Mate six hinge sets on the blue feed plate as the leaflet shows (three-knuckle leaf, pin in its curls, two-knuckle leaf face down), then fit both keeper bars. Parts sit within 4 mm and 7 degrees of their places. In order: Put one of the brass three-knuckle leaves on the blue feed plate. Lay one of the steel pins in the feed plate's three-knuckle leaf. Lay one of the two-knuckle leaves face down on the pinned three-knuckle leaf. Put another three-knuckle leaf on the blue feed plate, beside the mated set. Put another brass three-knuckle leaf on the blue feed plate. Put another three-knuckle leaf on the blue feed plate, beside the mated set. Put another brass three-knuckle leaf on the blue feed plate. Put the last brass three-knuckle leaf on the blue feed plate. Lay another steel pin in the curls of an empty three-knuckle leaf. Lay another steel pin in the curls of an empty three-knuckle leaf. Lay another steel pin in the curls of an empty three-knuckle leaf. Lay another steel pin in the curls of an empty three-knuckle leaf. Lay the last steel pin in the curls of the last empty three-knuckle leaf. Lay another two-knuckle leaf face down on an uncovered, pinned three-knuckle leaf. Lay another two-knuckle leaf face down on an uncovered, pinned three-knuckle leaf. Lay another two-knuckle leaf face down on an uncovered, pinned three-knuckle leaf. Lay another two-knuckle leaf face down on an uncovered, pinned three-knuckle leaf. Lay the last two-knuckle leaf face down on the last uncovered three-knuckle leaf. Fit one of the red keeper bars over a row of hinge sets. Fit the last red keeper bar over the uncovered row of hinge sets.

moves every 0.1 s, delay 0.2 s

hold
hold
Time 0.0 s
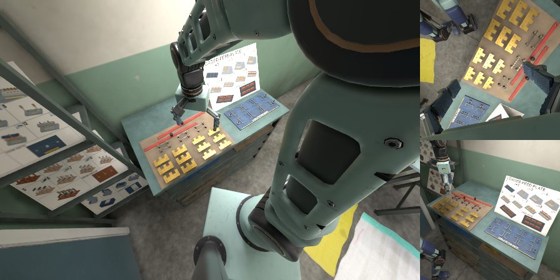C559 R487616335500600500402501519138e522499270

Re504500502
hold
Re506500504
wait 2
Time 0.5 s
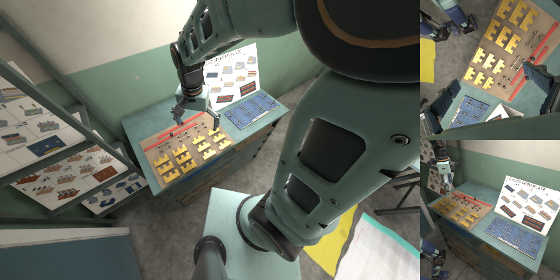C559 R487616335501600500402501519138e523499271

Re503500502
hold
hold
hold
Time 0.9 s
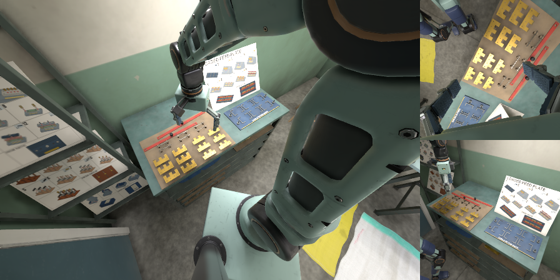C559 R487616335501600500402501519138e525499272

hold
B501499504
B502497513
B504495525
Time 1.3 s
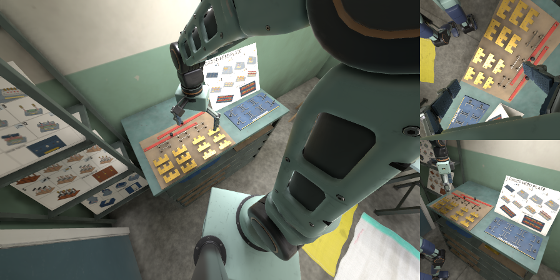C559 R487616335501600500402501519138e525499272

B506493536
B509490545
B510488554
B511487562
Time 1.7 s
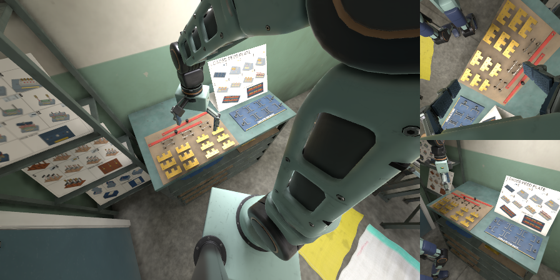C559 R487616335501600500402501519138e525499272

B512486568
B514485575
B515485576
B515484579
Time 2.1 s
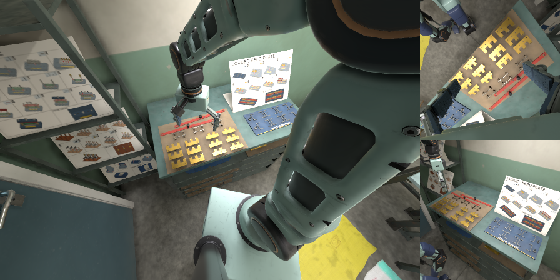C559 R487616335501600500402501519138e525499272

B514484577
B514484577
B514485573
B513486569
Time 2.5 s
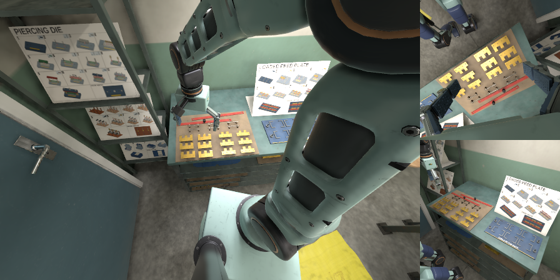C559 R487616335501600500402501519138e524499272

B511488562
B509490553
B508491544
B506492534
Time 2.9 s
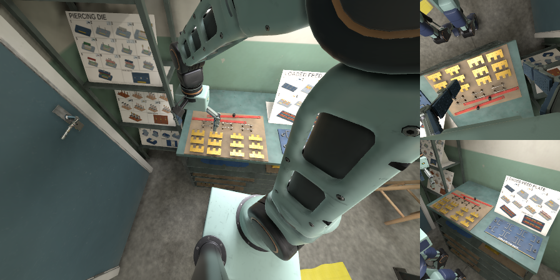C559 R487616335501600500402501519138e525499272

B504495524
B502498512
hold
hold
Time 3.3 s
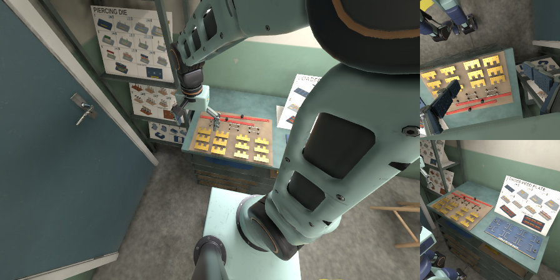C559 R487616335501600500402501519138e525499272

hold
hold
R505503500500502500460
R511506499500504500460
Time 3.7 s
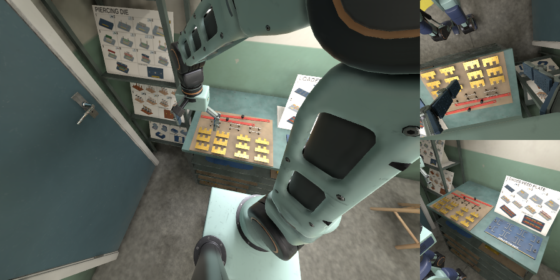C559 R487616335501600500402501519138e525499272

R515508499501509500460
R515510500501515501460
R515512500501518501460
R515513500501519501460
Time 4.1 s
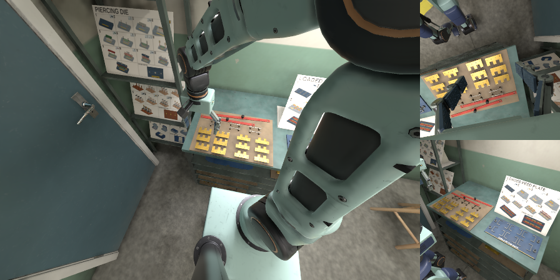C559 R492619335500600501405500532099e526499272

R513513500501519500460
R511513499501518500500
R510513500501518500500
R511513500501519501500
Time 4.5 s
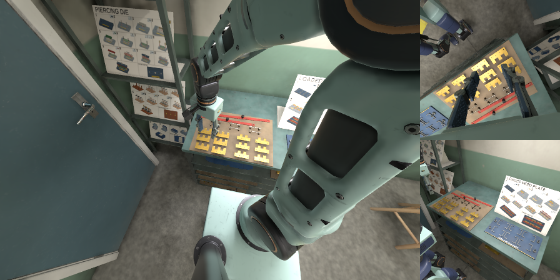C559 R498625335500600502418498558044e526499272

R510513499501519501500
R510513500501519501500
R508514500501519500500
R508514500501519500500
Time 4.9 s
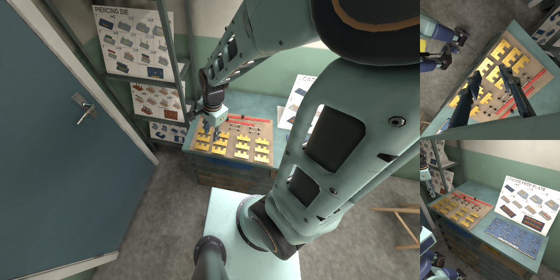C559 R502630335499600504435497576045e526500273

R508514500501518501500
R508514499501518501500
R507514500502519500500
R506515500502518500500
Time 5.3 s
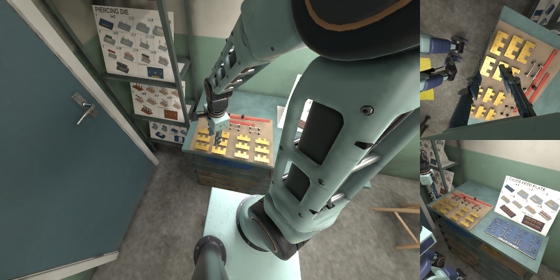C559 R506637334499600505463495593045e524501277

R506516500501518501500
R506516500501519501500
R506517500501519500500
R505519500501519500500
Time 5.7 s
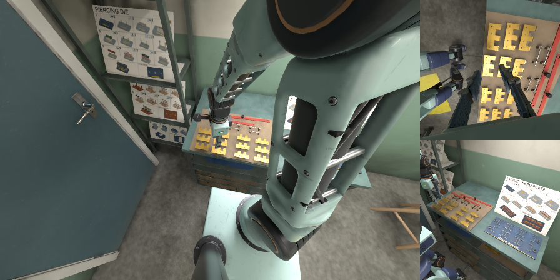C559 R508644334500600507491493599045e521503281

R504520500501518501500
R505520500501516501500
R504521499501510500500
R502522499
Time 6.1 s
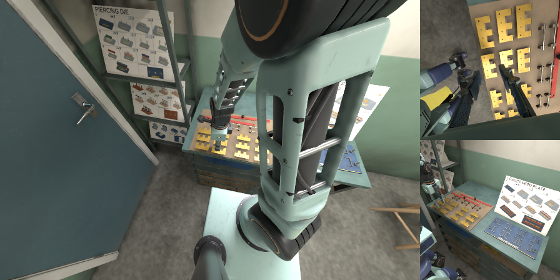C559 R510652334502600508518492598045e516506287

R500513500
R500504500
hold
R500500500
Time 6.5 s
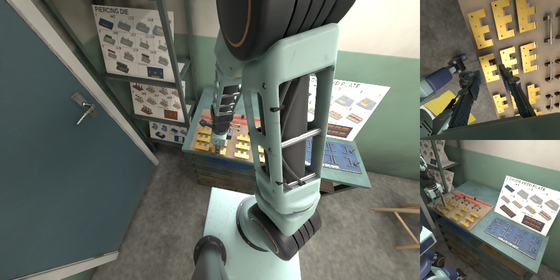C559 R511658334502600508521491597045e514509292

R500501501
R501507502500500501500
R502513502
R503514502500500501500
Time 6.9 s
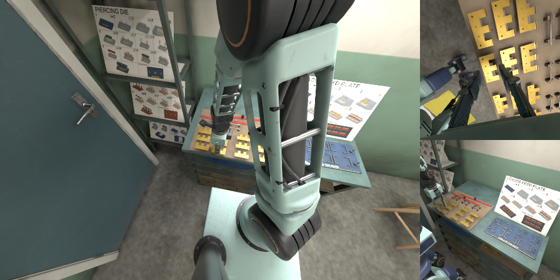C559 R511660335502600509521491597045e514510294

R501512500
R500508499
R500505500
hold
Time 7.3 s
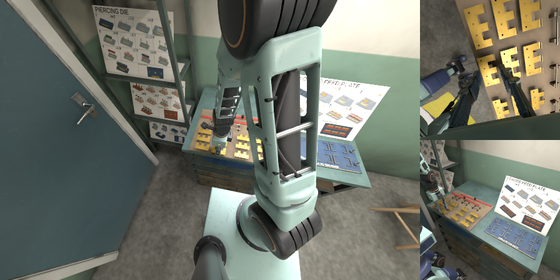C559 R511665335501600508521492597045e514513299

R500501500
hold
hold
R500500500500500500492
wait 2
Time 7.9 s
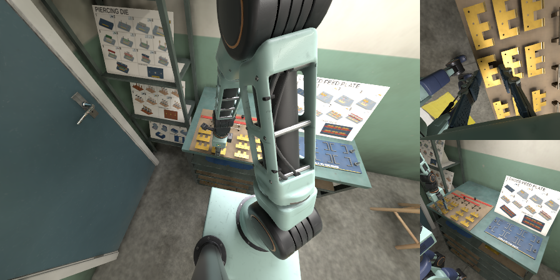C559 R511666335501600508521492597045e514513300

hold
hold
R500500500500500500496
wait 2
R503493500
R508486500
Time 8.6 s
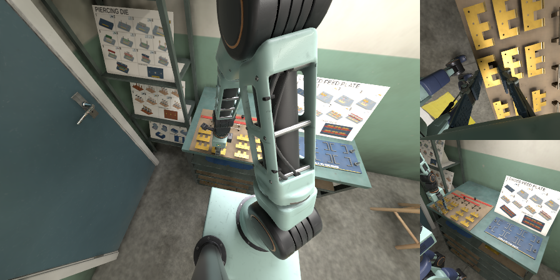C559 R511666335501600508521492597040e514513300

R523482499
R538483499
R547486499499500500500
R551490499
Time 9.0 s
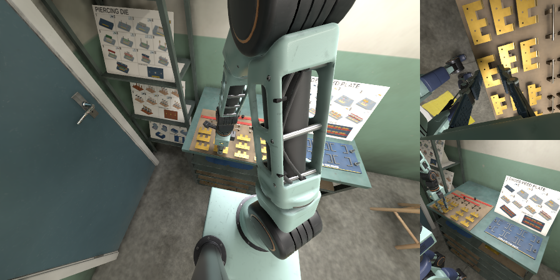C559 R518660335501600509521491597040e522508294

R553493499
R553495498499500499500
R553496498
R555497499499500499500
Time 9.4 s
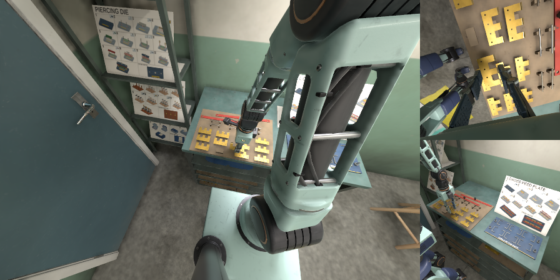C559 R538656334500600508521492597040e533506293

R554499498
R553499498
R553500498499500499500
R554500498
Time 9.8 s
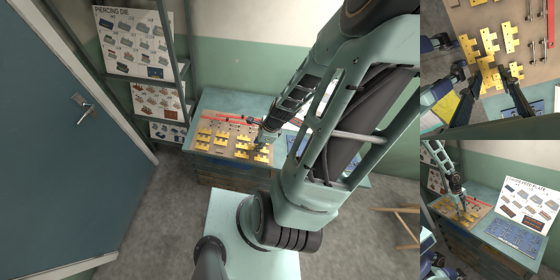C559 R563654333500600507521493598040e549507292

R553501498
R553501498499500500500
R553502498
R553503498
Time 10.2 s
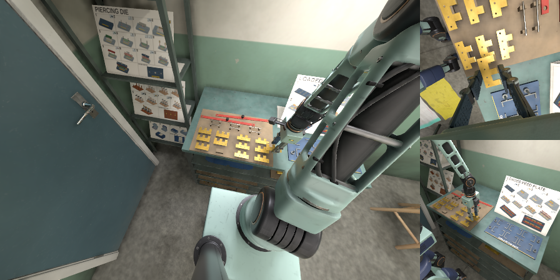C559 R586654332500600506521494598040e561510293

R554504498500500499500
R554505498
R550507499500500499500e529516502
R546509499e528517501
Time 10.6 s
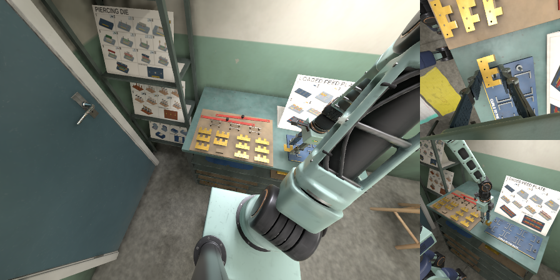C559 R607656331499600505521496598040e571514294

R535510499
R523510499
R510505500
R502501500500500499500
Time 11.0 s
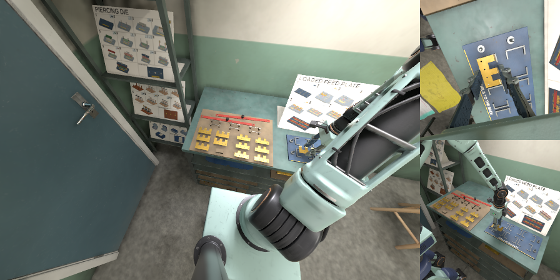C559 R626659331499600504521496598040e582521295

hold
hold
R497505500
R494510500500500501500
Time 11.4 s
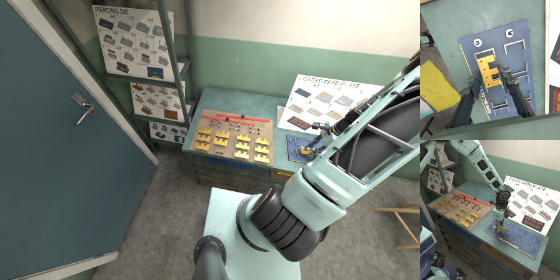C559 R629661331500600504521496598040e584523296

R495512500
R499511500
R500509500
R500507500
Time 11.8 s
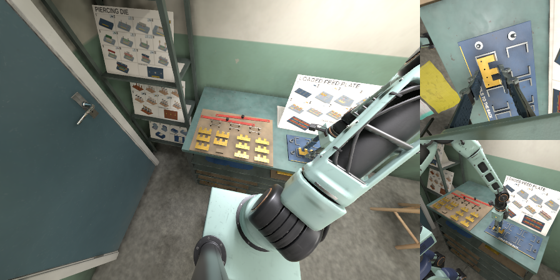C559 R627665331499600504521496598040e586525297

R500506500
R500505500
hold
hold
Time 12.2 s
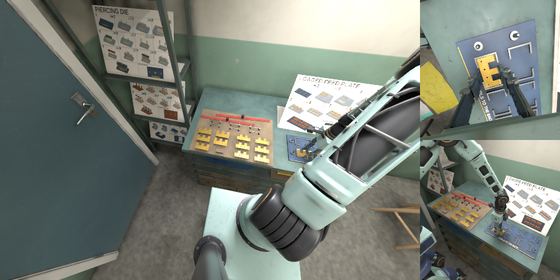C559 R627668331500600504521496598040e587527298

R500500500500500500510
R500500500500500500505
hold
hold
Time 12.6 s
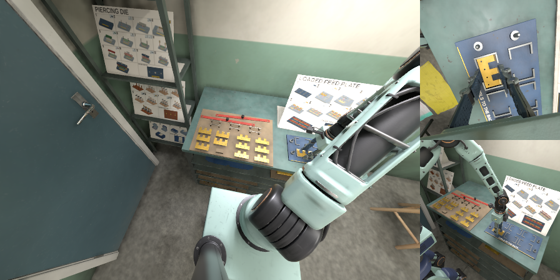C559 R627668331500600504521496598047e587527298

hold
hold
R500492500
R498483501
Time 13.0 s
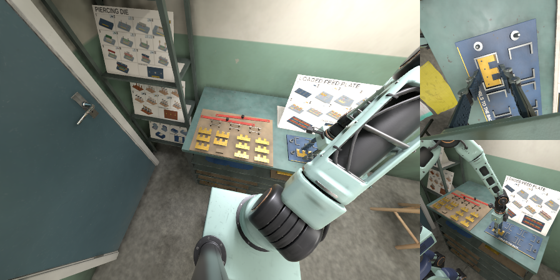C559 R627668331500600504521496598045e587527298

R491470505
R482464511499500500500
R470464517
R462470521
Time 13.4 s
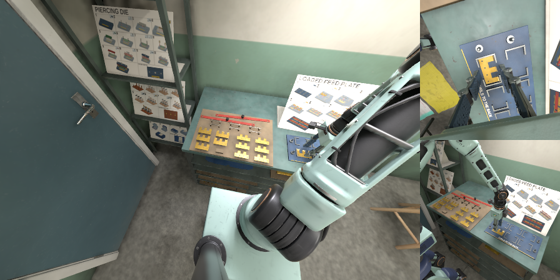C559 R623657333500600504521496598045e579520296

R457478524498500501500
R455485525
R454491526
R453495526499500500500
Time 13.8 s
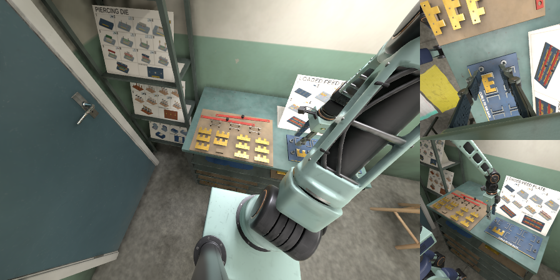C559 R606647343500600502521498598045e565513296

R452499526
R452504527499501500500
R453510527e484507516
R455516526499500501500
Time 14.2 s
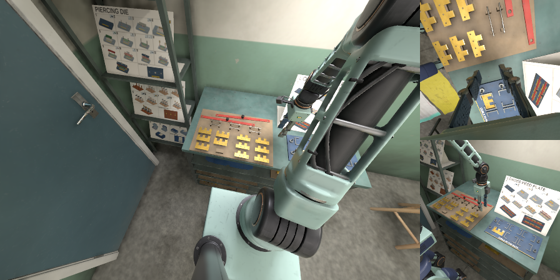C559 R585646354500600501521499598045e555513301

R460523523
R466529518
R479528511
R491523505
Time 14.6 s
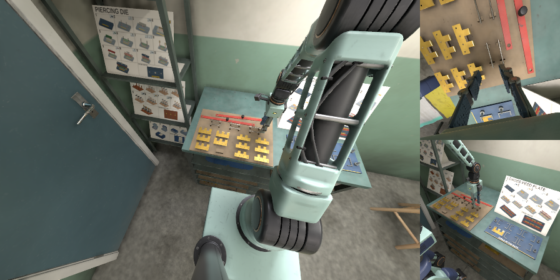C559 R568655364500600499521501598045e549519311

R498513502501500500500
hold
hold
hold
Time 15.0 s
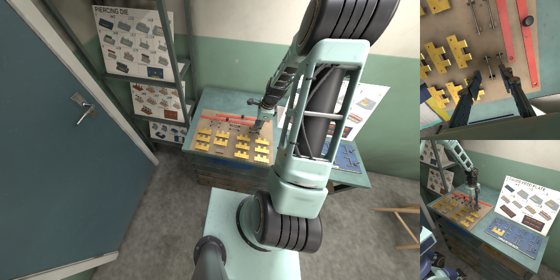C559 R565662366500600500521500598045e548523315

R500502500500500500477
R500504500
R500506500499500501500
R500507500
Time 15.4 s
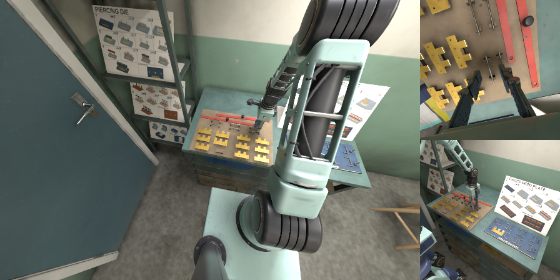C559 R565662366500600500521500598035e548523315

R500507500500500500500
R500506500
R500505500
R500504500
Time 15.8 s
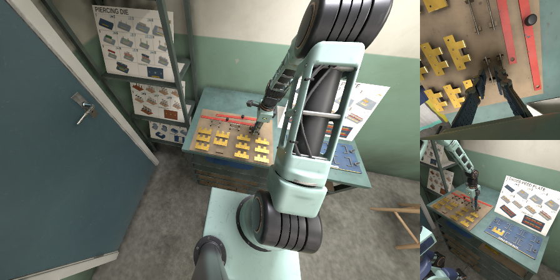C559 R565665366499600499521501598022e549525317

hold
hold
hold
R500500500500500500478
hold
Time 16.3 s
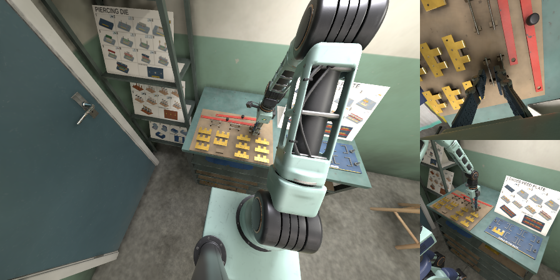C559 R565666366499600499521501598022e549526317

hold
hold
hold
hold
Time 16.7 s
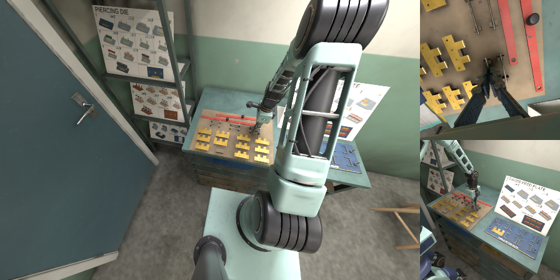C559 R565666366499600499521501598003e549526317

hold
hold
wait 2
R502492500
R505484498
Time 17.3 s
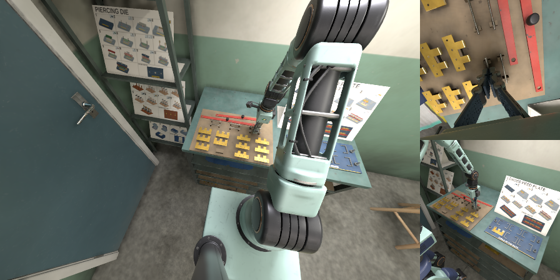C559 R565666366499600499521501598002e549526317

R517478491
R531477485
R542481480
R546488478
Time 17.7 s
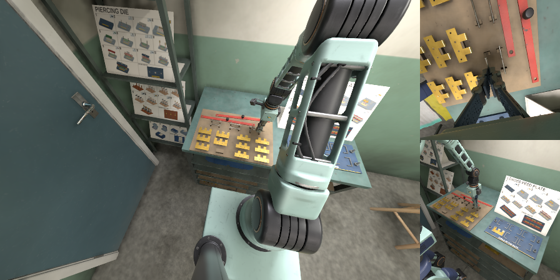C559 R571659363500600500521500598002e550522314

R548493477
R548496477
R549498476
R548501476
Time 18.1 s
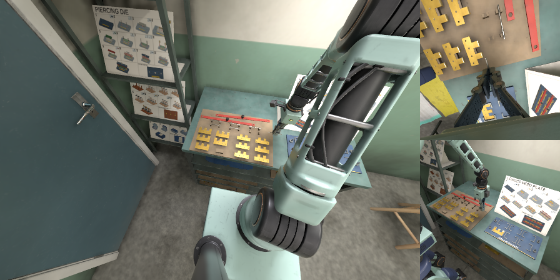C559 R593654352499600500521501598002e562518305

R548504477
R549506477
R546509478e530510491
R542512479e529512492
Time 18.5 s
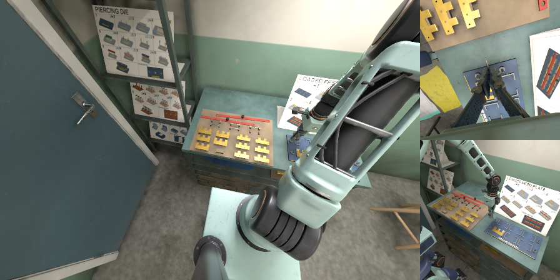C559 R611655343499600499521501598002e570519302

R530514485e521512497
R518513491e514510500
R508509496500499499500e506506502
hold
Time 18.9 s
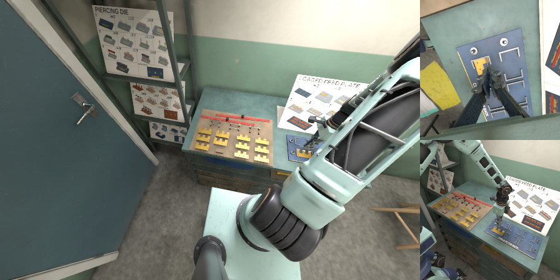C559 R627661335498600499522501598002e584525299

hold
hold
R500506500
R500513499
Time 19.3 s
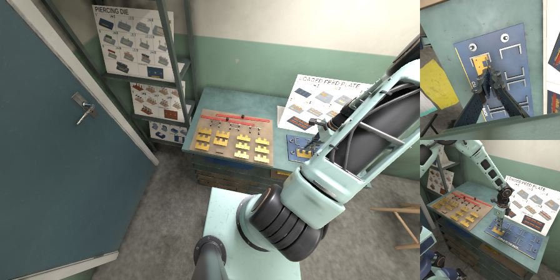C559 R628662335499600500521501598002e584526300

R500513499
R500509500
R500506500
R500504500
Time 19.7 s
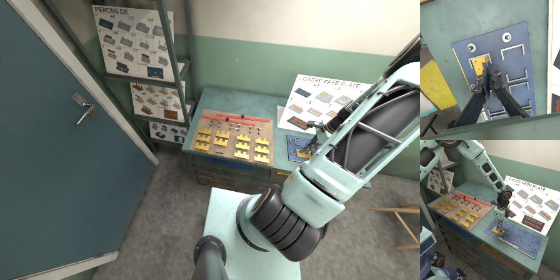C559 R628667335499600499521501598002e586529301

hold
hold
hold
R500500501500501500538
hold
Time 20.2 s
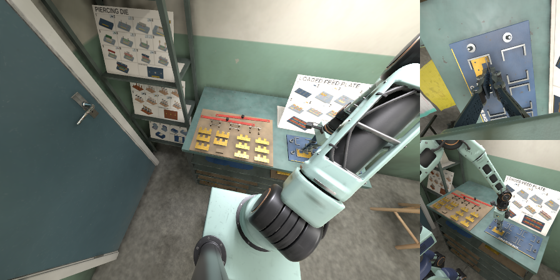C559 R628668335499600500521501598002e586529302

R500500500500500500500
hold
hold
hold
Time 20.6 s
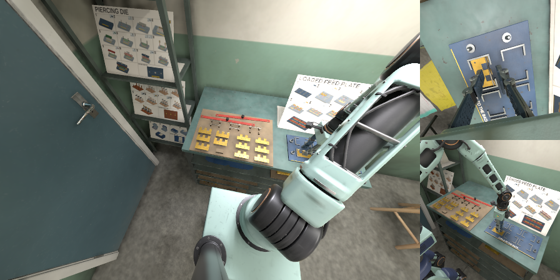C559 R628668335499600500521501598044e586529302

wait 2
R500493500
R498484501
R490473503
R481467505499500500500
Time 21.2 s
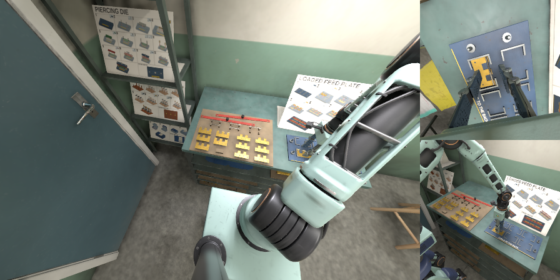C559 R628667335499600500521501598044e585528301

R469468509498500501500
R460474512498500501500
R455483513498500500500
R453489513498500500500
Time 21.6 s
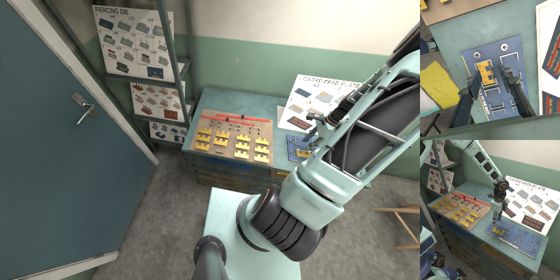C559 R618652338499600498521502598044e573518298

R451494515498500501500
R451499515498500501500
R451506514498500501500
R453511513498500501500
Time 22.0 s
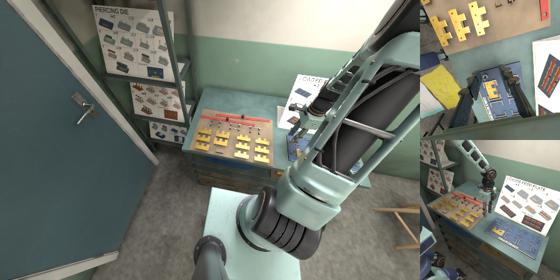C559 R597648344499600496521504598044e561514300

R458519512
R465525511
R478525507e499512516
R490520503
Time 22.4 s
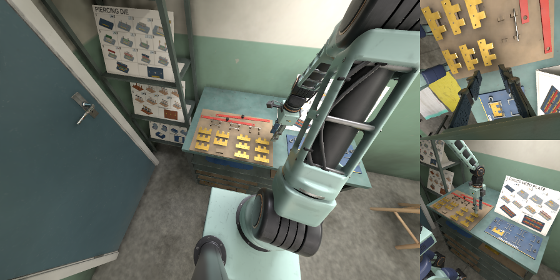C559 R580653349499600494521507597044e555515305

R497511500
R499504500
R500500500500500500500
hold
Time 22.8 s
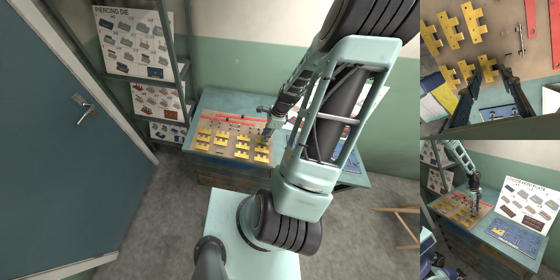C559 R574661351499600493521507597044e554520310

R500501500
R499505500500500501500
R499508500
R499509500499500501500
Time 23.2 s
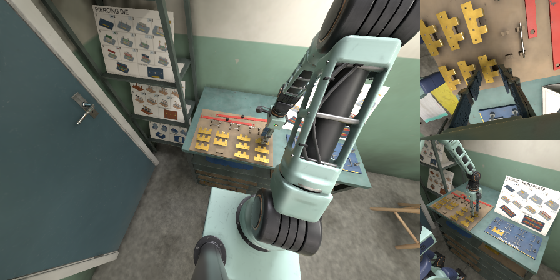C559 R574662351498600493521507597044e555520311

R499508500
R500506500
R501504500
hold
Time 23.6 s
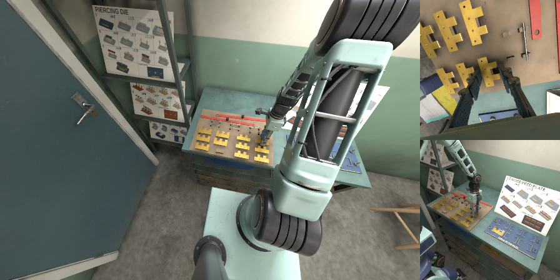C559 R573666351497600492521508597044e555522313

hold
hold
R500500500500500500492
hold
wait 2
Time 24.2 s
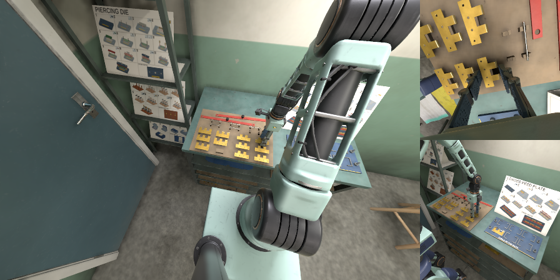C559 R574666351497600492521508597042e556523313

hold
hold
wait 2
R500493500
R502484499
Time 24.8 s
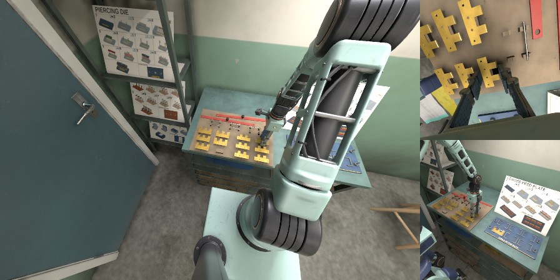C559 R574666351497600492521508597040e556523313

R510472496501500500500
R519467493502500500500
R531469488
R541477485501500499500
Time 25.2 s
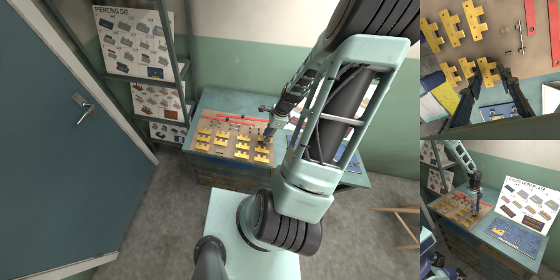C559 R576658350498600494521507598040e555519309

R547486484502500499500
R548493482502500499500
R548500483502500499500
R548505483502500499500
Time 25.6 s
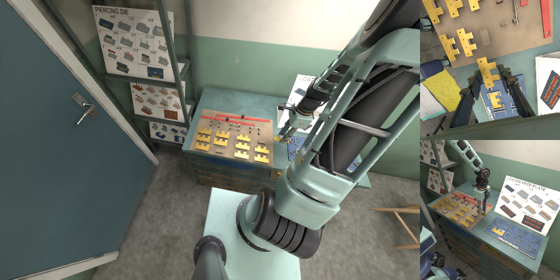C559 R597649342498600497521503598040e563513298

R548511483502500499500
R547517482502500499500
R541523485502500499500
R534528488502500499500
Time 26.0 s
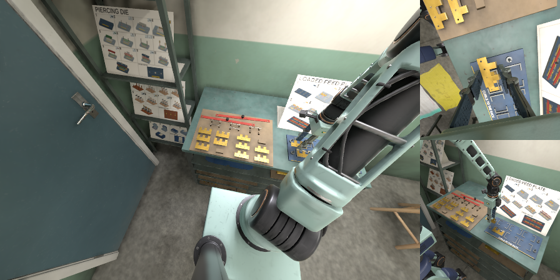C559 R617653335498600500521500598040e575518297

R522527492
R510521496
R502511499
hold
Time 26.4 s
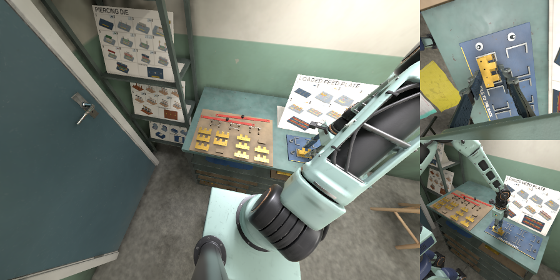C559 R627663331498600502521499598040e584524297

hold
R500502500
R500505500
R500506500
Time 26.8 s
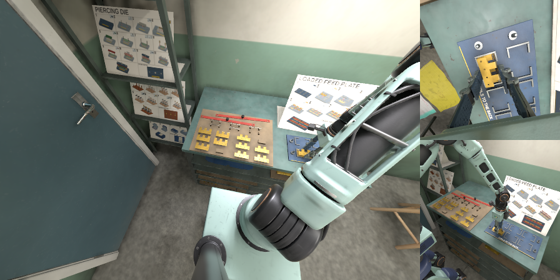C559 R627665331499600502521498598040e585526298

R500505500
R500505500
R500504500
hold
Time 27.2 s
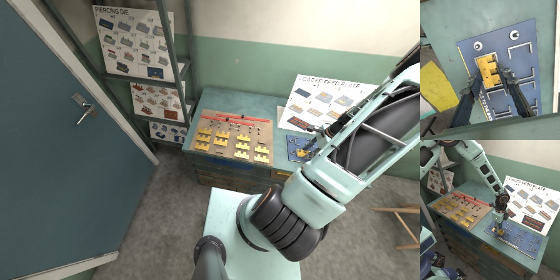C559 R627667331499600502521498598040e586527299

R500502500
hold
hold
R500498500
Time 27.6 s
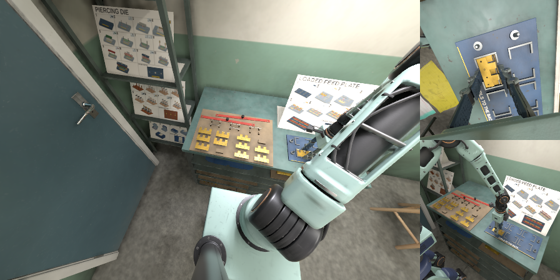C559 R628668331499600502521498598040e587528299

R500496500
R500495500
R500496500
hold
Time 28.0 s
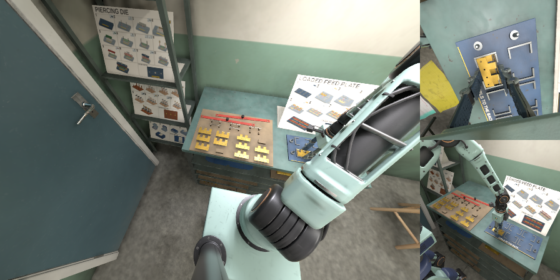C559 R627667331499600502521498598040e586527299

hold
hold
R500500500500500498500
R500501500500500497500
R499503500
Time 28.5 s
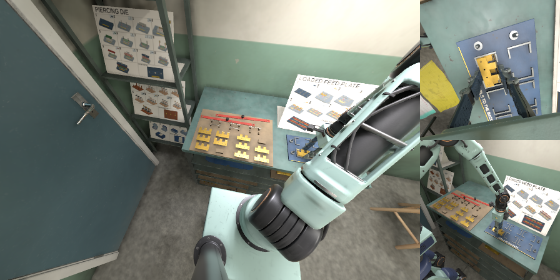C559 R627667331500600502521498598040e585526299

R500504500499500499500
R500504500e502502500
R500503500e503501498
hold
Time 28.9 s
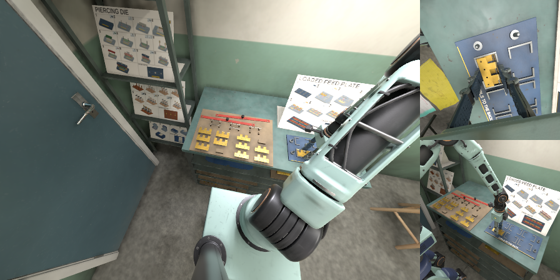C559 R627668331502600501521499598040e585527300

hold
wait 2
R500500501500500500510
R500500501500500500505
hold
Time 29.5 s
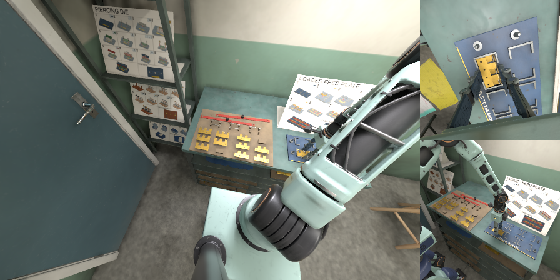C559 R627668331502600501521498598040e585527300

hold
hold
hold
hold
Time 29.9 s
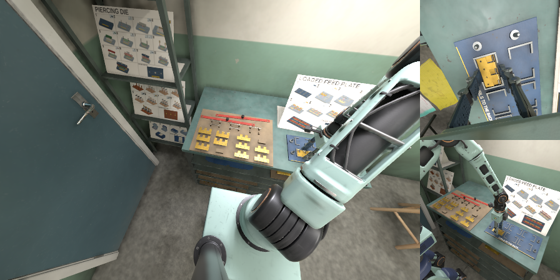C559 R627668331502600501521498598045e585527300

hold
R499492500
R497483500
R488471501
R478465501501500500500
R466467502
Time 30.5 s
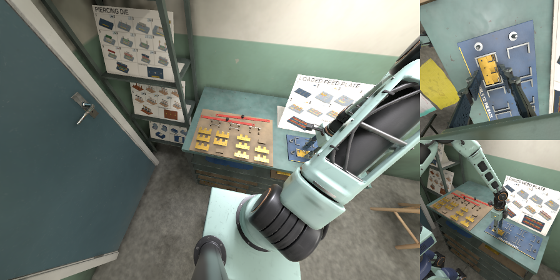C559 R625661331503600501521498598045e581522298

R458472503
R453477504500500501500
R450481504
R449485504500500501500
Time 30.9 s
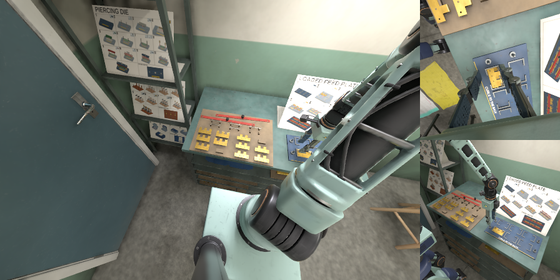C559 R608648332503600503521497598045e567511291

R448488504501500501500
R448490504
R446491504
R447493504500500501500
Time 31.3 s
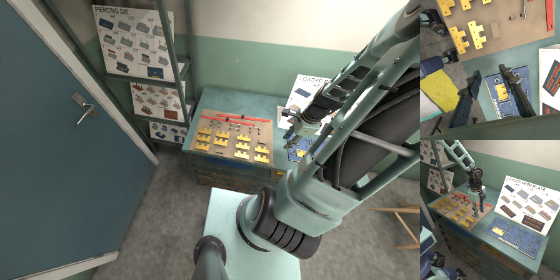C559 R585643334503600504521495598045e553504286

R447495504501500501500
R446497504
R446498504
R446499504501500501500
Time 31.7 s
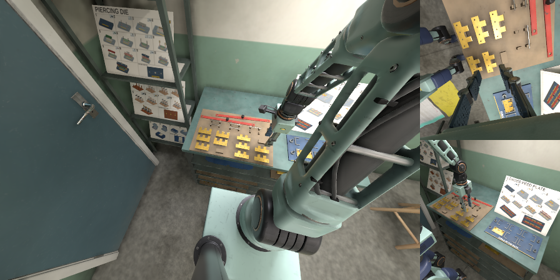C559 R562640336503600505521495598045e543501281

R447500503
R447501503
R446503504501500501500
R446505504
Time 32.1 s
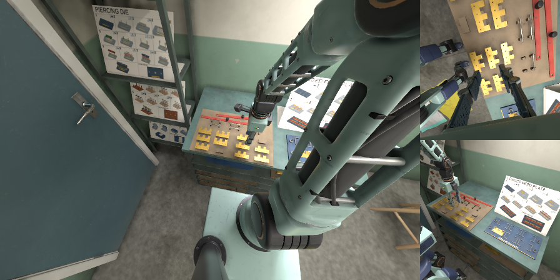C559 R542640337503600506521494598045e538501280

R447507503
R447509504501500502500
R448511504e482508514
R449514503e479510517
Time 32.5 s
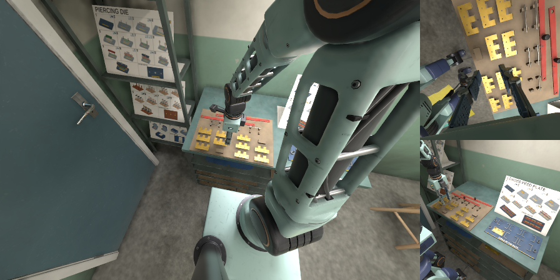C559 R516643339502600507521492597045e527503284

R450519503e474513519
R455525503e471517520
R462529502e471519521
R477526501e479516517
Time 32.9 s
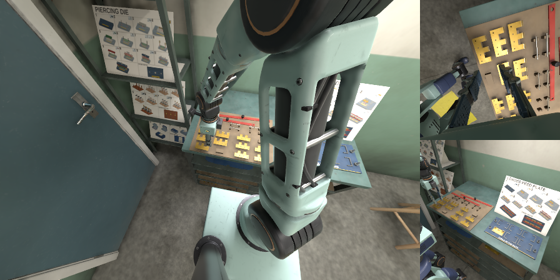C559 R495651341502600507522492597045e516509292

R490521501501500501500e487512513
R498512500e495507507
Re499501502
R500500500
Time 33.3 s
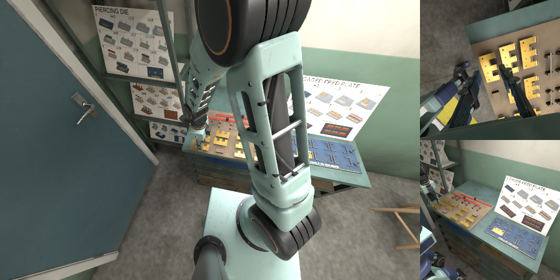C559 R489660341502600508522492597045e509514298

hold
R500501501
R501504501
R501508501
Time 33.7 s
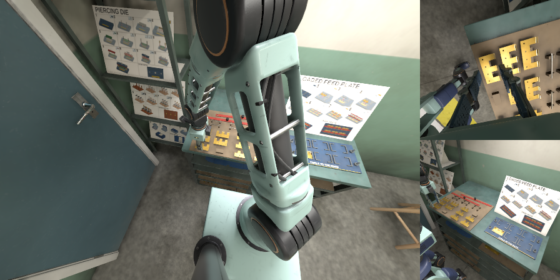C559 R489661341501600508522492597045e508515298

R501509501
R501508501
R500506501
R500504500
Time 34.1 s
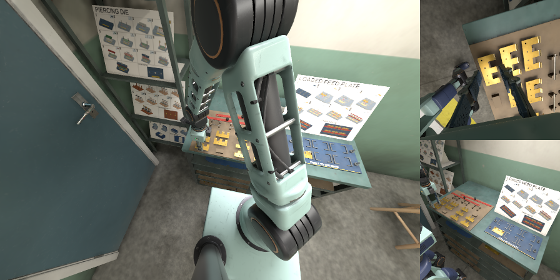C559 R489664341501600508522492597045e507517301

R500502500
hold
hold
hold
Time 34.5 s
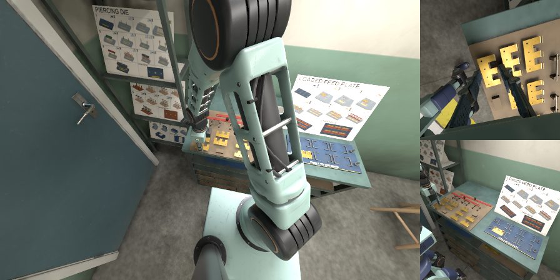C559 R489665342501600508522492597045e507518301

R500500500500499500491
hold
hold
hold
hold
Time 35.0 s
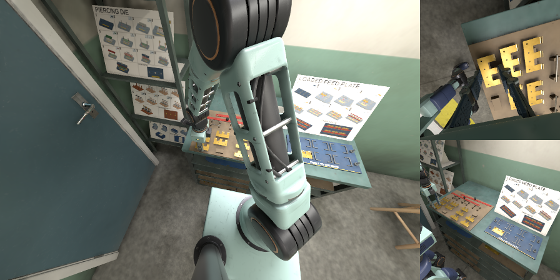C559 R489665342501600508521492597040e507518301

hold
R504493499
R510485499
R526482498
R542484496
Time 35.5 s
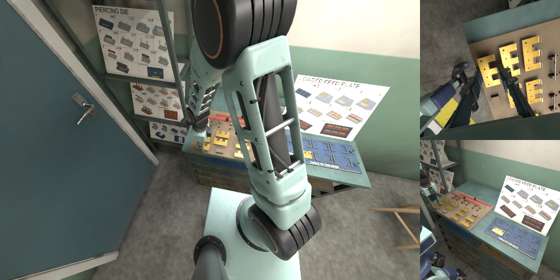C559 R491662341501600508521492597040e509515300

R552488495
R555491495
R555494495499501500500
R556496496e537494496
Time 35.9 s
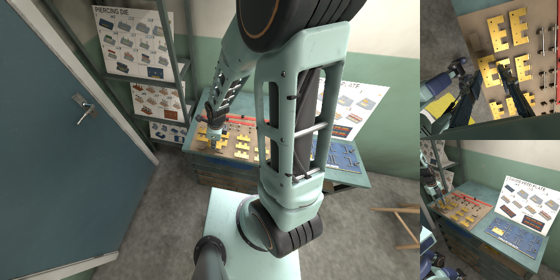C559 R512657339500600508521492597040e523509296

R557497495499500499500
R556497495
R555498495
R558499494499500499500
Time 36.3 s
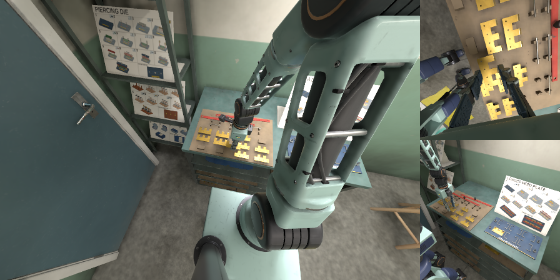C559 R536655337500600507521493598040e539507294

R557500495
R556500495
R556501495499500500500
R556501495
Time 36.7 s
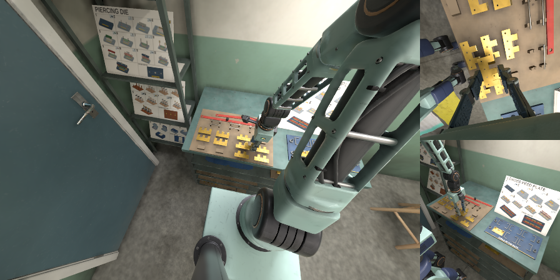C559 R560655335500600507521494598040e553507291

R556501495499500499500e531506494
R555502494
R556502494
R556503494
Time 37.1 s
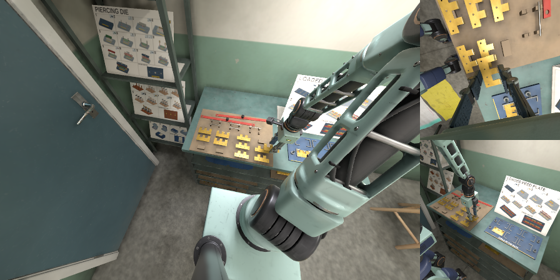C559 R582655333500600505521495598040e564509289

R557503494499500499500
R555504495
R556505495
R556505494
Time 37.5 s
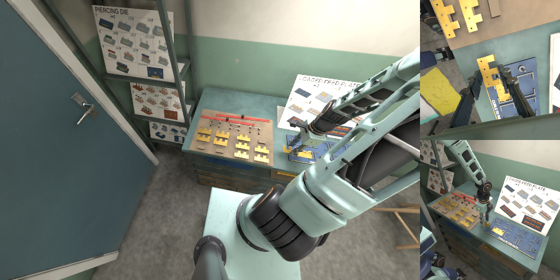C559 R609657330500600504520496598040e580515287

R556506494
R555507494e530521494
R554509495499500499500e530524495
R551510495e527525497
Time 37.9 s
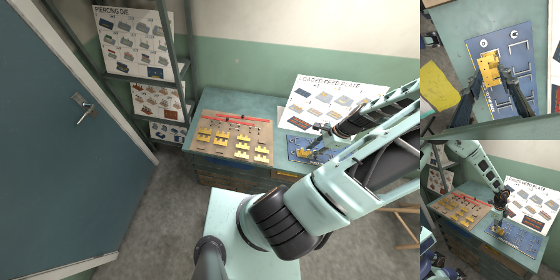C559 R633659327500600504520496598040e593523285

R537511496e520520499
R524511497e514515500
R511507499e506508501
R503502500e501502501
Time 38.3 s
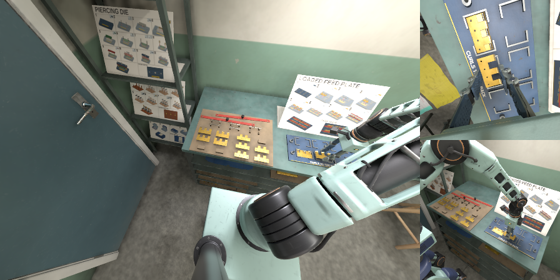C559 R649664326500600503520497598040e601531284

Re499499500
hold
hold
R500502500
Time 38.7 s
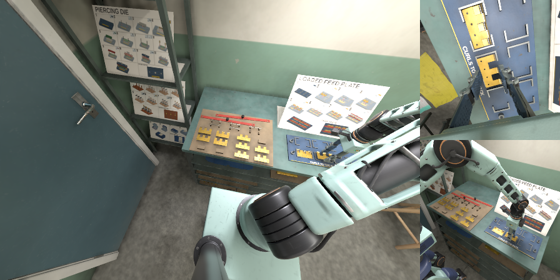C559 R651665326501600503520497598040e603533284

R500504501
R500506501
R500506500
R500505499
R500504499
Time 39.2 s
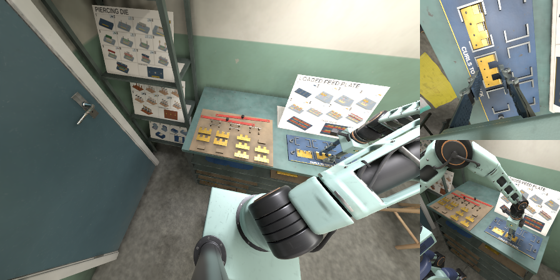C559 R651666326501600503520497598040e603534284

R500503500
hold
hold
R500500500500500500510
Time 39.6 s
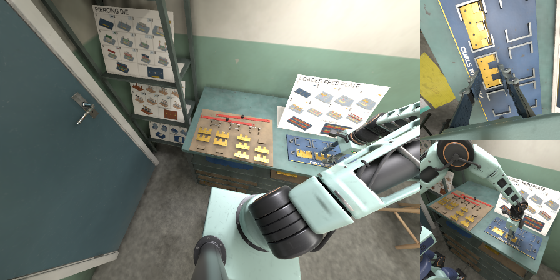C559 R651668326501600503520497598040e604535285

R500500500500500500505
hold
hold
hold
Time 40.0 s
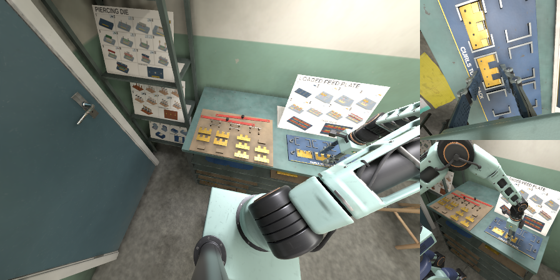C559 R651668326501600503520497598047e604535285

hold
R497492500
R491484501
R475480504501500500500
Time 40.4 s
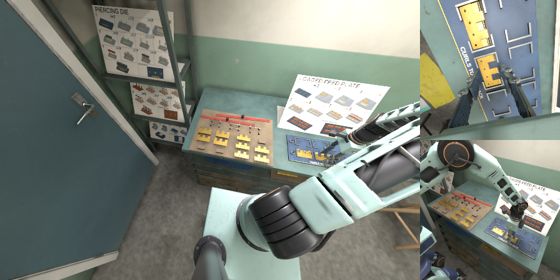C559 R650667326500600503520497598045e603534284

R460482507
R451485509
R445489509500500500500
R444492509
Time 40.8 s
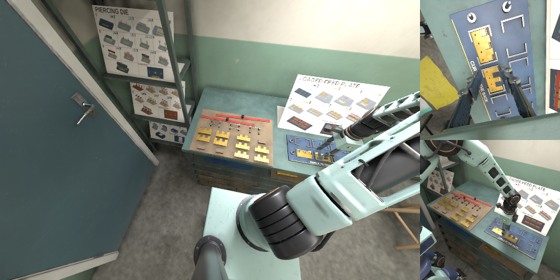C559 R635659328501600505520495598045e593524285

R445493509
R445494510501500501500
R445495509
R444496509
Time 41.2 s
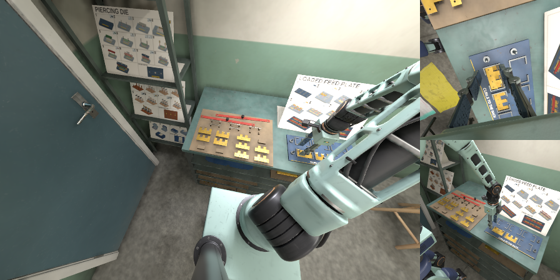C559 R611656332502600505521494598045e580515288

R443497510e473490505
R443498510501500501500e474491505
R444498509e472492506
R444499509e471494507
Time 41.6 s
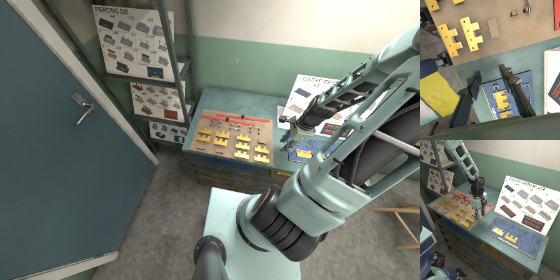C559 R587655336502600506521493598045e567510290

R444500509500501500500e471496507
R443500509
R443500509501500501500
R443502509501500501500
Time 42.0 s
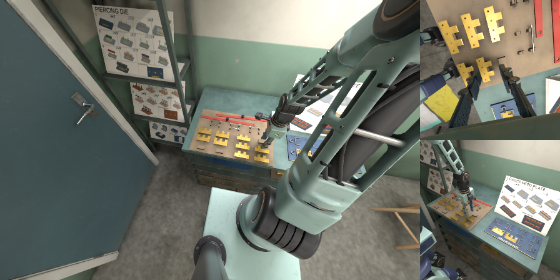C559 R563654340502600507521493597045e553508294

R443502509
R443503509
R444504509501500500500
R445507509
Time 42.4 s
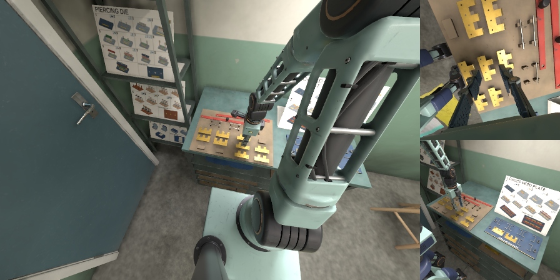C559 R538655344502600508522492597045e539508297

R448509508
R462511506
R476511504
R489507502
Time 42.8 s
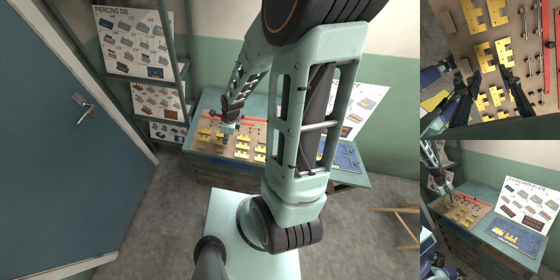C559 R517659348503600508522491597045e525512301

hold
hold
hold
R500504500500499501500
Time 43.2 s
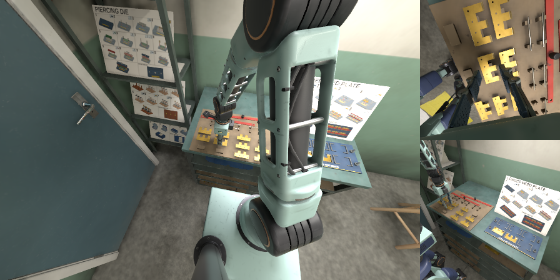C559 R514661348502600508522491597045e523513303

R500508500
R500510500500500501500
R500509501
R500506500
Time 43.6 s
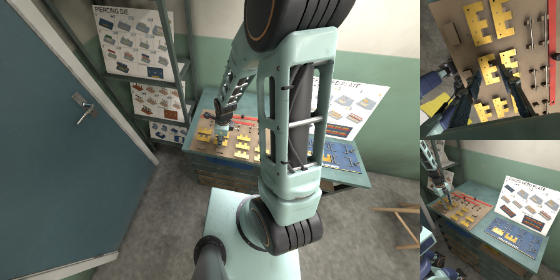C559 R514663348501600508521491597045e523514304

R501504500
hold
hold
hold
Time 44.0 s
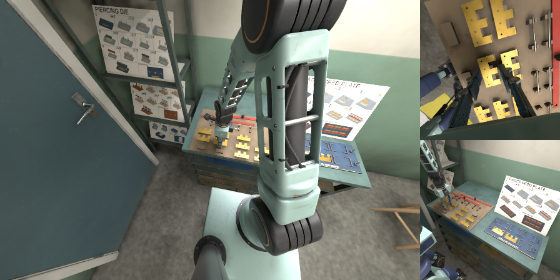C559 R514665348501600509521491597045e523516307

R499500500500500500491
hold
R500500500
hold
hold
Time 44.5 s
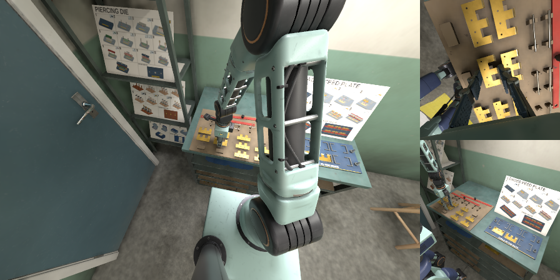C559 R514665348501600509521491597040e523516307

hold
R504493499
R511486498
R527483496e525487489
R542485493e534488488
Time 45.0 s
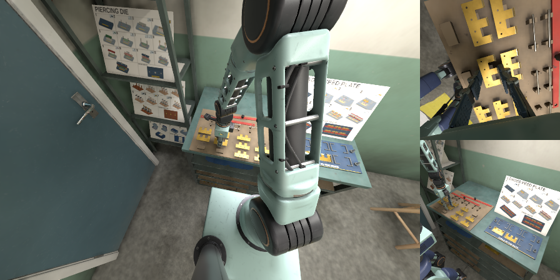C559 R516663348501600509521491597040e525514304

R551489492
R554492491499500500500
R554495491
R555497491
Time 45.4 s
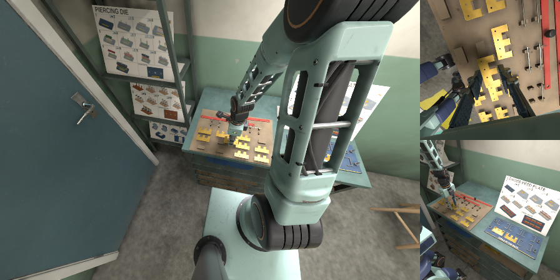C559 R531658345501600509521491597040e536510300

R555497491499500499500
R556497491
R557498491
R555500491499500500500
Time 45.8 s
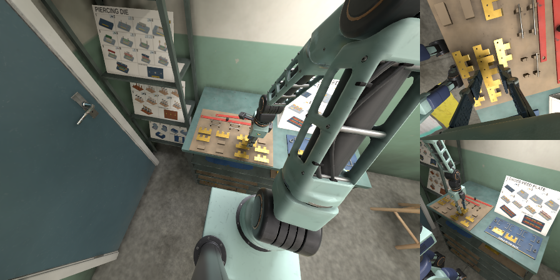C559 R558656341501600507521493597040e554509295

R554500490
R554500490e531506490
R555500491e530507490
R555501491e529509491
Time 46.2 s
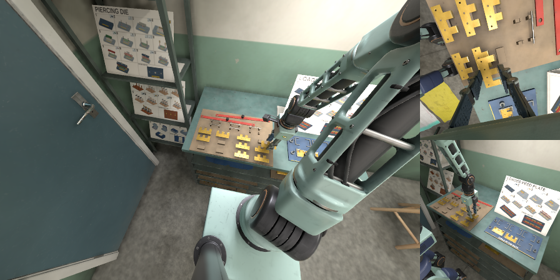C559 R582656337500600507521494598040e568511290

R555502490499500499500e527510491
R555502490
R555502491
R555502491
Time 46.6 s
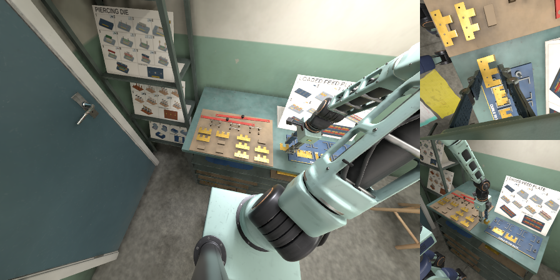C559 R606656333500600506521494598040e581515286

R554503490499500500500
R555503490
R556504490
R556505490
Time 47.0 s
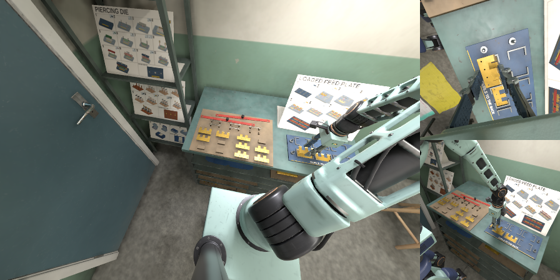C559 R630657329499600505521496598040e593522283

R555506491500500499500e527524492
R553506491
R554507491
R549509492
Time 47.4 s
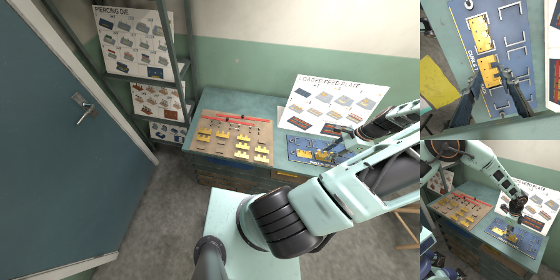C559 R654660325499600504521496598040e605534280

R536510494
R524510496
R512506498
hold
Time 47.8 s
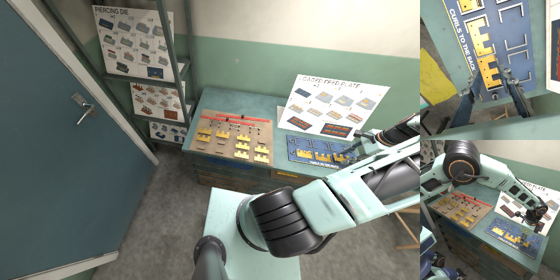C559 R672664321499600505521496598040e613545279

hold
hold
R500503500
R500506500
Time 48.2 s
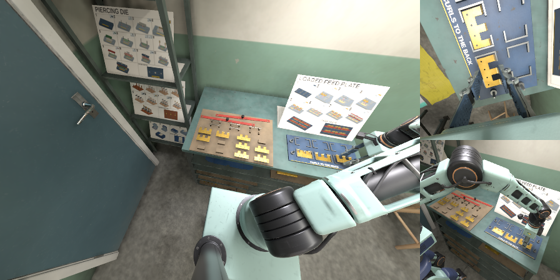C559 R674665321500600505521495598040e613546279

R500507500
R500506500
R499505500
R500504500
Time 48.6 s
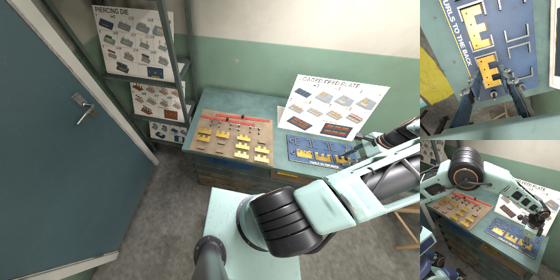C559 R674667321500600505521495598040e614547279

R500502500
hold
hold
R500500500500500500510
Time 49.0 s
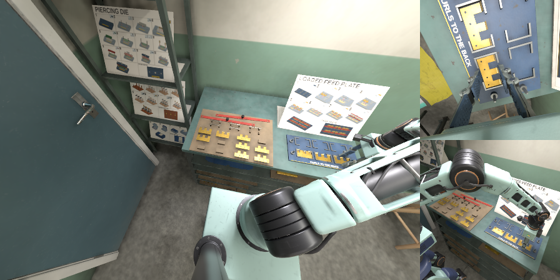C559 R674668321500600505521495598040e614548280

R500500500500500500505
hold
hold
hold
hold
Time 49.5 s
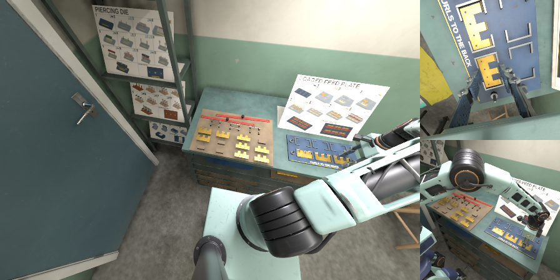C559 R674668321500600505521495598045e614548280

R497493501
R490485502
R475482505
R459484508e480469499
R450487509
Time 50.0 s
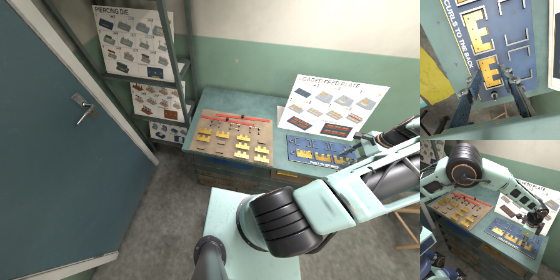C559 R669663322500600505521495598045e610541280

R446489509
R446492510
R445494511500500501500
R445495510
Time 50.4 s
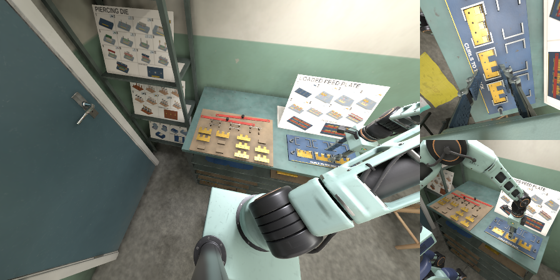C559 R646658326501600505521495598045e599527281

R445495510
R445496510501500501500
R444496511e475484505
R444496511e475485506
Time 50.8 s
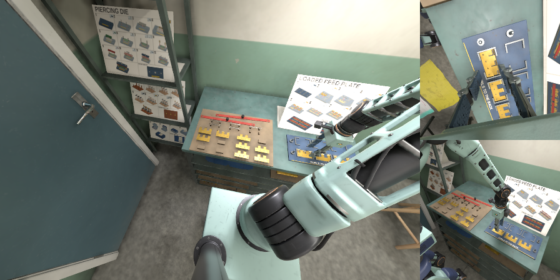C559 R622656330501600506521494598045e586518285

R444497511e474487508
R445498510e473489508
R445498510e472491508
R444498510501501500500e472492508
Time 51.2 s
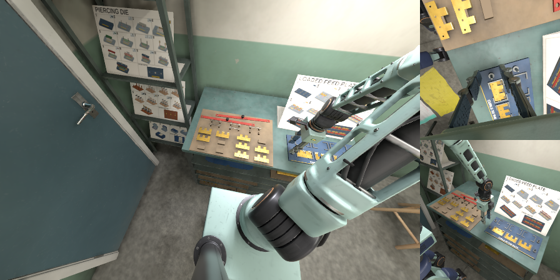C559 R601655334501600506521494598045e578514287

R444499510
R444499510
R444499511
R445499510
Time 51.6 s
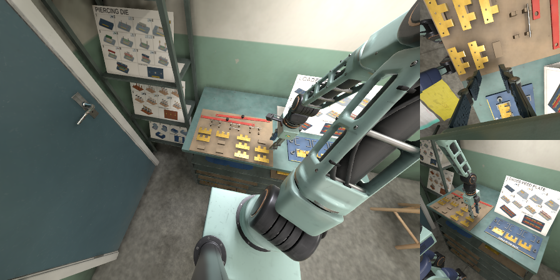C559 R577655339502600507521493597045e564510291

R444500510
R445500510
R444501510
R445501510501500501500
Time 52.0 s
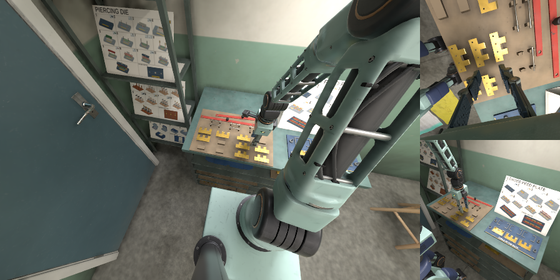C559 R550654344502600507521493597045e547508296

R444501510
R445502510e474505507
R445503510e474507508
R445503509e472508508
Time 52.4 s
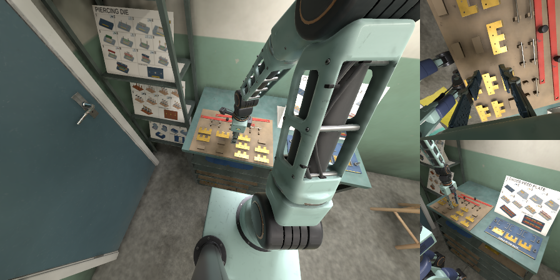C559 R526655348501600508522492597045e534510299

R445504509e471509508
R445506509e470511509
R450508509e472513508
R461509507e478512508
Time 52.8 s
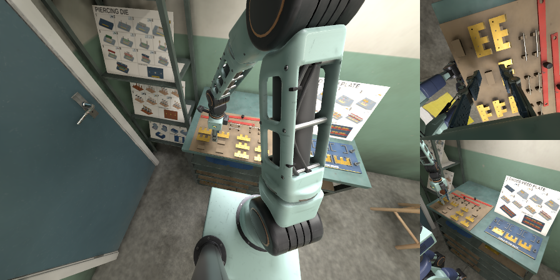C559 R505656352502600507522492597045e524513302

R475510505e485510507
R488506502e493505504
R497502500e499501501
Re501499500
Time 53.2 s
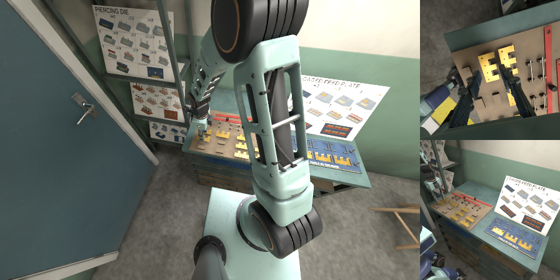C559 R490660355502600507522493597045e513519306

hold
R501501501
R501505501
R501509501501499500500
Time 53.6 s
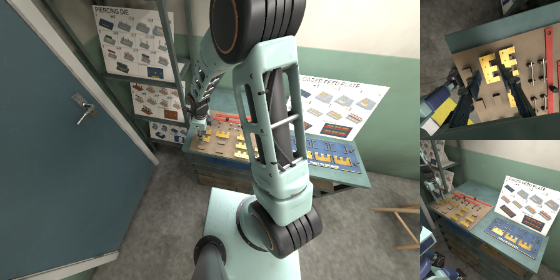C559 R490661355501600508522492597045e513519306

R501510501
R501508500
R500506500
R500504500
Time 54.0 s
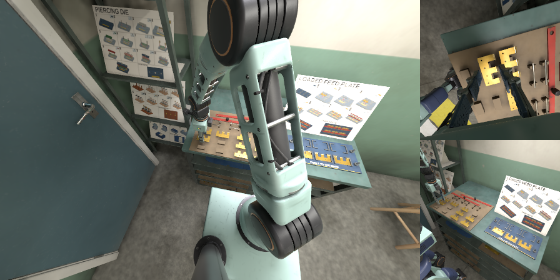C559 R490664355501600508521492597045e512521308

R500502500
hold
hold
R500500500500500500491
hold
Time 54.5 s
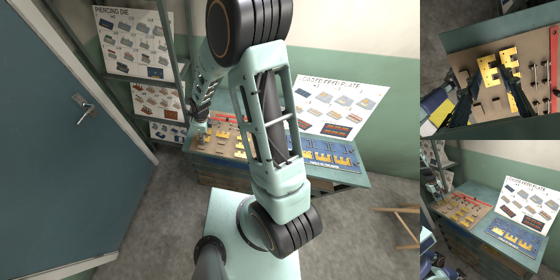C559 R490665355501600509521491597045e511521309

hold
hold
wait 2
R500492500
R503483500
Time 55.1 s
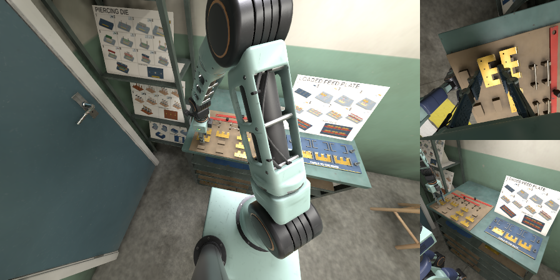C559 R490665355501600508521491597040e511521309

R514472499
R525466499
R537467499
R545474498
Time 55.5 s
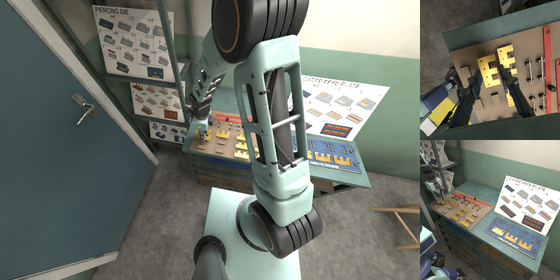C559 R494657355501600509521491597040e518514302

R549481498498500500500e533487487
R552484499
R554488499
R553491498
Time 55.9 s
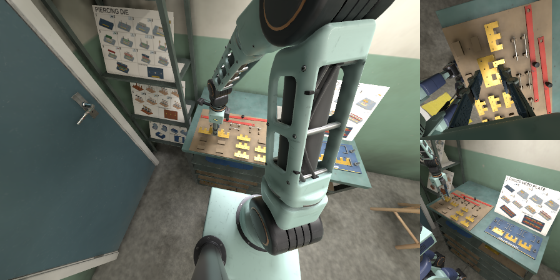C559 R514646354501600508521492598040e532508295

R554493497
R555495498
R554496498
R554498498499500499500
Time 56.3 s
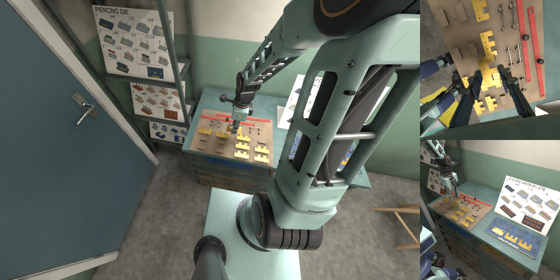C559 R537642353500600508521493598040e541505291

R554499498
R554501499499500500500
R554502498
R555503498
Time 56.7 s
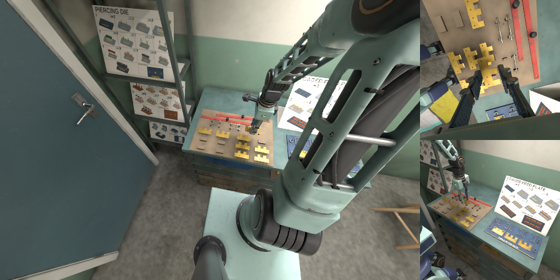C559 R560641352500600506520494598040e550506291

R554505497e526508503
R553506498499500499500e527510504
R553507498
R553509498
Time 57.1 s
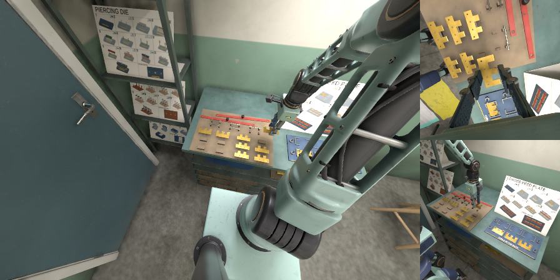C559 R583643351500600506521495598040e562510293

R553511498
R552513498
R551516498500500499500
R550520497
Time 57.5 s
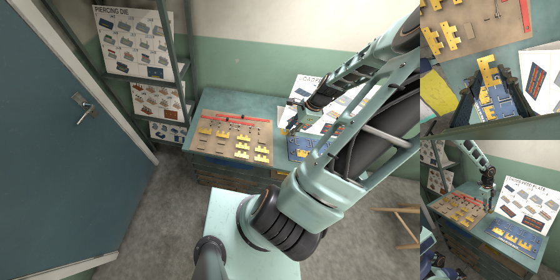C559 R606647350500600505520496598040e574517296

R545525498
R538528498
R523526499
R511521500
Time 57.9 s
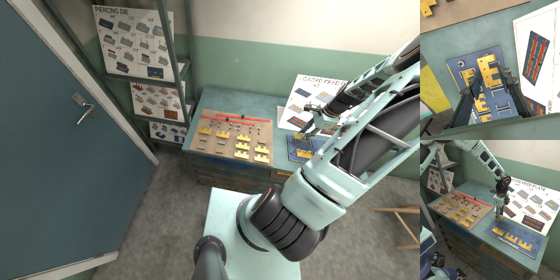C559 R625655349499600504520496598040e584525298

R504512500
hold
hold
hold
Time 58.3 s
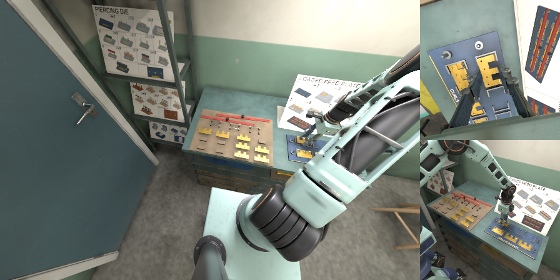C559 R632664349500600505520495598040e590532301

R500504500
R500507500499499501500
R500507500
R501506501500500500500
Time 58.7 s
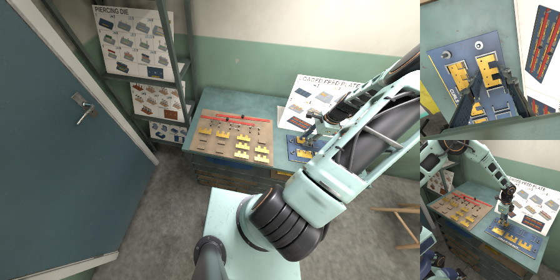C559 R632665349500600504520496598040e591533301

R500505500
R500504500
hold
hold
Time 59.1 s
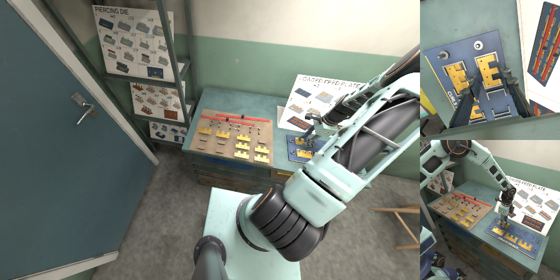C559 R632668349500600504520496598040e591534302

hold
R500500500500500500510
R500500500500500500505
hold
hold
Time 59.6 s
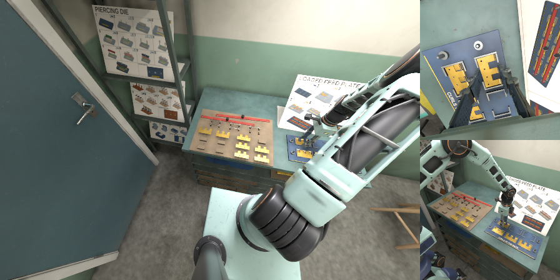C559 R632668349500600504520496598043e591535302

hold
hold
R499492500
R497483500e496489493
R490471501e489480490
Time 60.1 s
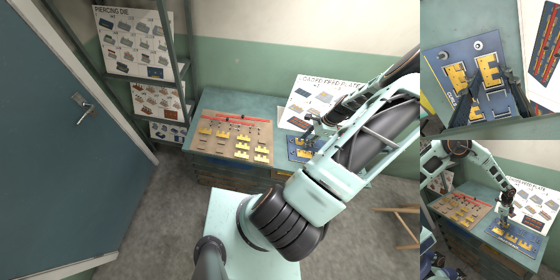C559 R632668349500600504520496598045e591534302

R480464502e480474489
R467464504
R459469505500500500500
R454476505
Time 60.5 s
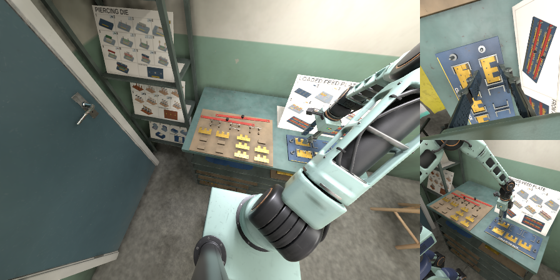C559 R625655350500600505520496598045e583523297

R452481505500501501500
R450484505
R449487506501500500500
R447491506
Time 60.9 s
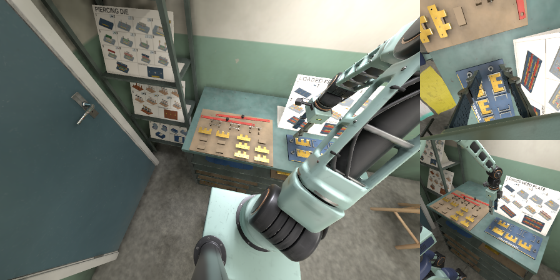C559 R605644352500600505521495598045e569513294

R447493505
R448495505500500501500
R448497505
R447499506e482495499
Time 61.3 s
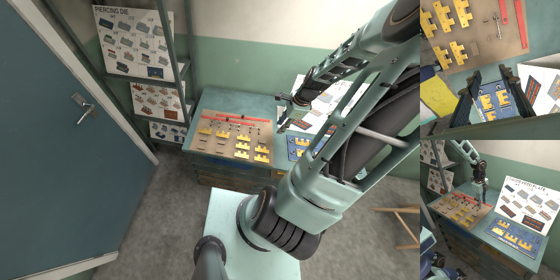C559 R582640354501600506520494598045e557508292

R447501506501500500500e483496501
R446503505e481498503
R446505505e480501506
R447509506500501501500
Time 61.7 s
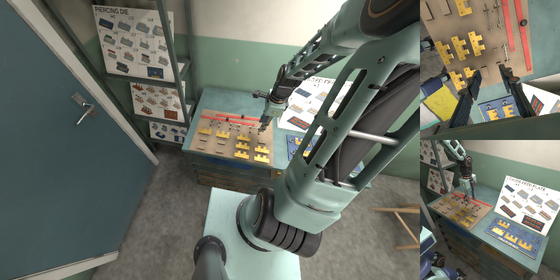C559 R559640357502600507521493598045e548507293

R449511505
R450515505501500501500
R452520505
R456527504
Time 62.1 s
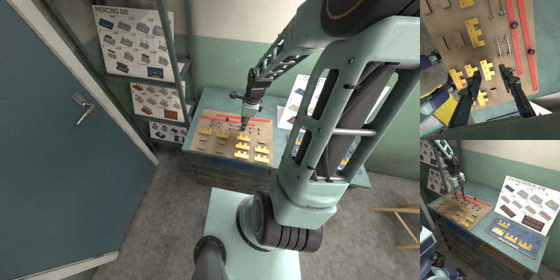C559 R537644359501600507522493597045e538509298

R465531503
R479528502
R490522501501500500500
R497512500
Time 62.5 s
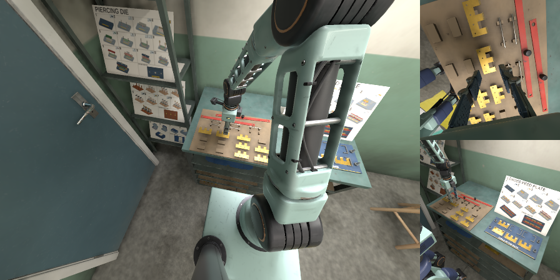C559 R521655361501600508521492597045e531514305

hold
hold
hold
R500504501
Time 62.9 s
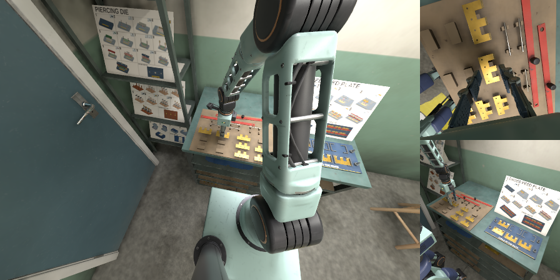C559 R518661361501600508521491597045e528517309

R501508501
R501510501
R500509500
R500506500
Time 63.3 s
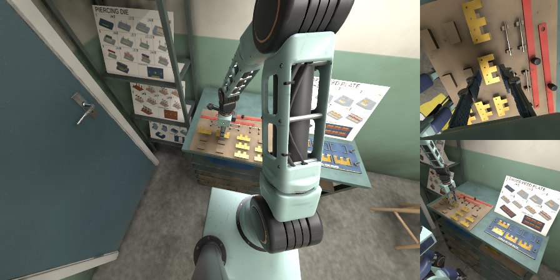C559 R518662361501600508521491597045e528518310

R500504500
hold
hold
hold
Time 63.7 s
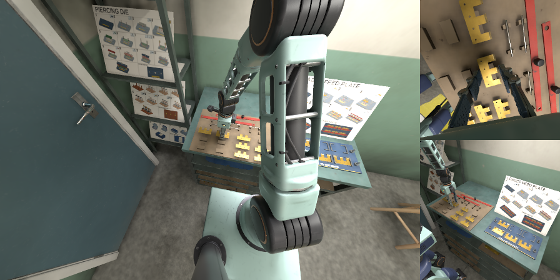C559 R518665361501600508521491597045e527520312

R500500500500500500491
hold
hold
hold
hold
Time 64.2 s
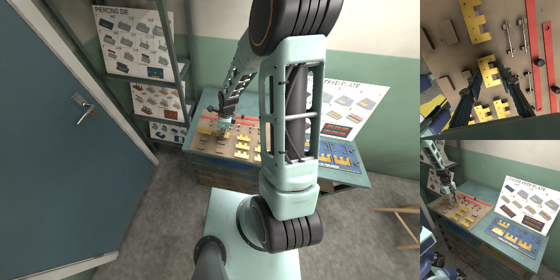C559 R518665361501600509521491597040e527520312

hold
R504493499
R510485498
R526483497
R542485496499500500500
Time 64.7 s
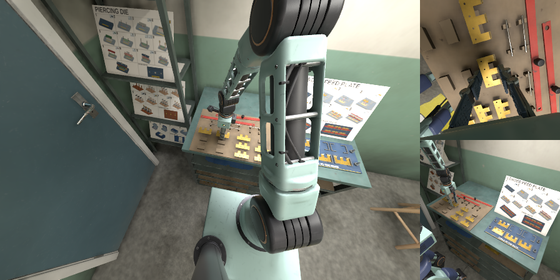C559 R519664361501600509521491597040e528519311

R552489494e537491490
R555492493
R556494493499500500500
R556496493
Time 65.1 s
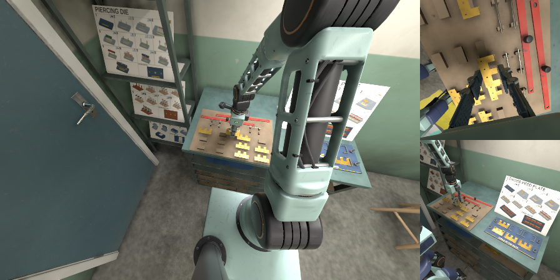C559 R535658359501600508521492597040e539515306

R556498494
R556499494
R555499494499500500500
R555500493
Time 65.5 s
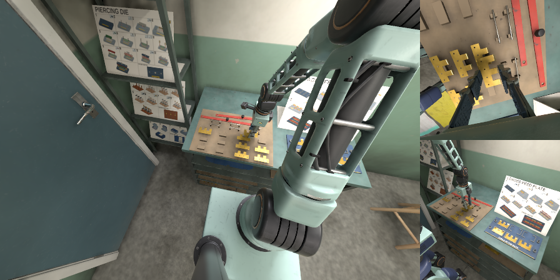C559 R562656356500600507521493597040e557514302

R557501493499500499500
R557501493e531508493
R555502494
R555502493499500500500
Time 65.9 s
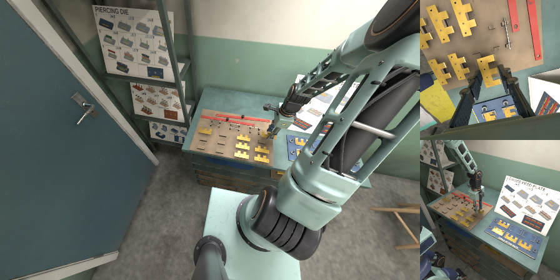C559 R586656353500600506521494598040e570517299

R556503493
R555503494
R555504493500500499500
R555505493
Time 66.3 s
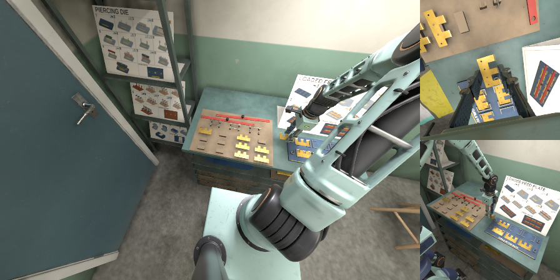C559 R607657350500600505521495598040e580521297

R555506493
R554506493
R552508494500500499500e527525495
R551510494e527528495
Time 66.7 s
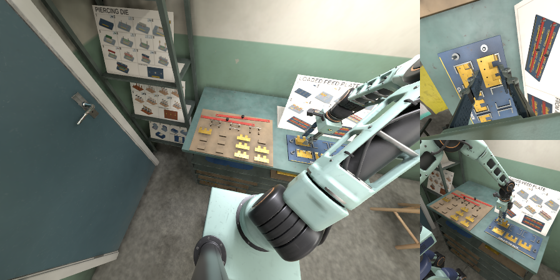C559 R632659347500600504521496598040e592529295

R539511495
R524510497500500499500
R511506499
hold
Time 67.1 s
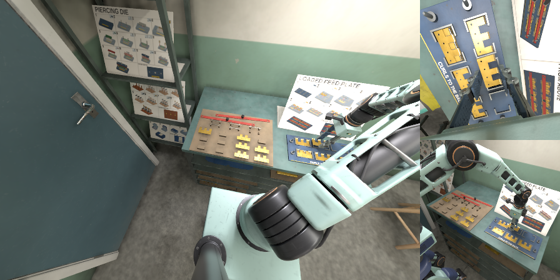C559 R653664344499600504521496598040e604542293

hold
hold
R500502501
R500505500
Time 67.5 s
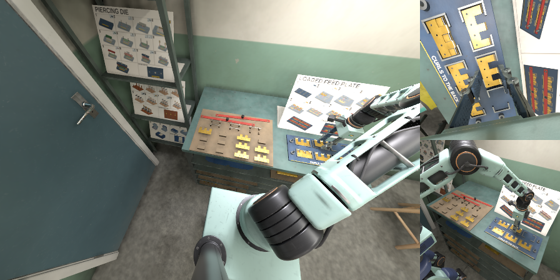C559 R655665344501600504521496598040e604542293

R500507500
R500506500
R500505500
R499504500
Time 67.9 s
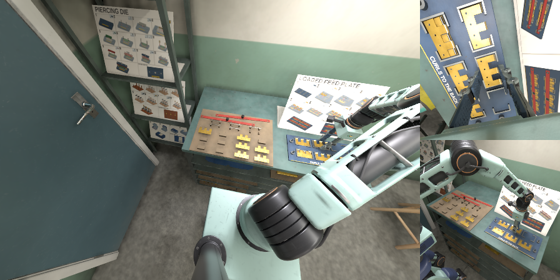C559 R655667344500600504521496598040e605543294

hold
R500501500
hold
hold
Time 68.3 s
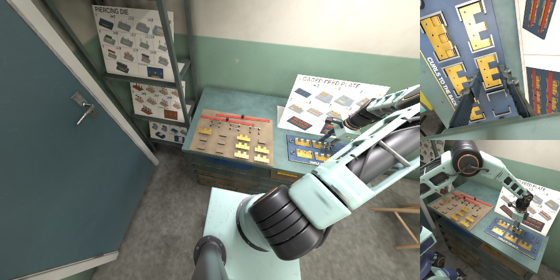C559 R655668344501600504521496598040e605544294

R500500500500500500510
R500500500500500500505
hold
hold
hold
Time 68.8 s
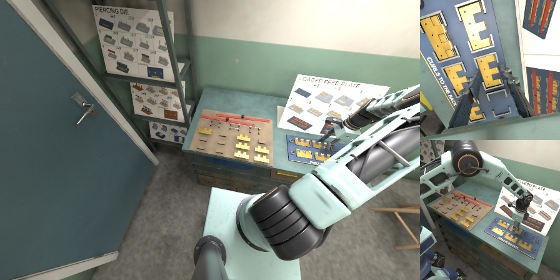C559 R655668344500600504521496598046e605544294

hold
R497493500
R492485501
R478481503
R463483506
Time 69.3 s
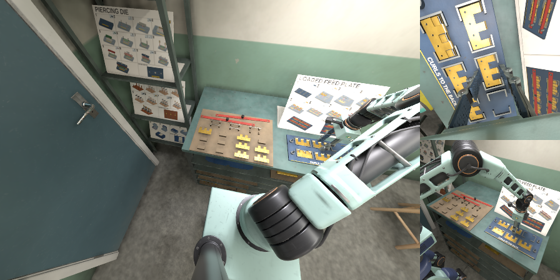C559 R655667344500600504521496598045e604544294

R454487507
R449489508
R448491508500500501500
R449493508e478481501
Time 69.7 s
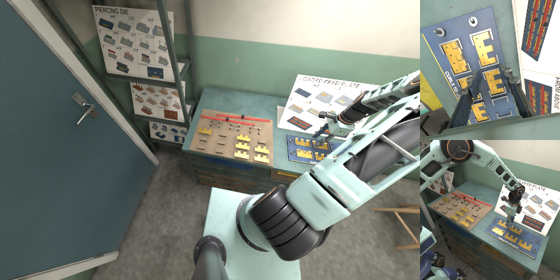C559 R641660346501600504521496598045e596533295

R447495508
R447495507501500501500
R448496507
R447496508
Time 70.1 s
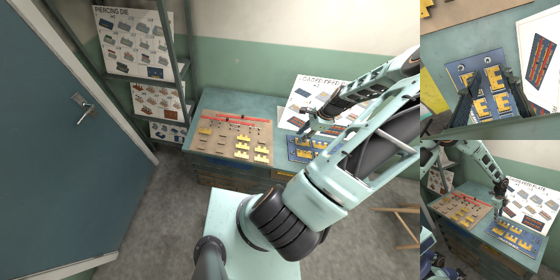C559 R617657350501600504521495598045e584524296

R448497508500500500500
R446497508
R446497508
R447498508
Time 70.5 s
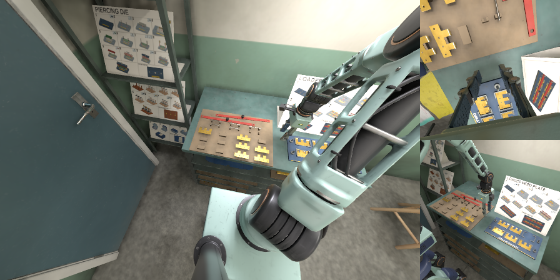C559 R595655353501600506521494598045e572518299

R447499507501500501500e477495504
R447499507e477496504
R448499507e475497505
R446500508e473498506
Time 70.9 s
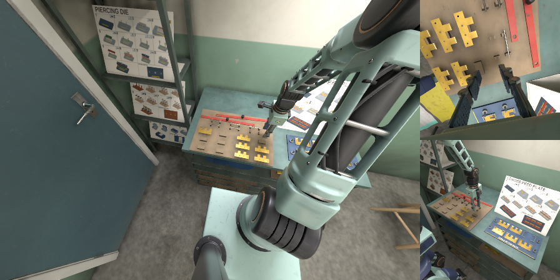C559 R569654357501600506521493598045e557514302

R447500508e472499506
R447500507501500500500e472500506
R446501507
R446501507
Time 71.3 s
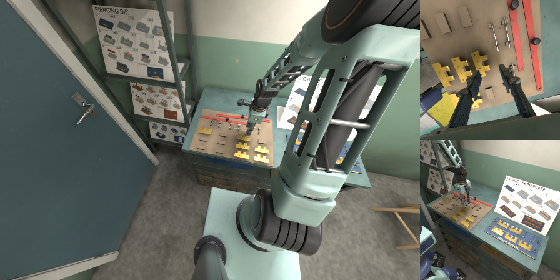C559 R549654360501600507521493598045e548514304

R448502508
R447502508
R446503507501500501500
R447504507
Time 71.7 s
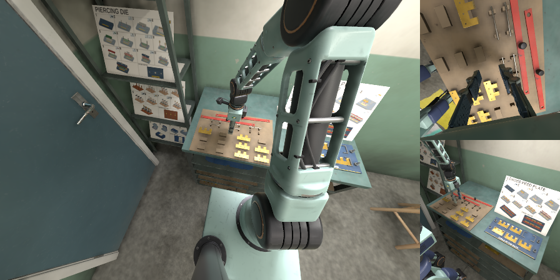C559 R526655363502600507521492597045e535515307

R450507507
R453508506e477513508
R465509505
R478509503
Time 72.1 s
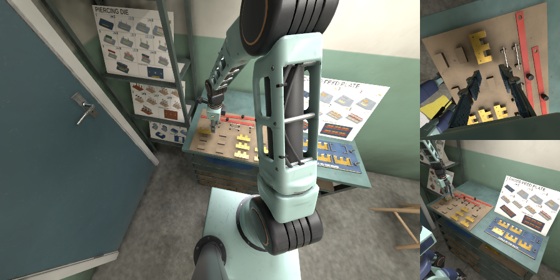C559 R501657367501600508521492597045e519520310

R490506501
hold
R500500500
hold
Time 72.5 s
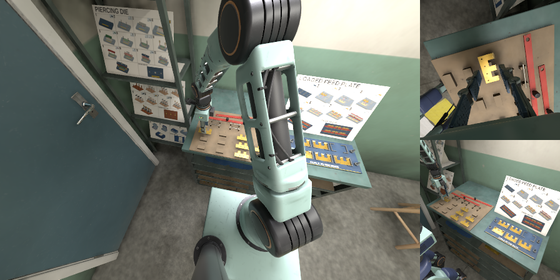C559 R492660368501600508521492597045e516523312

R500501500
R501505500
R501509500
R501510501
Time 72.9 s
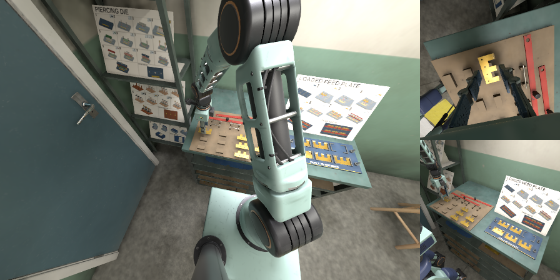C559 R492661368501600508521492597045e516523313

R500508501
R500506500
R500504500
R500502500
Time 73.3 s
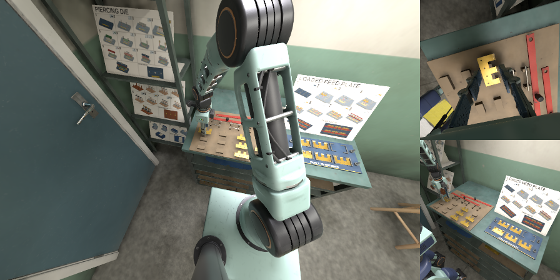C559 R493664368501600508521492597045e515525314

hold
hold
R500500500500500500491
hold
hold
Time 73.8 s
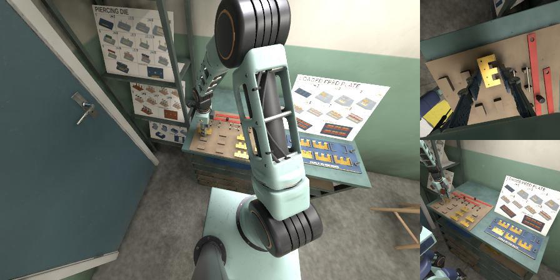C559 R492665368501600508521492597045e515526315

hold
hold
hold
R505493499
R512486498
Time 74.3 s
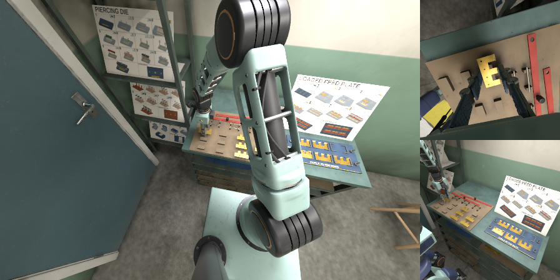C559 R492665368501600508521492597040e515526315

R527484496
R542486494
R552490493499500500500
R555492492
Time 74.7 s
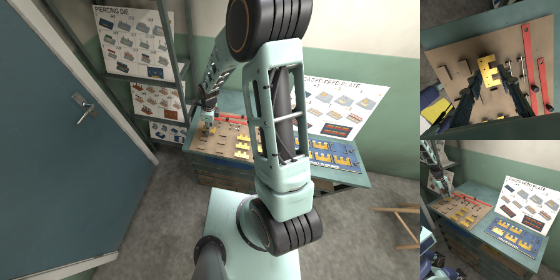C559 R504659366501600509521491597040e522520311

R555495492
R555496492e533493494
R556497492499500499500
R556498492
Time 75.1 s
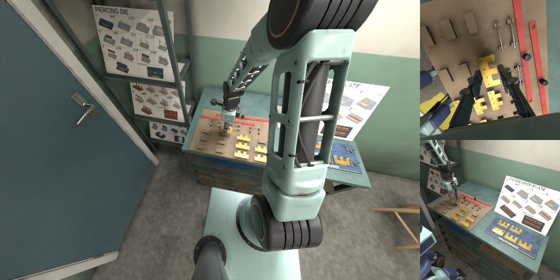C559 R528657363500600508521492597040e536515308

R555498492499500500500
R556498491
R556499491
R556500492
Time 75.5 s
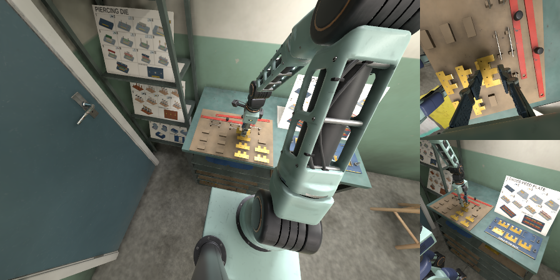C559 R552656359500600507521493598040e550514304

R556500492499500499500e532504493
R557501492e532505492
R555501492
R555501491
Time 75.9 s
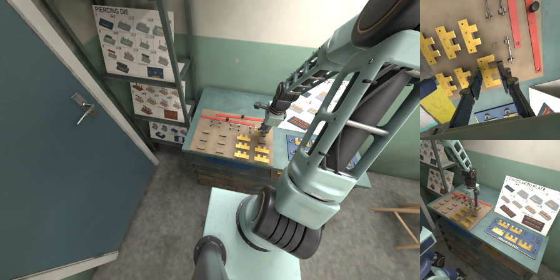C559 R576656355500600506521494598040e564516301

R555501492499500500500
R557501492
R556502492
R555502491
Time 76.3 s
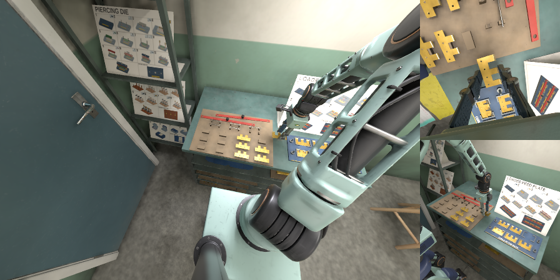C559 R600656351500600505521495598040e577519297

R554502491
R555503491499500499500e528516492
R557503492e529519493
R555503492
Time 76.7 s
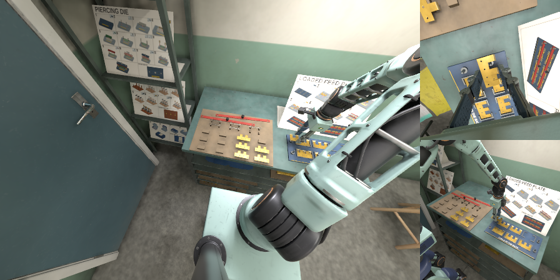C559 R621657348500600505521496598040e585524295

R554504491
R554505491
R555505492
R555505492
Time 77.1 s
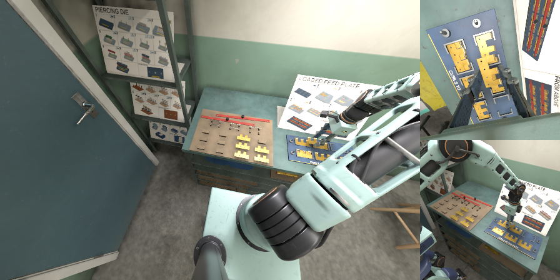C559 R646659344500600504521496598040e598533292

R553507492500500499500
R550509492
R538510494
R525509497500500499500
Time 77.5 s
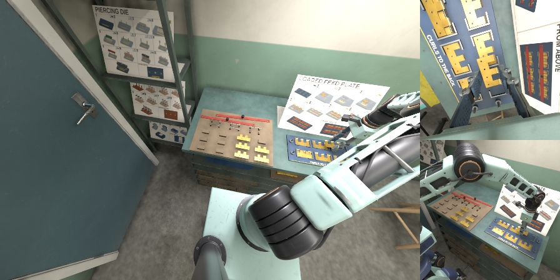C559 R669662341499600503521497598040e608547291

R512505499
hold
hold
R500499500
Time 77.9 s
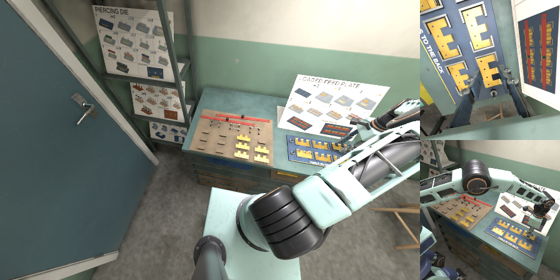C559 R678665339500600503521497598040e613558291

hold
R501503500
R500506500
R500507500
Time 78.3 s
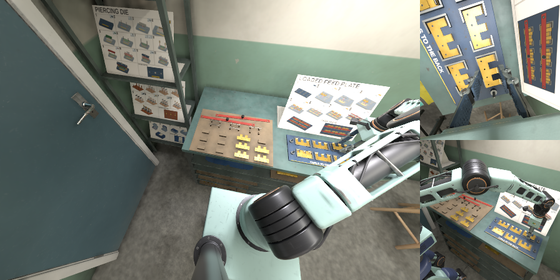C559 R679665339500600503521497598040e614559291

R500506500
R500505500
R500504500
hold
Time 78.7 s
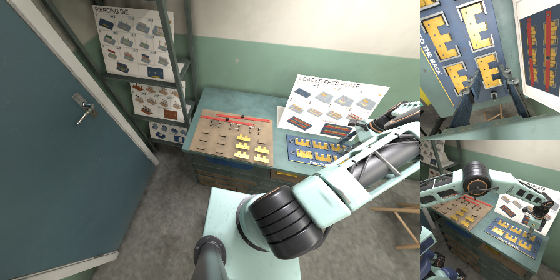C559 R679668339500600503521497598040e614560292

hold
hold
R500500500500500501510
R500500500500500501505
R500500500500500500500
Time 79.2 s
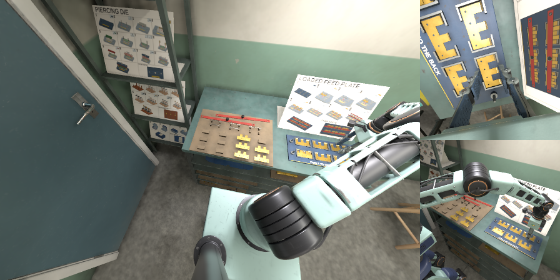C559 R679668339500600503521497598040e614560292

hold
hold
hold
R498493501
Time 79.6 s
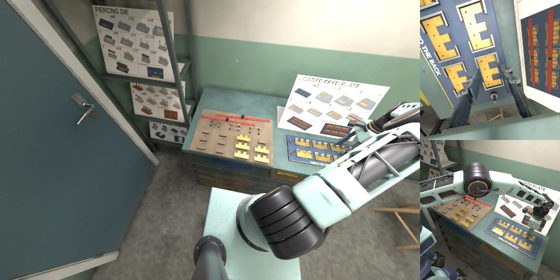C559 R679668339500600503521497598045e614561292

R492485502
R477481505e490471497
R462483508e484463498
R452485511e479461502
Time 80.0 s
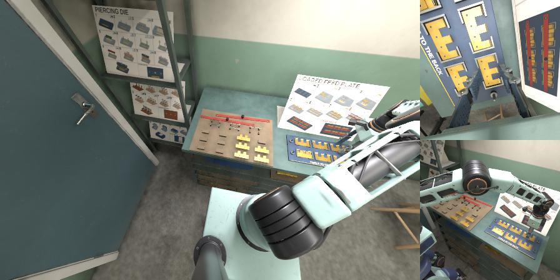C559 R676664340500600504521497598045e612554291

R449489512e477466505
R446492513e475469506
R447494512499500501500e476474507
R448494512e476478508
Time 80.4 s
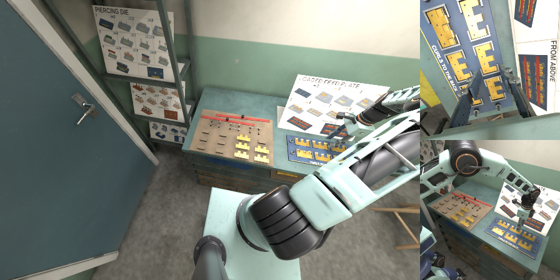C559 R655658345500600504521496598045e601538293

R448495512499500501500e476481508
R447496512e476483508
R446497513e475484509
R448498512e475487509
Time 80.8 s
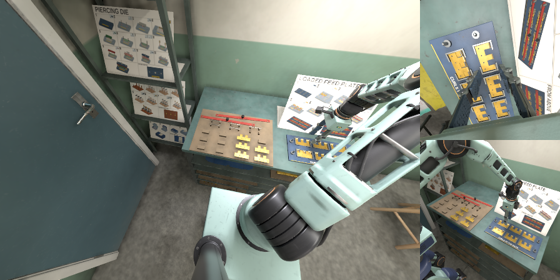C559 R632656350500600503521497598045e590528296

R446498512499500501500e475488509
R445498512e475490510
R446499513e475491510
R446500513499501500500e474493511
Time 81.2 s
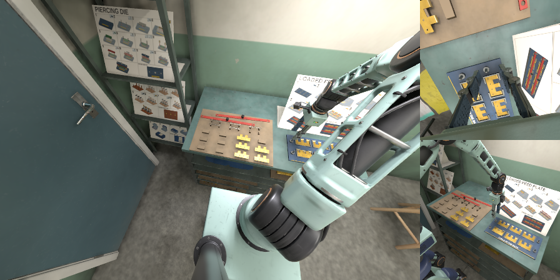C559 R609655355500600502521498598045e579522300

R447500512
R446501512
R446501512
R446502512
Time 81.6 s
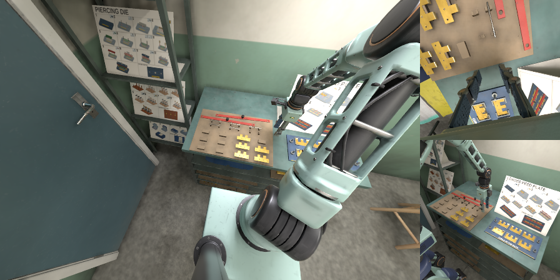C559 R588655360501600501522499598045e570520304

R447503512499500501500
R447503512
R448505512e478504511
R448507511e478506512
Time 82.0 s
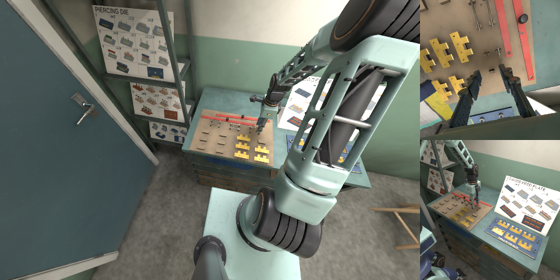C559 R562656366500600500522500598045e555520310

R451509511e477508513
R463510509
R477510505
R490506502
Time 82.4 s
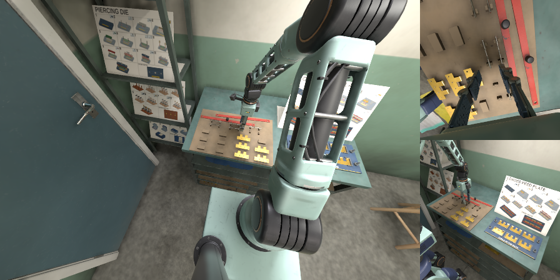C559 R542659371500600500522500598045e547522314

R498502501
R500500500
hold
R500501500500500500477
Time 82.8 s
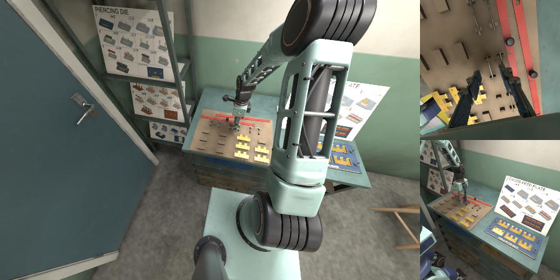C559 R536662372500600500522500598045e544524317

R500503501
R500505501499499501500
R501506501
R501507500500500500500
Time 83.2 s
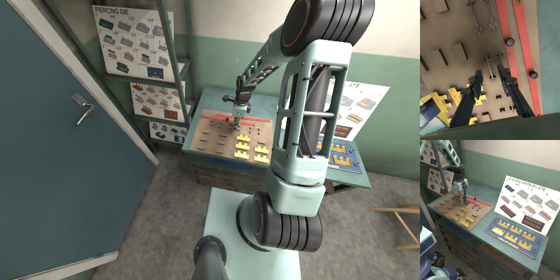C559 R536663372500600500521500598031e544525317

R500507500
R499507499
R500505500
R500503500
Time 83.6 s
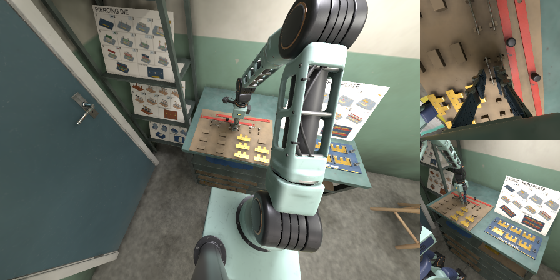C559 R536666372499600499521501598022e544527319

hold
hold
hold
R500500500500500500478
hold
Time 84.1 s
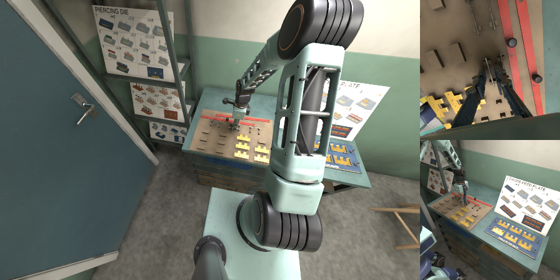C559 R536667372499600500521501598022e544527320

hold
hold
hold
hold
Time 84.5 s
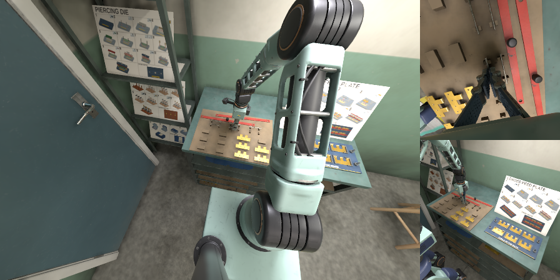C559 R536667372499600500521501598003e544527320

hold
hold
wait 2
R503493499
R509485497
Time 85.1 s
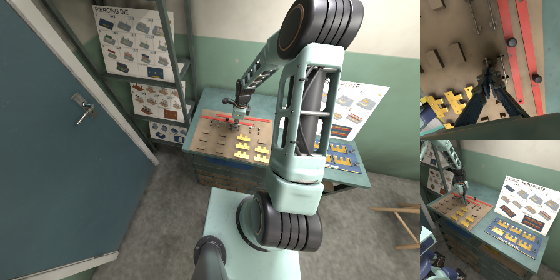C559 R536667372499600500521501598002e544527320

R523481492
R538483487
R547487483
R551490482e529490482
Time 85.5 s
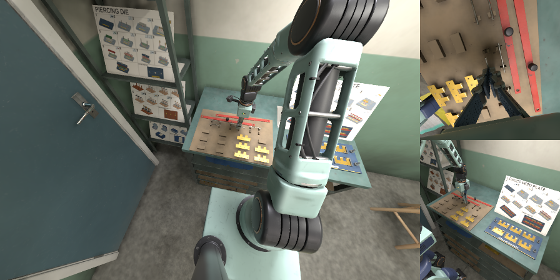C559 R546660369500600500521500598002e549522314

R551493481
R552494481
R552496481
R551497482
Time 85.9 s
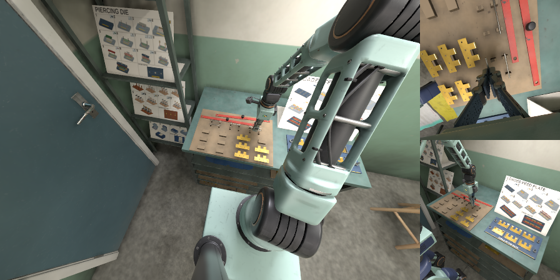C559 R568656361499600500521500598002e561518306

R553498481
R553498481
R552500481e526504486
R553500481e527505486
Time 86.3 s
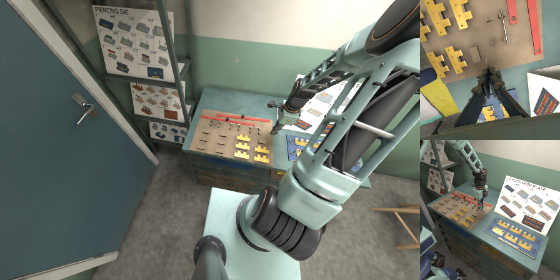C559 R590655353499600500521501598002e571518300

R552501481
R551501481500499499500
R551502481
R552503481
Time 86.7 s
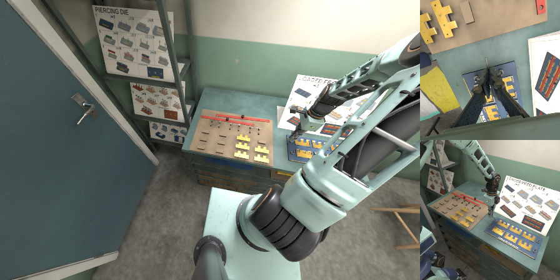C559 R610655345499600500521501598002e580520296

R551504481
R551505482
R551506482e527518488
R546509482
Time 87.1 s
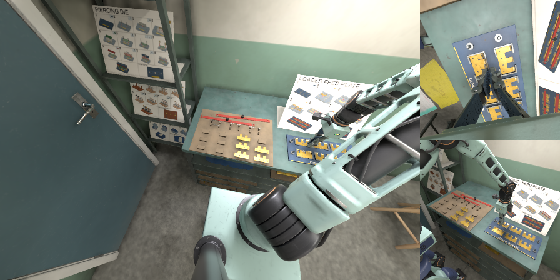C559 R636657336499600500520501598002e593527290

R536510486
R523510492
R510506497
R503502499
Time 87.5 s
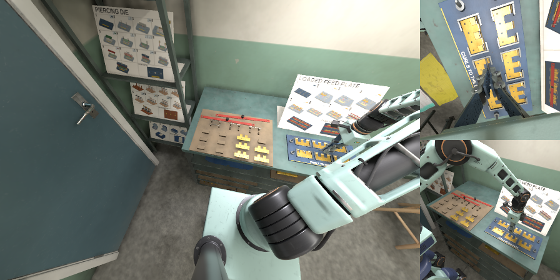C559 R651661330499600500520501598002e602534287

hold
hold
R499507500
R499514500
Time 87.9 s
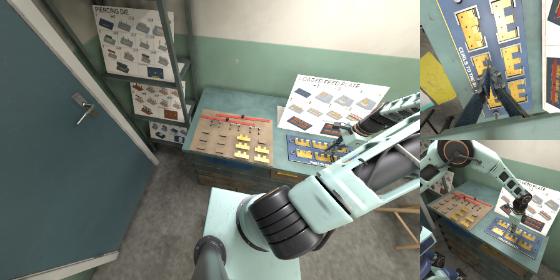C559 R652661330500600500520500598002e602535287

R500515500
R500509500
R499506500
R500504500
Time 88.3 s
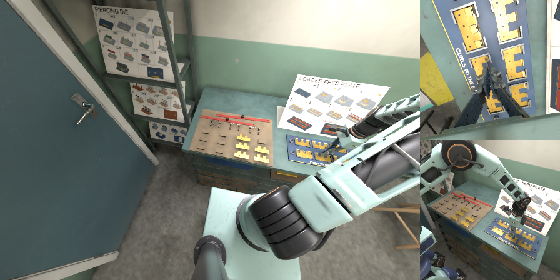C559 R652667330499600500520501598002e604537288

hold
hold
hold
R500500500500500500516
hold
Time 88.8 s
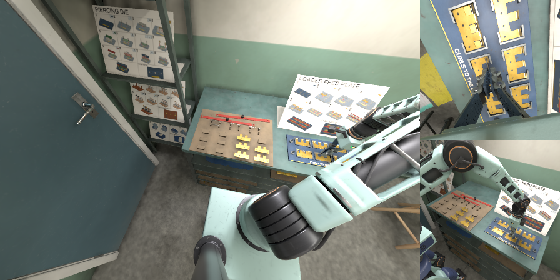C559 R652668330500600500520500598002e604538288

hold
hold
hold
hold
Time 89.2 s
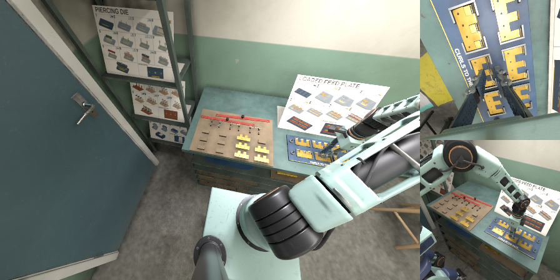C559 R652668330500600500520501598022e604538288

R498492501
R494484503
R480479507
R465480512
R455483515
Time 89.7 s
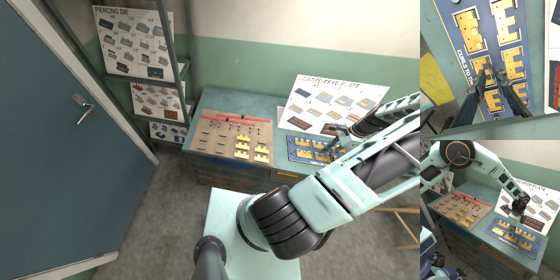C559 R648662331500600500520500598022e600533288

R451487517
R449491517e476483506
R450493517
R449494517
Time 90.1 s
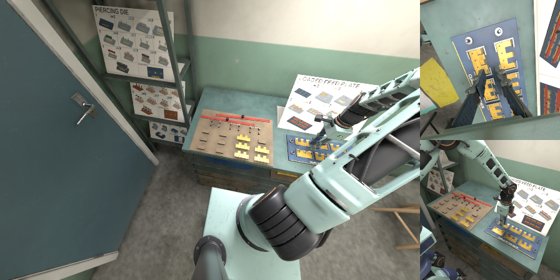C559 R628656338500600500520500598022e589524291

R449494517
R450496516
R450497517
R449497518
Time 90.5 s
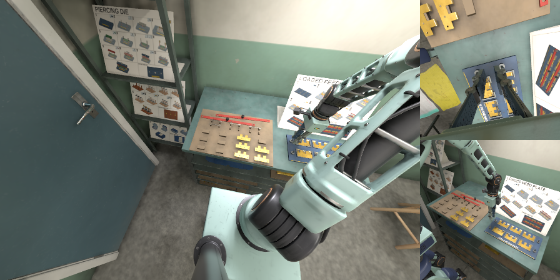C559 R608654344500600500520500598022e580519294

R449498517500501501500
R449498517e480496508
R449499517
R448499518
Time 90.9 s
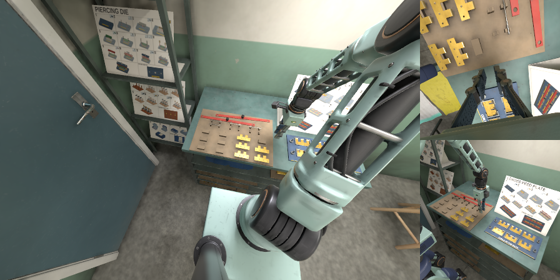C559 R583653353500600500521500598022e567516299

R448500517
R449500517
R450501517
R449502517
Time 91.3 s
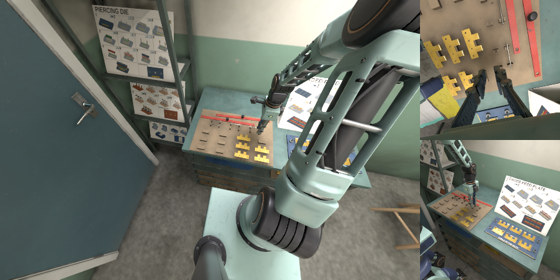C559 R564653359500600499521501598022e559516303

R449503516e479506512
R449503516e479507512
R449504517e477509513
R449505517e475511514
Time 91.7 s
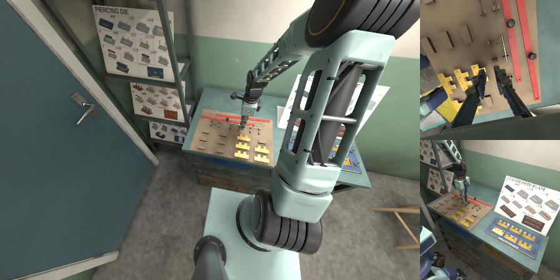C559 R539654368500600499521501598022e545518310

R449507517e475512514
R451509516e475514515
R456512514e477516514
R466514511e482515512
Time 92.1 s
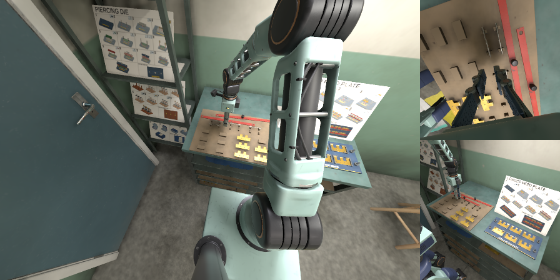C559 R517657375500600499521501598022e534524317

R481513506e489511508
R492508503e496506504
Re500501501
hold
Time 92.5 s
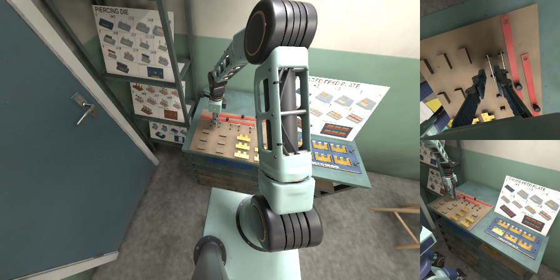C559 R507662378500600499521501598022e529529321

hold
R500505501
R501509502
R501510502
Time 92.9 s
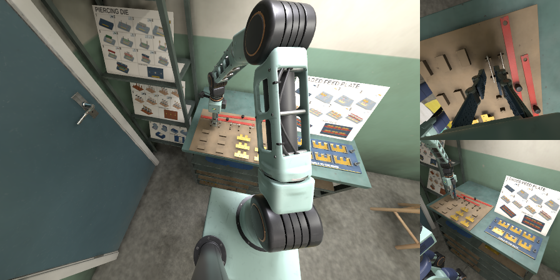C559 R507662379500600500521500598022e528530322

R500508501
R499506500
R500504500
R500502500
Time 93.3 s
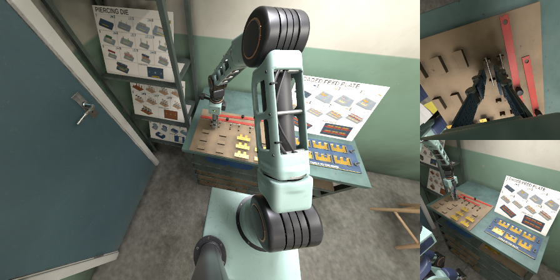C559 R507666379500600500521500598022e528532323

hold
hold
R500500500500500501478
hold
hold
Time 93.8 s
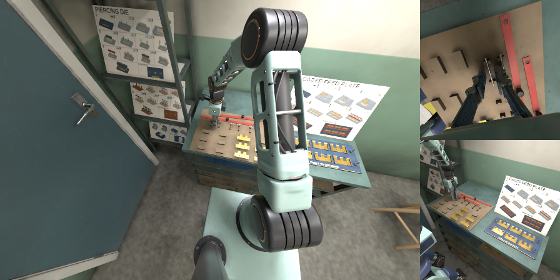C559 R507667379500600500521500598022e528533324

hold
hold
hold
hold
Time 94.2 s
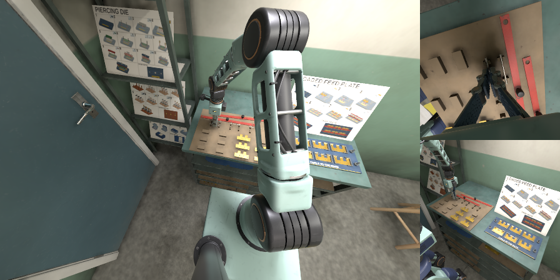C559 R507667379499600500521501598003e529533324

hold
R501491499
R505481498
R516472495
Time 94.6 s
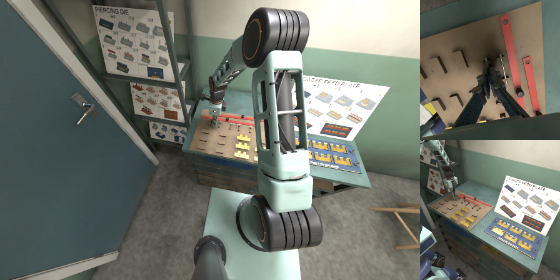C559 R507667379499600500521501598002e529533324

R529466492
R540468488
R547475485e527479479
R550481484e528483480
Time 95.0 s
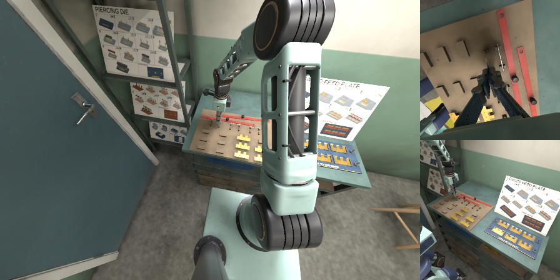C559 R516654376499600500521500598002e536522315

R551485484
R553488484
R552490484
R553492484
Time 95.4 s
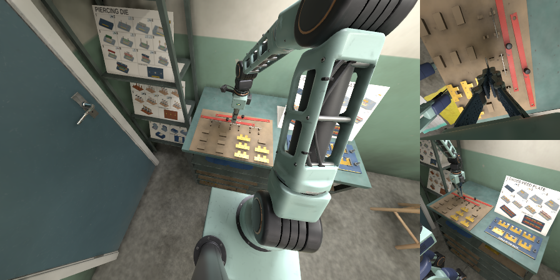C559 R538646369499600500521500598002e547515305

R554493483
R554494483
R554495483
R553497483e522499487
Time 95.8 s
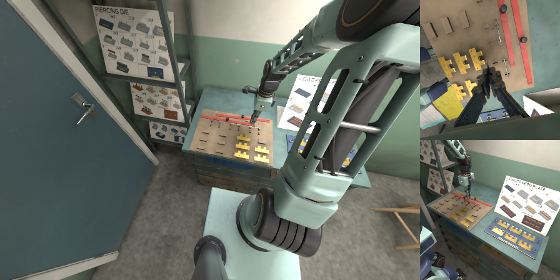C559 R558642363498600500521500598002e554512300

R555498482e523500488
R554498483500499499500e521501490
R553499484
R554501483
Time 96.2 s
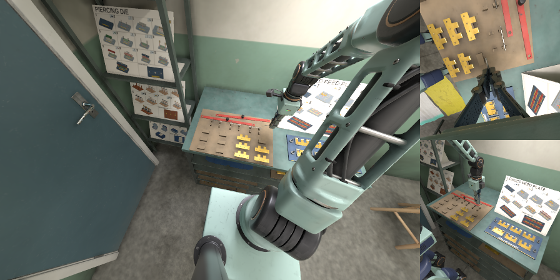C559 R584641354498600500521501598002e565511293

R555502483
R554502482
R553503483
R552504483
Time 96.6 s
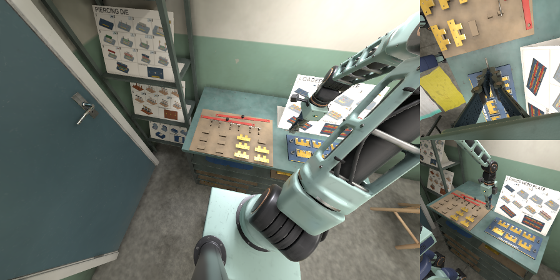C559 R605641348499600500520501598002e573513291

R553505483
R554507482e529516493
R552508483
R554510483
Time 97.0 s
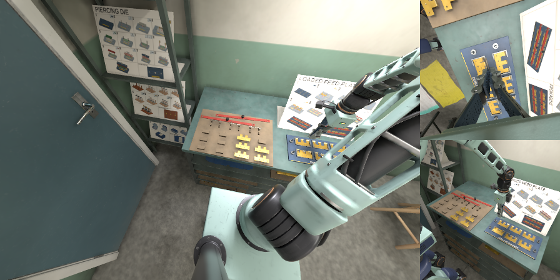C559 R631643339498600500520501598002e587520288

R552511484
R551514483
R550517484
R547522485
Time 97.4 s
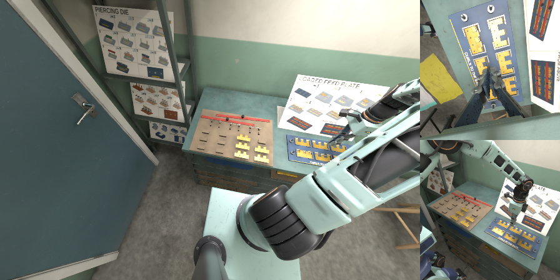C559 R654647332498600500520501598002e600531287

R542526487
R529526491
R515523495
R505513499
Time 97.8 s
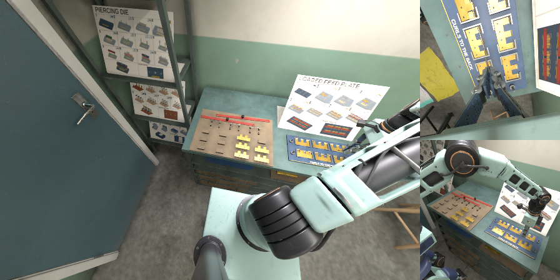C559 R673657326498600500521501598002e610546286

hold
hold
hold
R500506500
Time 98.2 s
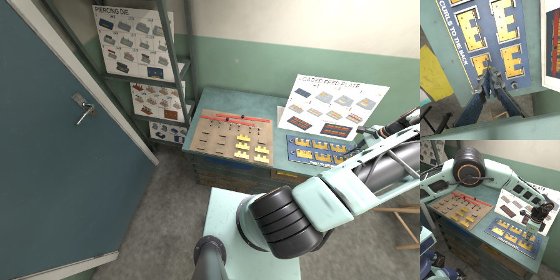C559 R676662325499600500521500598002e611548286

R500512499
R500513499
R499510500
R499506500
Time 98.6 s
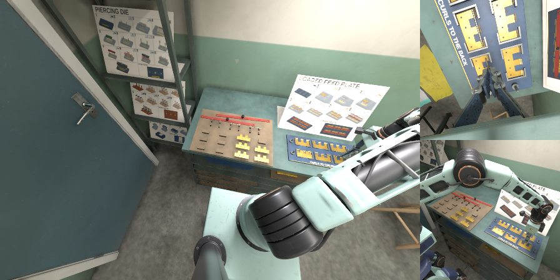C559 R676664325499600500521500598002e612549287

R500503500
hold
hold
hold
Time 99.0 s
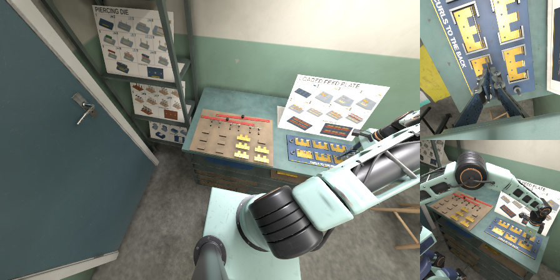C559 R675668325499600500521500598002e613551287

R500500500500500500516
hold
hold
hold
hold
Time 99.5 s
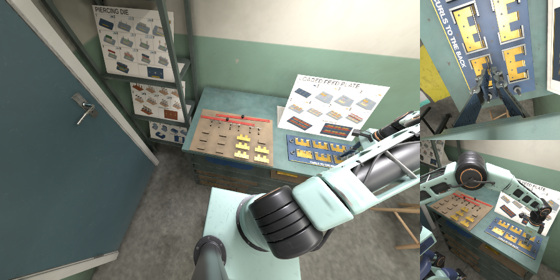C559 R675668325499600500521500598020e613551287

hold
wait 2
R498493501
R494485503e496489497
R480481509
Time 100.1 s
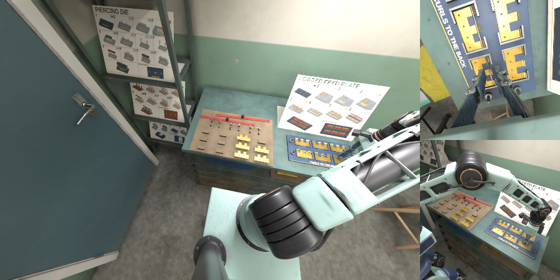C559 R675667325499600500521500598022e612550287

R466482515
R457484521
R453488521
R452492521
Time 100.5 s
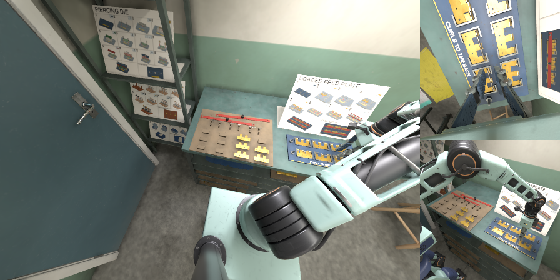C559 R665659330499600500520500598022e607542287

R451494522
R450495522
R451496521e478485509
R450497522e479487509
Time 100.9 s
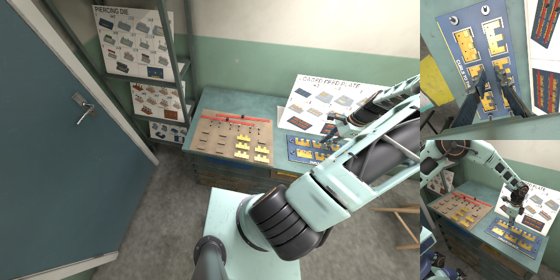C559 R644656339500600500521500598022e596531292

R452498522500501500500e478489511
R452498523
R450499523
R451500522
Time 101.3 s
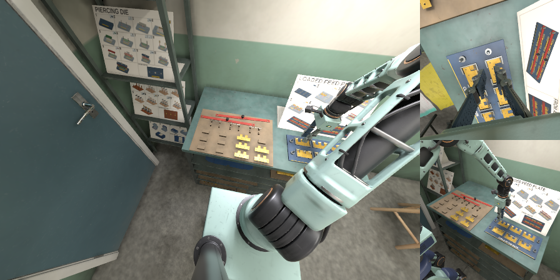C559 R620655350500600500521500598022e583524298

R450501522
R450502522
R451502521
R451503522
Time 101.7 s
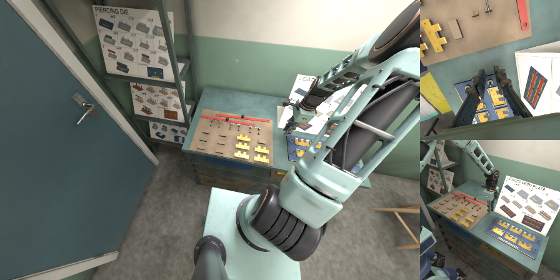C559 R601655358500600500521500598022e575523303

R451505522e480503514
R452508521e481505515
R456510520e480507515
R467511515e485508513
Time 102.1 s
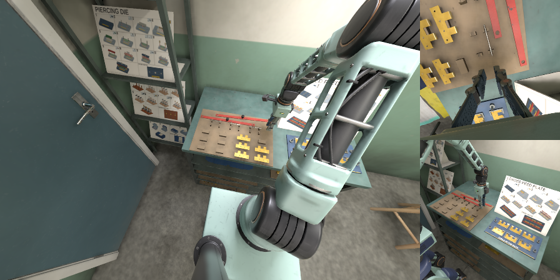C559 R577657369500600500521500598022e563524311

R480511509e492507510
R491507504e497504505
Re500501501
R500500500
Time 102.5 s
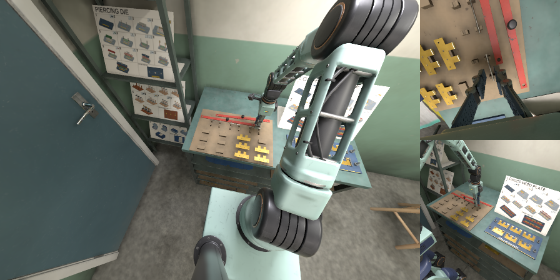C559 R567662373500600499521501598022e558527316

hold
R500501500
R500505500
R500509500
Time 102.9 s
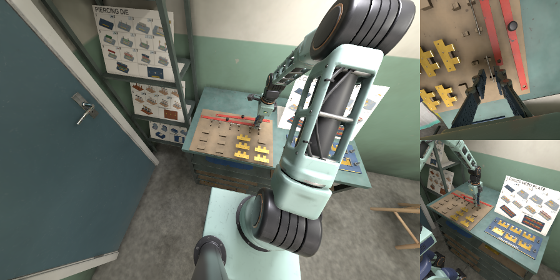C559 R567662373500600500521500598022e558527316

R500509501
R500508500
R501506500
R501504500
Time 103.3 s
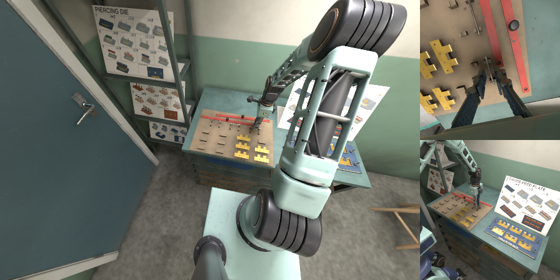C559 R567665373500600500521500598022e558529318

hold
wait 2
R499500500500500500478
hold
R500500500
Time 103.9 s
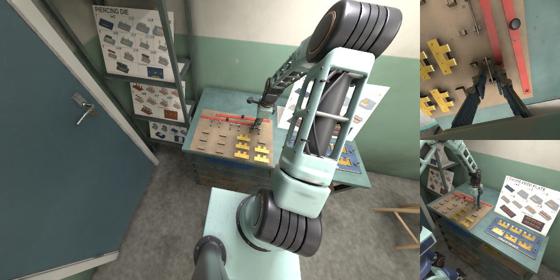C559 R567666373500600500521500598022e559529318

hold
hold
hold
hold
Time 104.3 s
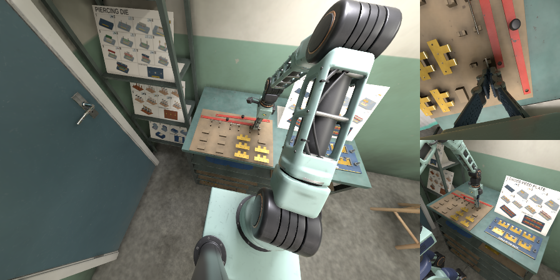C559 R567667373500600500521500598003e558529318

hold
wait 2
R501493500
R504484499
R517477495
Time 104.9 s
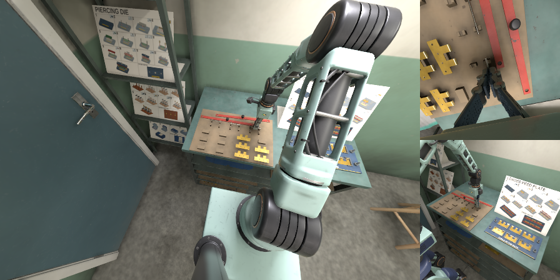C559 R567666373500600500521500598002e558529318

R531475490
R541479487
R548485485
R550491485e526499486
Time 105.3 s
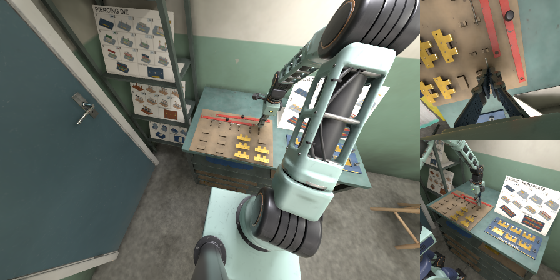C559 R574658371500600500521500598002e561524313

R551495485500499500500
R551498484
R551501484
R551504485
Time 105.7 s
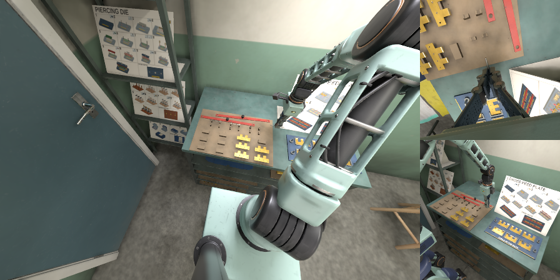C559 R598653364499600500520500598002e574524305

R551506484
R549510484500499499500
R544514486
R531517490
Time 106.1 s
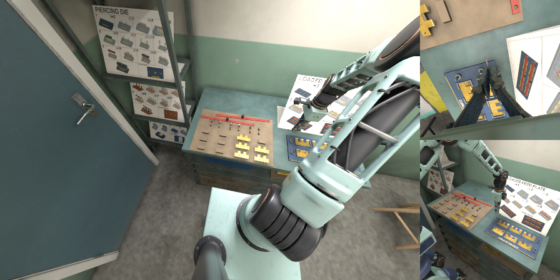C559 R618654358499600500520500598002e582527303

R518516494
R507509498
hold
hold
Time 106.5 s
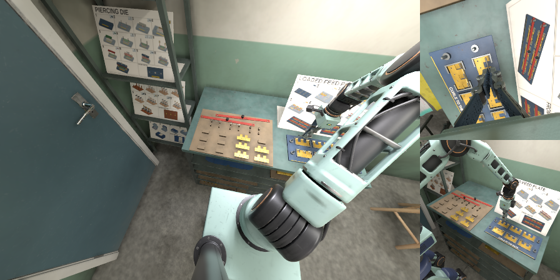C559 R632661353499600500520500598002e590534302

hold
R500507500
R500514500
R500514500e506509502
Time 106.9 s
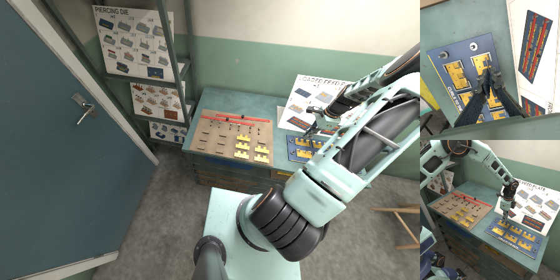C559 R633662353500600500520500598002e591535303

R500510500e505507501
R500506500e503504501
R500504500
hold
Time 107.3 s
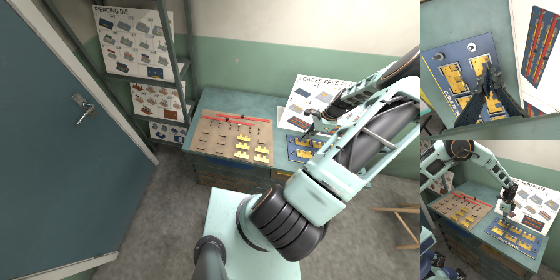C559 R632667353500600500520500598002e593537303

hold
R500500500
hold
R500500500500500500516
hold
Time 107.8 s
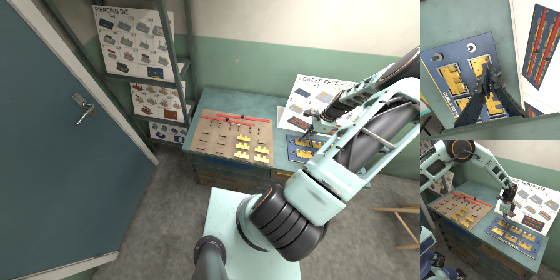C559 R633668353500600500520500598002e593538303

hold
hold
hold
hold
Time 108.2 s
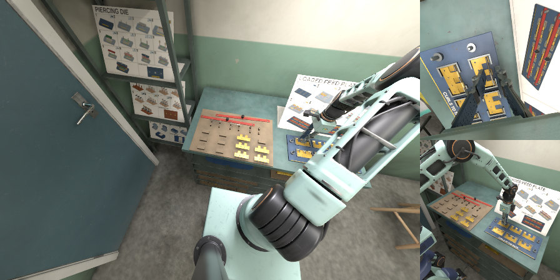C559 R633668353500600500520500598022e593538303

R499492500
R497482501
R488470504
R476464507
R464466510
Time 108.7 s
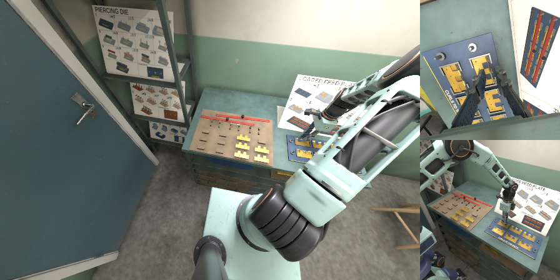C559 R632664353500600500520500598022e592535302

R456472513
R451479514499501501500
R449484514
R448489514e476488502
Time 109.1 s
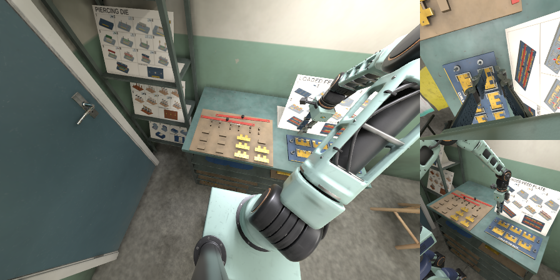C559 R618650358500600501520499598022e581524301

R447492515e478490502
R447494515
R447497515
R447500515500501500500
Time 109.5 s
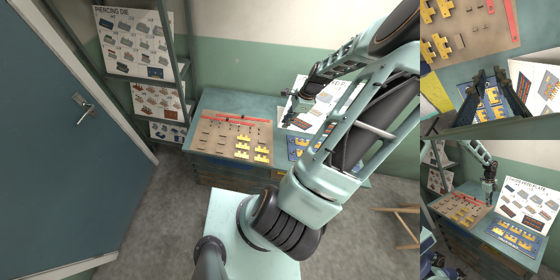C559 R593644364500600500520500598022e567518303

R447503514
R446505515
R447508515
R448512515
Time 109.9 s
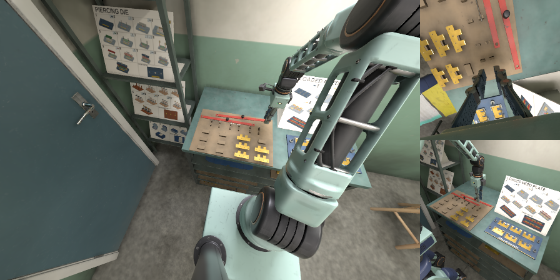C559 R569644371500600500521500598022e556517307

R449517514e482511517
R455523512
R462529510
R476528507
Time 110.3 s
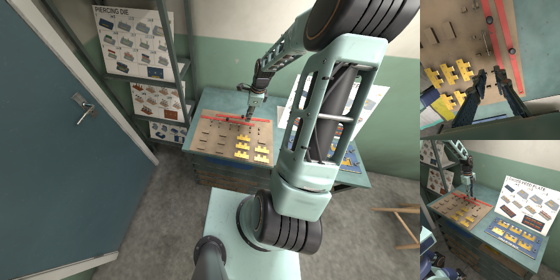C559 R547651377500600500521500598022e547522315

R488522503
R497512501
hold
hold
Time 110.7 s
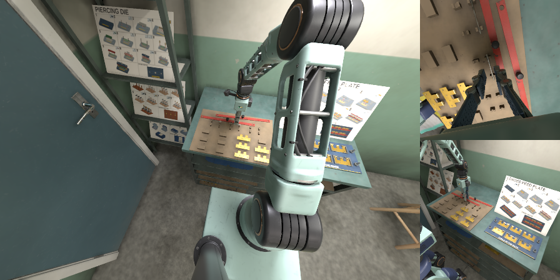C559 R538661380500600499521500598022e543528320

hold
R500505501
R500509501499500501500
R500510501
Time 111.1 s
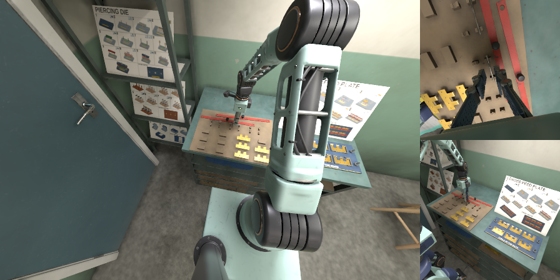C559 R538662380500600500521500598022e543529321

R501508500
R500506500
R500504500
R500502500
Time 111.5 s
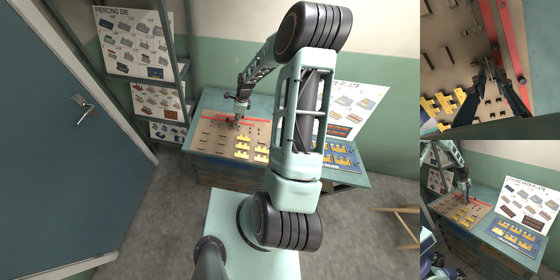C559 R538666380499600499521501598022e544531323

hold
hold
R500500500501500500478
hold
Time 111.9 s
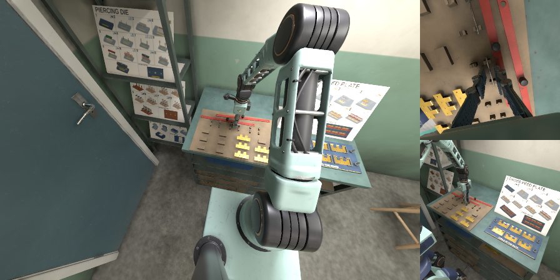C559 R538667380499600499521501598022e544531323

hold
hold
hold
hold
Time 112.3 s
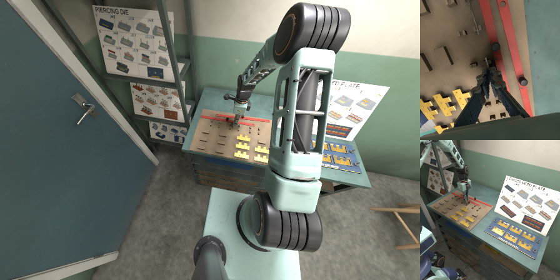C559 R538667380499600500521500598003e544531323

hold
hold
R503493500
R508485498
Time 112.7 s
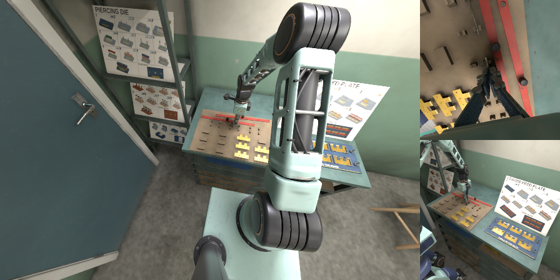C559 R538667380499600500521500598002e544531323

R523481494
R538483490499500500500
R548487487
R551491487e529493486
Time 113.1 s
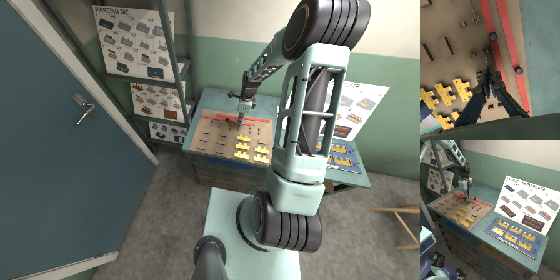C559 R548660378499600500521500598002e549526318

R552493487500500500500
R554495486
R552497486
R554497486
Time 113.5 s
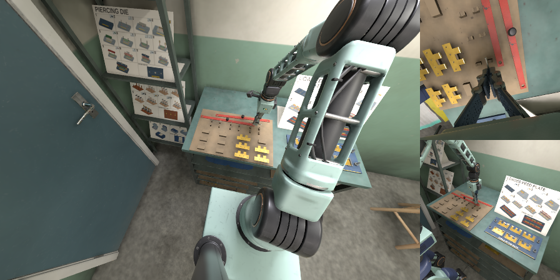C559 R570656372499600500521501598002e561523312

R554498485
R552499485
R554500486e528506489
R553500487
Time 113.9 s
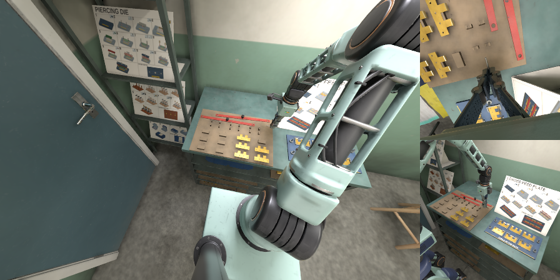C559 R593655365499600500521501598002e572524307

R553501486
R552502486
R553502486
R553503486
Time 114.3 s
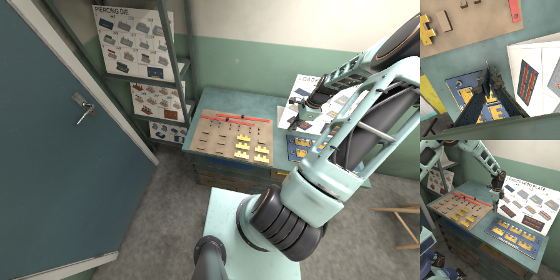C559 R617656359499600499521501598002e584528303

R553504486
R552505486
R551507486e526521491
R548509487
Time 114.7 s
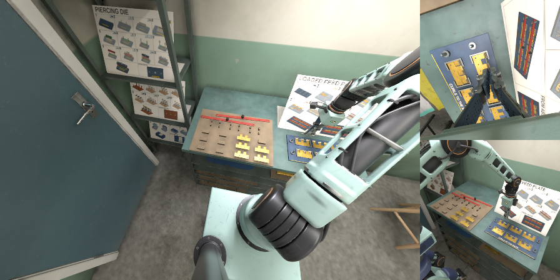C559 R639657353498600499521501598002e594536300

R536510490
R523510494
R511506498
hold
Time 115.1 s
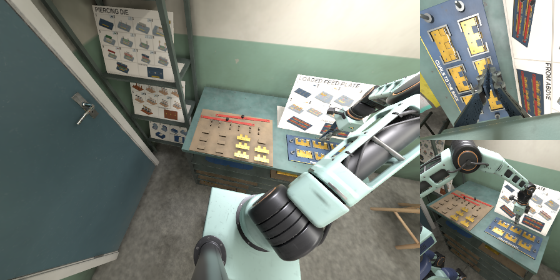C559 R655661349498600499521501598002e603545298

R500500500
hold
R500501500
R500506500
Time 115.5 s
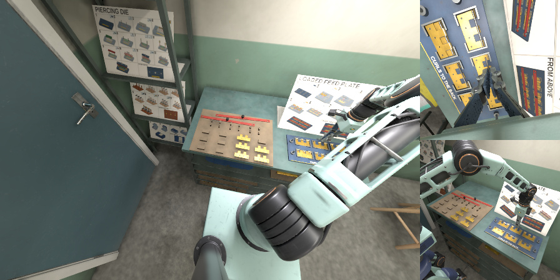C559 R656662348499600500521501598002e603545298

R500512500
R500513500
R499510500
R500506500
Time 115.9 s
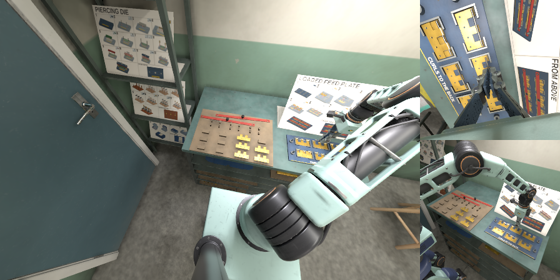C559 R656665348499600499521501598002e604547298

R500504500
hold
hold
hold
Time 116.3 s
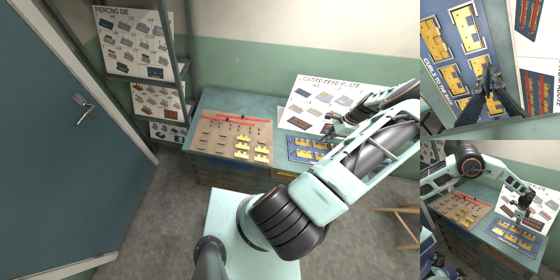C559 R656668348499600500521501598002e604549299

R500500500500500500516
hold
hold
hold
hold
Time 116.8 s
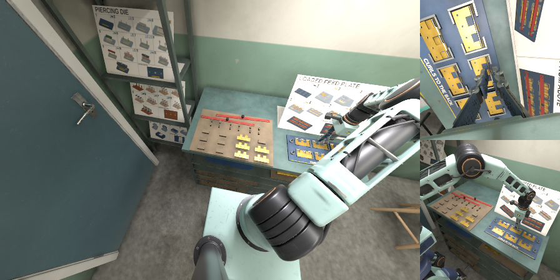C559 R656668348499600500521501598022e604549299

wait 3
R498492500
R494484501
R480479505
R465481510
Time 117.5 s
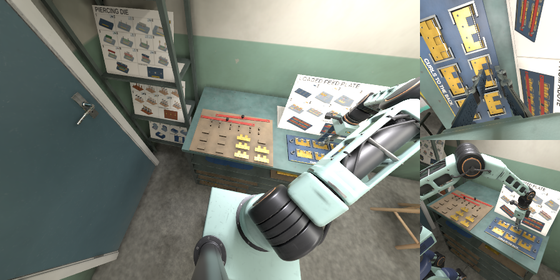C559 R655666348499600500521501598022e603546299

R455483513
R450487512e476475503
R449490512
R450492513
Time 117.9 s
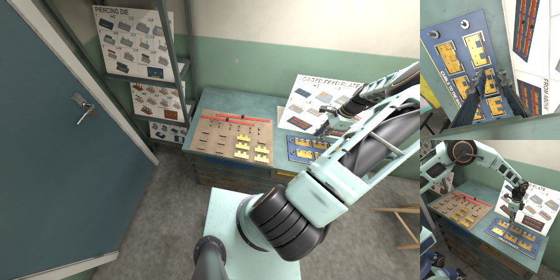C559 R640658353499600500521500598022e593534300

R449494514
R448495514
R449495513500500500500
R448496513
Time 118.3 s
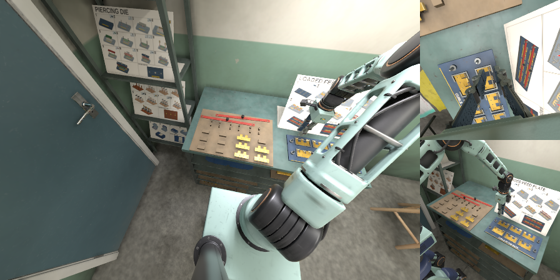C559 R617655358500600500521500598022e582527303

R448497513e478491506
R447498514e479493506
R448499513
R448499513
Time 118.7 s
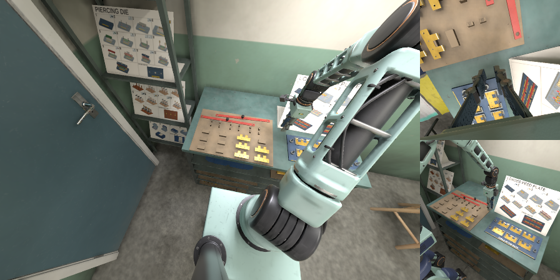C559 R595653364500600500521500598022e571522306

R447499514
R447499514
R447500513
R448501513
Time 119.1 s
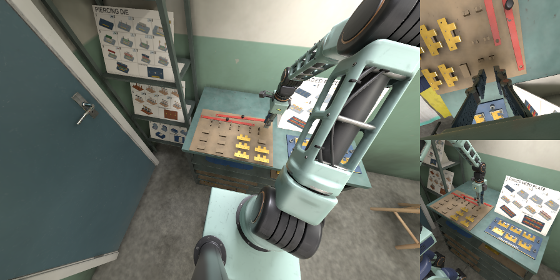C559 R572653370500600500521500598022e559521310

R448502513
R449503513e479505509
R449503513
R448504513
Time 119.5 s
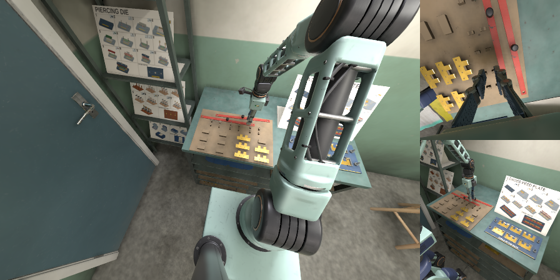C559 R552653375500600500521500598022e550522313

R447505513
R449507512
R451509512
R454512511
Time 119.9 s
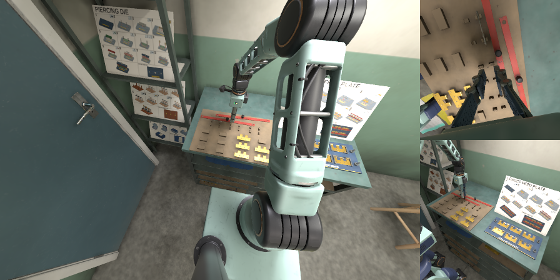C559 R527655381500600499521501598022e536527319

R466514508
R481513505
R492508503
hold
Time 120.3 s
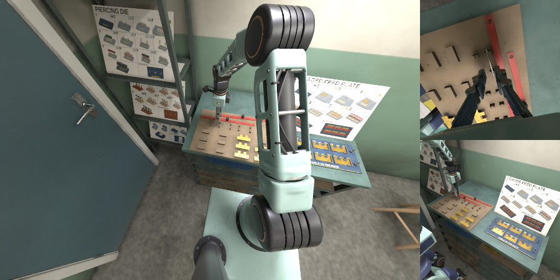C559 R510660386500600499521501598022e528533324

hold
hold
hold
R501505501e504503503
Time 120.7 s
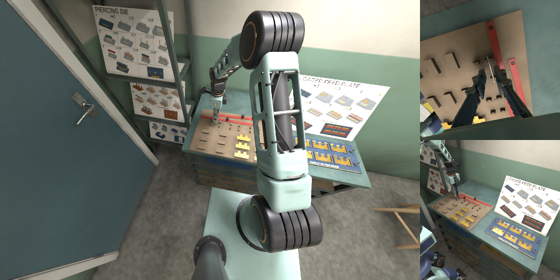C559 R509662386500600500521500598022e527533324

R502509502
R501510502
R500509501
R500506500500500501500
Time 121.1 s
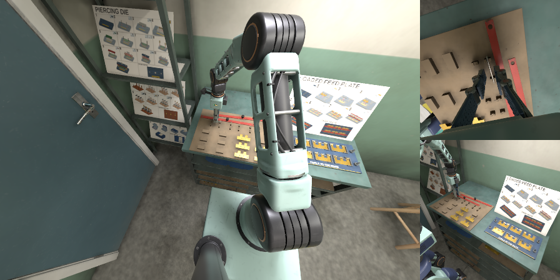C559 R509664387500600500521500598022e528536326

R500504500
hold
hold
hold
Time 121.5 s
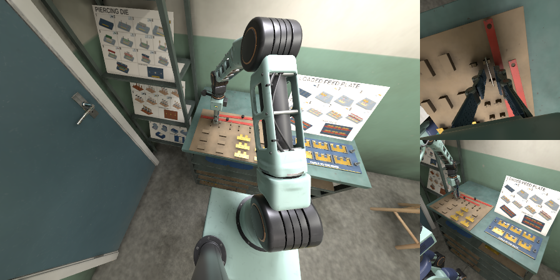C559 R509667387499600500521501598022e529537327

hold
R500500500500500500478
hold
hold
hold
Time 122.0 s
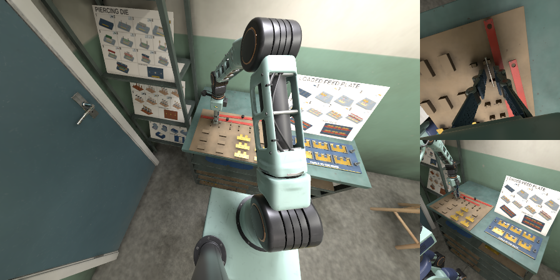C559 R509667387499600500521501598011e529537327

hold
hold
hold
hold
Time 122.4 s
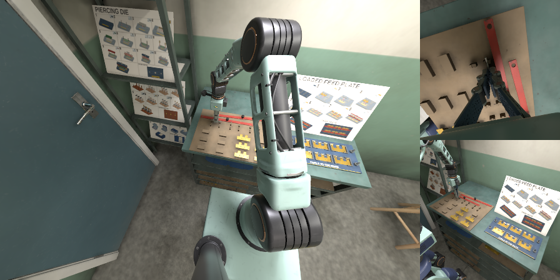C559 R509667387499600500521501598002e529537327

R501491499
R505481498
R516471496
R529467493
R541469490
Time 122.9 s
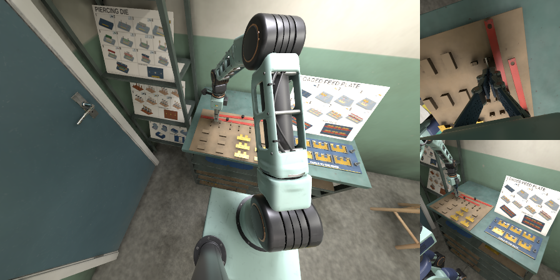C559 R511661386499600500521500598002e531532323

R548475489
R551481488
R552484487
R552487487e526489485
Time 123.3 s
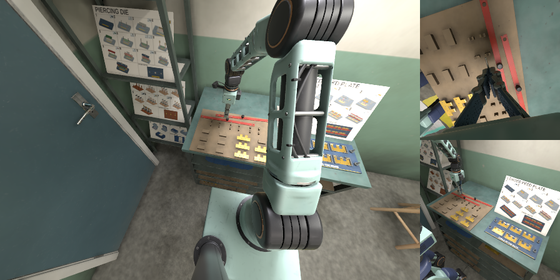C559 R529649382499600500521500598002e541522315

R553490487e526492486
R555492487e524494487
R554493487e522495488
R554494486e522496489
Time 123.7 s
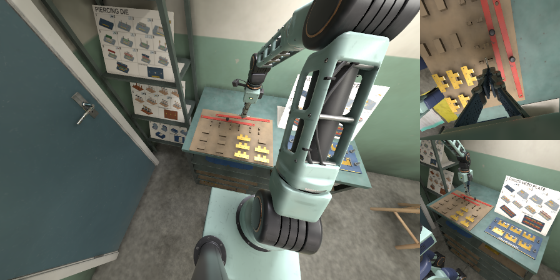C559 R552644376499600500521500598002e552517308

R555495486e522498490
R554496487e522500491
R555498487e522502492
R555499486e523504493
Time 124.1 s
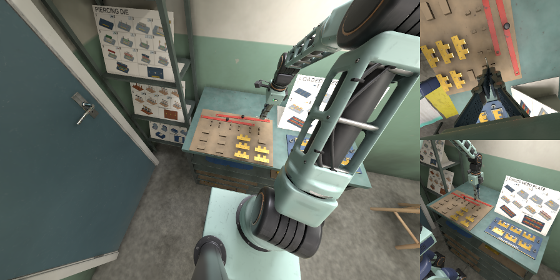C559 R572641371498600500521501598002e559517304

R554500486
R555500486500500499500
R553501487
R554502487
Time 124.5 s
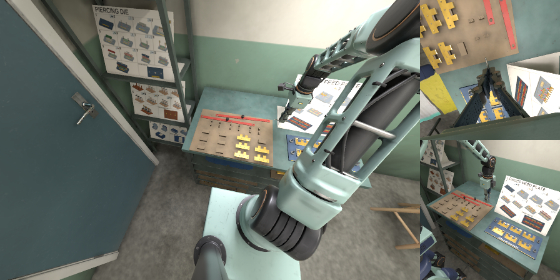C559 R599641364498600500521501598002e572519300

R555504486500499499500
R555505486
R553505487
R553506486e529520495
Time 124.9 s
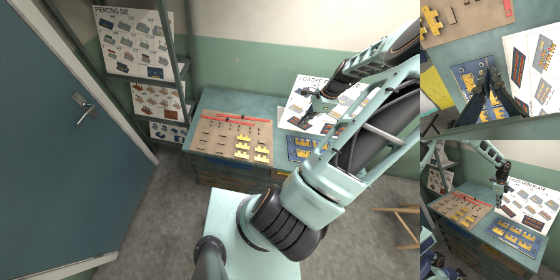C559 R623642358499600499520501598002e583524299

R554508486
R554510486
R552511487
R553514487
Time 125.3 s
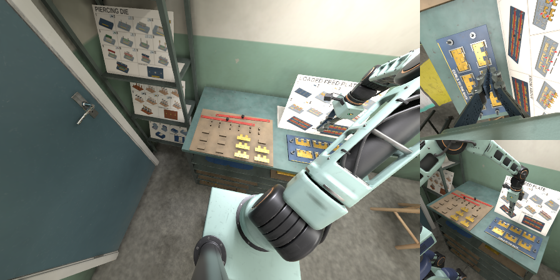C559 R643644353499600499520501598002e592531297

R551518487
R548523488
R542526489
R528526493
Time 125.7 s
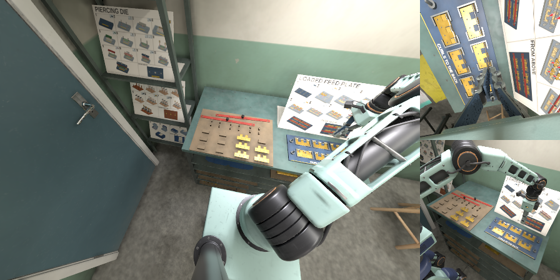C559 R666650347498600499520501598002e604546297

R514522497
R505512500
hold
hold
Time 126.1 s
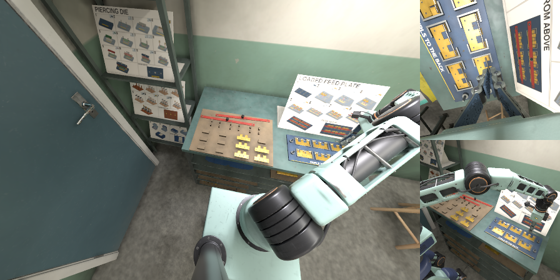C559 R679661343498600499520501598002e612562297

hold
hold
R500507500
R500513500
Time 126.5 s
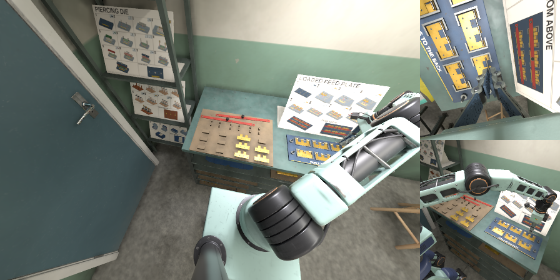C559 R679662343499600500520501598002e612563297

R500514500
R500509500
R500506499
R500504500
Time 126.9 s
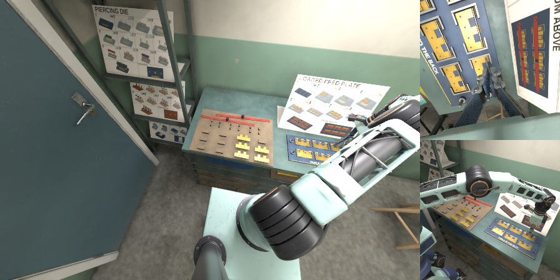C559 R679666343499600500521501598002e612565297

R500502500
hold
hold
R500500500500500501538
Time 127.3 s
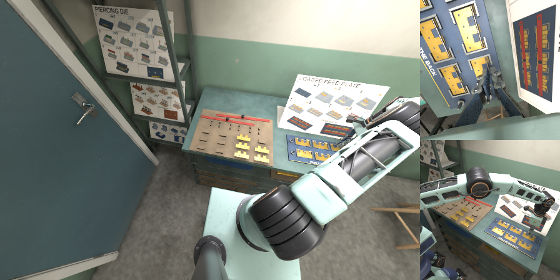C559 R679668343499600500520501598002e612566298

hold
hold
hold
hold
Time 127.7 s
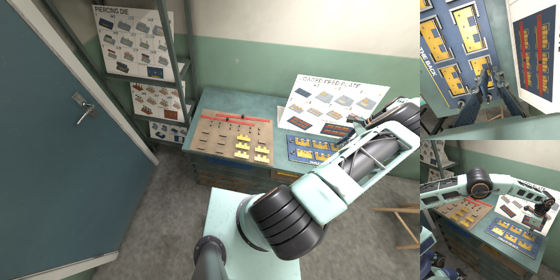C559 R679668343498600500520501598018e613567297

hold
hold
hold
R498492500
R493485501
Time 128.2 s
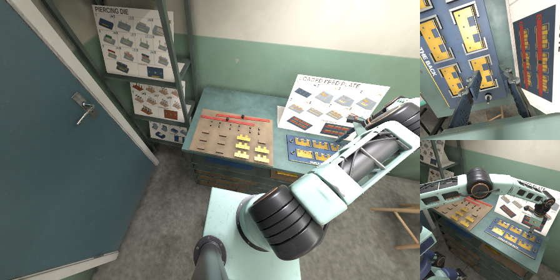C559 R679668343498600500520501598044e613567297

R478481503
R462483504499500500500
R451484505e478452499
R448488505e477458499
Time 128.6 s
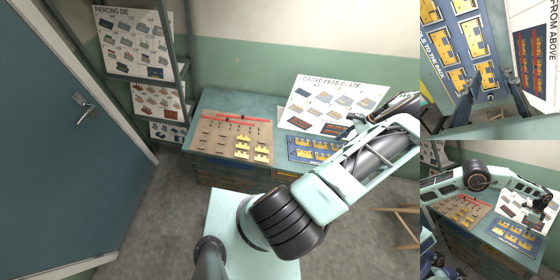C559 R670661344499600499520501598044e608553297

R447491505499500501500e476464502
R447493505498501501500e475470504
R446495505
R447496505499500501500
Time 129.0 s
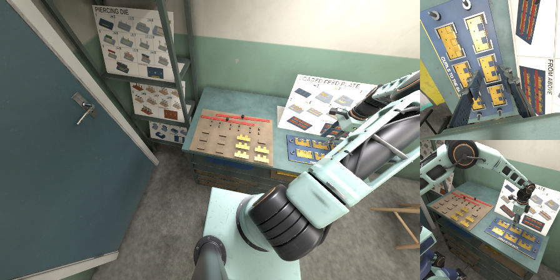C559 R647657347499600498521502598044e597536298

R446496506499500501500
R446497506498500501500
R446498505
R446498505
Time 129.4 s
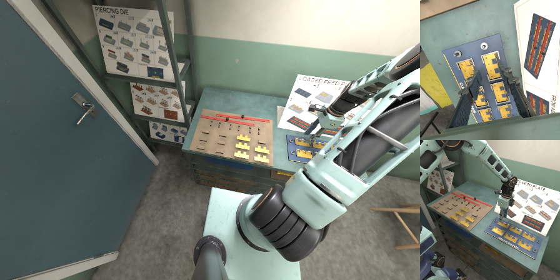C559 R627655349499600497521503598044e588529299

R446499505499500501500
R446500506e478490504
R445500506498500501500e478491504
R446500505
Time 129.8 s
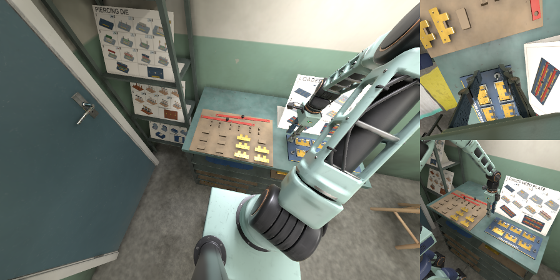C559 R600655351499600495521505598044e573521302

R445502506
R447503506499500501500
R446503506
R446504505
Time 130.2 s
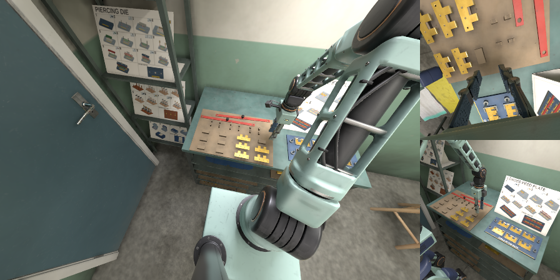C559 R580655353499600494521506598044e565518304

R448507504
R451509505
R464511503
R477511502
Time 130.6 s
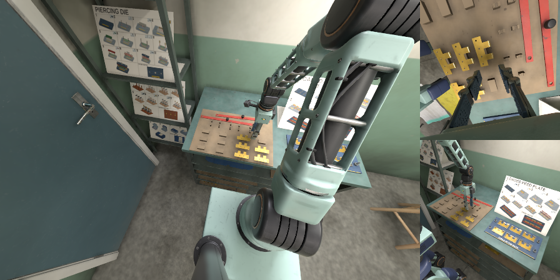C559 R557657356498600493521507598044e554518308

R490507501e500505505
hold
hold
hold
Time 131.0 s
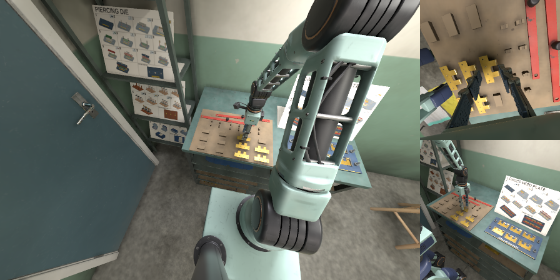C559 R548661356498600493521507598044e549520311

R500505500
R500510500
R500511500
R501509500
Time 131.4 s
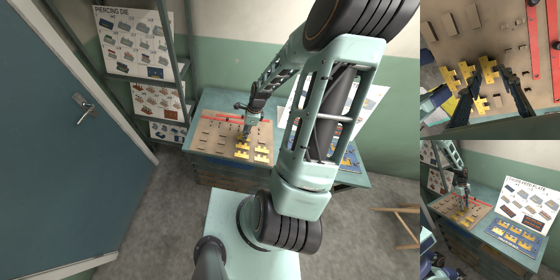C559 R548663356498600493521507598044e549521313

R501506500
R500504500
hold
hold
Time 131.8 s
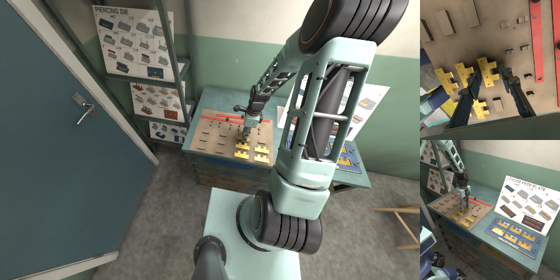C559 R548666357498600493521507598044e550523314

R500500500
hold
R500500500499500500492
hold
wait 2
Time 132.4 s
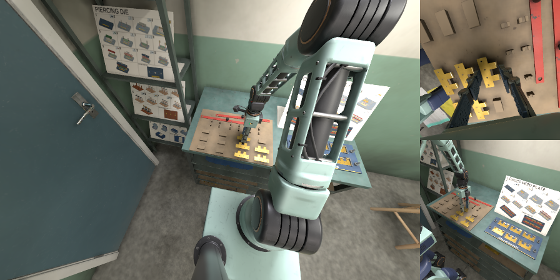C559 R548666356498600493521508598041e549523315

hold
hold
R502493500
R507485498
R522482493501500500500
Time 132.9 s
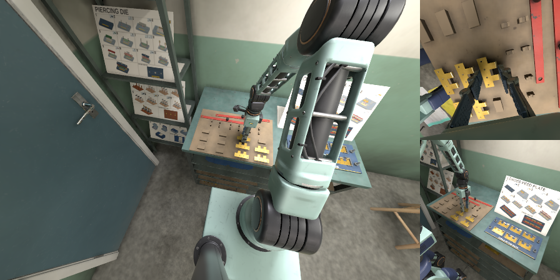C559 R548666356498600492521508597040e549522314

R537483489
R547487487
R550492485501500500500
R551495485
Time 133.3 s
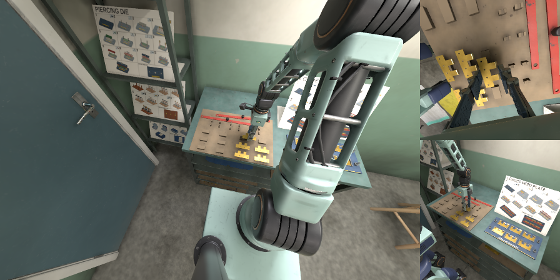C559 R560658353498600494521506598040e556517307

R552496485501500499500e525498486
R553498485501500499500e526500486
R552499485501500499500e525502487
R551500484501500499500
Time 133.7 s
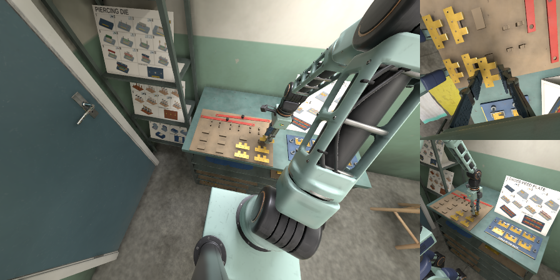C559 R579656347498600495521505598040e564516302

R552501484502500499500
R552502485
R553502485501500499500
R551503485501500499500
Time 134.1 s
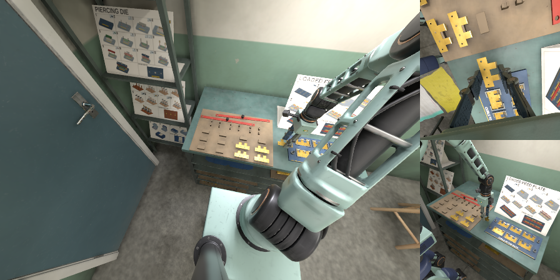C559 R605656340498600498521502598040e578518295

R552504484502500499500
R552506484
R551507485501500499500
R550508486e527518489
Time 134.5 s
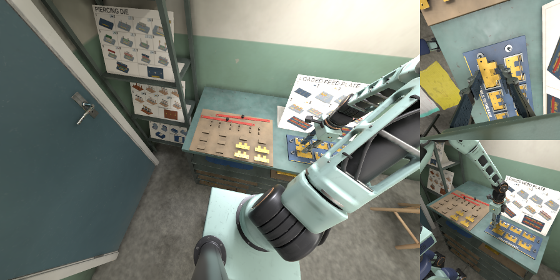C559 R627658333499600500521500598040e590524290

R546510486501500499500
R535512489
R521511494
R510506498
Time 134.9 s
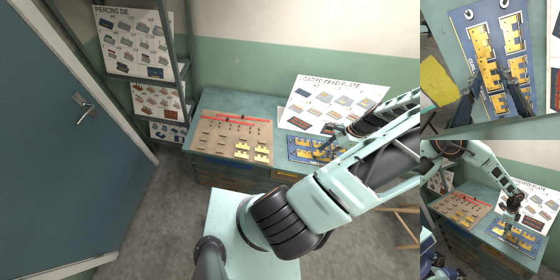C559 R646661327499600501521500598040e599530287

hold
hold
R499500500
hold
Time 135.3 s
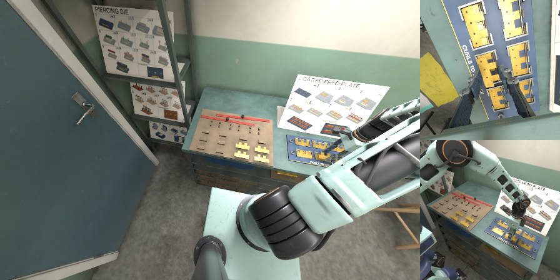C559 R652664326499600501521499598040e602534286

R499501500
R498502501501500500500
R498504501
R500505500
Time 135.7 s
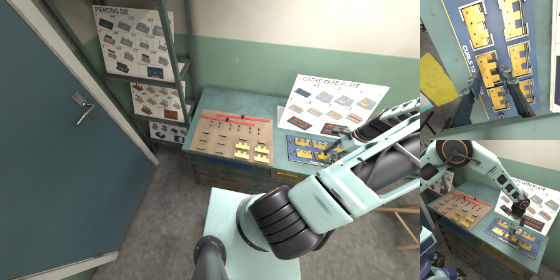C559 R651665326499600502521499598040e602534286

R500505500
R500505500
R500505500
R500504500
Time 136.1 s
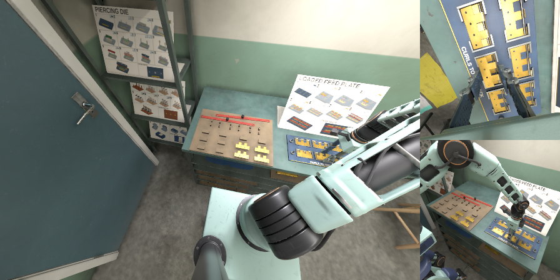C559 R651667326499600502521498598040e603535287

hold
hold
hold
R500500500500500500510
R500500500500500500505
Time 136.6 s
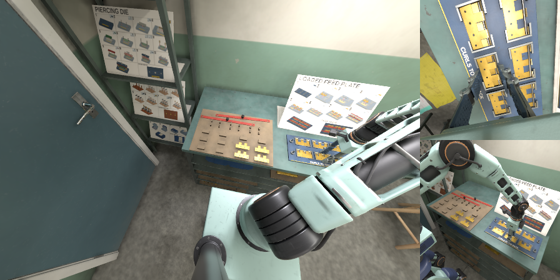C559 R651668326499600502521498598040e603536287

hold
hold
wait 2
R499493500
R495485501
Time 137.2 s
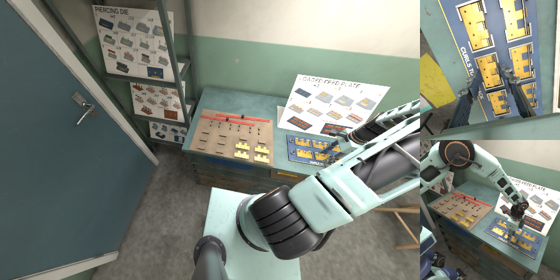C559 R651668326499600502521498598045e603536287

R481479503
R465478505499500500500
R455481507498500500500
R451487507
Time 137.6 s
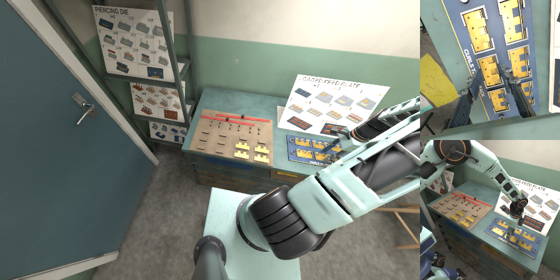C559 R647663326500600502521498598045e599531286

R449492507498500501500
R449494507497500501500e475485506
R448495508497500501500
R447497508498501501500
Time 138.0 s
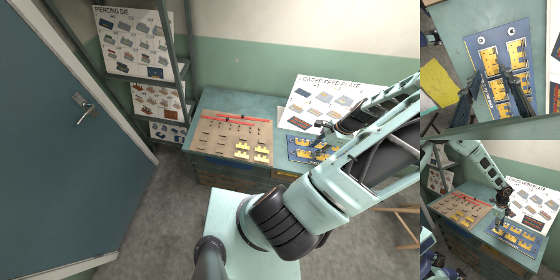C559 R626656329500600500521500598045e586520289

R447499508498501501500
R447500507497500501500
R448502508
R447504508498500501500
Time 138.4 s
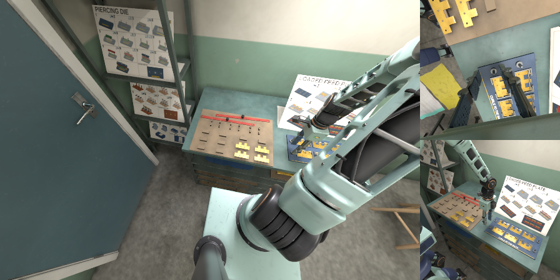C559 R601655333500600496522504598045e572514293

R448507507
R454510507499500501500
R467512504
R480513503e499506510
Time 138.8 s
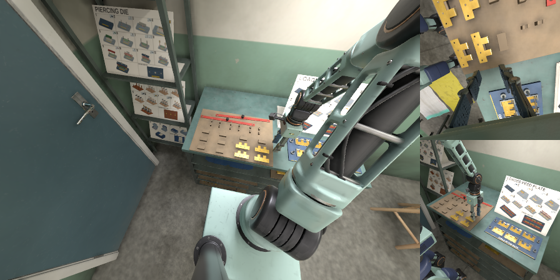C559 R579657336500600494521506597045e561513299

R491508501
R498503500
hold
hold
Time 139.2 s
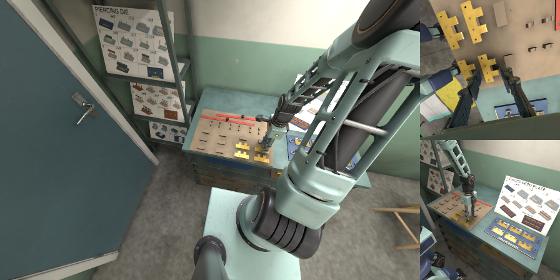C559 R571661337499600493521507597045e561515302

R499505500500500501500
R498509500
R499510500
R499508499
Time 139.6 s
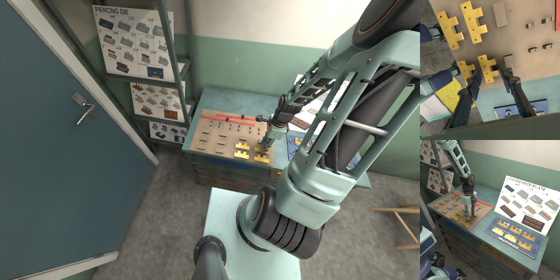C559 R571663337498600493521507597045e562516303

R500506500
R500504500
R500502500
hold
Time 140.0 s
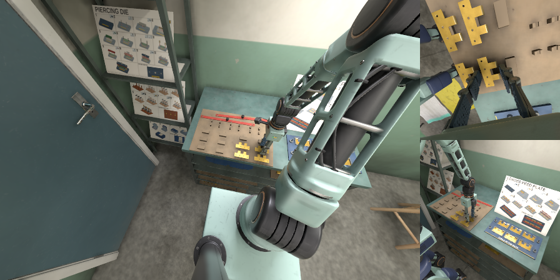C559 R570666337498600493521507597045e562518305

hold
R500500500500500500491
hold
hold
hold
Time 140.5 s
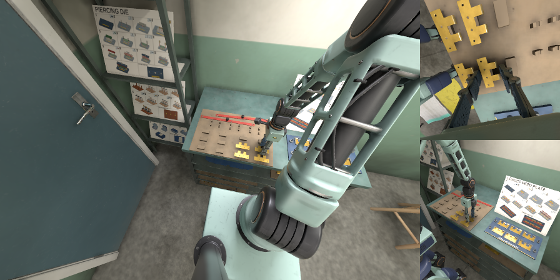C559 R570666337498600493521507597041e562518305

hold
hold
R502493500
R506485499
R521481496
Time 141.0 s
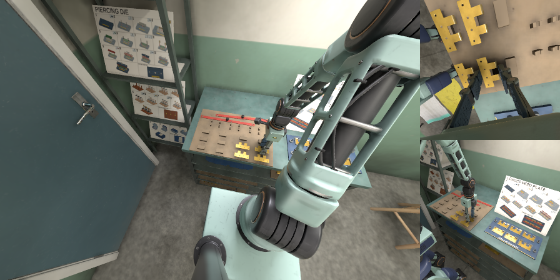C559 R571665337498600493521507597040e562517304

R537483494
R547488493501500500500
R552491492
R552495492501500500500
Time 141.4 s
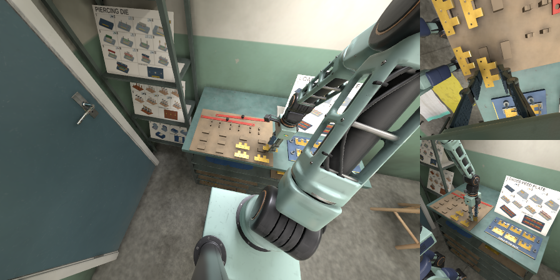C559 R584658335498600494521506598040e567514297

R552497492502500499500
R554498492502500499500
R552499492502500499500e526509489
R551501492502500499500e527510489
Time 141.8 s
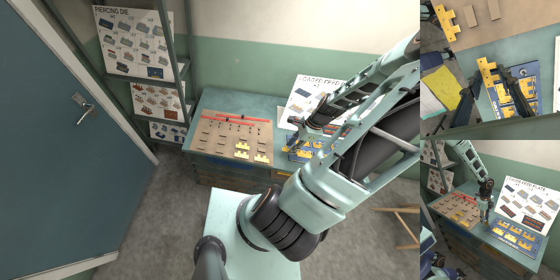C559 R604657332498600496521504598040e575516293

R553501491e526512490
R552502492502500499500
R552503492
R551504492502500498500
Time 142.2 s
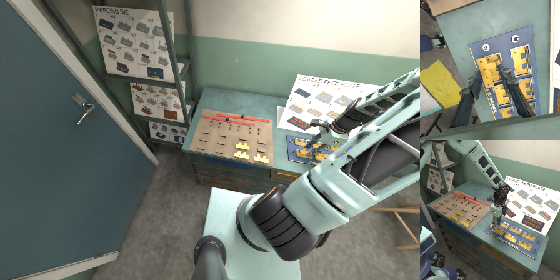C559 R630657328498600499521501598040e590522287

R552504492
R552505492502500499500
R551507492502500499500
R549509492
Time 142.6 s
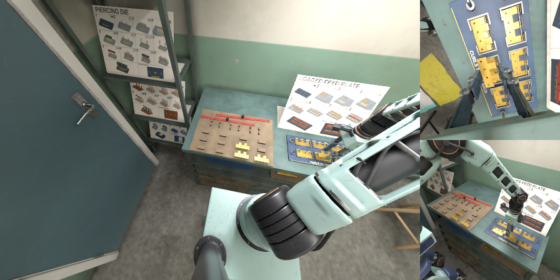C559 R650659325499600501521499598040e598529285

R545510493e523529493
R533512495e518525495
R521511496
R510506499
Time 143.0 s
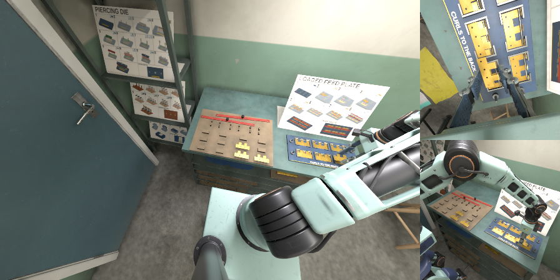C559 R672663321499600502521498598040e611544282

hold
R500500500
hold
hold
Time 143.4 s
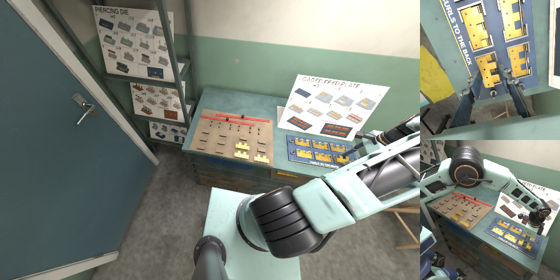C559 R675665321500600502521498598040e612546282

R500502500
R500504500
R500506500
R500506500
R500505500
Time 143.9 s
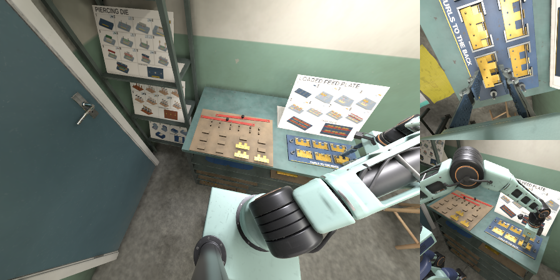C559 R675667321500600502521498598040e613547282

R500504500
hold
hold
R500501500500500500510
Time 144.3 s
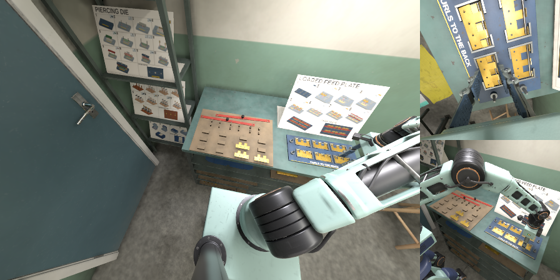C559 R675668321500600502521498598040e613548283

R500501500500500500505
hold
hold
hold
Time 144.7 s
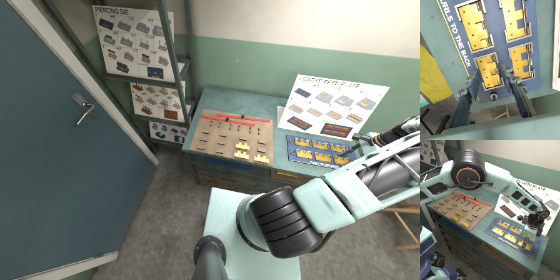C559 R675669321500600502521498598045e613548283

hold
R498492500
R493485501
R479480504
R463482506
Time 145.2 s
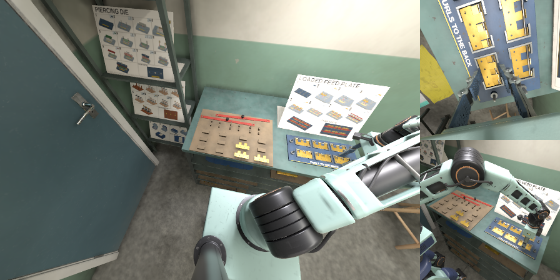C559 R673665321500600502521498598045e612545282

R453485508
R448489509499500501500
R447491509498500501500
R447493510498500501500
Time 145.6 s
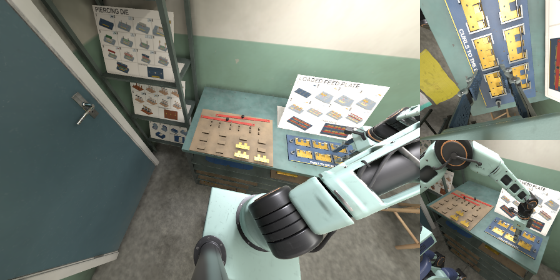C559 R655659324501600502521498598045e601531284

R446494510498500501500e475480506
R447495509498500502500
R448496509
R446497509498500501500
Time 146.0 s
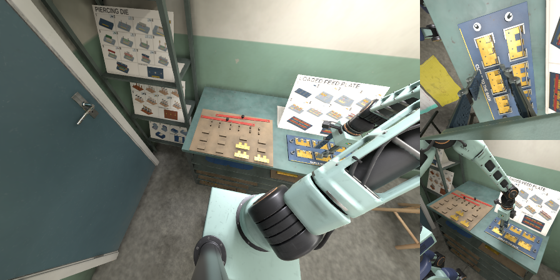C559 R631656328500600500521500598045e589522287

R445497509498500501500
R448498509
R447499509498500501500
R446500509
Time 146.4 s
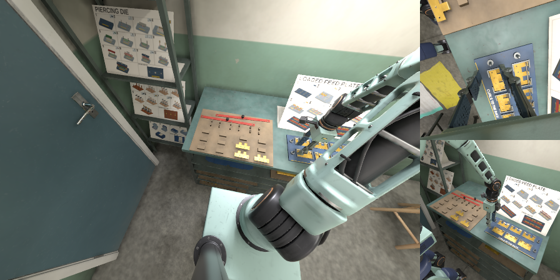C559 R608655332500600498521502598045e577515291

R446500510498500501500
R446500509e480495507
R446501509499500502500e481496506
R447502509499500502500e479498509
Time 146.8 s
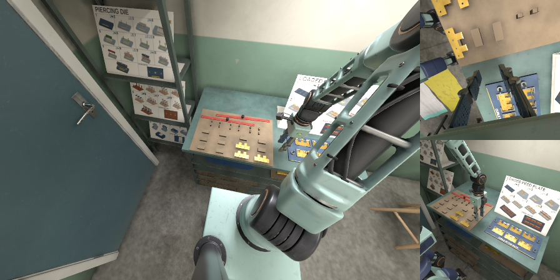C559 R584655336499600495521505598045e566512295

R447503509499500501500e478500510
R446504509499500501500
R448507508
R452509508
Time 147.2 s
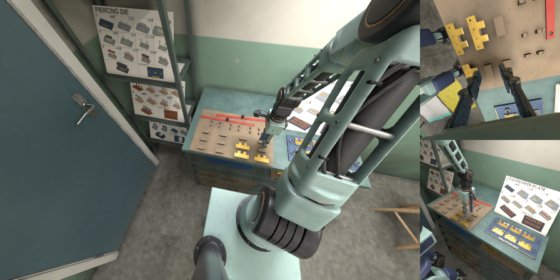C559 R561656340498600493521507597045e556512299

R465511506
R478511504
R490507502
hold
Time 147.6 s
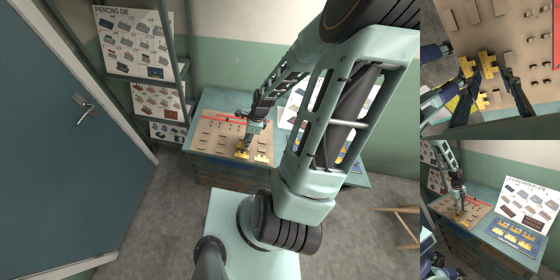C559 R546660343498600493521507597045e548514305

hold
R500500500500500500500
R500500500
hold
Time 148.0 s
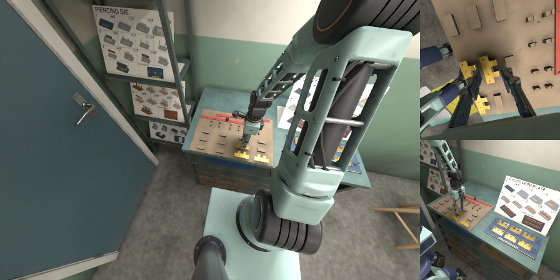C559 R545661343498600493521507597045e548515306

hold
R501505500
R501511500
R500511500
R500508500
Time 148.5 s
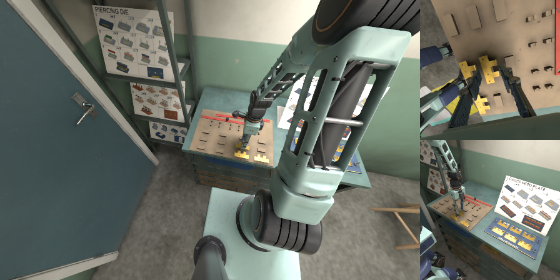C559 R545662343498600493521507597045e548515306

R500506500
R500505500
hold
hold
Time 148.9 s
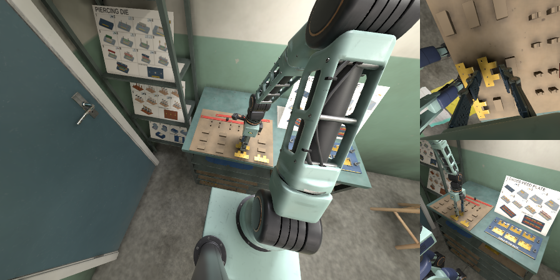C559 R545666343498600493521507597045e548518309

hold
R500500500500500500491
hold
hold
hold
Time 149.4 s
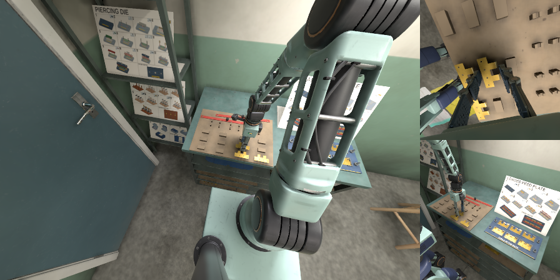C559 R545666343498600493521507597042e548518310

hold
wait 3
R501491500
R503482500
R513471501
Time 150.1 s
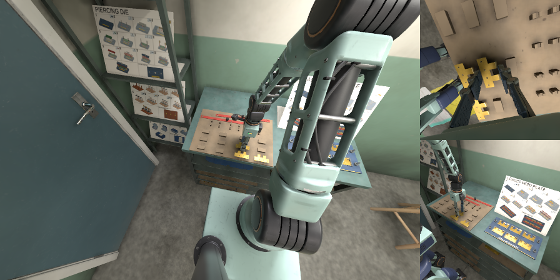C559 R545666343498600493521507597040e548517308

R524464502501500500500
R537467503
R547474503501500500500e520491479
R552483504501500499500
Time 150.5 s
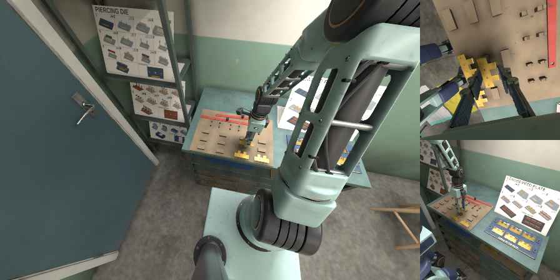C559 R552653344498600494521506598040e551510298

R554488504502499499500
R555493505
R557497504502500499500
R555501504502500499500
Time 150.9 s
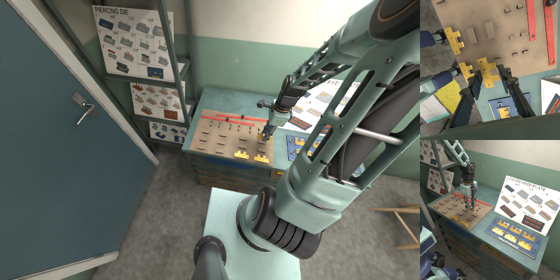C559 R575646345498600497520504598040e561510293

R554503504502500499500
R555507504502500498500
R556510504502500498500e530517503
R554514504502500499500
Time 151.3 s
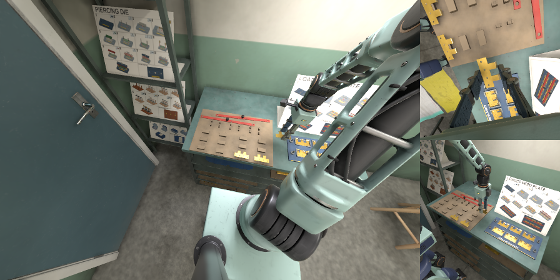C559 R596646347498600499520502598040e569513294

R552519503502500499500
R546525503502500499500
R539530503
R525529502501500499500
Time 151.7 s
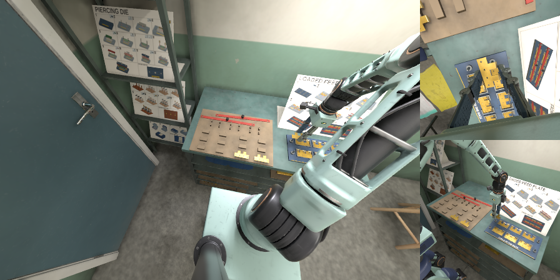C559 R622653348499600501520499598040e586525297

R512524501
R503512501
R500504500
hold
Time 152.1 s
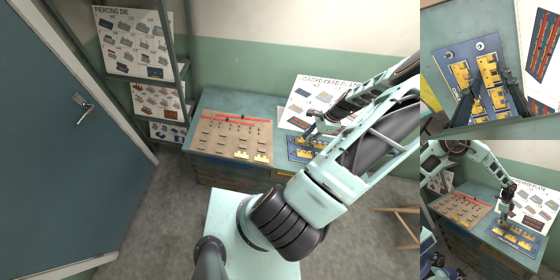C559 R631664349499600502520498598040e592533300

hold
R500502501
R501505501
R501507500
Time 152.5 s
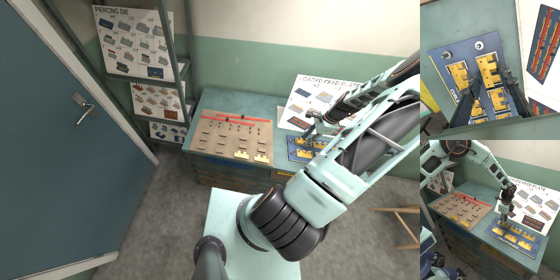C559 R631665349500600502520498598040e592533300

R500507500
R500505500
R500504500
hold
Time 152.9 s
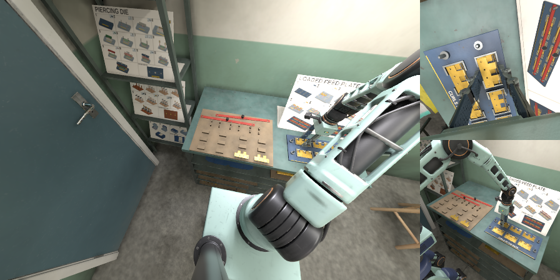C559 R632667349500600502520498598040e593535301

hold
R500501500500500500510
R500501500500500500505
hold
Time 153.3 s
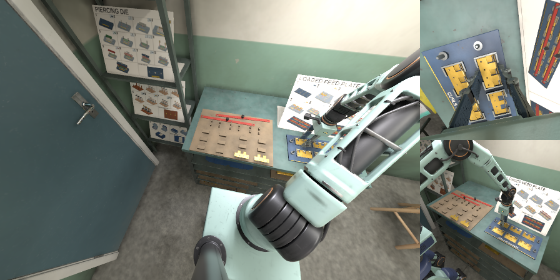C559 R632668349500600502520498598040e593535301

hold
hold
hold
R499493499
R498483499
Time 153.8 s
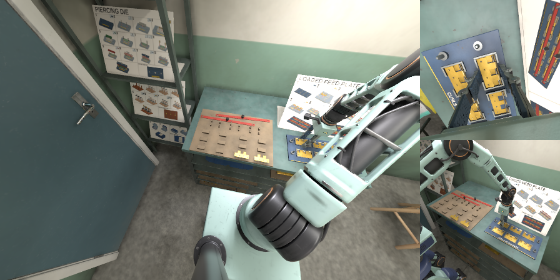C559 R632668349500600502520498598045e593536302

R491472497499500501500
R481465493
R470466489499500500500
R462471485498500500500
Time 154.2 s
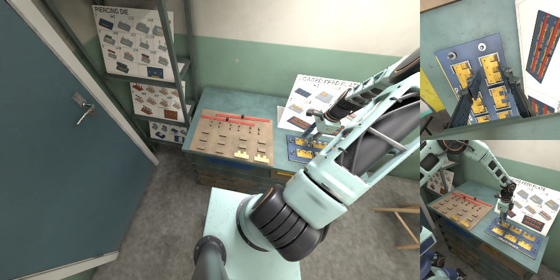C559 R627658348499600501520499598045e587527298

R456478483497500501500e473472485
R454485482497501501500e475477485
R452490481497501501500e474480488
R451494481497500502500
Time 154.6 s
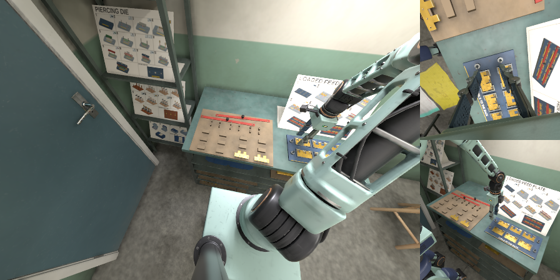C559 R609647340500600499521501598045e575515291

R452499482
R451503481497500501500
R452508481497501501500
R453514481
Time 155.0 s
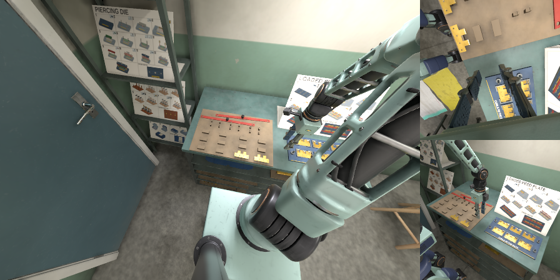C559 R588647332499600496521504598045e564508287

R458522483498500501500
R466527487498500501500
R479526492
R490521496
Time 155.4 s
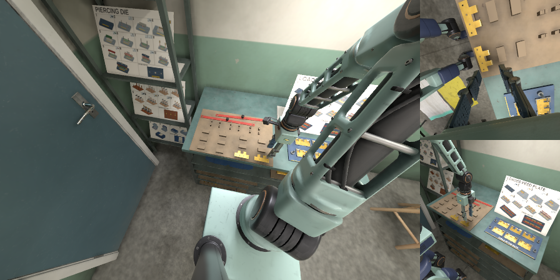C559 R570655325498600493522507597045e559508291

R497512498
hold
hold
hold
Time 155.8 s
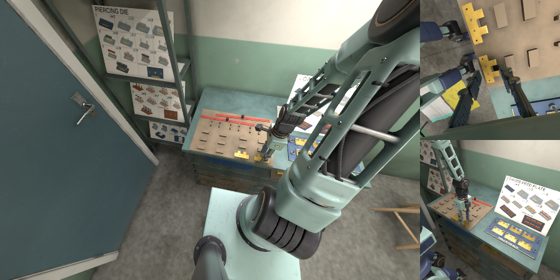C559 R567661324498600493522508597045e559511296

R500505501
R499510501500499500500
R499511500
R500509500
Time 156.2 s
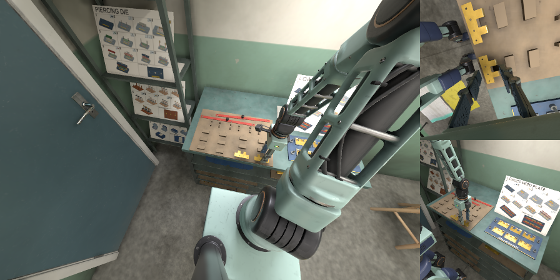C559 R567663324497600493521508597045e560512298

R501506500
R501504500
hold
hold
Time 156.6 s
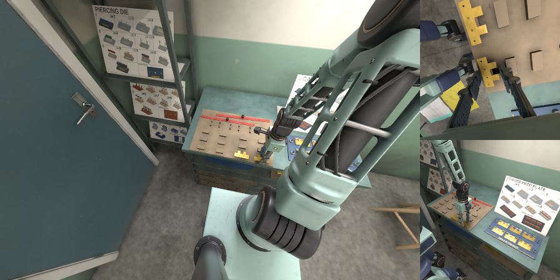C559 R567666324497600493521508597045e561514300

hold
R500500500500500500491
hold
hold
hold
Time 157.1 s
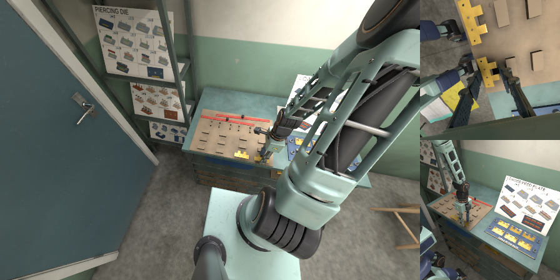C559 R567666324497600493521508597041e561514300

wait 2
R501493500
R505486501
R519482504
R534482508501500500500
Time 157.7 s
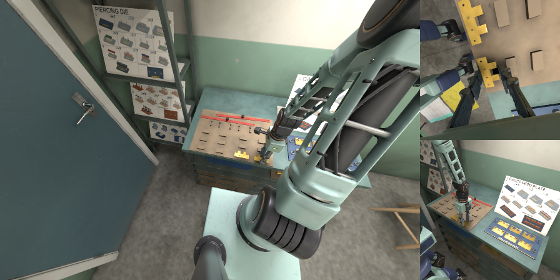C559 R567665324497600493521508597040e561513299

R544486511e520499487
R548491511501500499500e523504492
R551495512502500499500e524507496
R550497512e522509498
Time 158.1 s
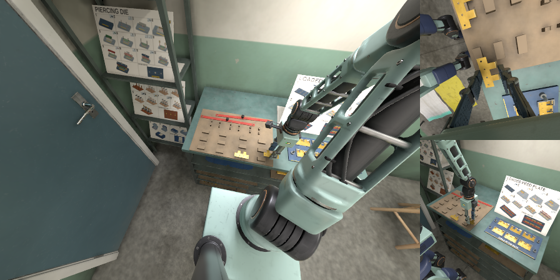C559 R583657328497600494521507598040e568512292

R550499511502500499500
R550501511502500499500
R551501512502500499500
R550503512502500499500
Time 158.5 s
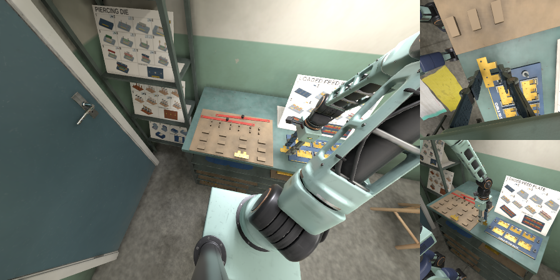C559 R605656333498600496521504598040e579517292

R549504512502499498500
R550504512503499498500
R550505512
R550507511502500499500e528527501
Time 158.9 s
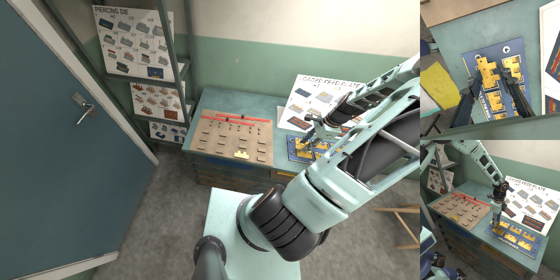C559 R627658338499600499520501598040e590526293

R547510511
R544512510
R531512507501500499500
R519511505
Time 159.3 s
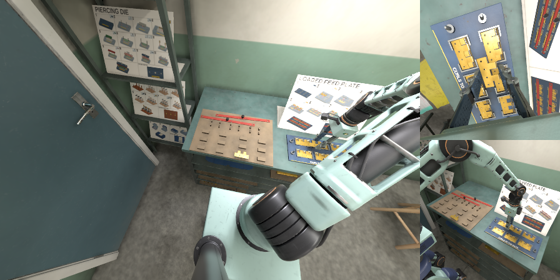C559 R648661343499600501520500598040e601539295

R509506502
hold
R500500500
hold
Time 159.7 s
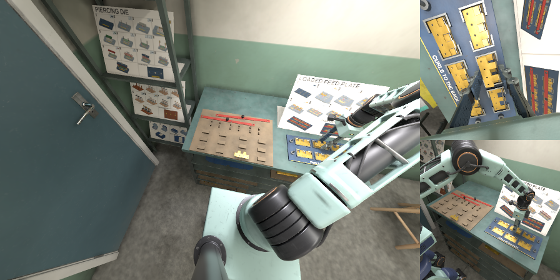C559 R655665344499600502520499598040e604544295

hold
R499502500
R499504500
R500506500
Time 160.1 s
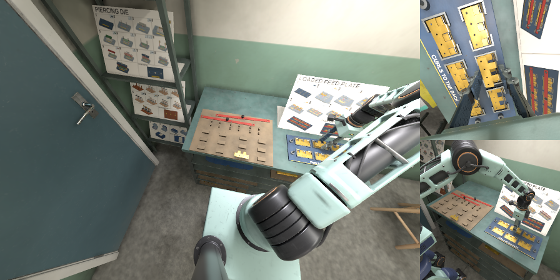C559 R656665344500600502520498598040e604544296

R500506500
R500505500
R500504500
hold
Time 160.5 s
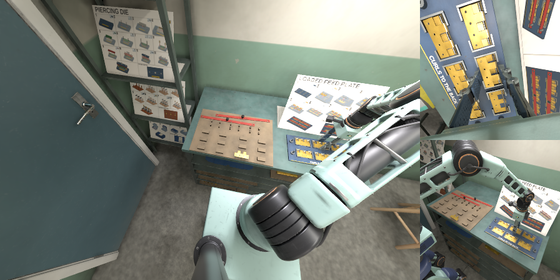C559 R655668344500600502520499598040e604545296

hold
hold
R500500500500500500510
R500500500500500500505
hold
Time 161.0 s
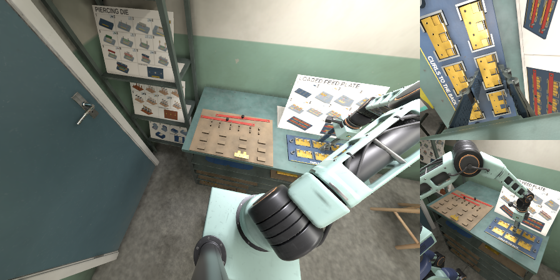C559 R655668344500600502520499598040e604546296

hold
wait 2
R498493500
R494485499
R480480498
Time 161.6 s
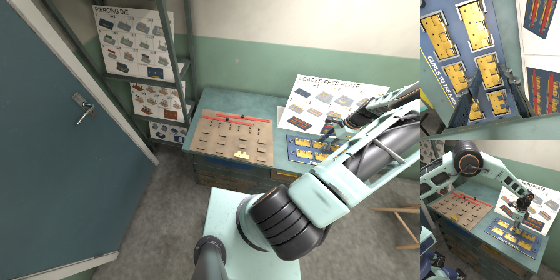C559 R655668344500600502520499598045e604545296

R466481496
R455484494499500501500
R451488493498501501500
R450491494498500501500e476475497
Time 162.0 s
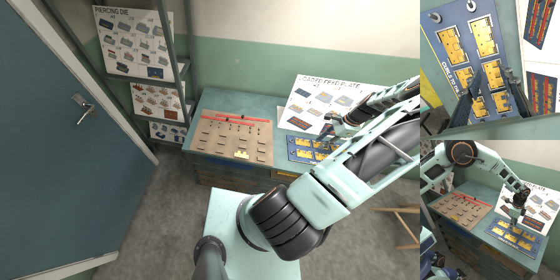C559 R647661344500600502520498598045e599536295

R449493494498500501500
R449494493498500501500
R449496493498500501500
R449497493498500501500
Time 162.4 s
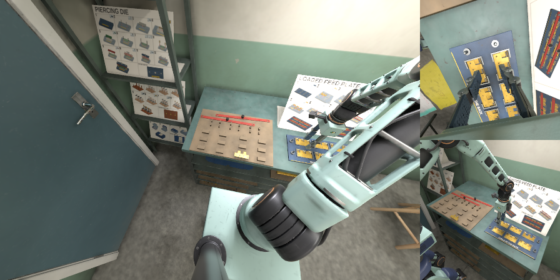C559 R622656340500600499521501598045e584522294

R449497493498500501500
R448497493
R448498493498500501500
R448500493e479490500
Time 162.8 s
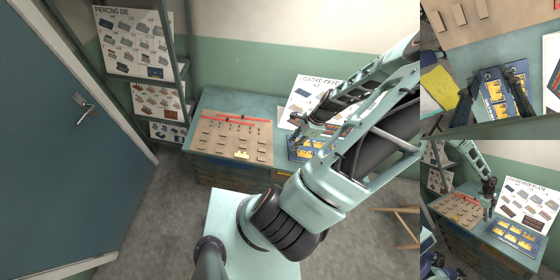C559 R600655337499600497520503598045e572514294

R448501494498500502500e480492500
R448501493e479493501
R447501493498500501500e477494502
R447503493
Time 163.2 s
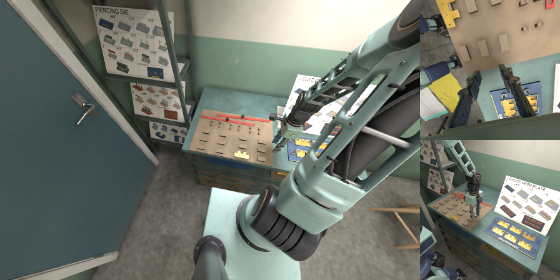C559 R577655334498600495521505598045e562510294

R448505494
R450507494499500501500
R455509494
R466511495
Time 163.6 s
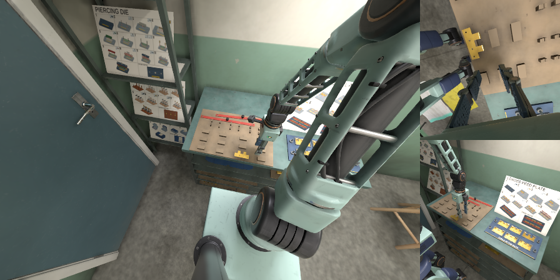C559 R555657331499600493521507598045e551509296

R479511496
R490507499
hold
hold
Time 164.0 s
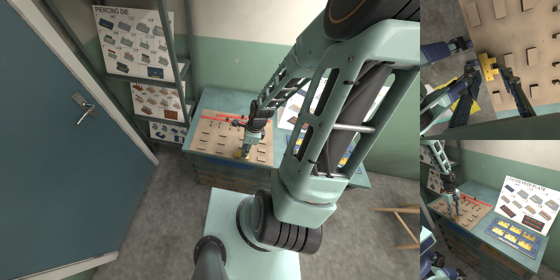C559 R543660329498600493521507598045e546510300

hold
R501506500
R502511501
R501511501500501500500
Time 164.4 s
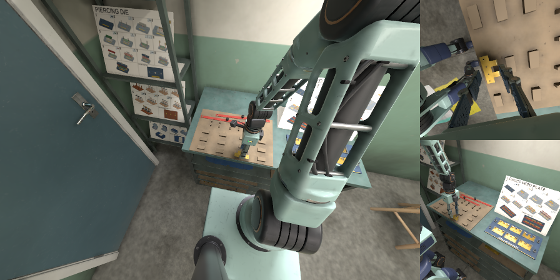C559 R542661329498600493521507598045e546511301

R500508501
R500506500
R501504500
hold
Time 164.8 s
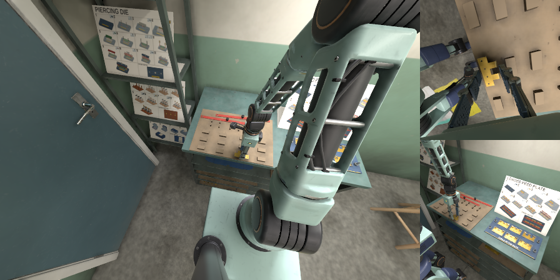C559 R542665330498600493521508597045e546514304

hold
hold
R500500500500500500491
hold
hold
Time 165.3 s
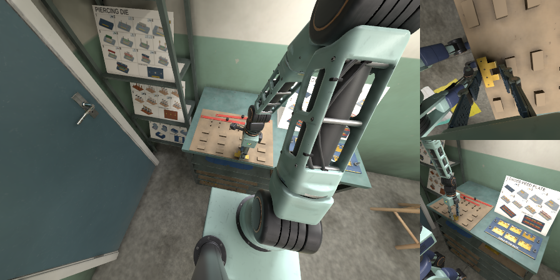C559 R542666330498600493521507597045e546514305

hold
hold
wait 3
R503493500
R508485501
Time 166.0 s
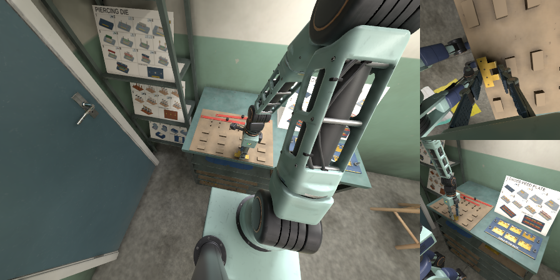C559 R542666330498600493521507597040e546514305

R525482502
R542484503
R551489504501500500500e529497486
R554492504
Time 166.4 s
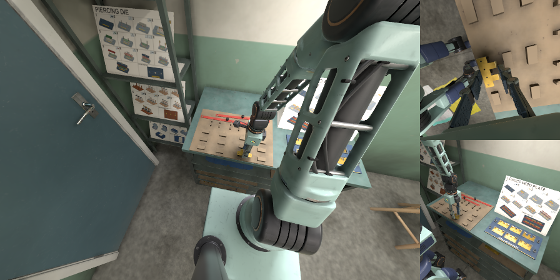C559 R548661330498600493521507597040e549511300

R556494504
R557497504501500499500
R557498504
R555498504502500499500
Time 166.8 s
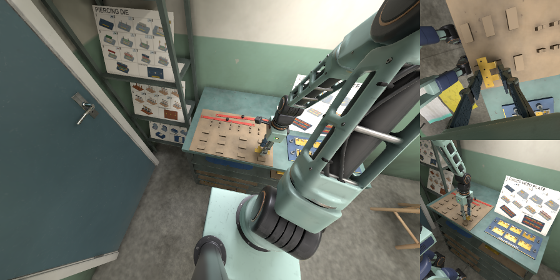C559 R573657332497600494521506598040e564512294

R556499504
R556500503501500499500
R556501504501500499500e528513495
R556501504502500499500
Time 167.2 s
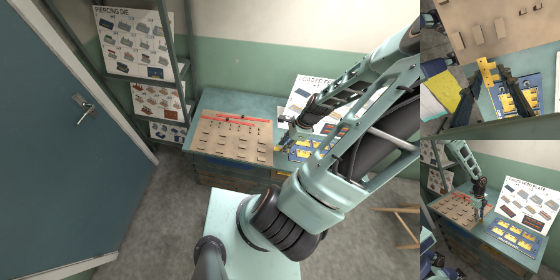C559 R597657334498600496521504598040e575516293

R556502504502500499500
R554502504
R555503504501500498500
R555503504502500498500
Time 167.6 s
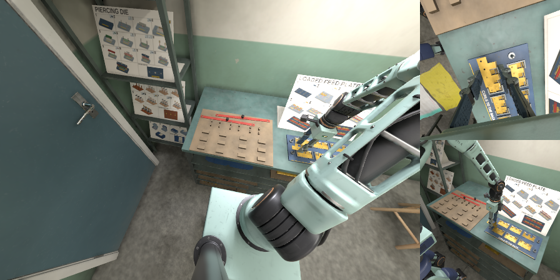C559 R622657335498600498521502598040e588523291

R555503504502500499500
R555504504502500499500
R555506504e528532498
R554507504
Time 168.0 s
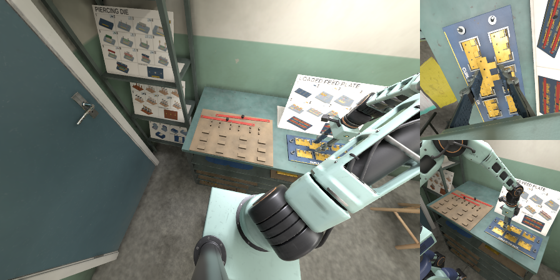C559 R646658337498600500521500598040e600534291

R554508504501500499500
R550510505
R537511503
R524510502
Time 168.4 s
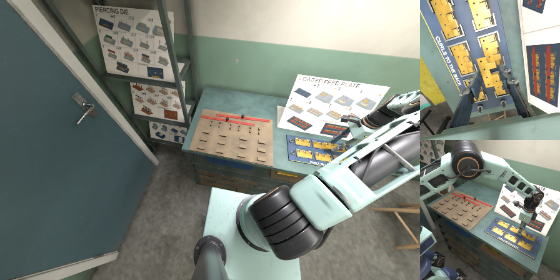C559 R670661339498600501521500598040e611553292

R512506502
hold
hold
hold
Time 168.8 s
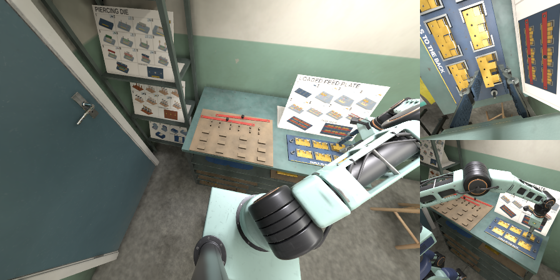C559 R679665339499600501521499598040e613560293

R500502500
R500504500
R500506500
R500506500
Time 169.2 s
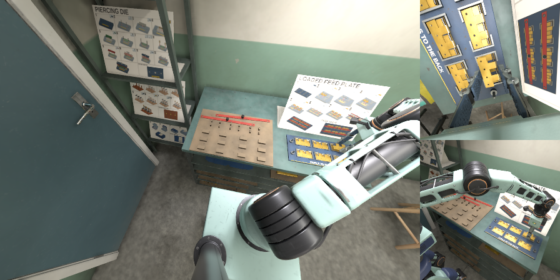C559 R679665339499600501521499598040e613560293

R500505500
R500504500
hold
hold
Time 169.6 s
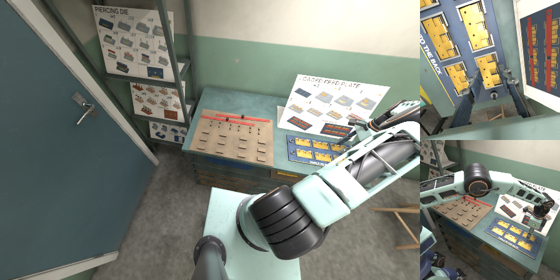C559 R679668339499600501521499598040e614562293

hold
hold
R500500500500500500510
R500500500500500500505
hold
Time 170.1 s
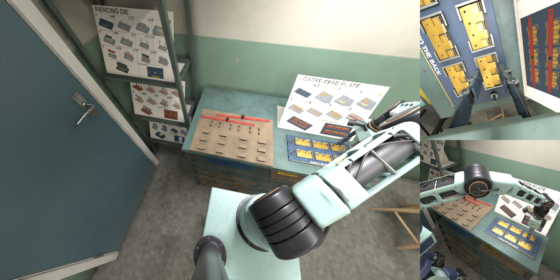C559 R679668339499600502521499598040e614562293

hold
hold
hold
R497492501
R492484503500499500500
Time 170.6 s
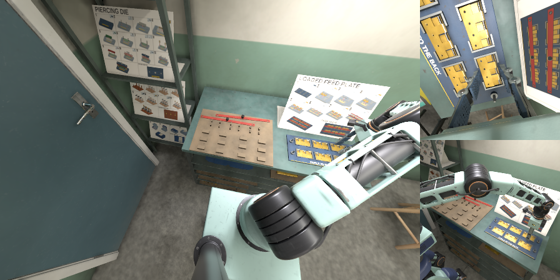C559 R679668339499600502521499598045e614562293

R477481508500496500500
R461483513500492500500
R452485516500488500500
R448488516500486500500e480466501
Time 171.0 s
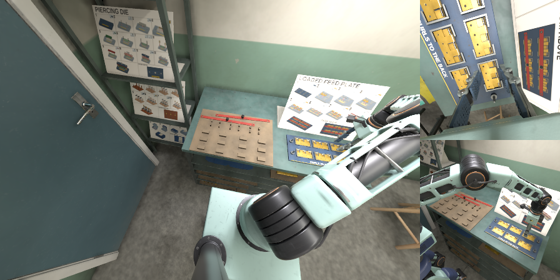C559 R669661343500600502515498599045e609551294

R447492516500484500500
R447493517499482501500
R446494518499482501500
R447495518500482500500
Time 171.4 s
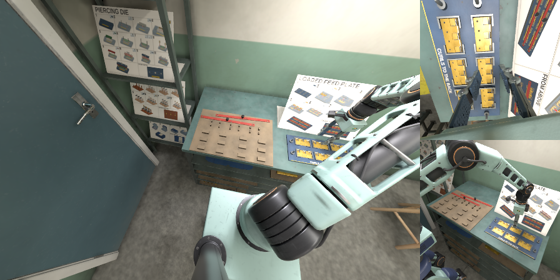C559 R646657350500600502491498600045e599537295

R449495516500482500500
R448495516499481501500
R448497517499481501500e485491506
R449498516499481500500
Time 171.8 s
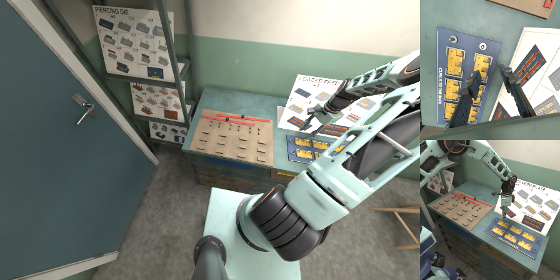C559 R624655357500600501464499593045e590530298

R450497516500481500500
R448497517500481501500
R449499516500481501500
R448499517500481500500
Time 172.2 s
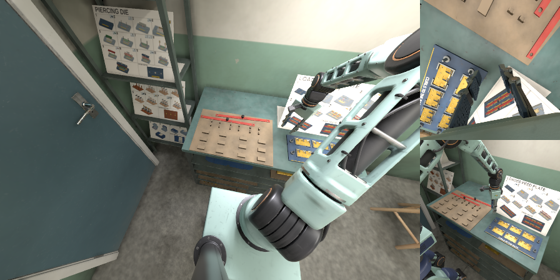C559 R602654364500600501439499579045e583526301

R449499516500481500500e485499511
R448500516500481500500e486502512
R447501516499482500500
R445501517499482500500
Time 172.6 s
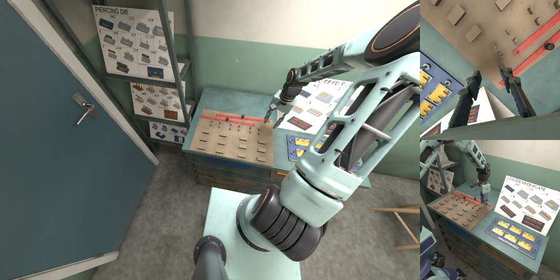C559 R579654372500600501418500558045e575525306

R445501518500483500500
R448501517500484500500
R446502517500484501500
R446504517500486501500
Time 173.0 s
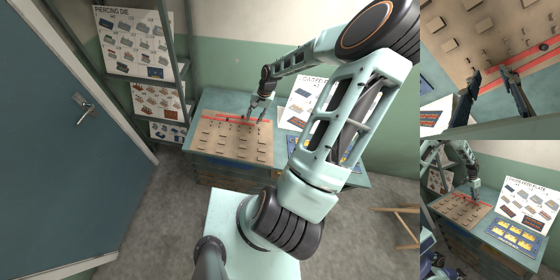C559 R558654378501600500407501538045e568527312

R449506517501491500500e480513518
R451508515
R464510511
R477510507
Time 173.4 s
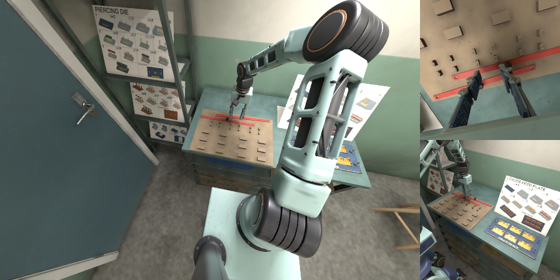C559 R536656386500600500402501521045e559531320

R488507504
hold
hold
hold
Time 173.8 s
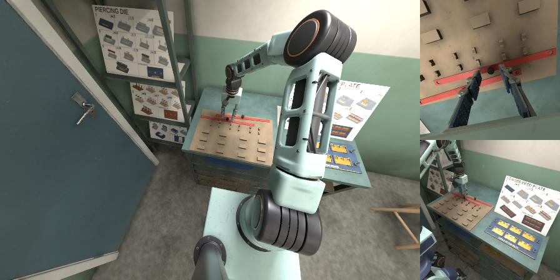C559 R527659389500600500402500521045e552536325

hold
R501507501499499500500
R501514503
R501516503
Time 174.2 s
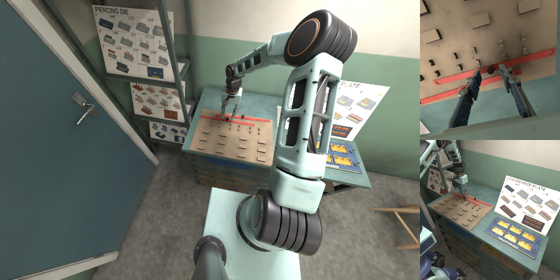C559 R527660389500600500402500521045e553537326

R500512501
R500508499
R500505500
hold
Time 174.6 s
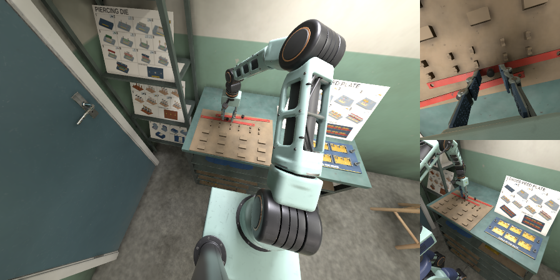C559 R527666389500600499402500520045e552540328

hold
hold
R500500500500500501460
R500500500500500501460
R500500500500500500460
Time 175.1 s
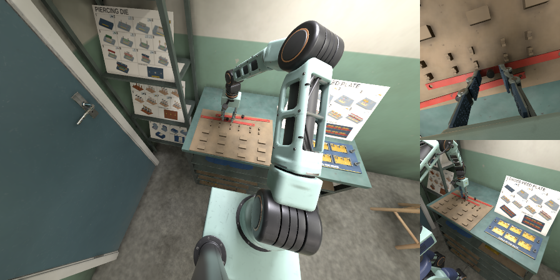C559 R527666390500600499402500520044e553540328

R500500500500500500465
R500500500
hold
hold
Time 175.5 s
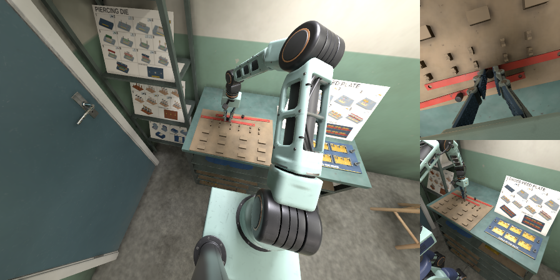C559 R527666390499600499402500520017e553540328

hold
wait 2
R500491498
R500481494
R503472482
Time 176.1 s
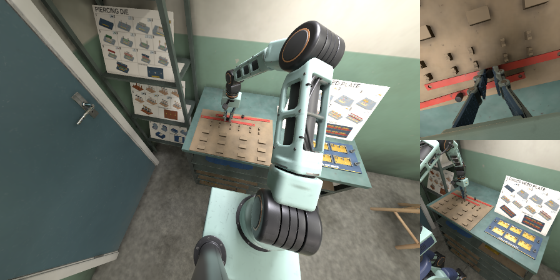C559 R527666389499600499402500520016e553540327

R508470468
R518473459
R527481456e517469466
R534488458e520476468
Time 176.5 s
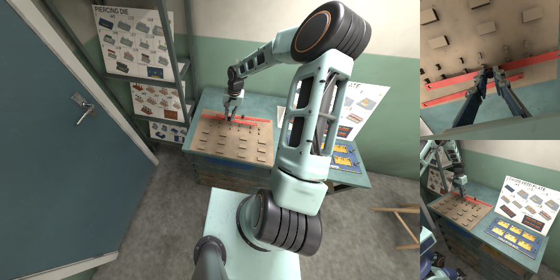C559 R530655379500600500402499520016e555526316

R540491461
R543493464
R547495467
R549496471
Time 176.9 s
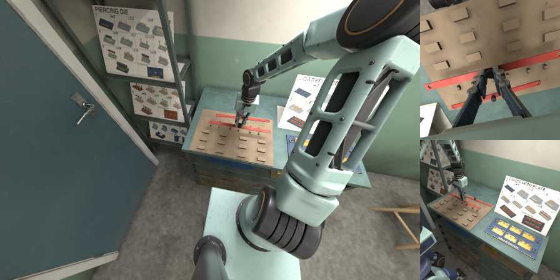C559 R545650362499600500402499520016e563516302

R550497472
R551498474
R552499477e521498479
R553500478
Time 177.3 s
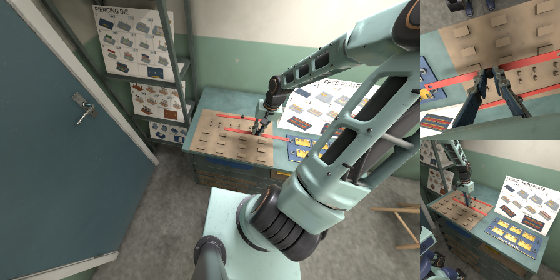C559 R566649348499600500402499520016e571512291

R553500479
R554500480
R553501482
R555502483
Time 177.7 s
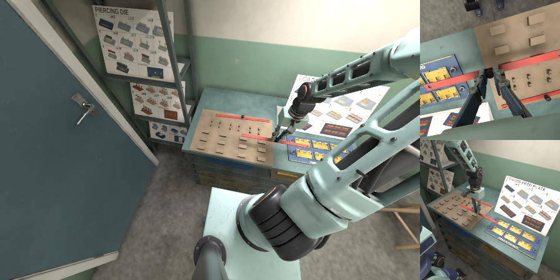C559 R586649340499600499402499520016e578513284

R555503484
R555503486e524513486
R555503486e525515486
R556504487
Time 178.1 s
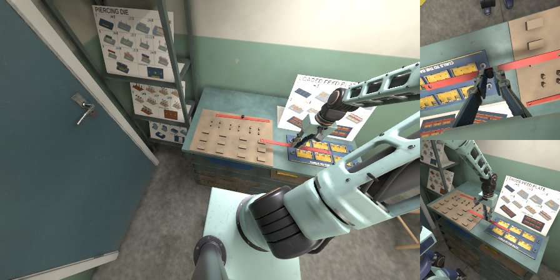C559 R612650332498600499402499520016e590518276

R555505488
R553508490
R550510491
R537512494
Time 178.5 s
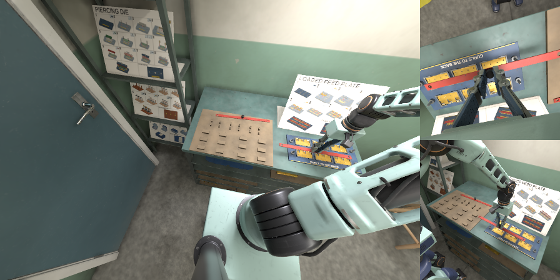C559 R636652327498600499402498520016e602526272

R523511497
R510506499
hold
R500500500
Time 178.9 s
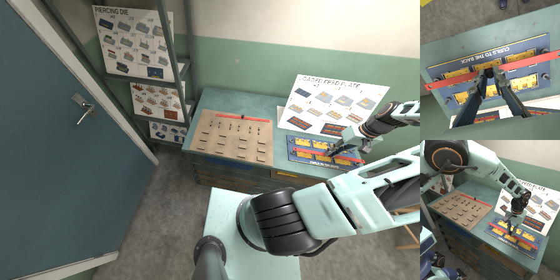C559 R651657324499600499402499520016e607533272

hold
hold
R499503501
R499507501
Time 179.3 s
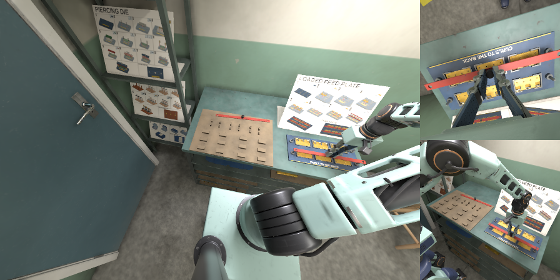C559 R651657324499600499402499520016e607533272

R500510500500499499500
R500509500
R499509500500500500500
R500508500
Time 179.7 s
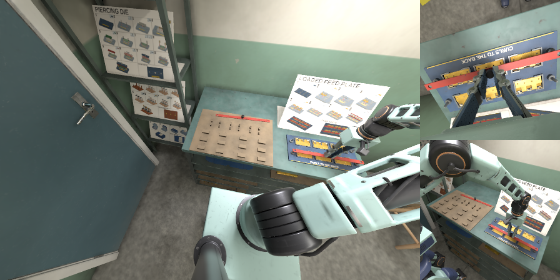C559 R651660324500600499402500520016e608534273

R501507499
R500505499
hold
hold
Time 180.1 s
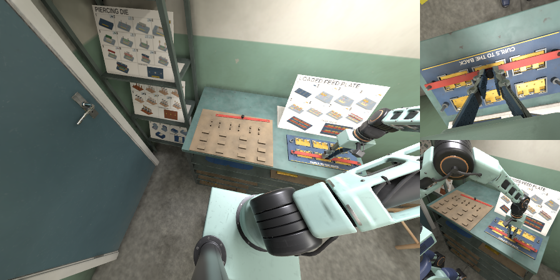C559 R651664324500600499402500520016e609537274

hold
R500500500500500500528
hold
hold
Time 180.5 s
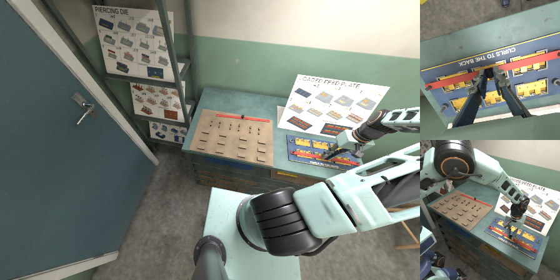C559 R651665324499600499402500520017e609537274

hold
hold
hold
hold
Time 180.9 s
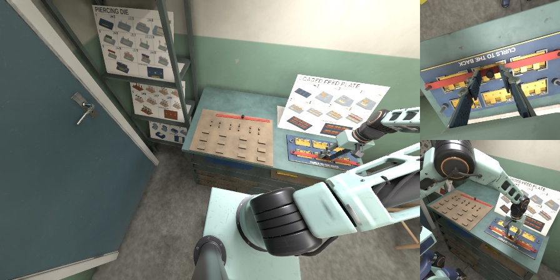C559 R651665324499600499402500520045e609537274

hold
R500492500
R498483502e495491494
R486478510
R472478520
R461483528500499500500
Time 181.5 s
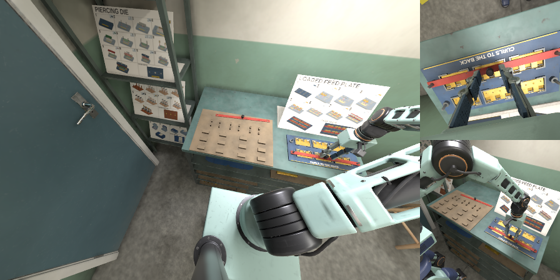C559 R650660325500600499402500520045e607533273

R456490530
R454494532
R454495533
R454496532500499500500e485495519
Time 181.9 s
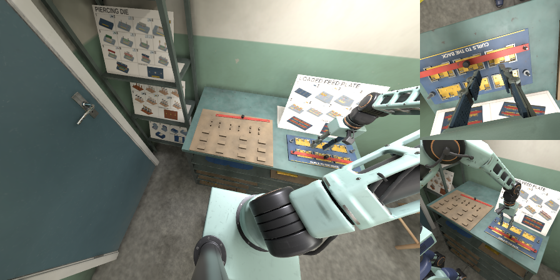C559 R633653337500600499402500519045e598527281

R455497531
R454498532500499501500
R453499532500499501500
R454500532
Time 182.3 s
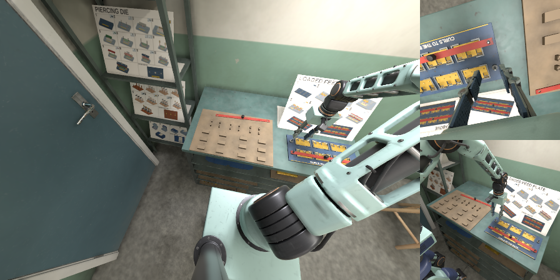C559 R613652351501600499402501518045e591525290

R454500532501499500500
R455501531
R454502532
R455502532500499501500e485510523
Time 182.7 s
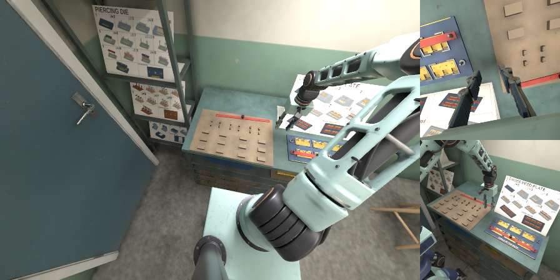C559 R593652365501600500401501517045e582525301

R454503532e485511524
R454504531501499500500e482512525
R454506531501499500500
R456508530
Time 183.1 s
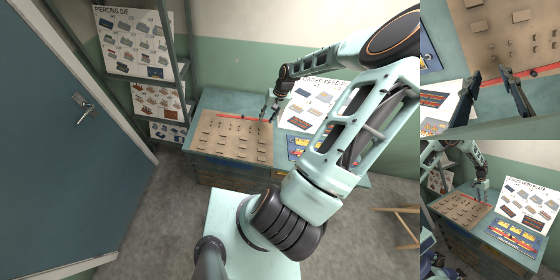C559 R573653379500600499401500516045e575530312

R460510528
R469512522
R481511513
R491507506
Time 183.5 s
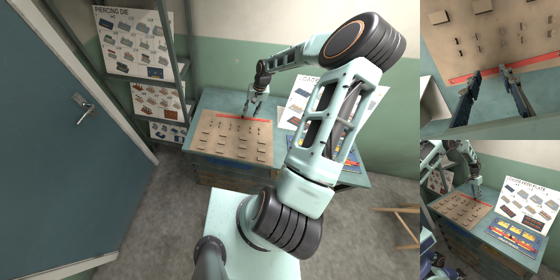C559 R555657391500600499401500515045e566538322

hold
hold
hold
R501507502500499500500
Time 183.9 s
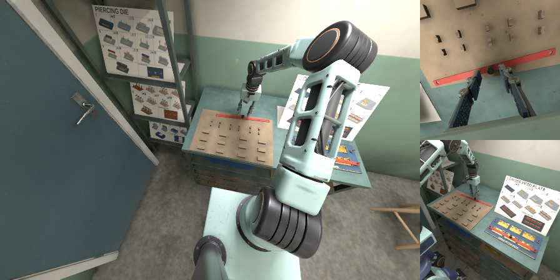C559 R551659394500600500401500515045e565539324

R501514503
R501515502
R500512501
R500508501
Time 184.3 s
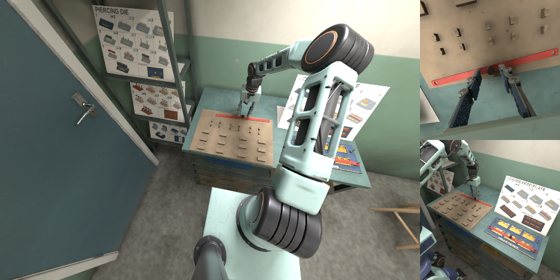C559 R552663395500600500401500514045e565542325

R500506500
hold
hold
hold
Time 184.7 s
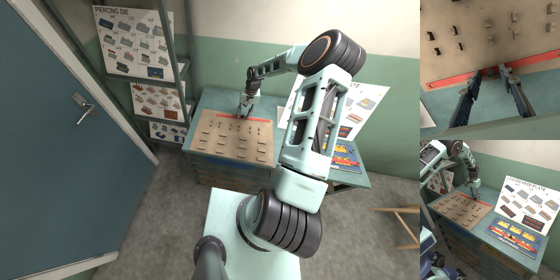C559 R552666395500600500401500514045e565544326

R500500500500500500460
R500500500499500500460
R500500500499500500460
R499500500500500500463
hold
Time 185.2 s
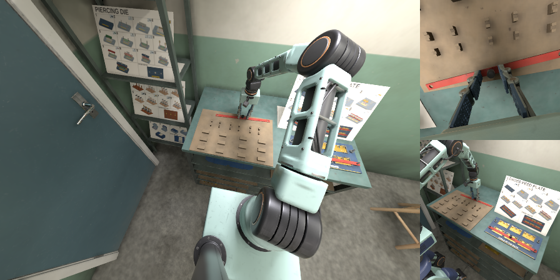C559 R552666395500600499401500514031e565544327

hold
hold
hold
hold
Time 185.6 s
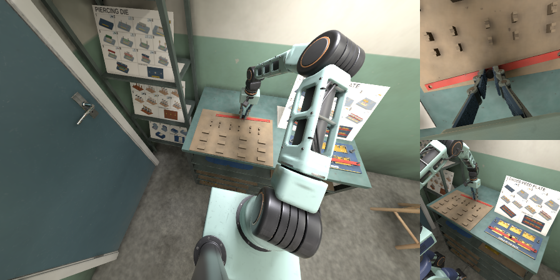C559 R552666395500600499401500514017e565544326

hold
R500491499
R501482496
R504472484
R510467471e511467472
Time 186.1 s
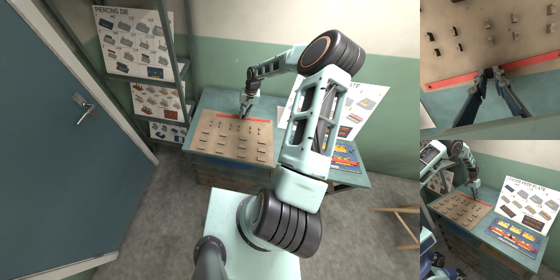C559 R552664394500600499401500514016e565541325

R520471463e515466467
R530480459499501501500
R538488461
R544491464499501500500
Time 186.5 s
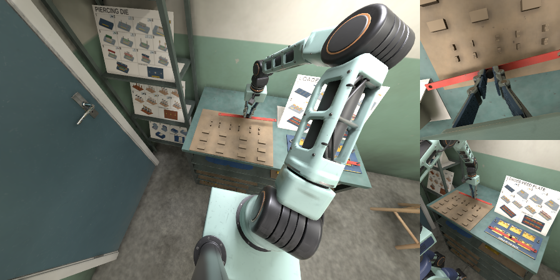C559 R558652382500600500401500514016e570527312

R547494468
R549496472499501499500
R550498475
R551499476499501500500
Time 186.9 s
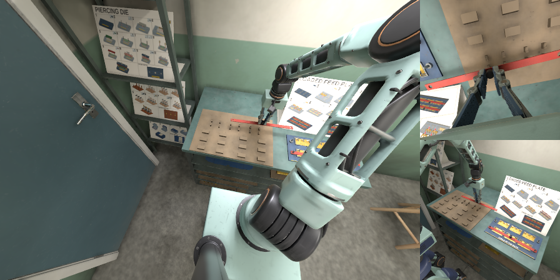C559 R574649368500600500401500516016e576522302

R552500478500502500500e522503481
R553500480e522505482
R553501482500501499500e521507485
R554501483e521509487
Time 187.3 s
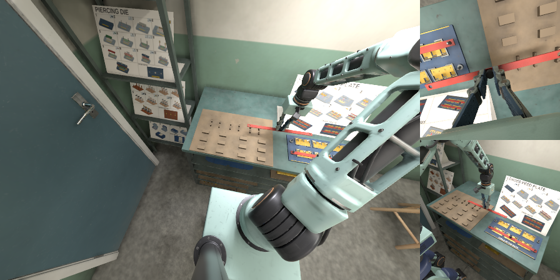C559 R599649356499600500402499518016e587522291

R554503485500501499500
R556503485
R555505486500501499500
R554506488500501499500
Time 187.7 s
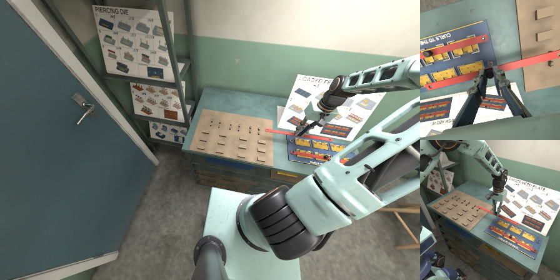C559 R622650349500600499402500519016e596527286

R553508490
R549511491
R537513493
R523513496e512517499
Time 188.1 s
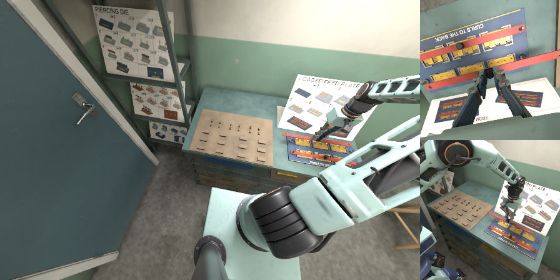C559 R645653344500600499402500520016e606537284

R510507499e506509499
hold
hold
R499499500
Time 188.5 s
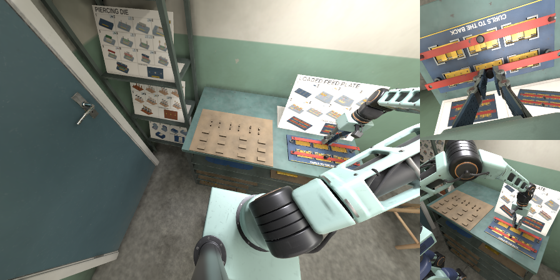C559 R654658343500600499402500520016e609542284

hold
R500503500
R501506500500500501500
R501508500
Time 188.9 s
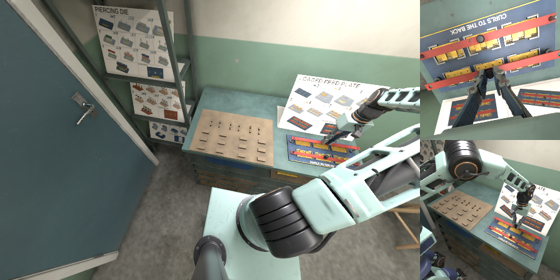C559 R654657343501600499402501520016e609542284

R501508500
R500509500
R500509500
R500508500
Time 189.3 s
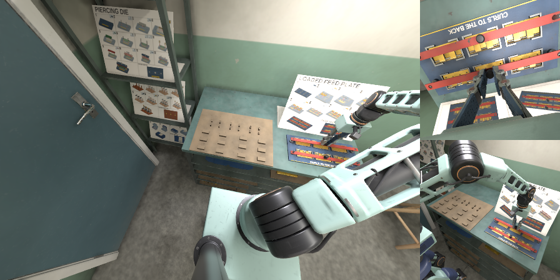C559 R655661343499600499402500520016e610545285

R500505500
hold
R500500500
hold
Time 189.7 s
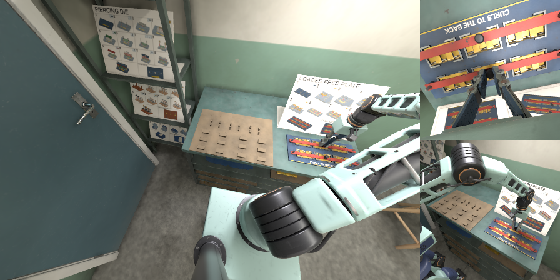C559 R655664343500600499402500520016e611546285

hold
R500500500500500500528
hold
hold
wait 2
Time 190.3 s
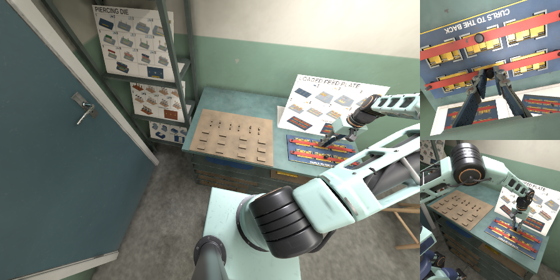C559 R655664343500600499402500520023e611546285

hold
hold
hold
R500493500500500500540
R500485499500500500540
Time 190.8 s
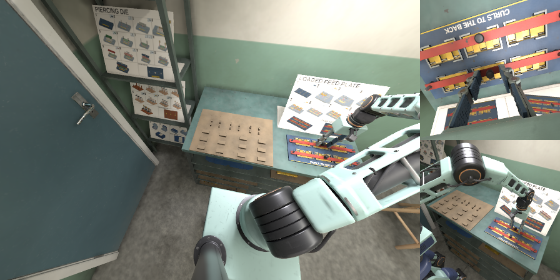C559 R655664343500600499402500520045e611546285

R497474498500500500540
R494465495500500500540
R487460490500500500540
R481461484500500500540
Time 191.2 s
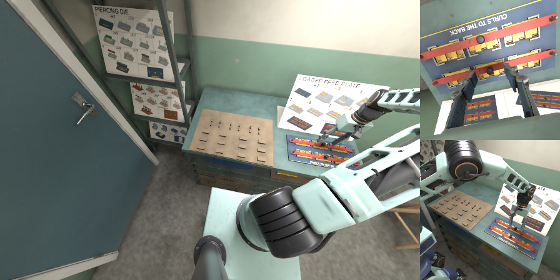C559 R653654342500600500402500520078e608539282

R475464480500500500540e480465477
R472467478500500501531
R472471477
R474475478
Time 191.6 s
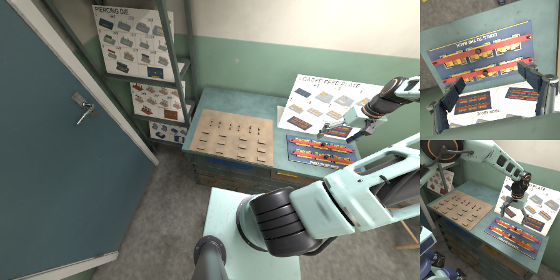C559 R645640335501600500402501520128e601527276

R478482482
R485489487
R493495494
hold
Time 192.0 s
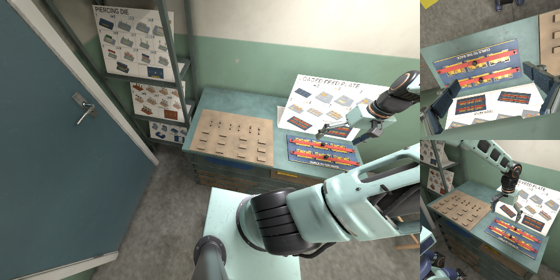C559 R634630326501600500402501520138e589514267

hold
hold
hold
hold
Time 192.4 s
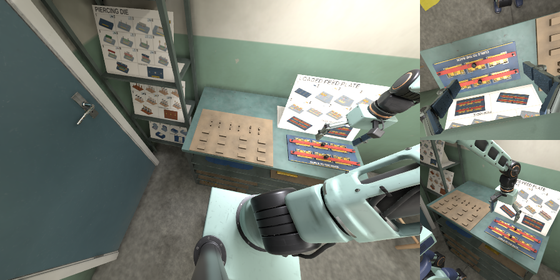C559 R633630325500600500402500520138e588514266

hold
hold
hold
hold
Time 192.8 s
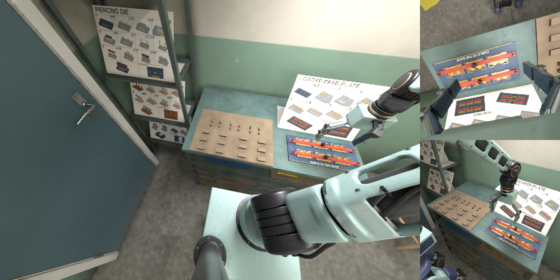C559 R634630325500600500402500520138e589514266

hold
hold
hold
hold
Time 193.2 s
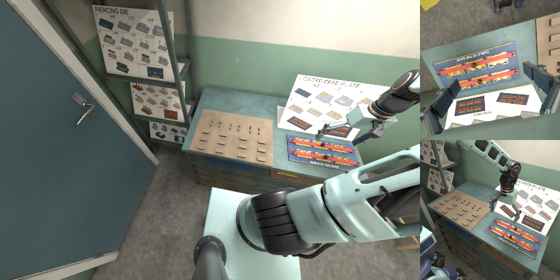C559 R634630325500600500402500520138e589514266

done
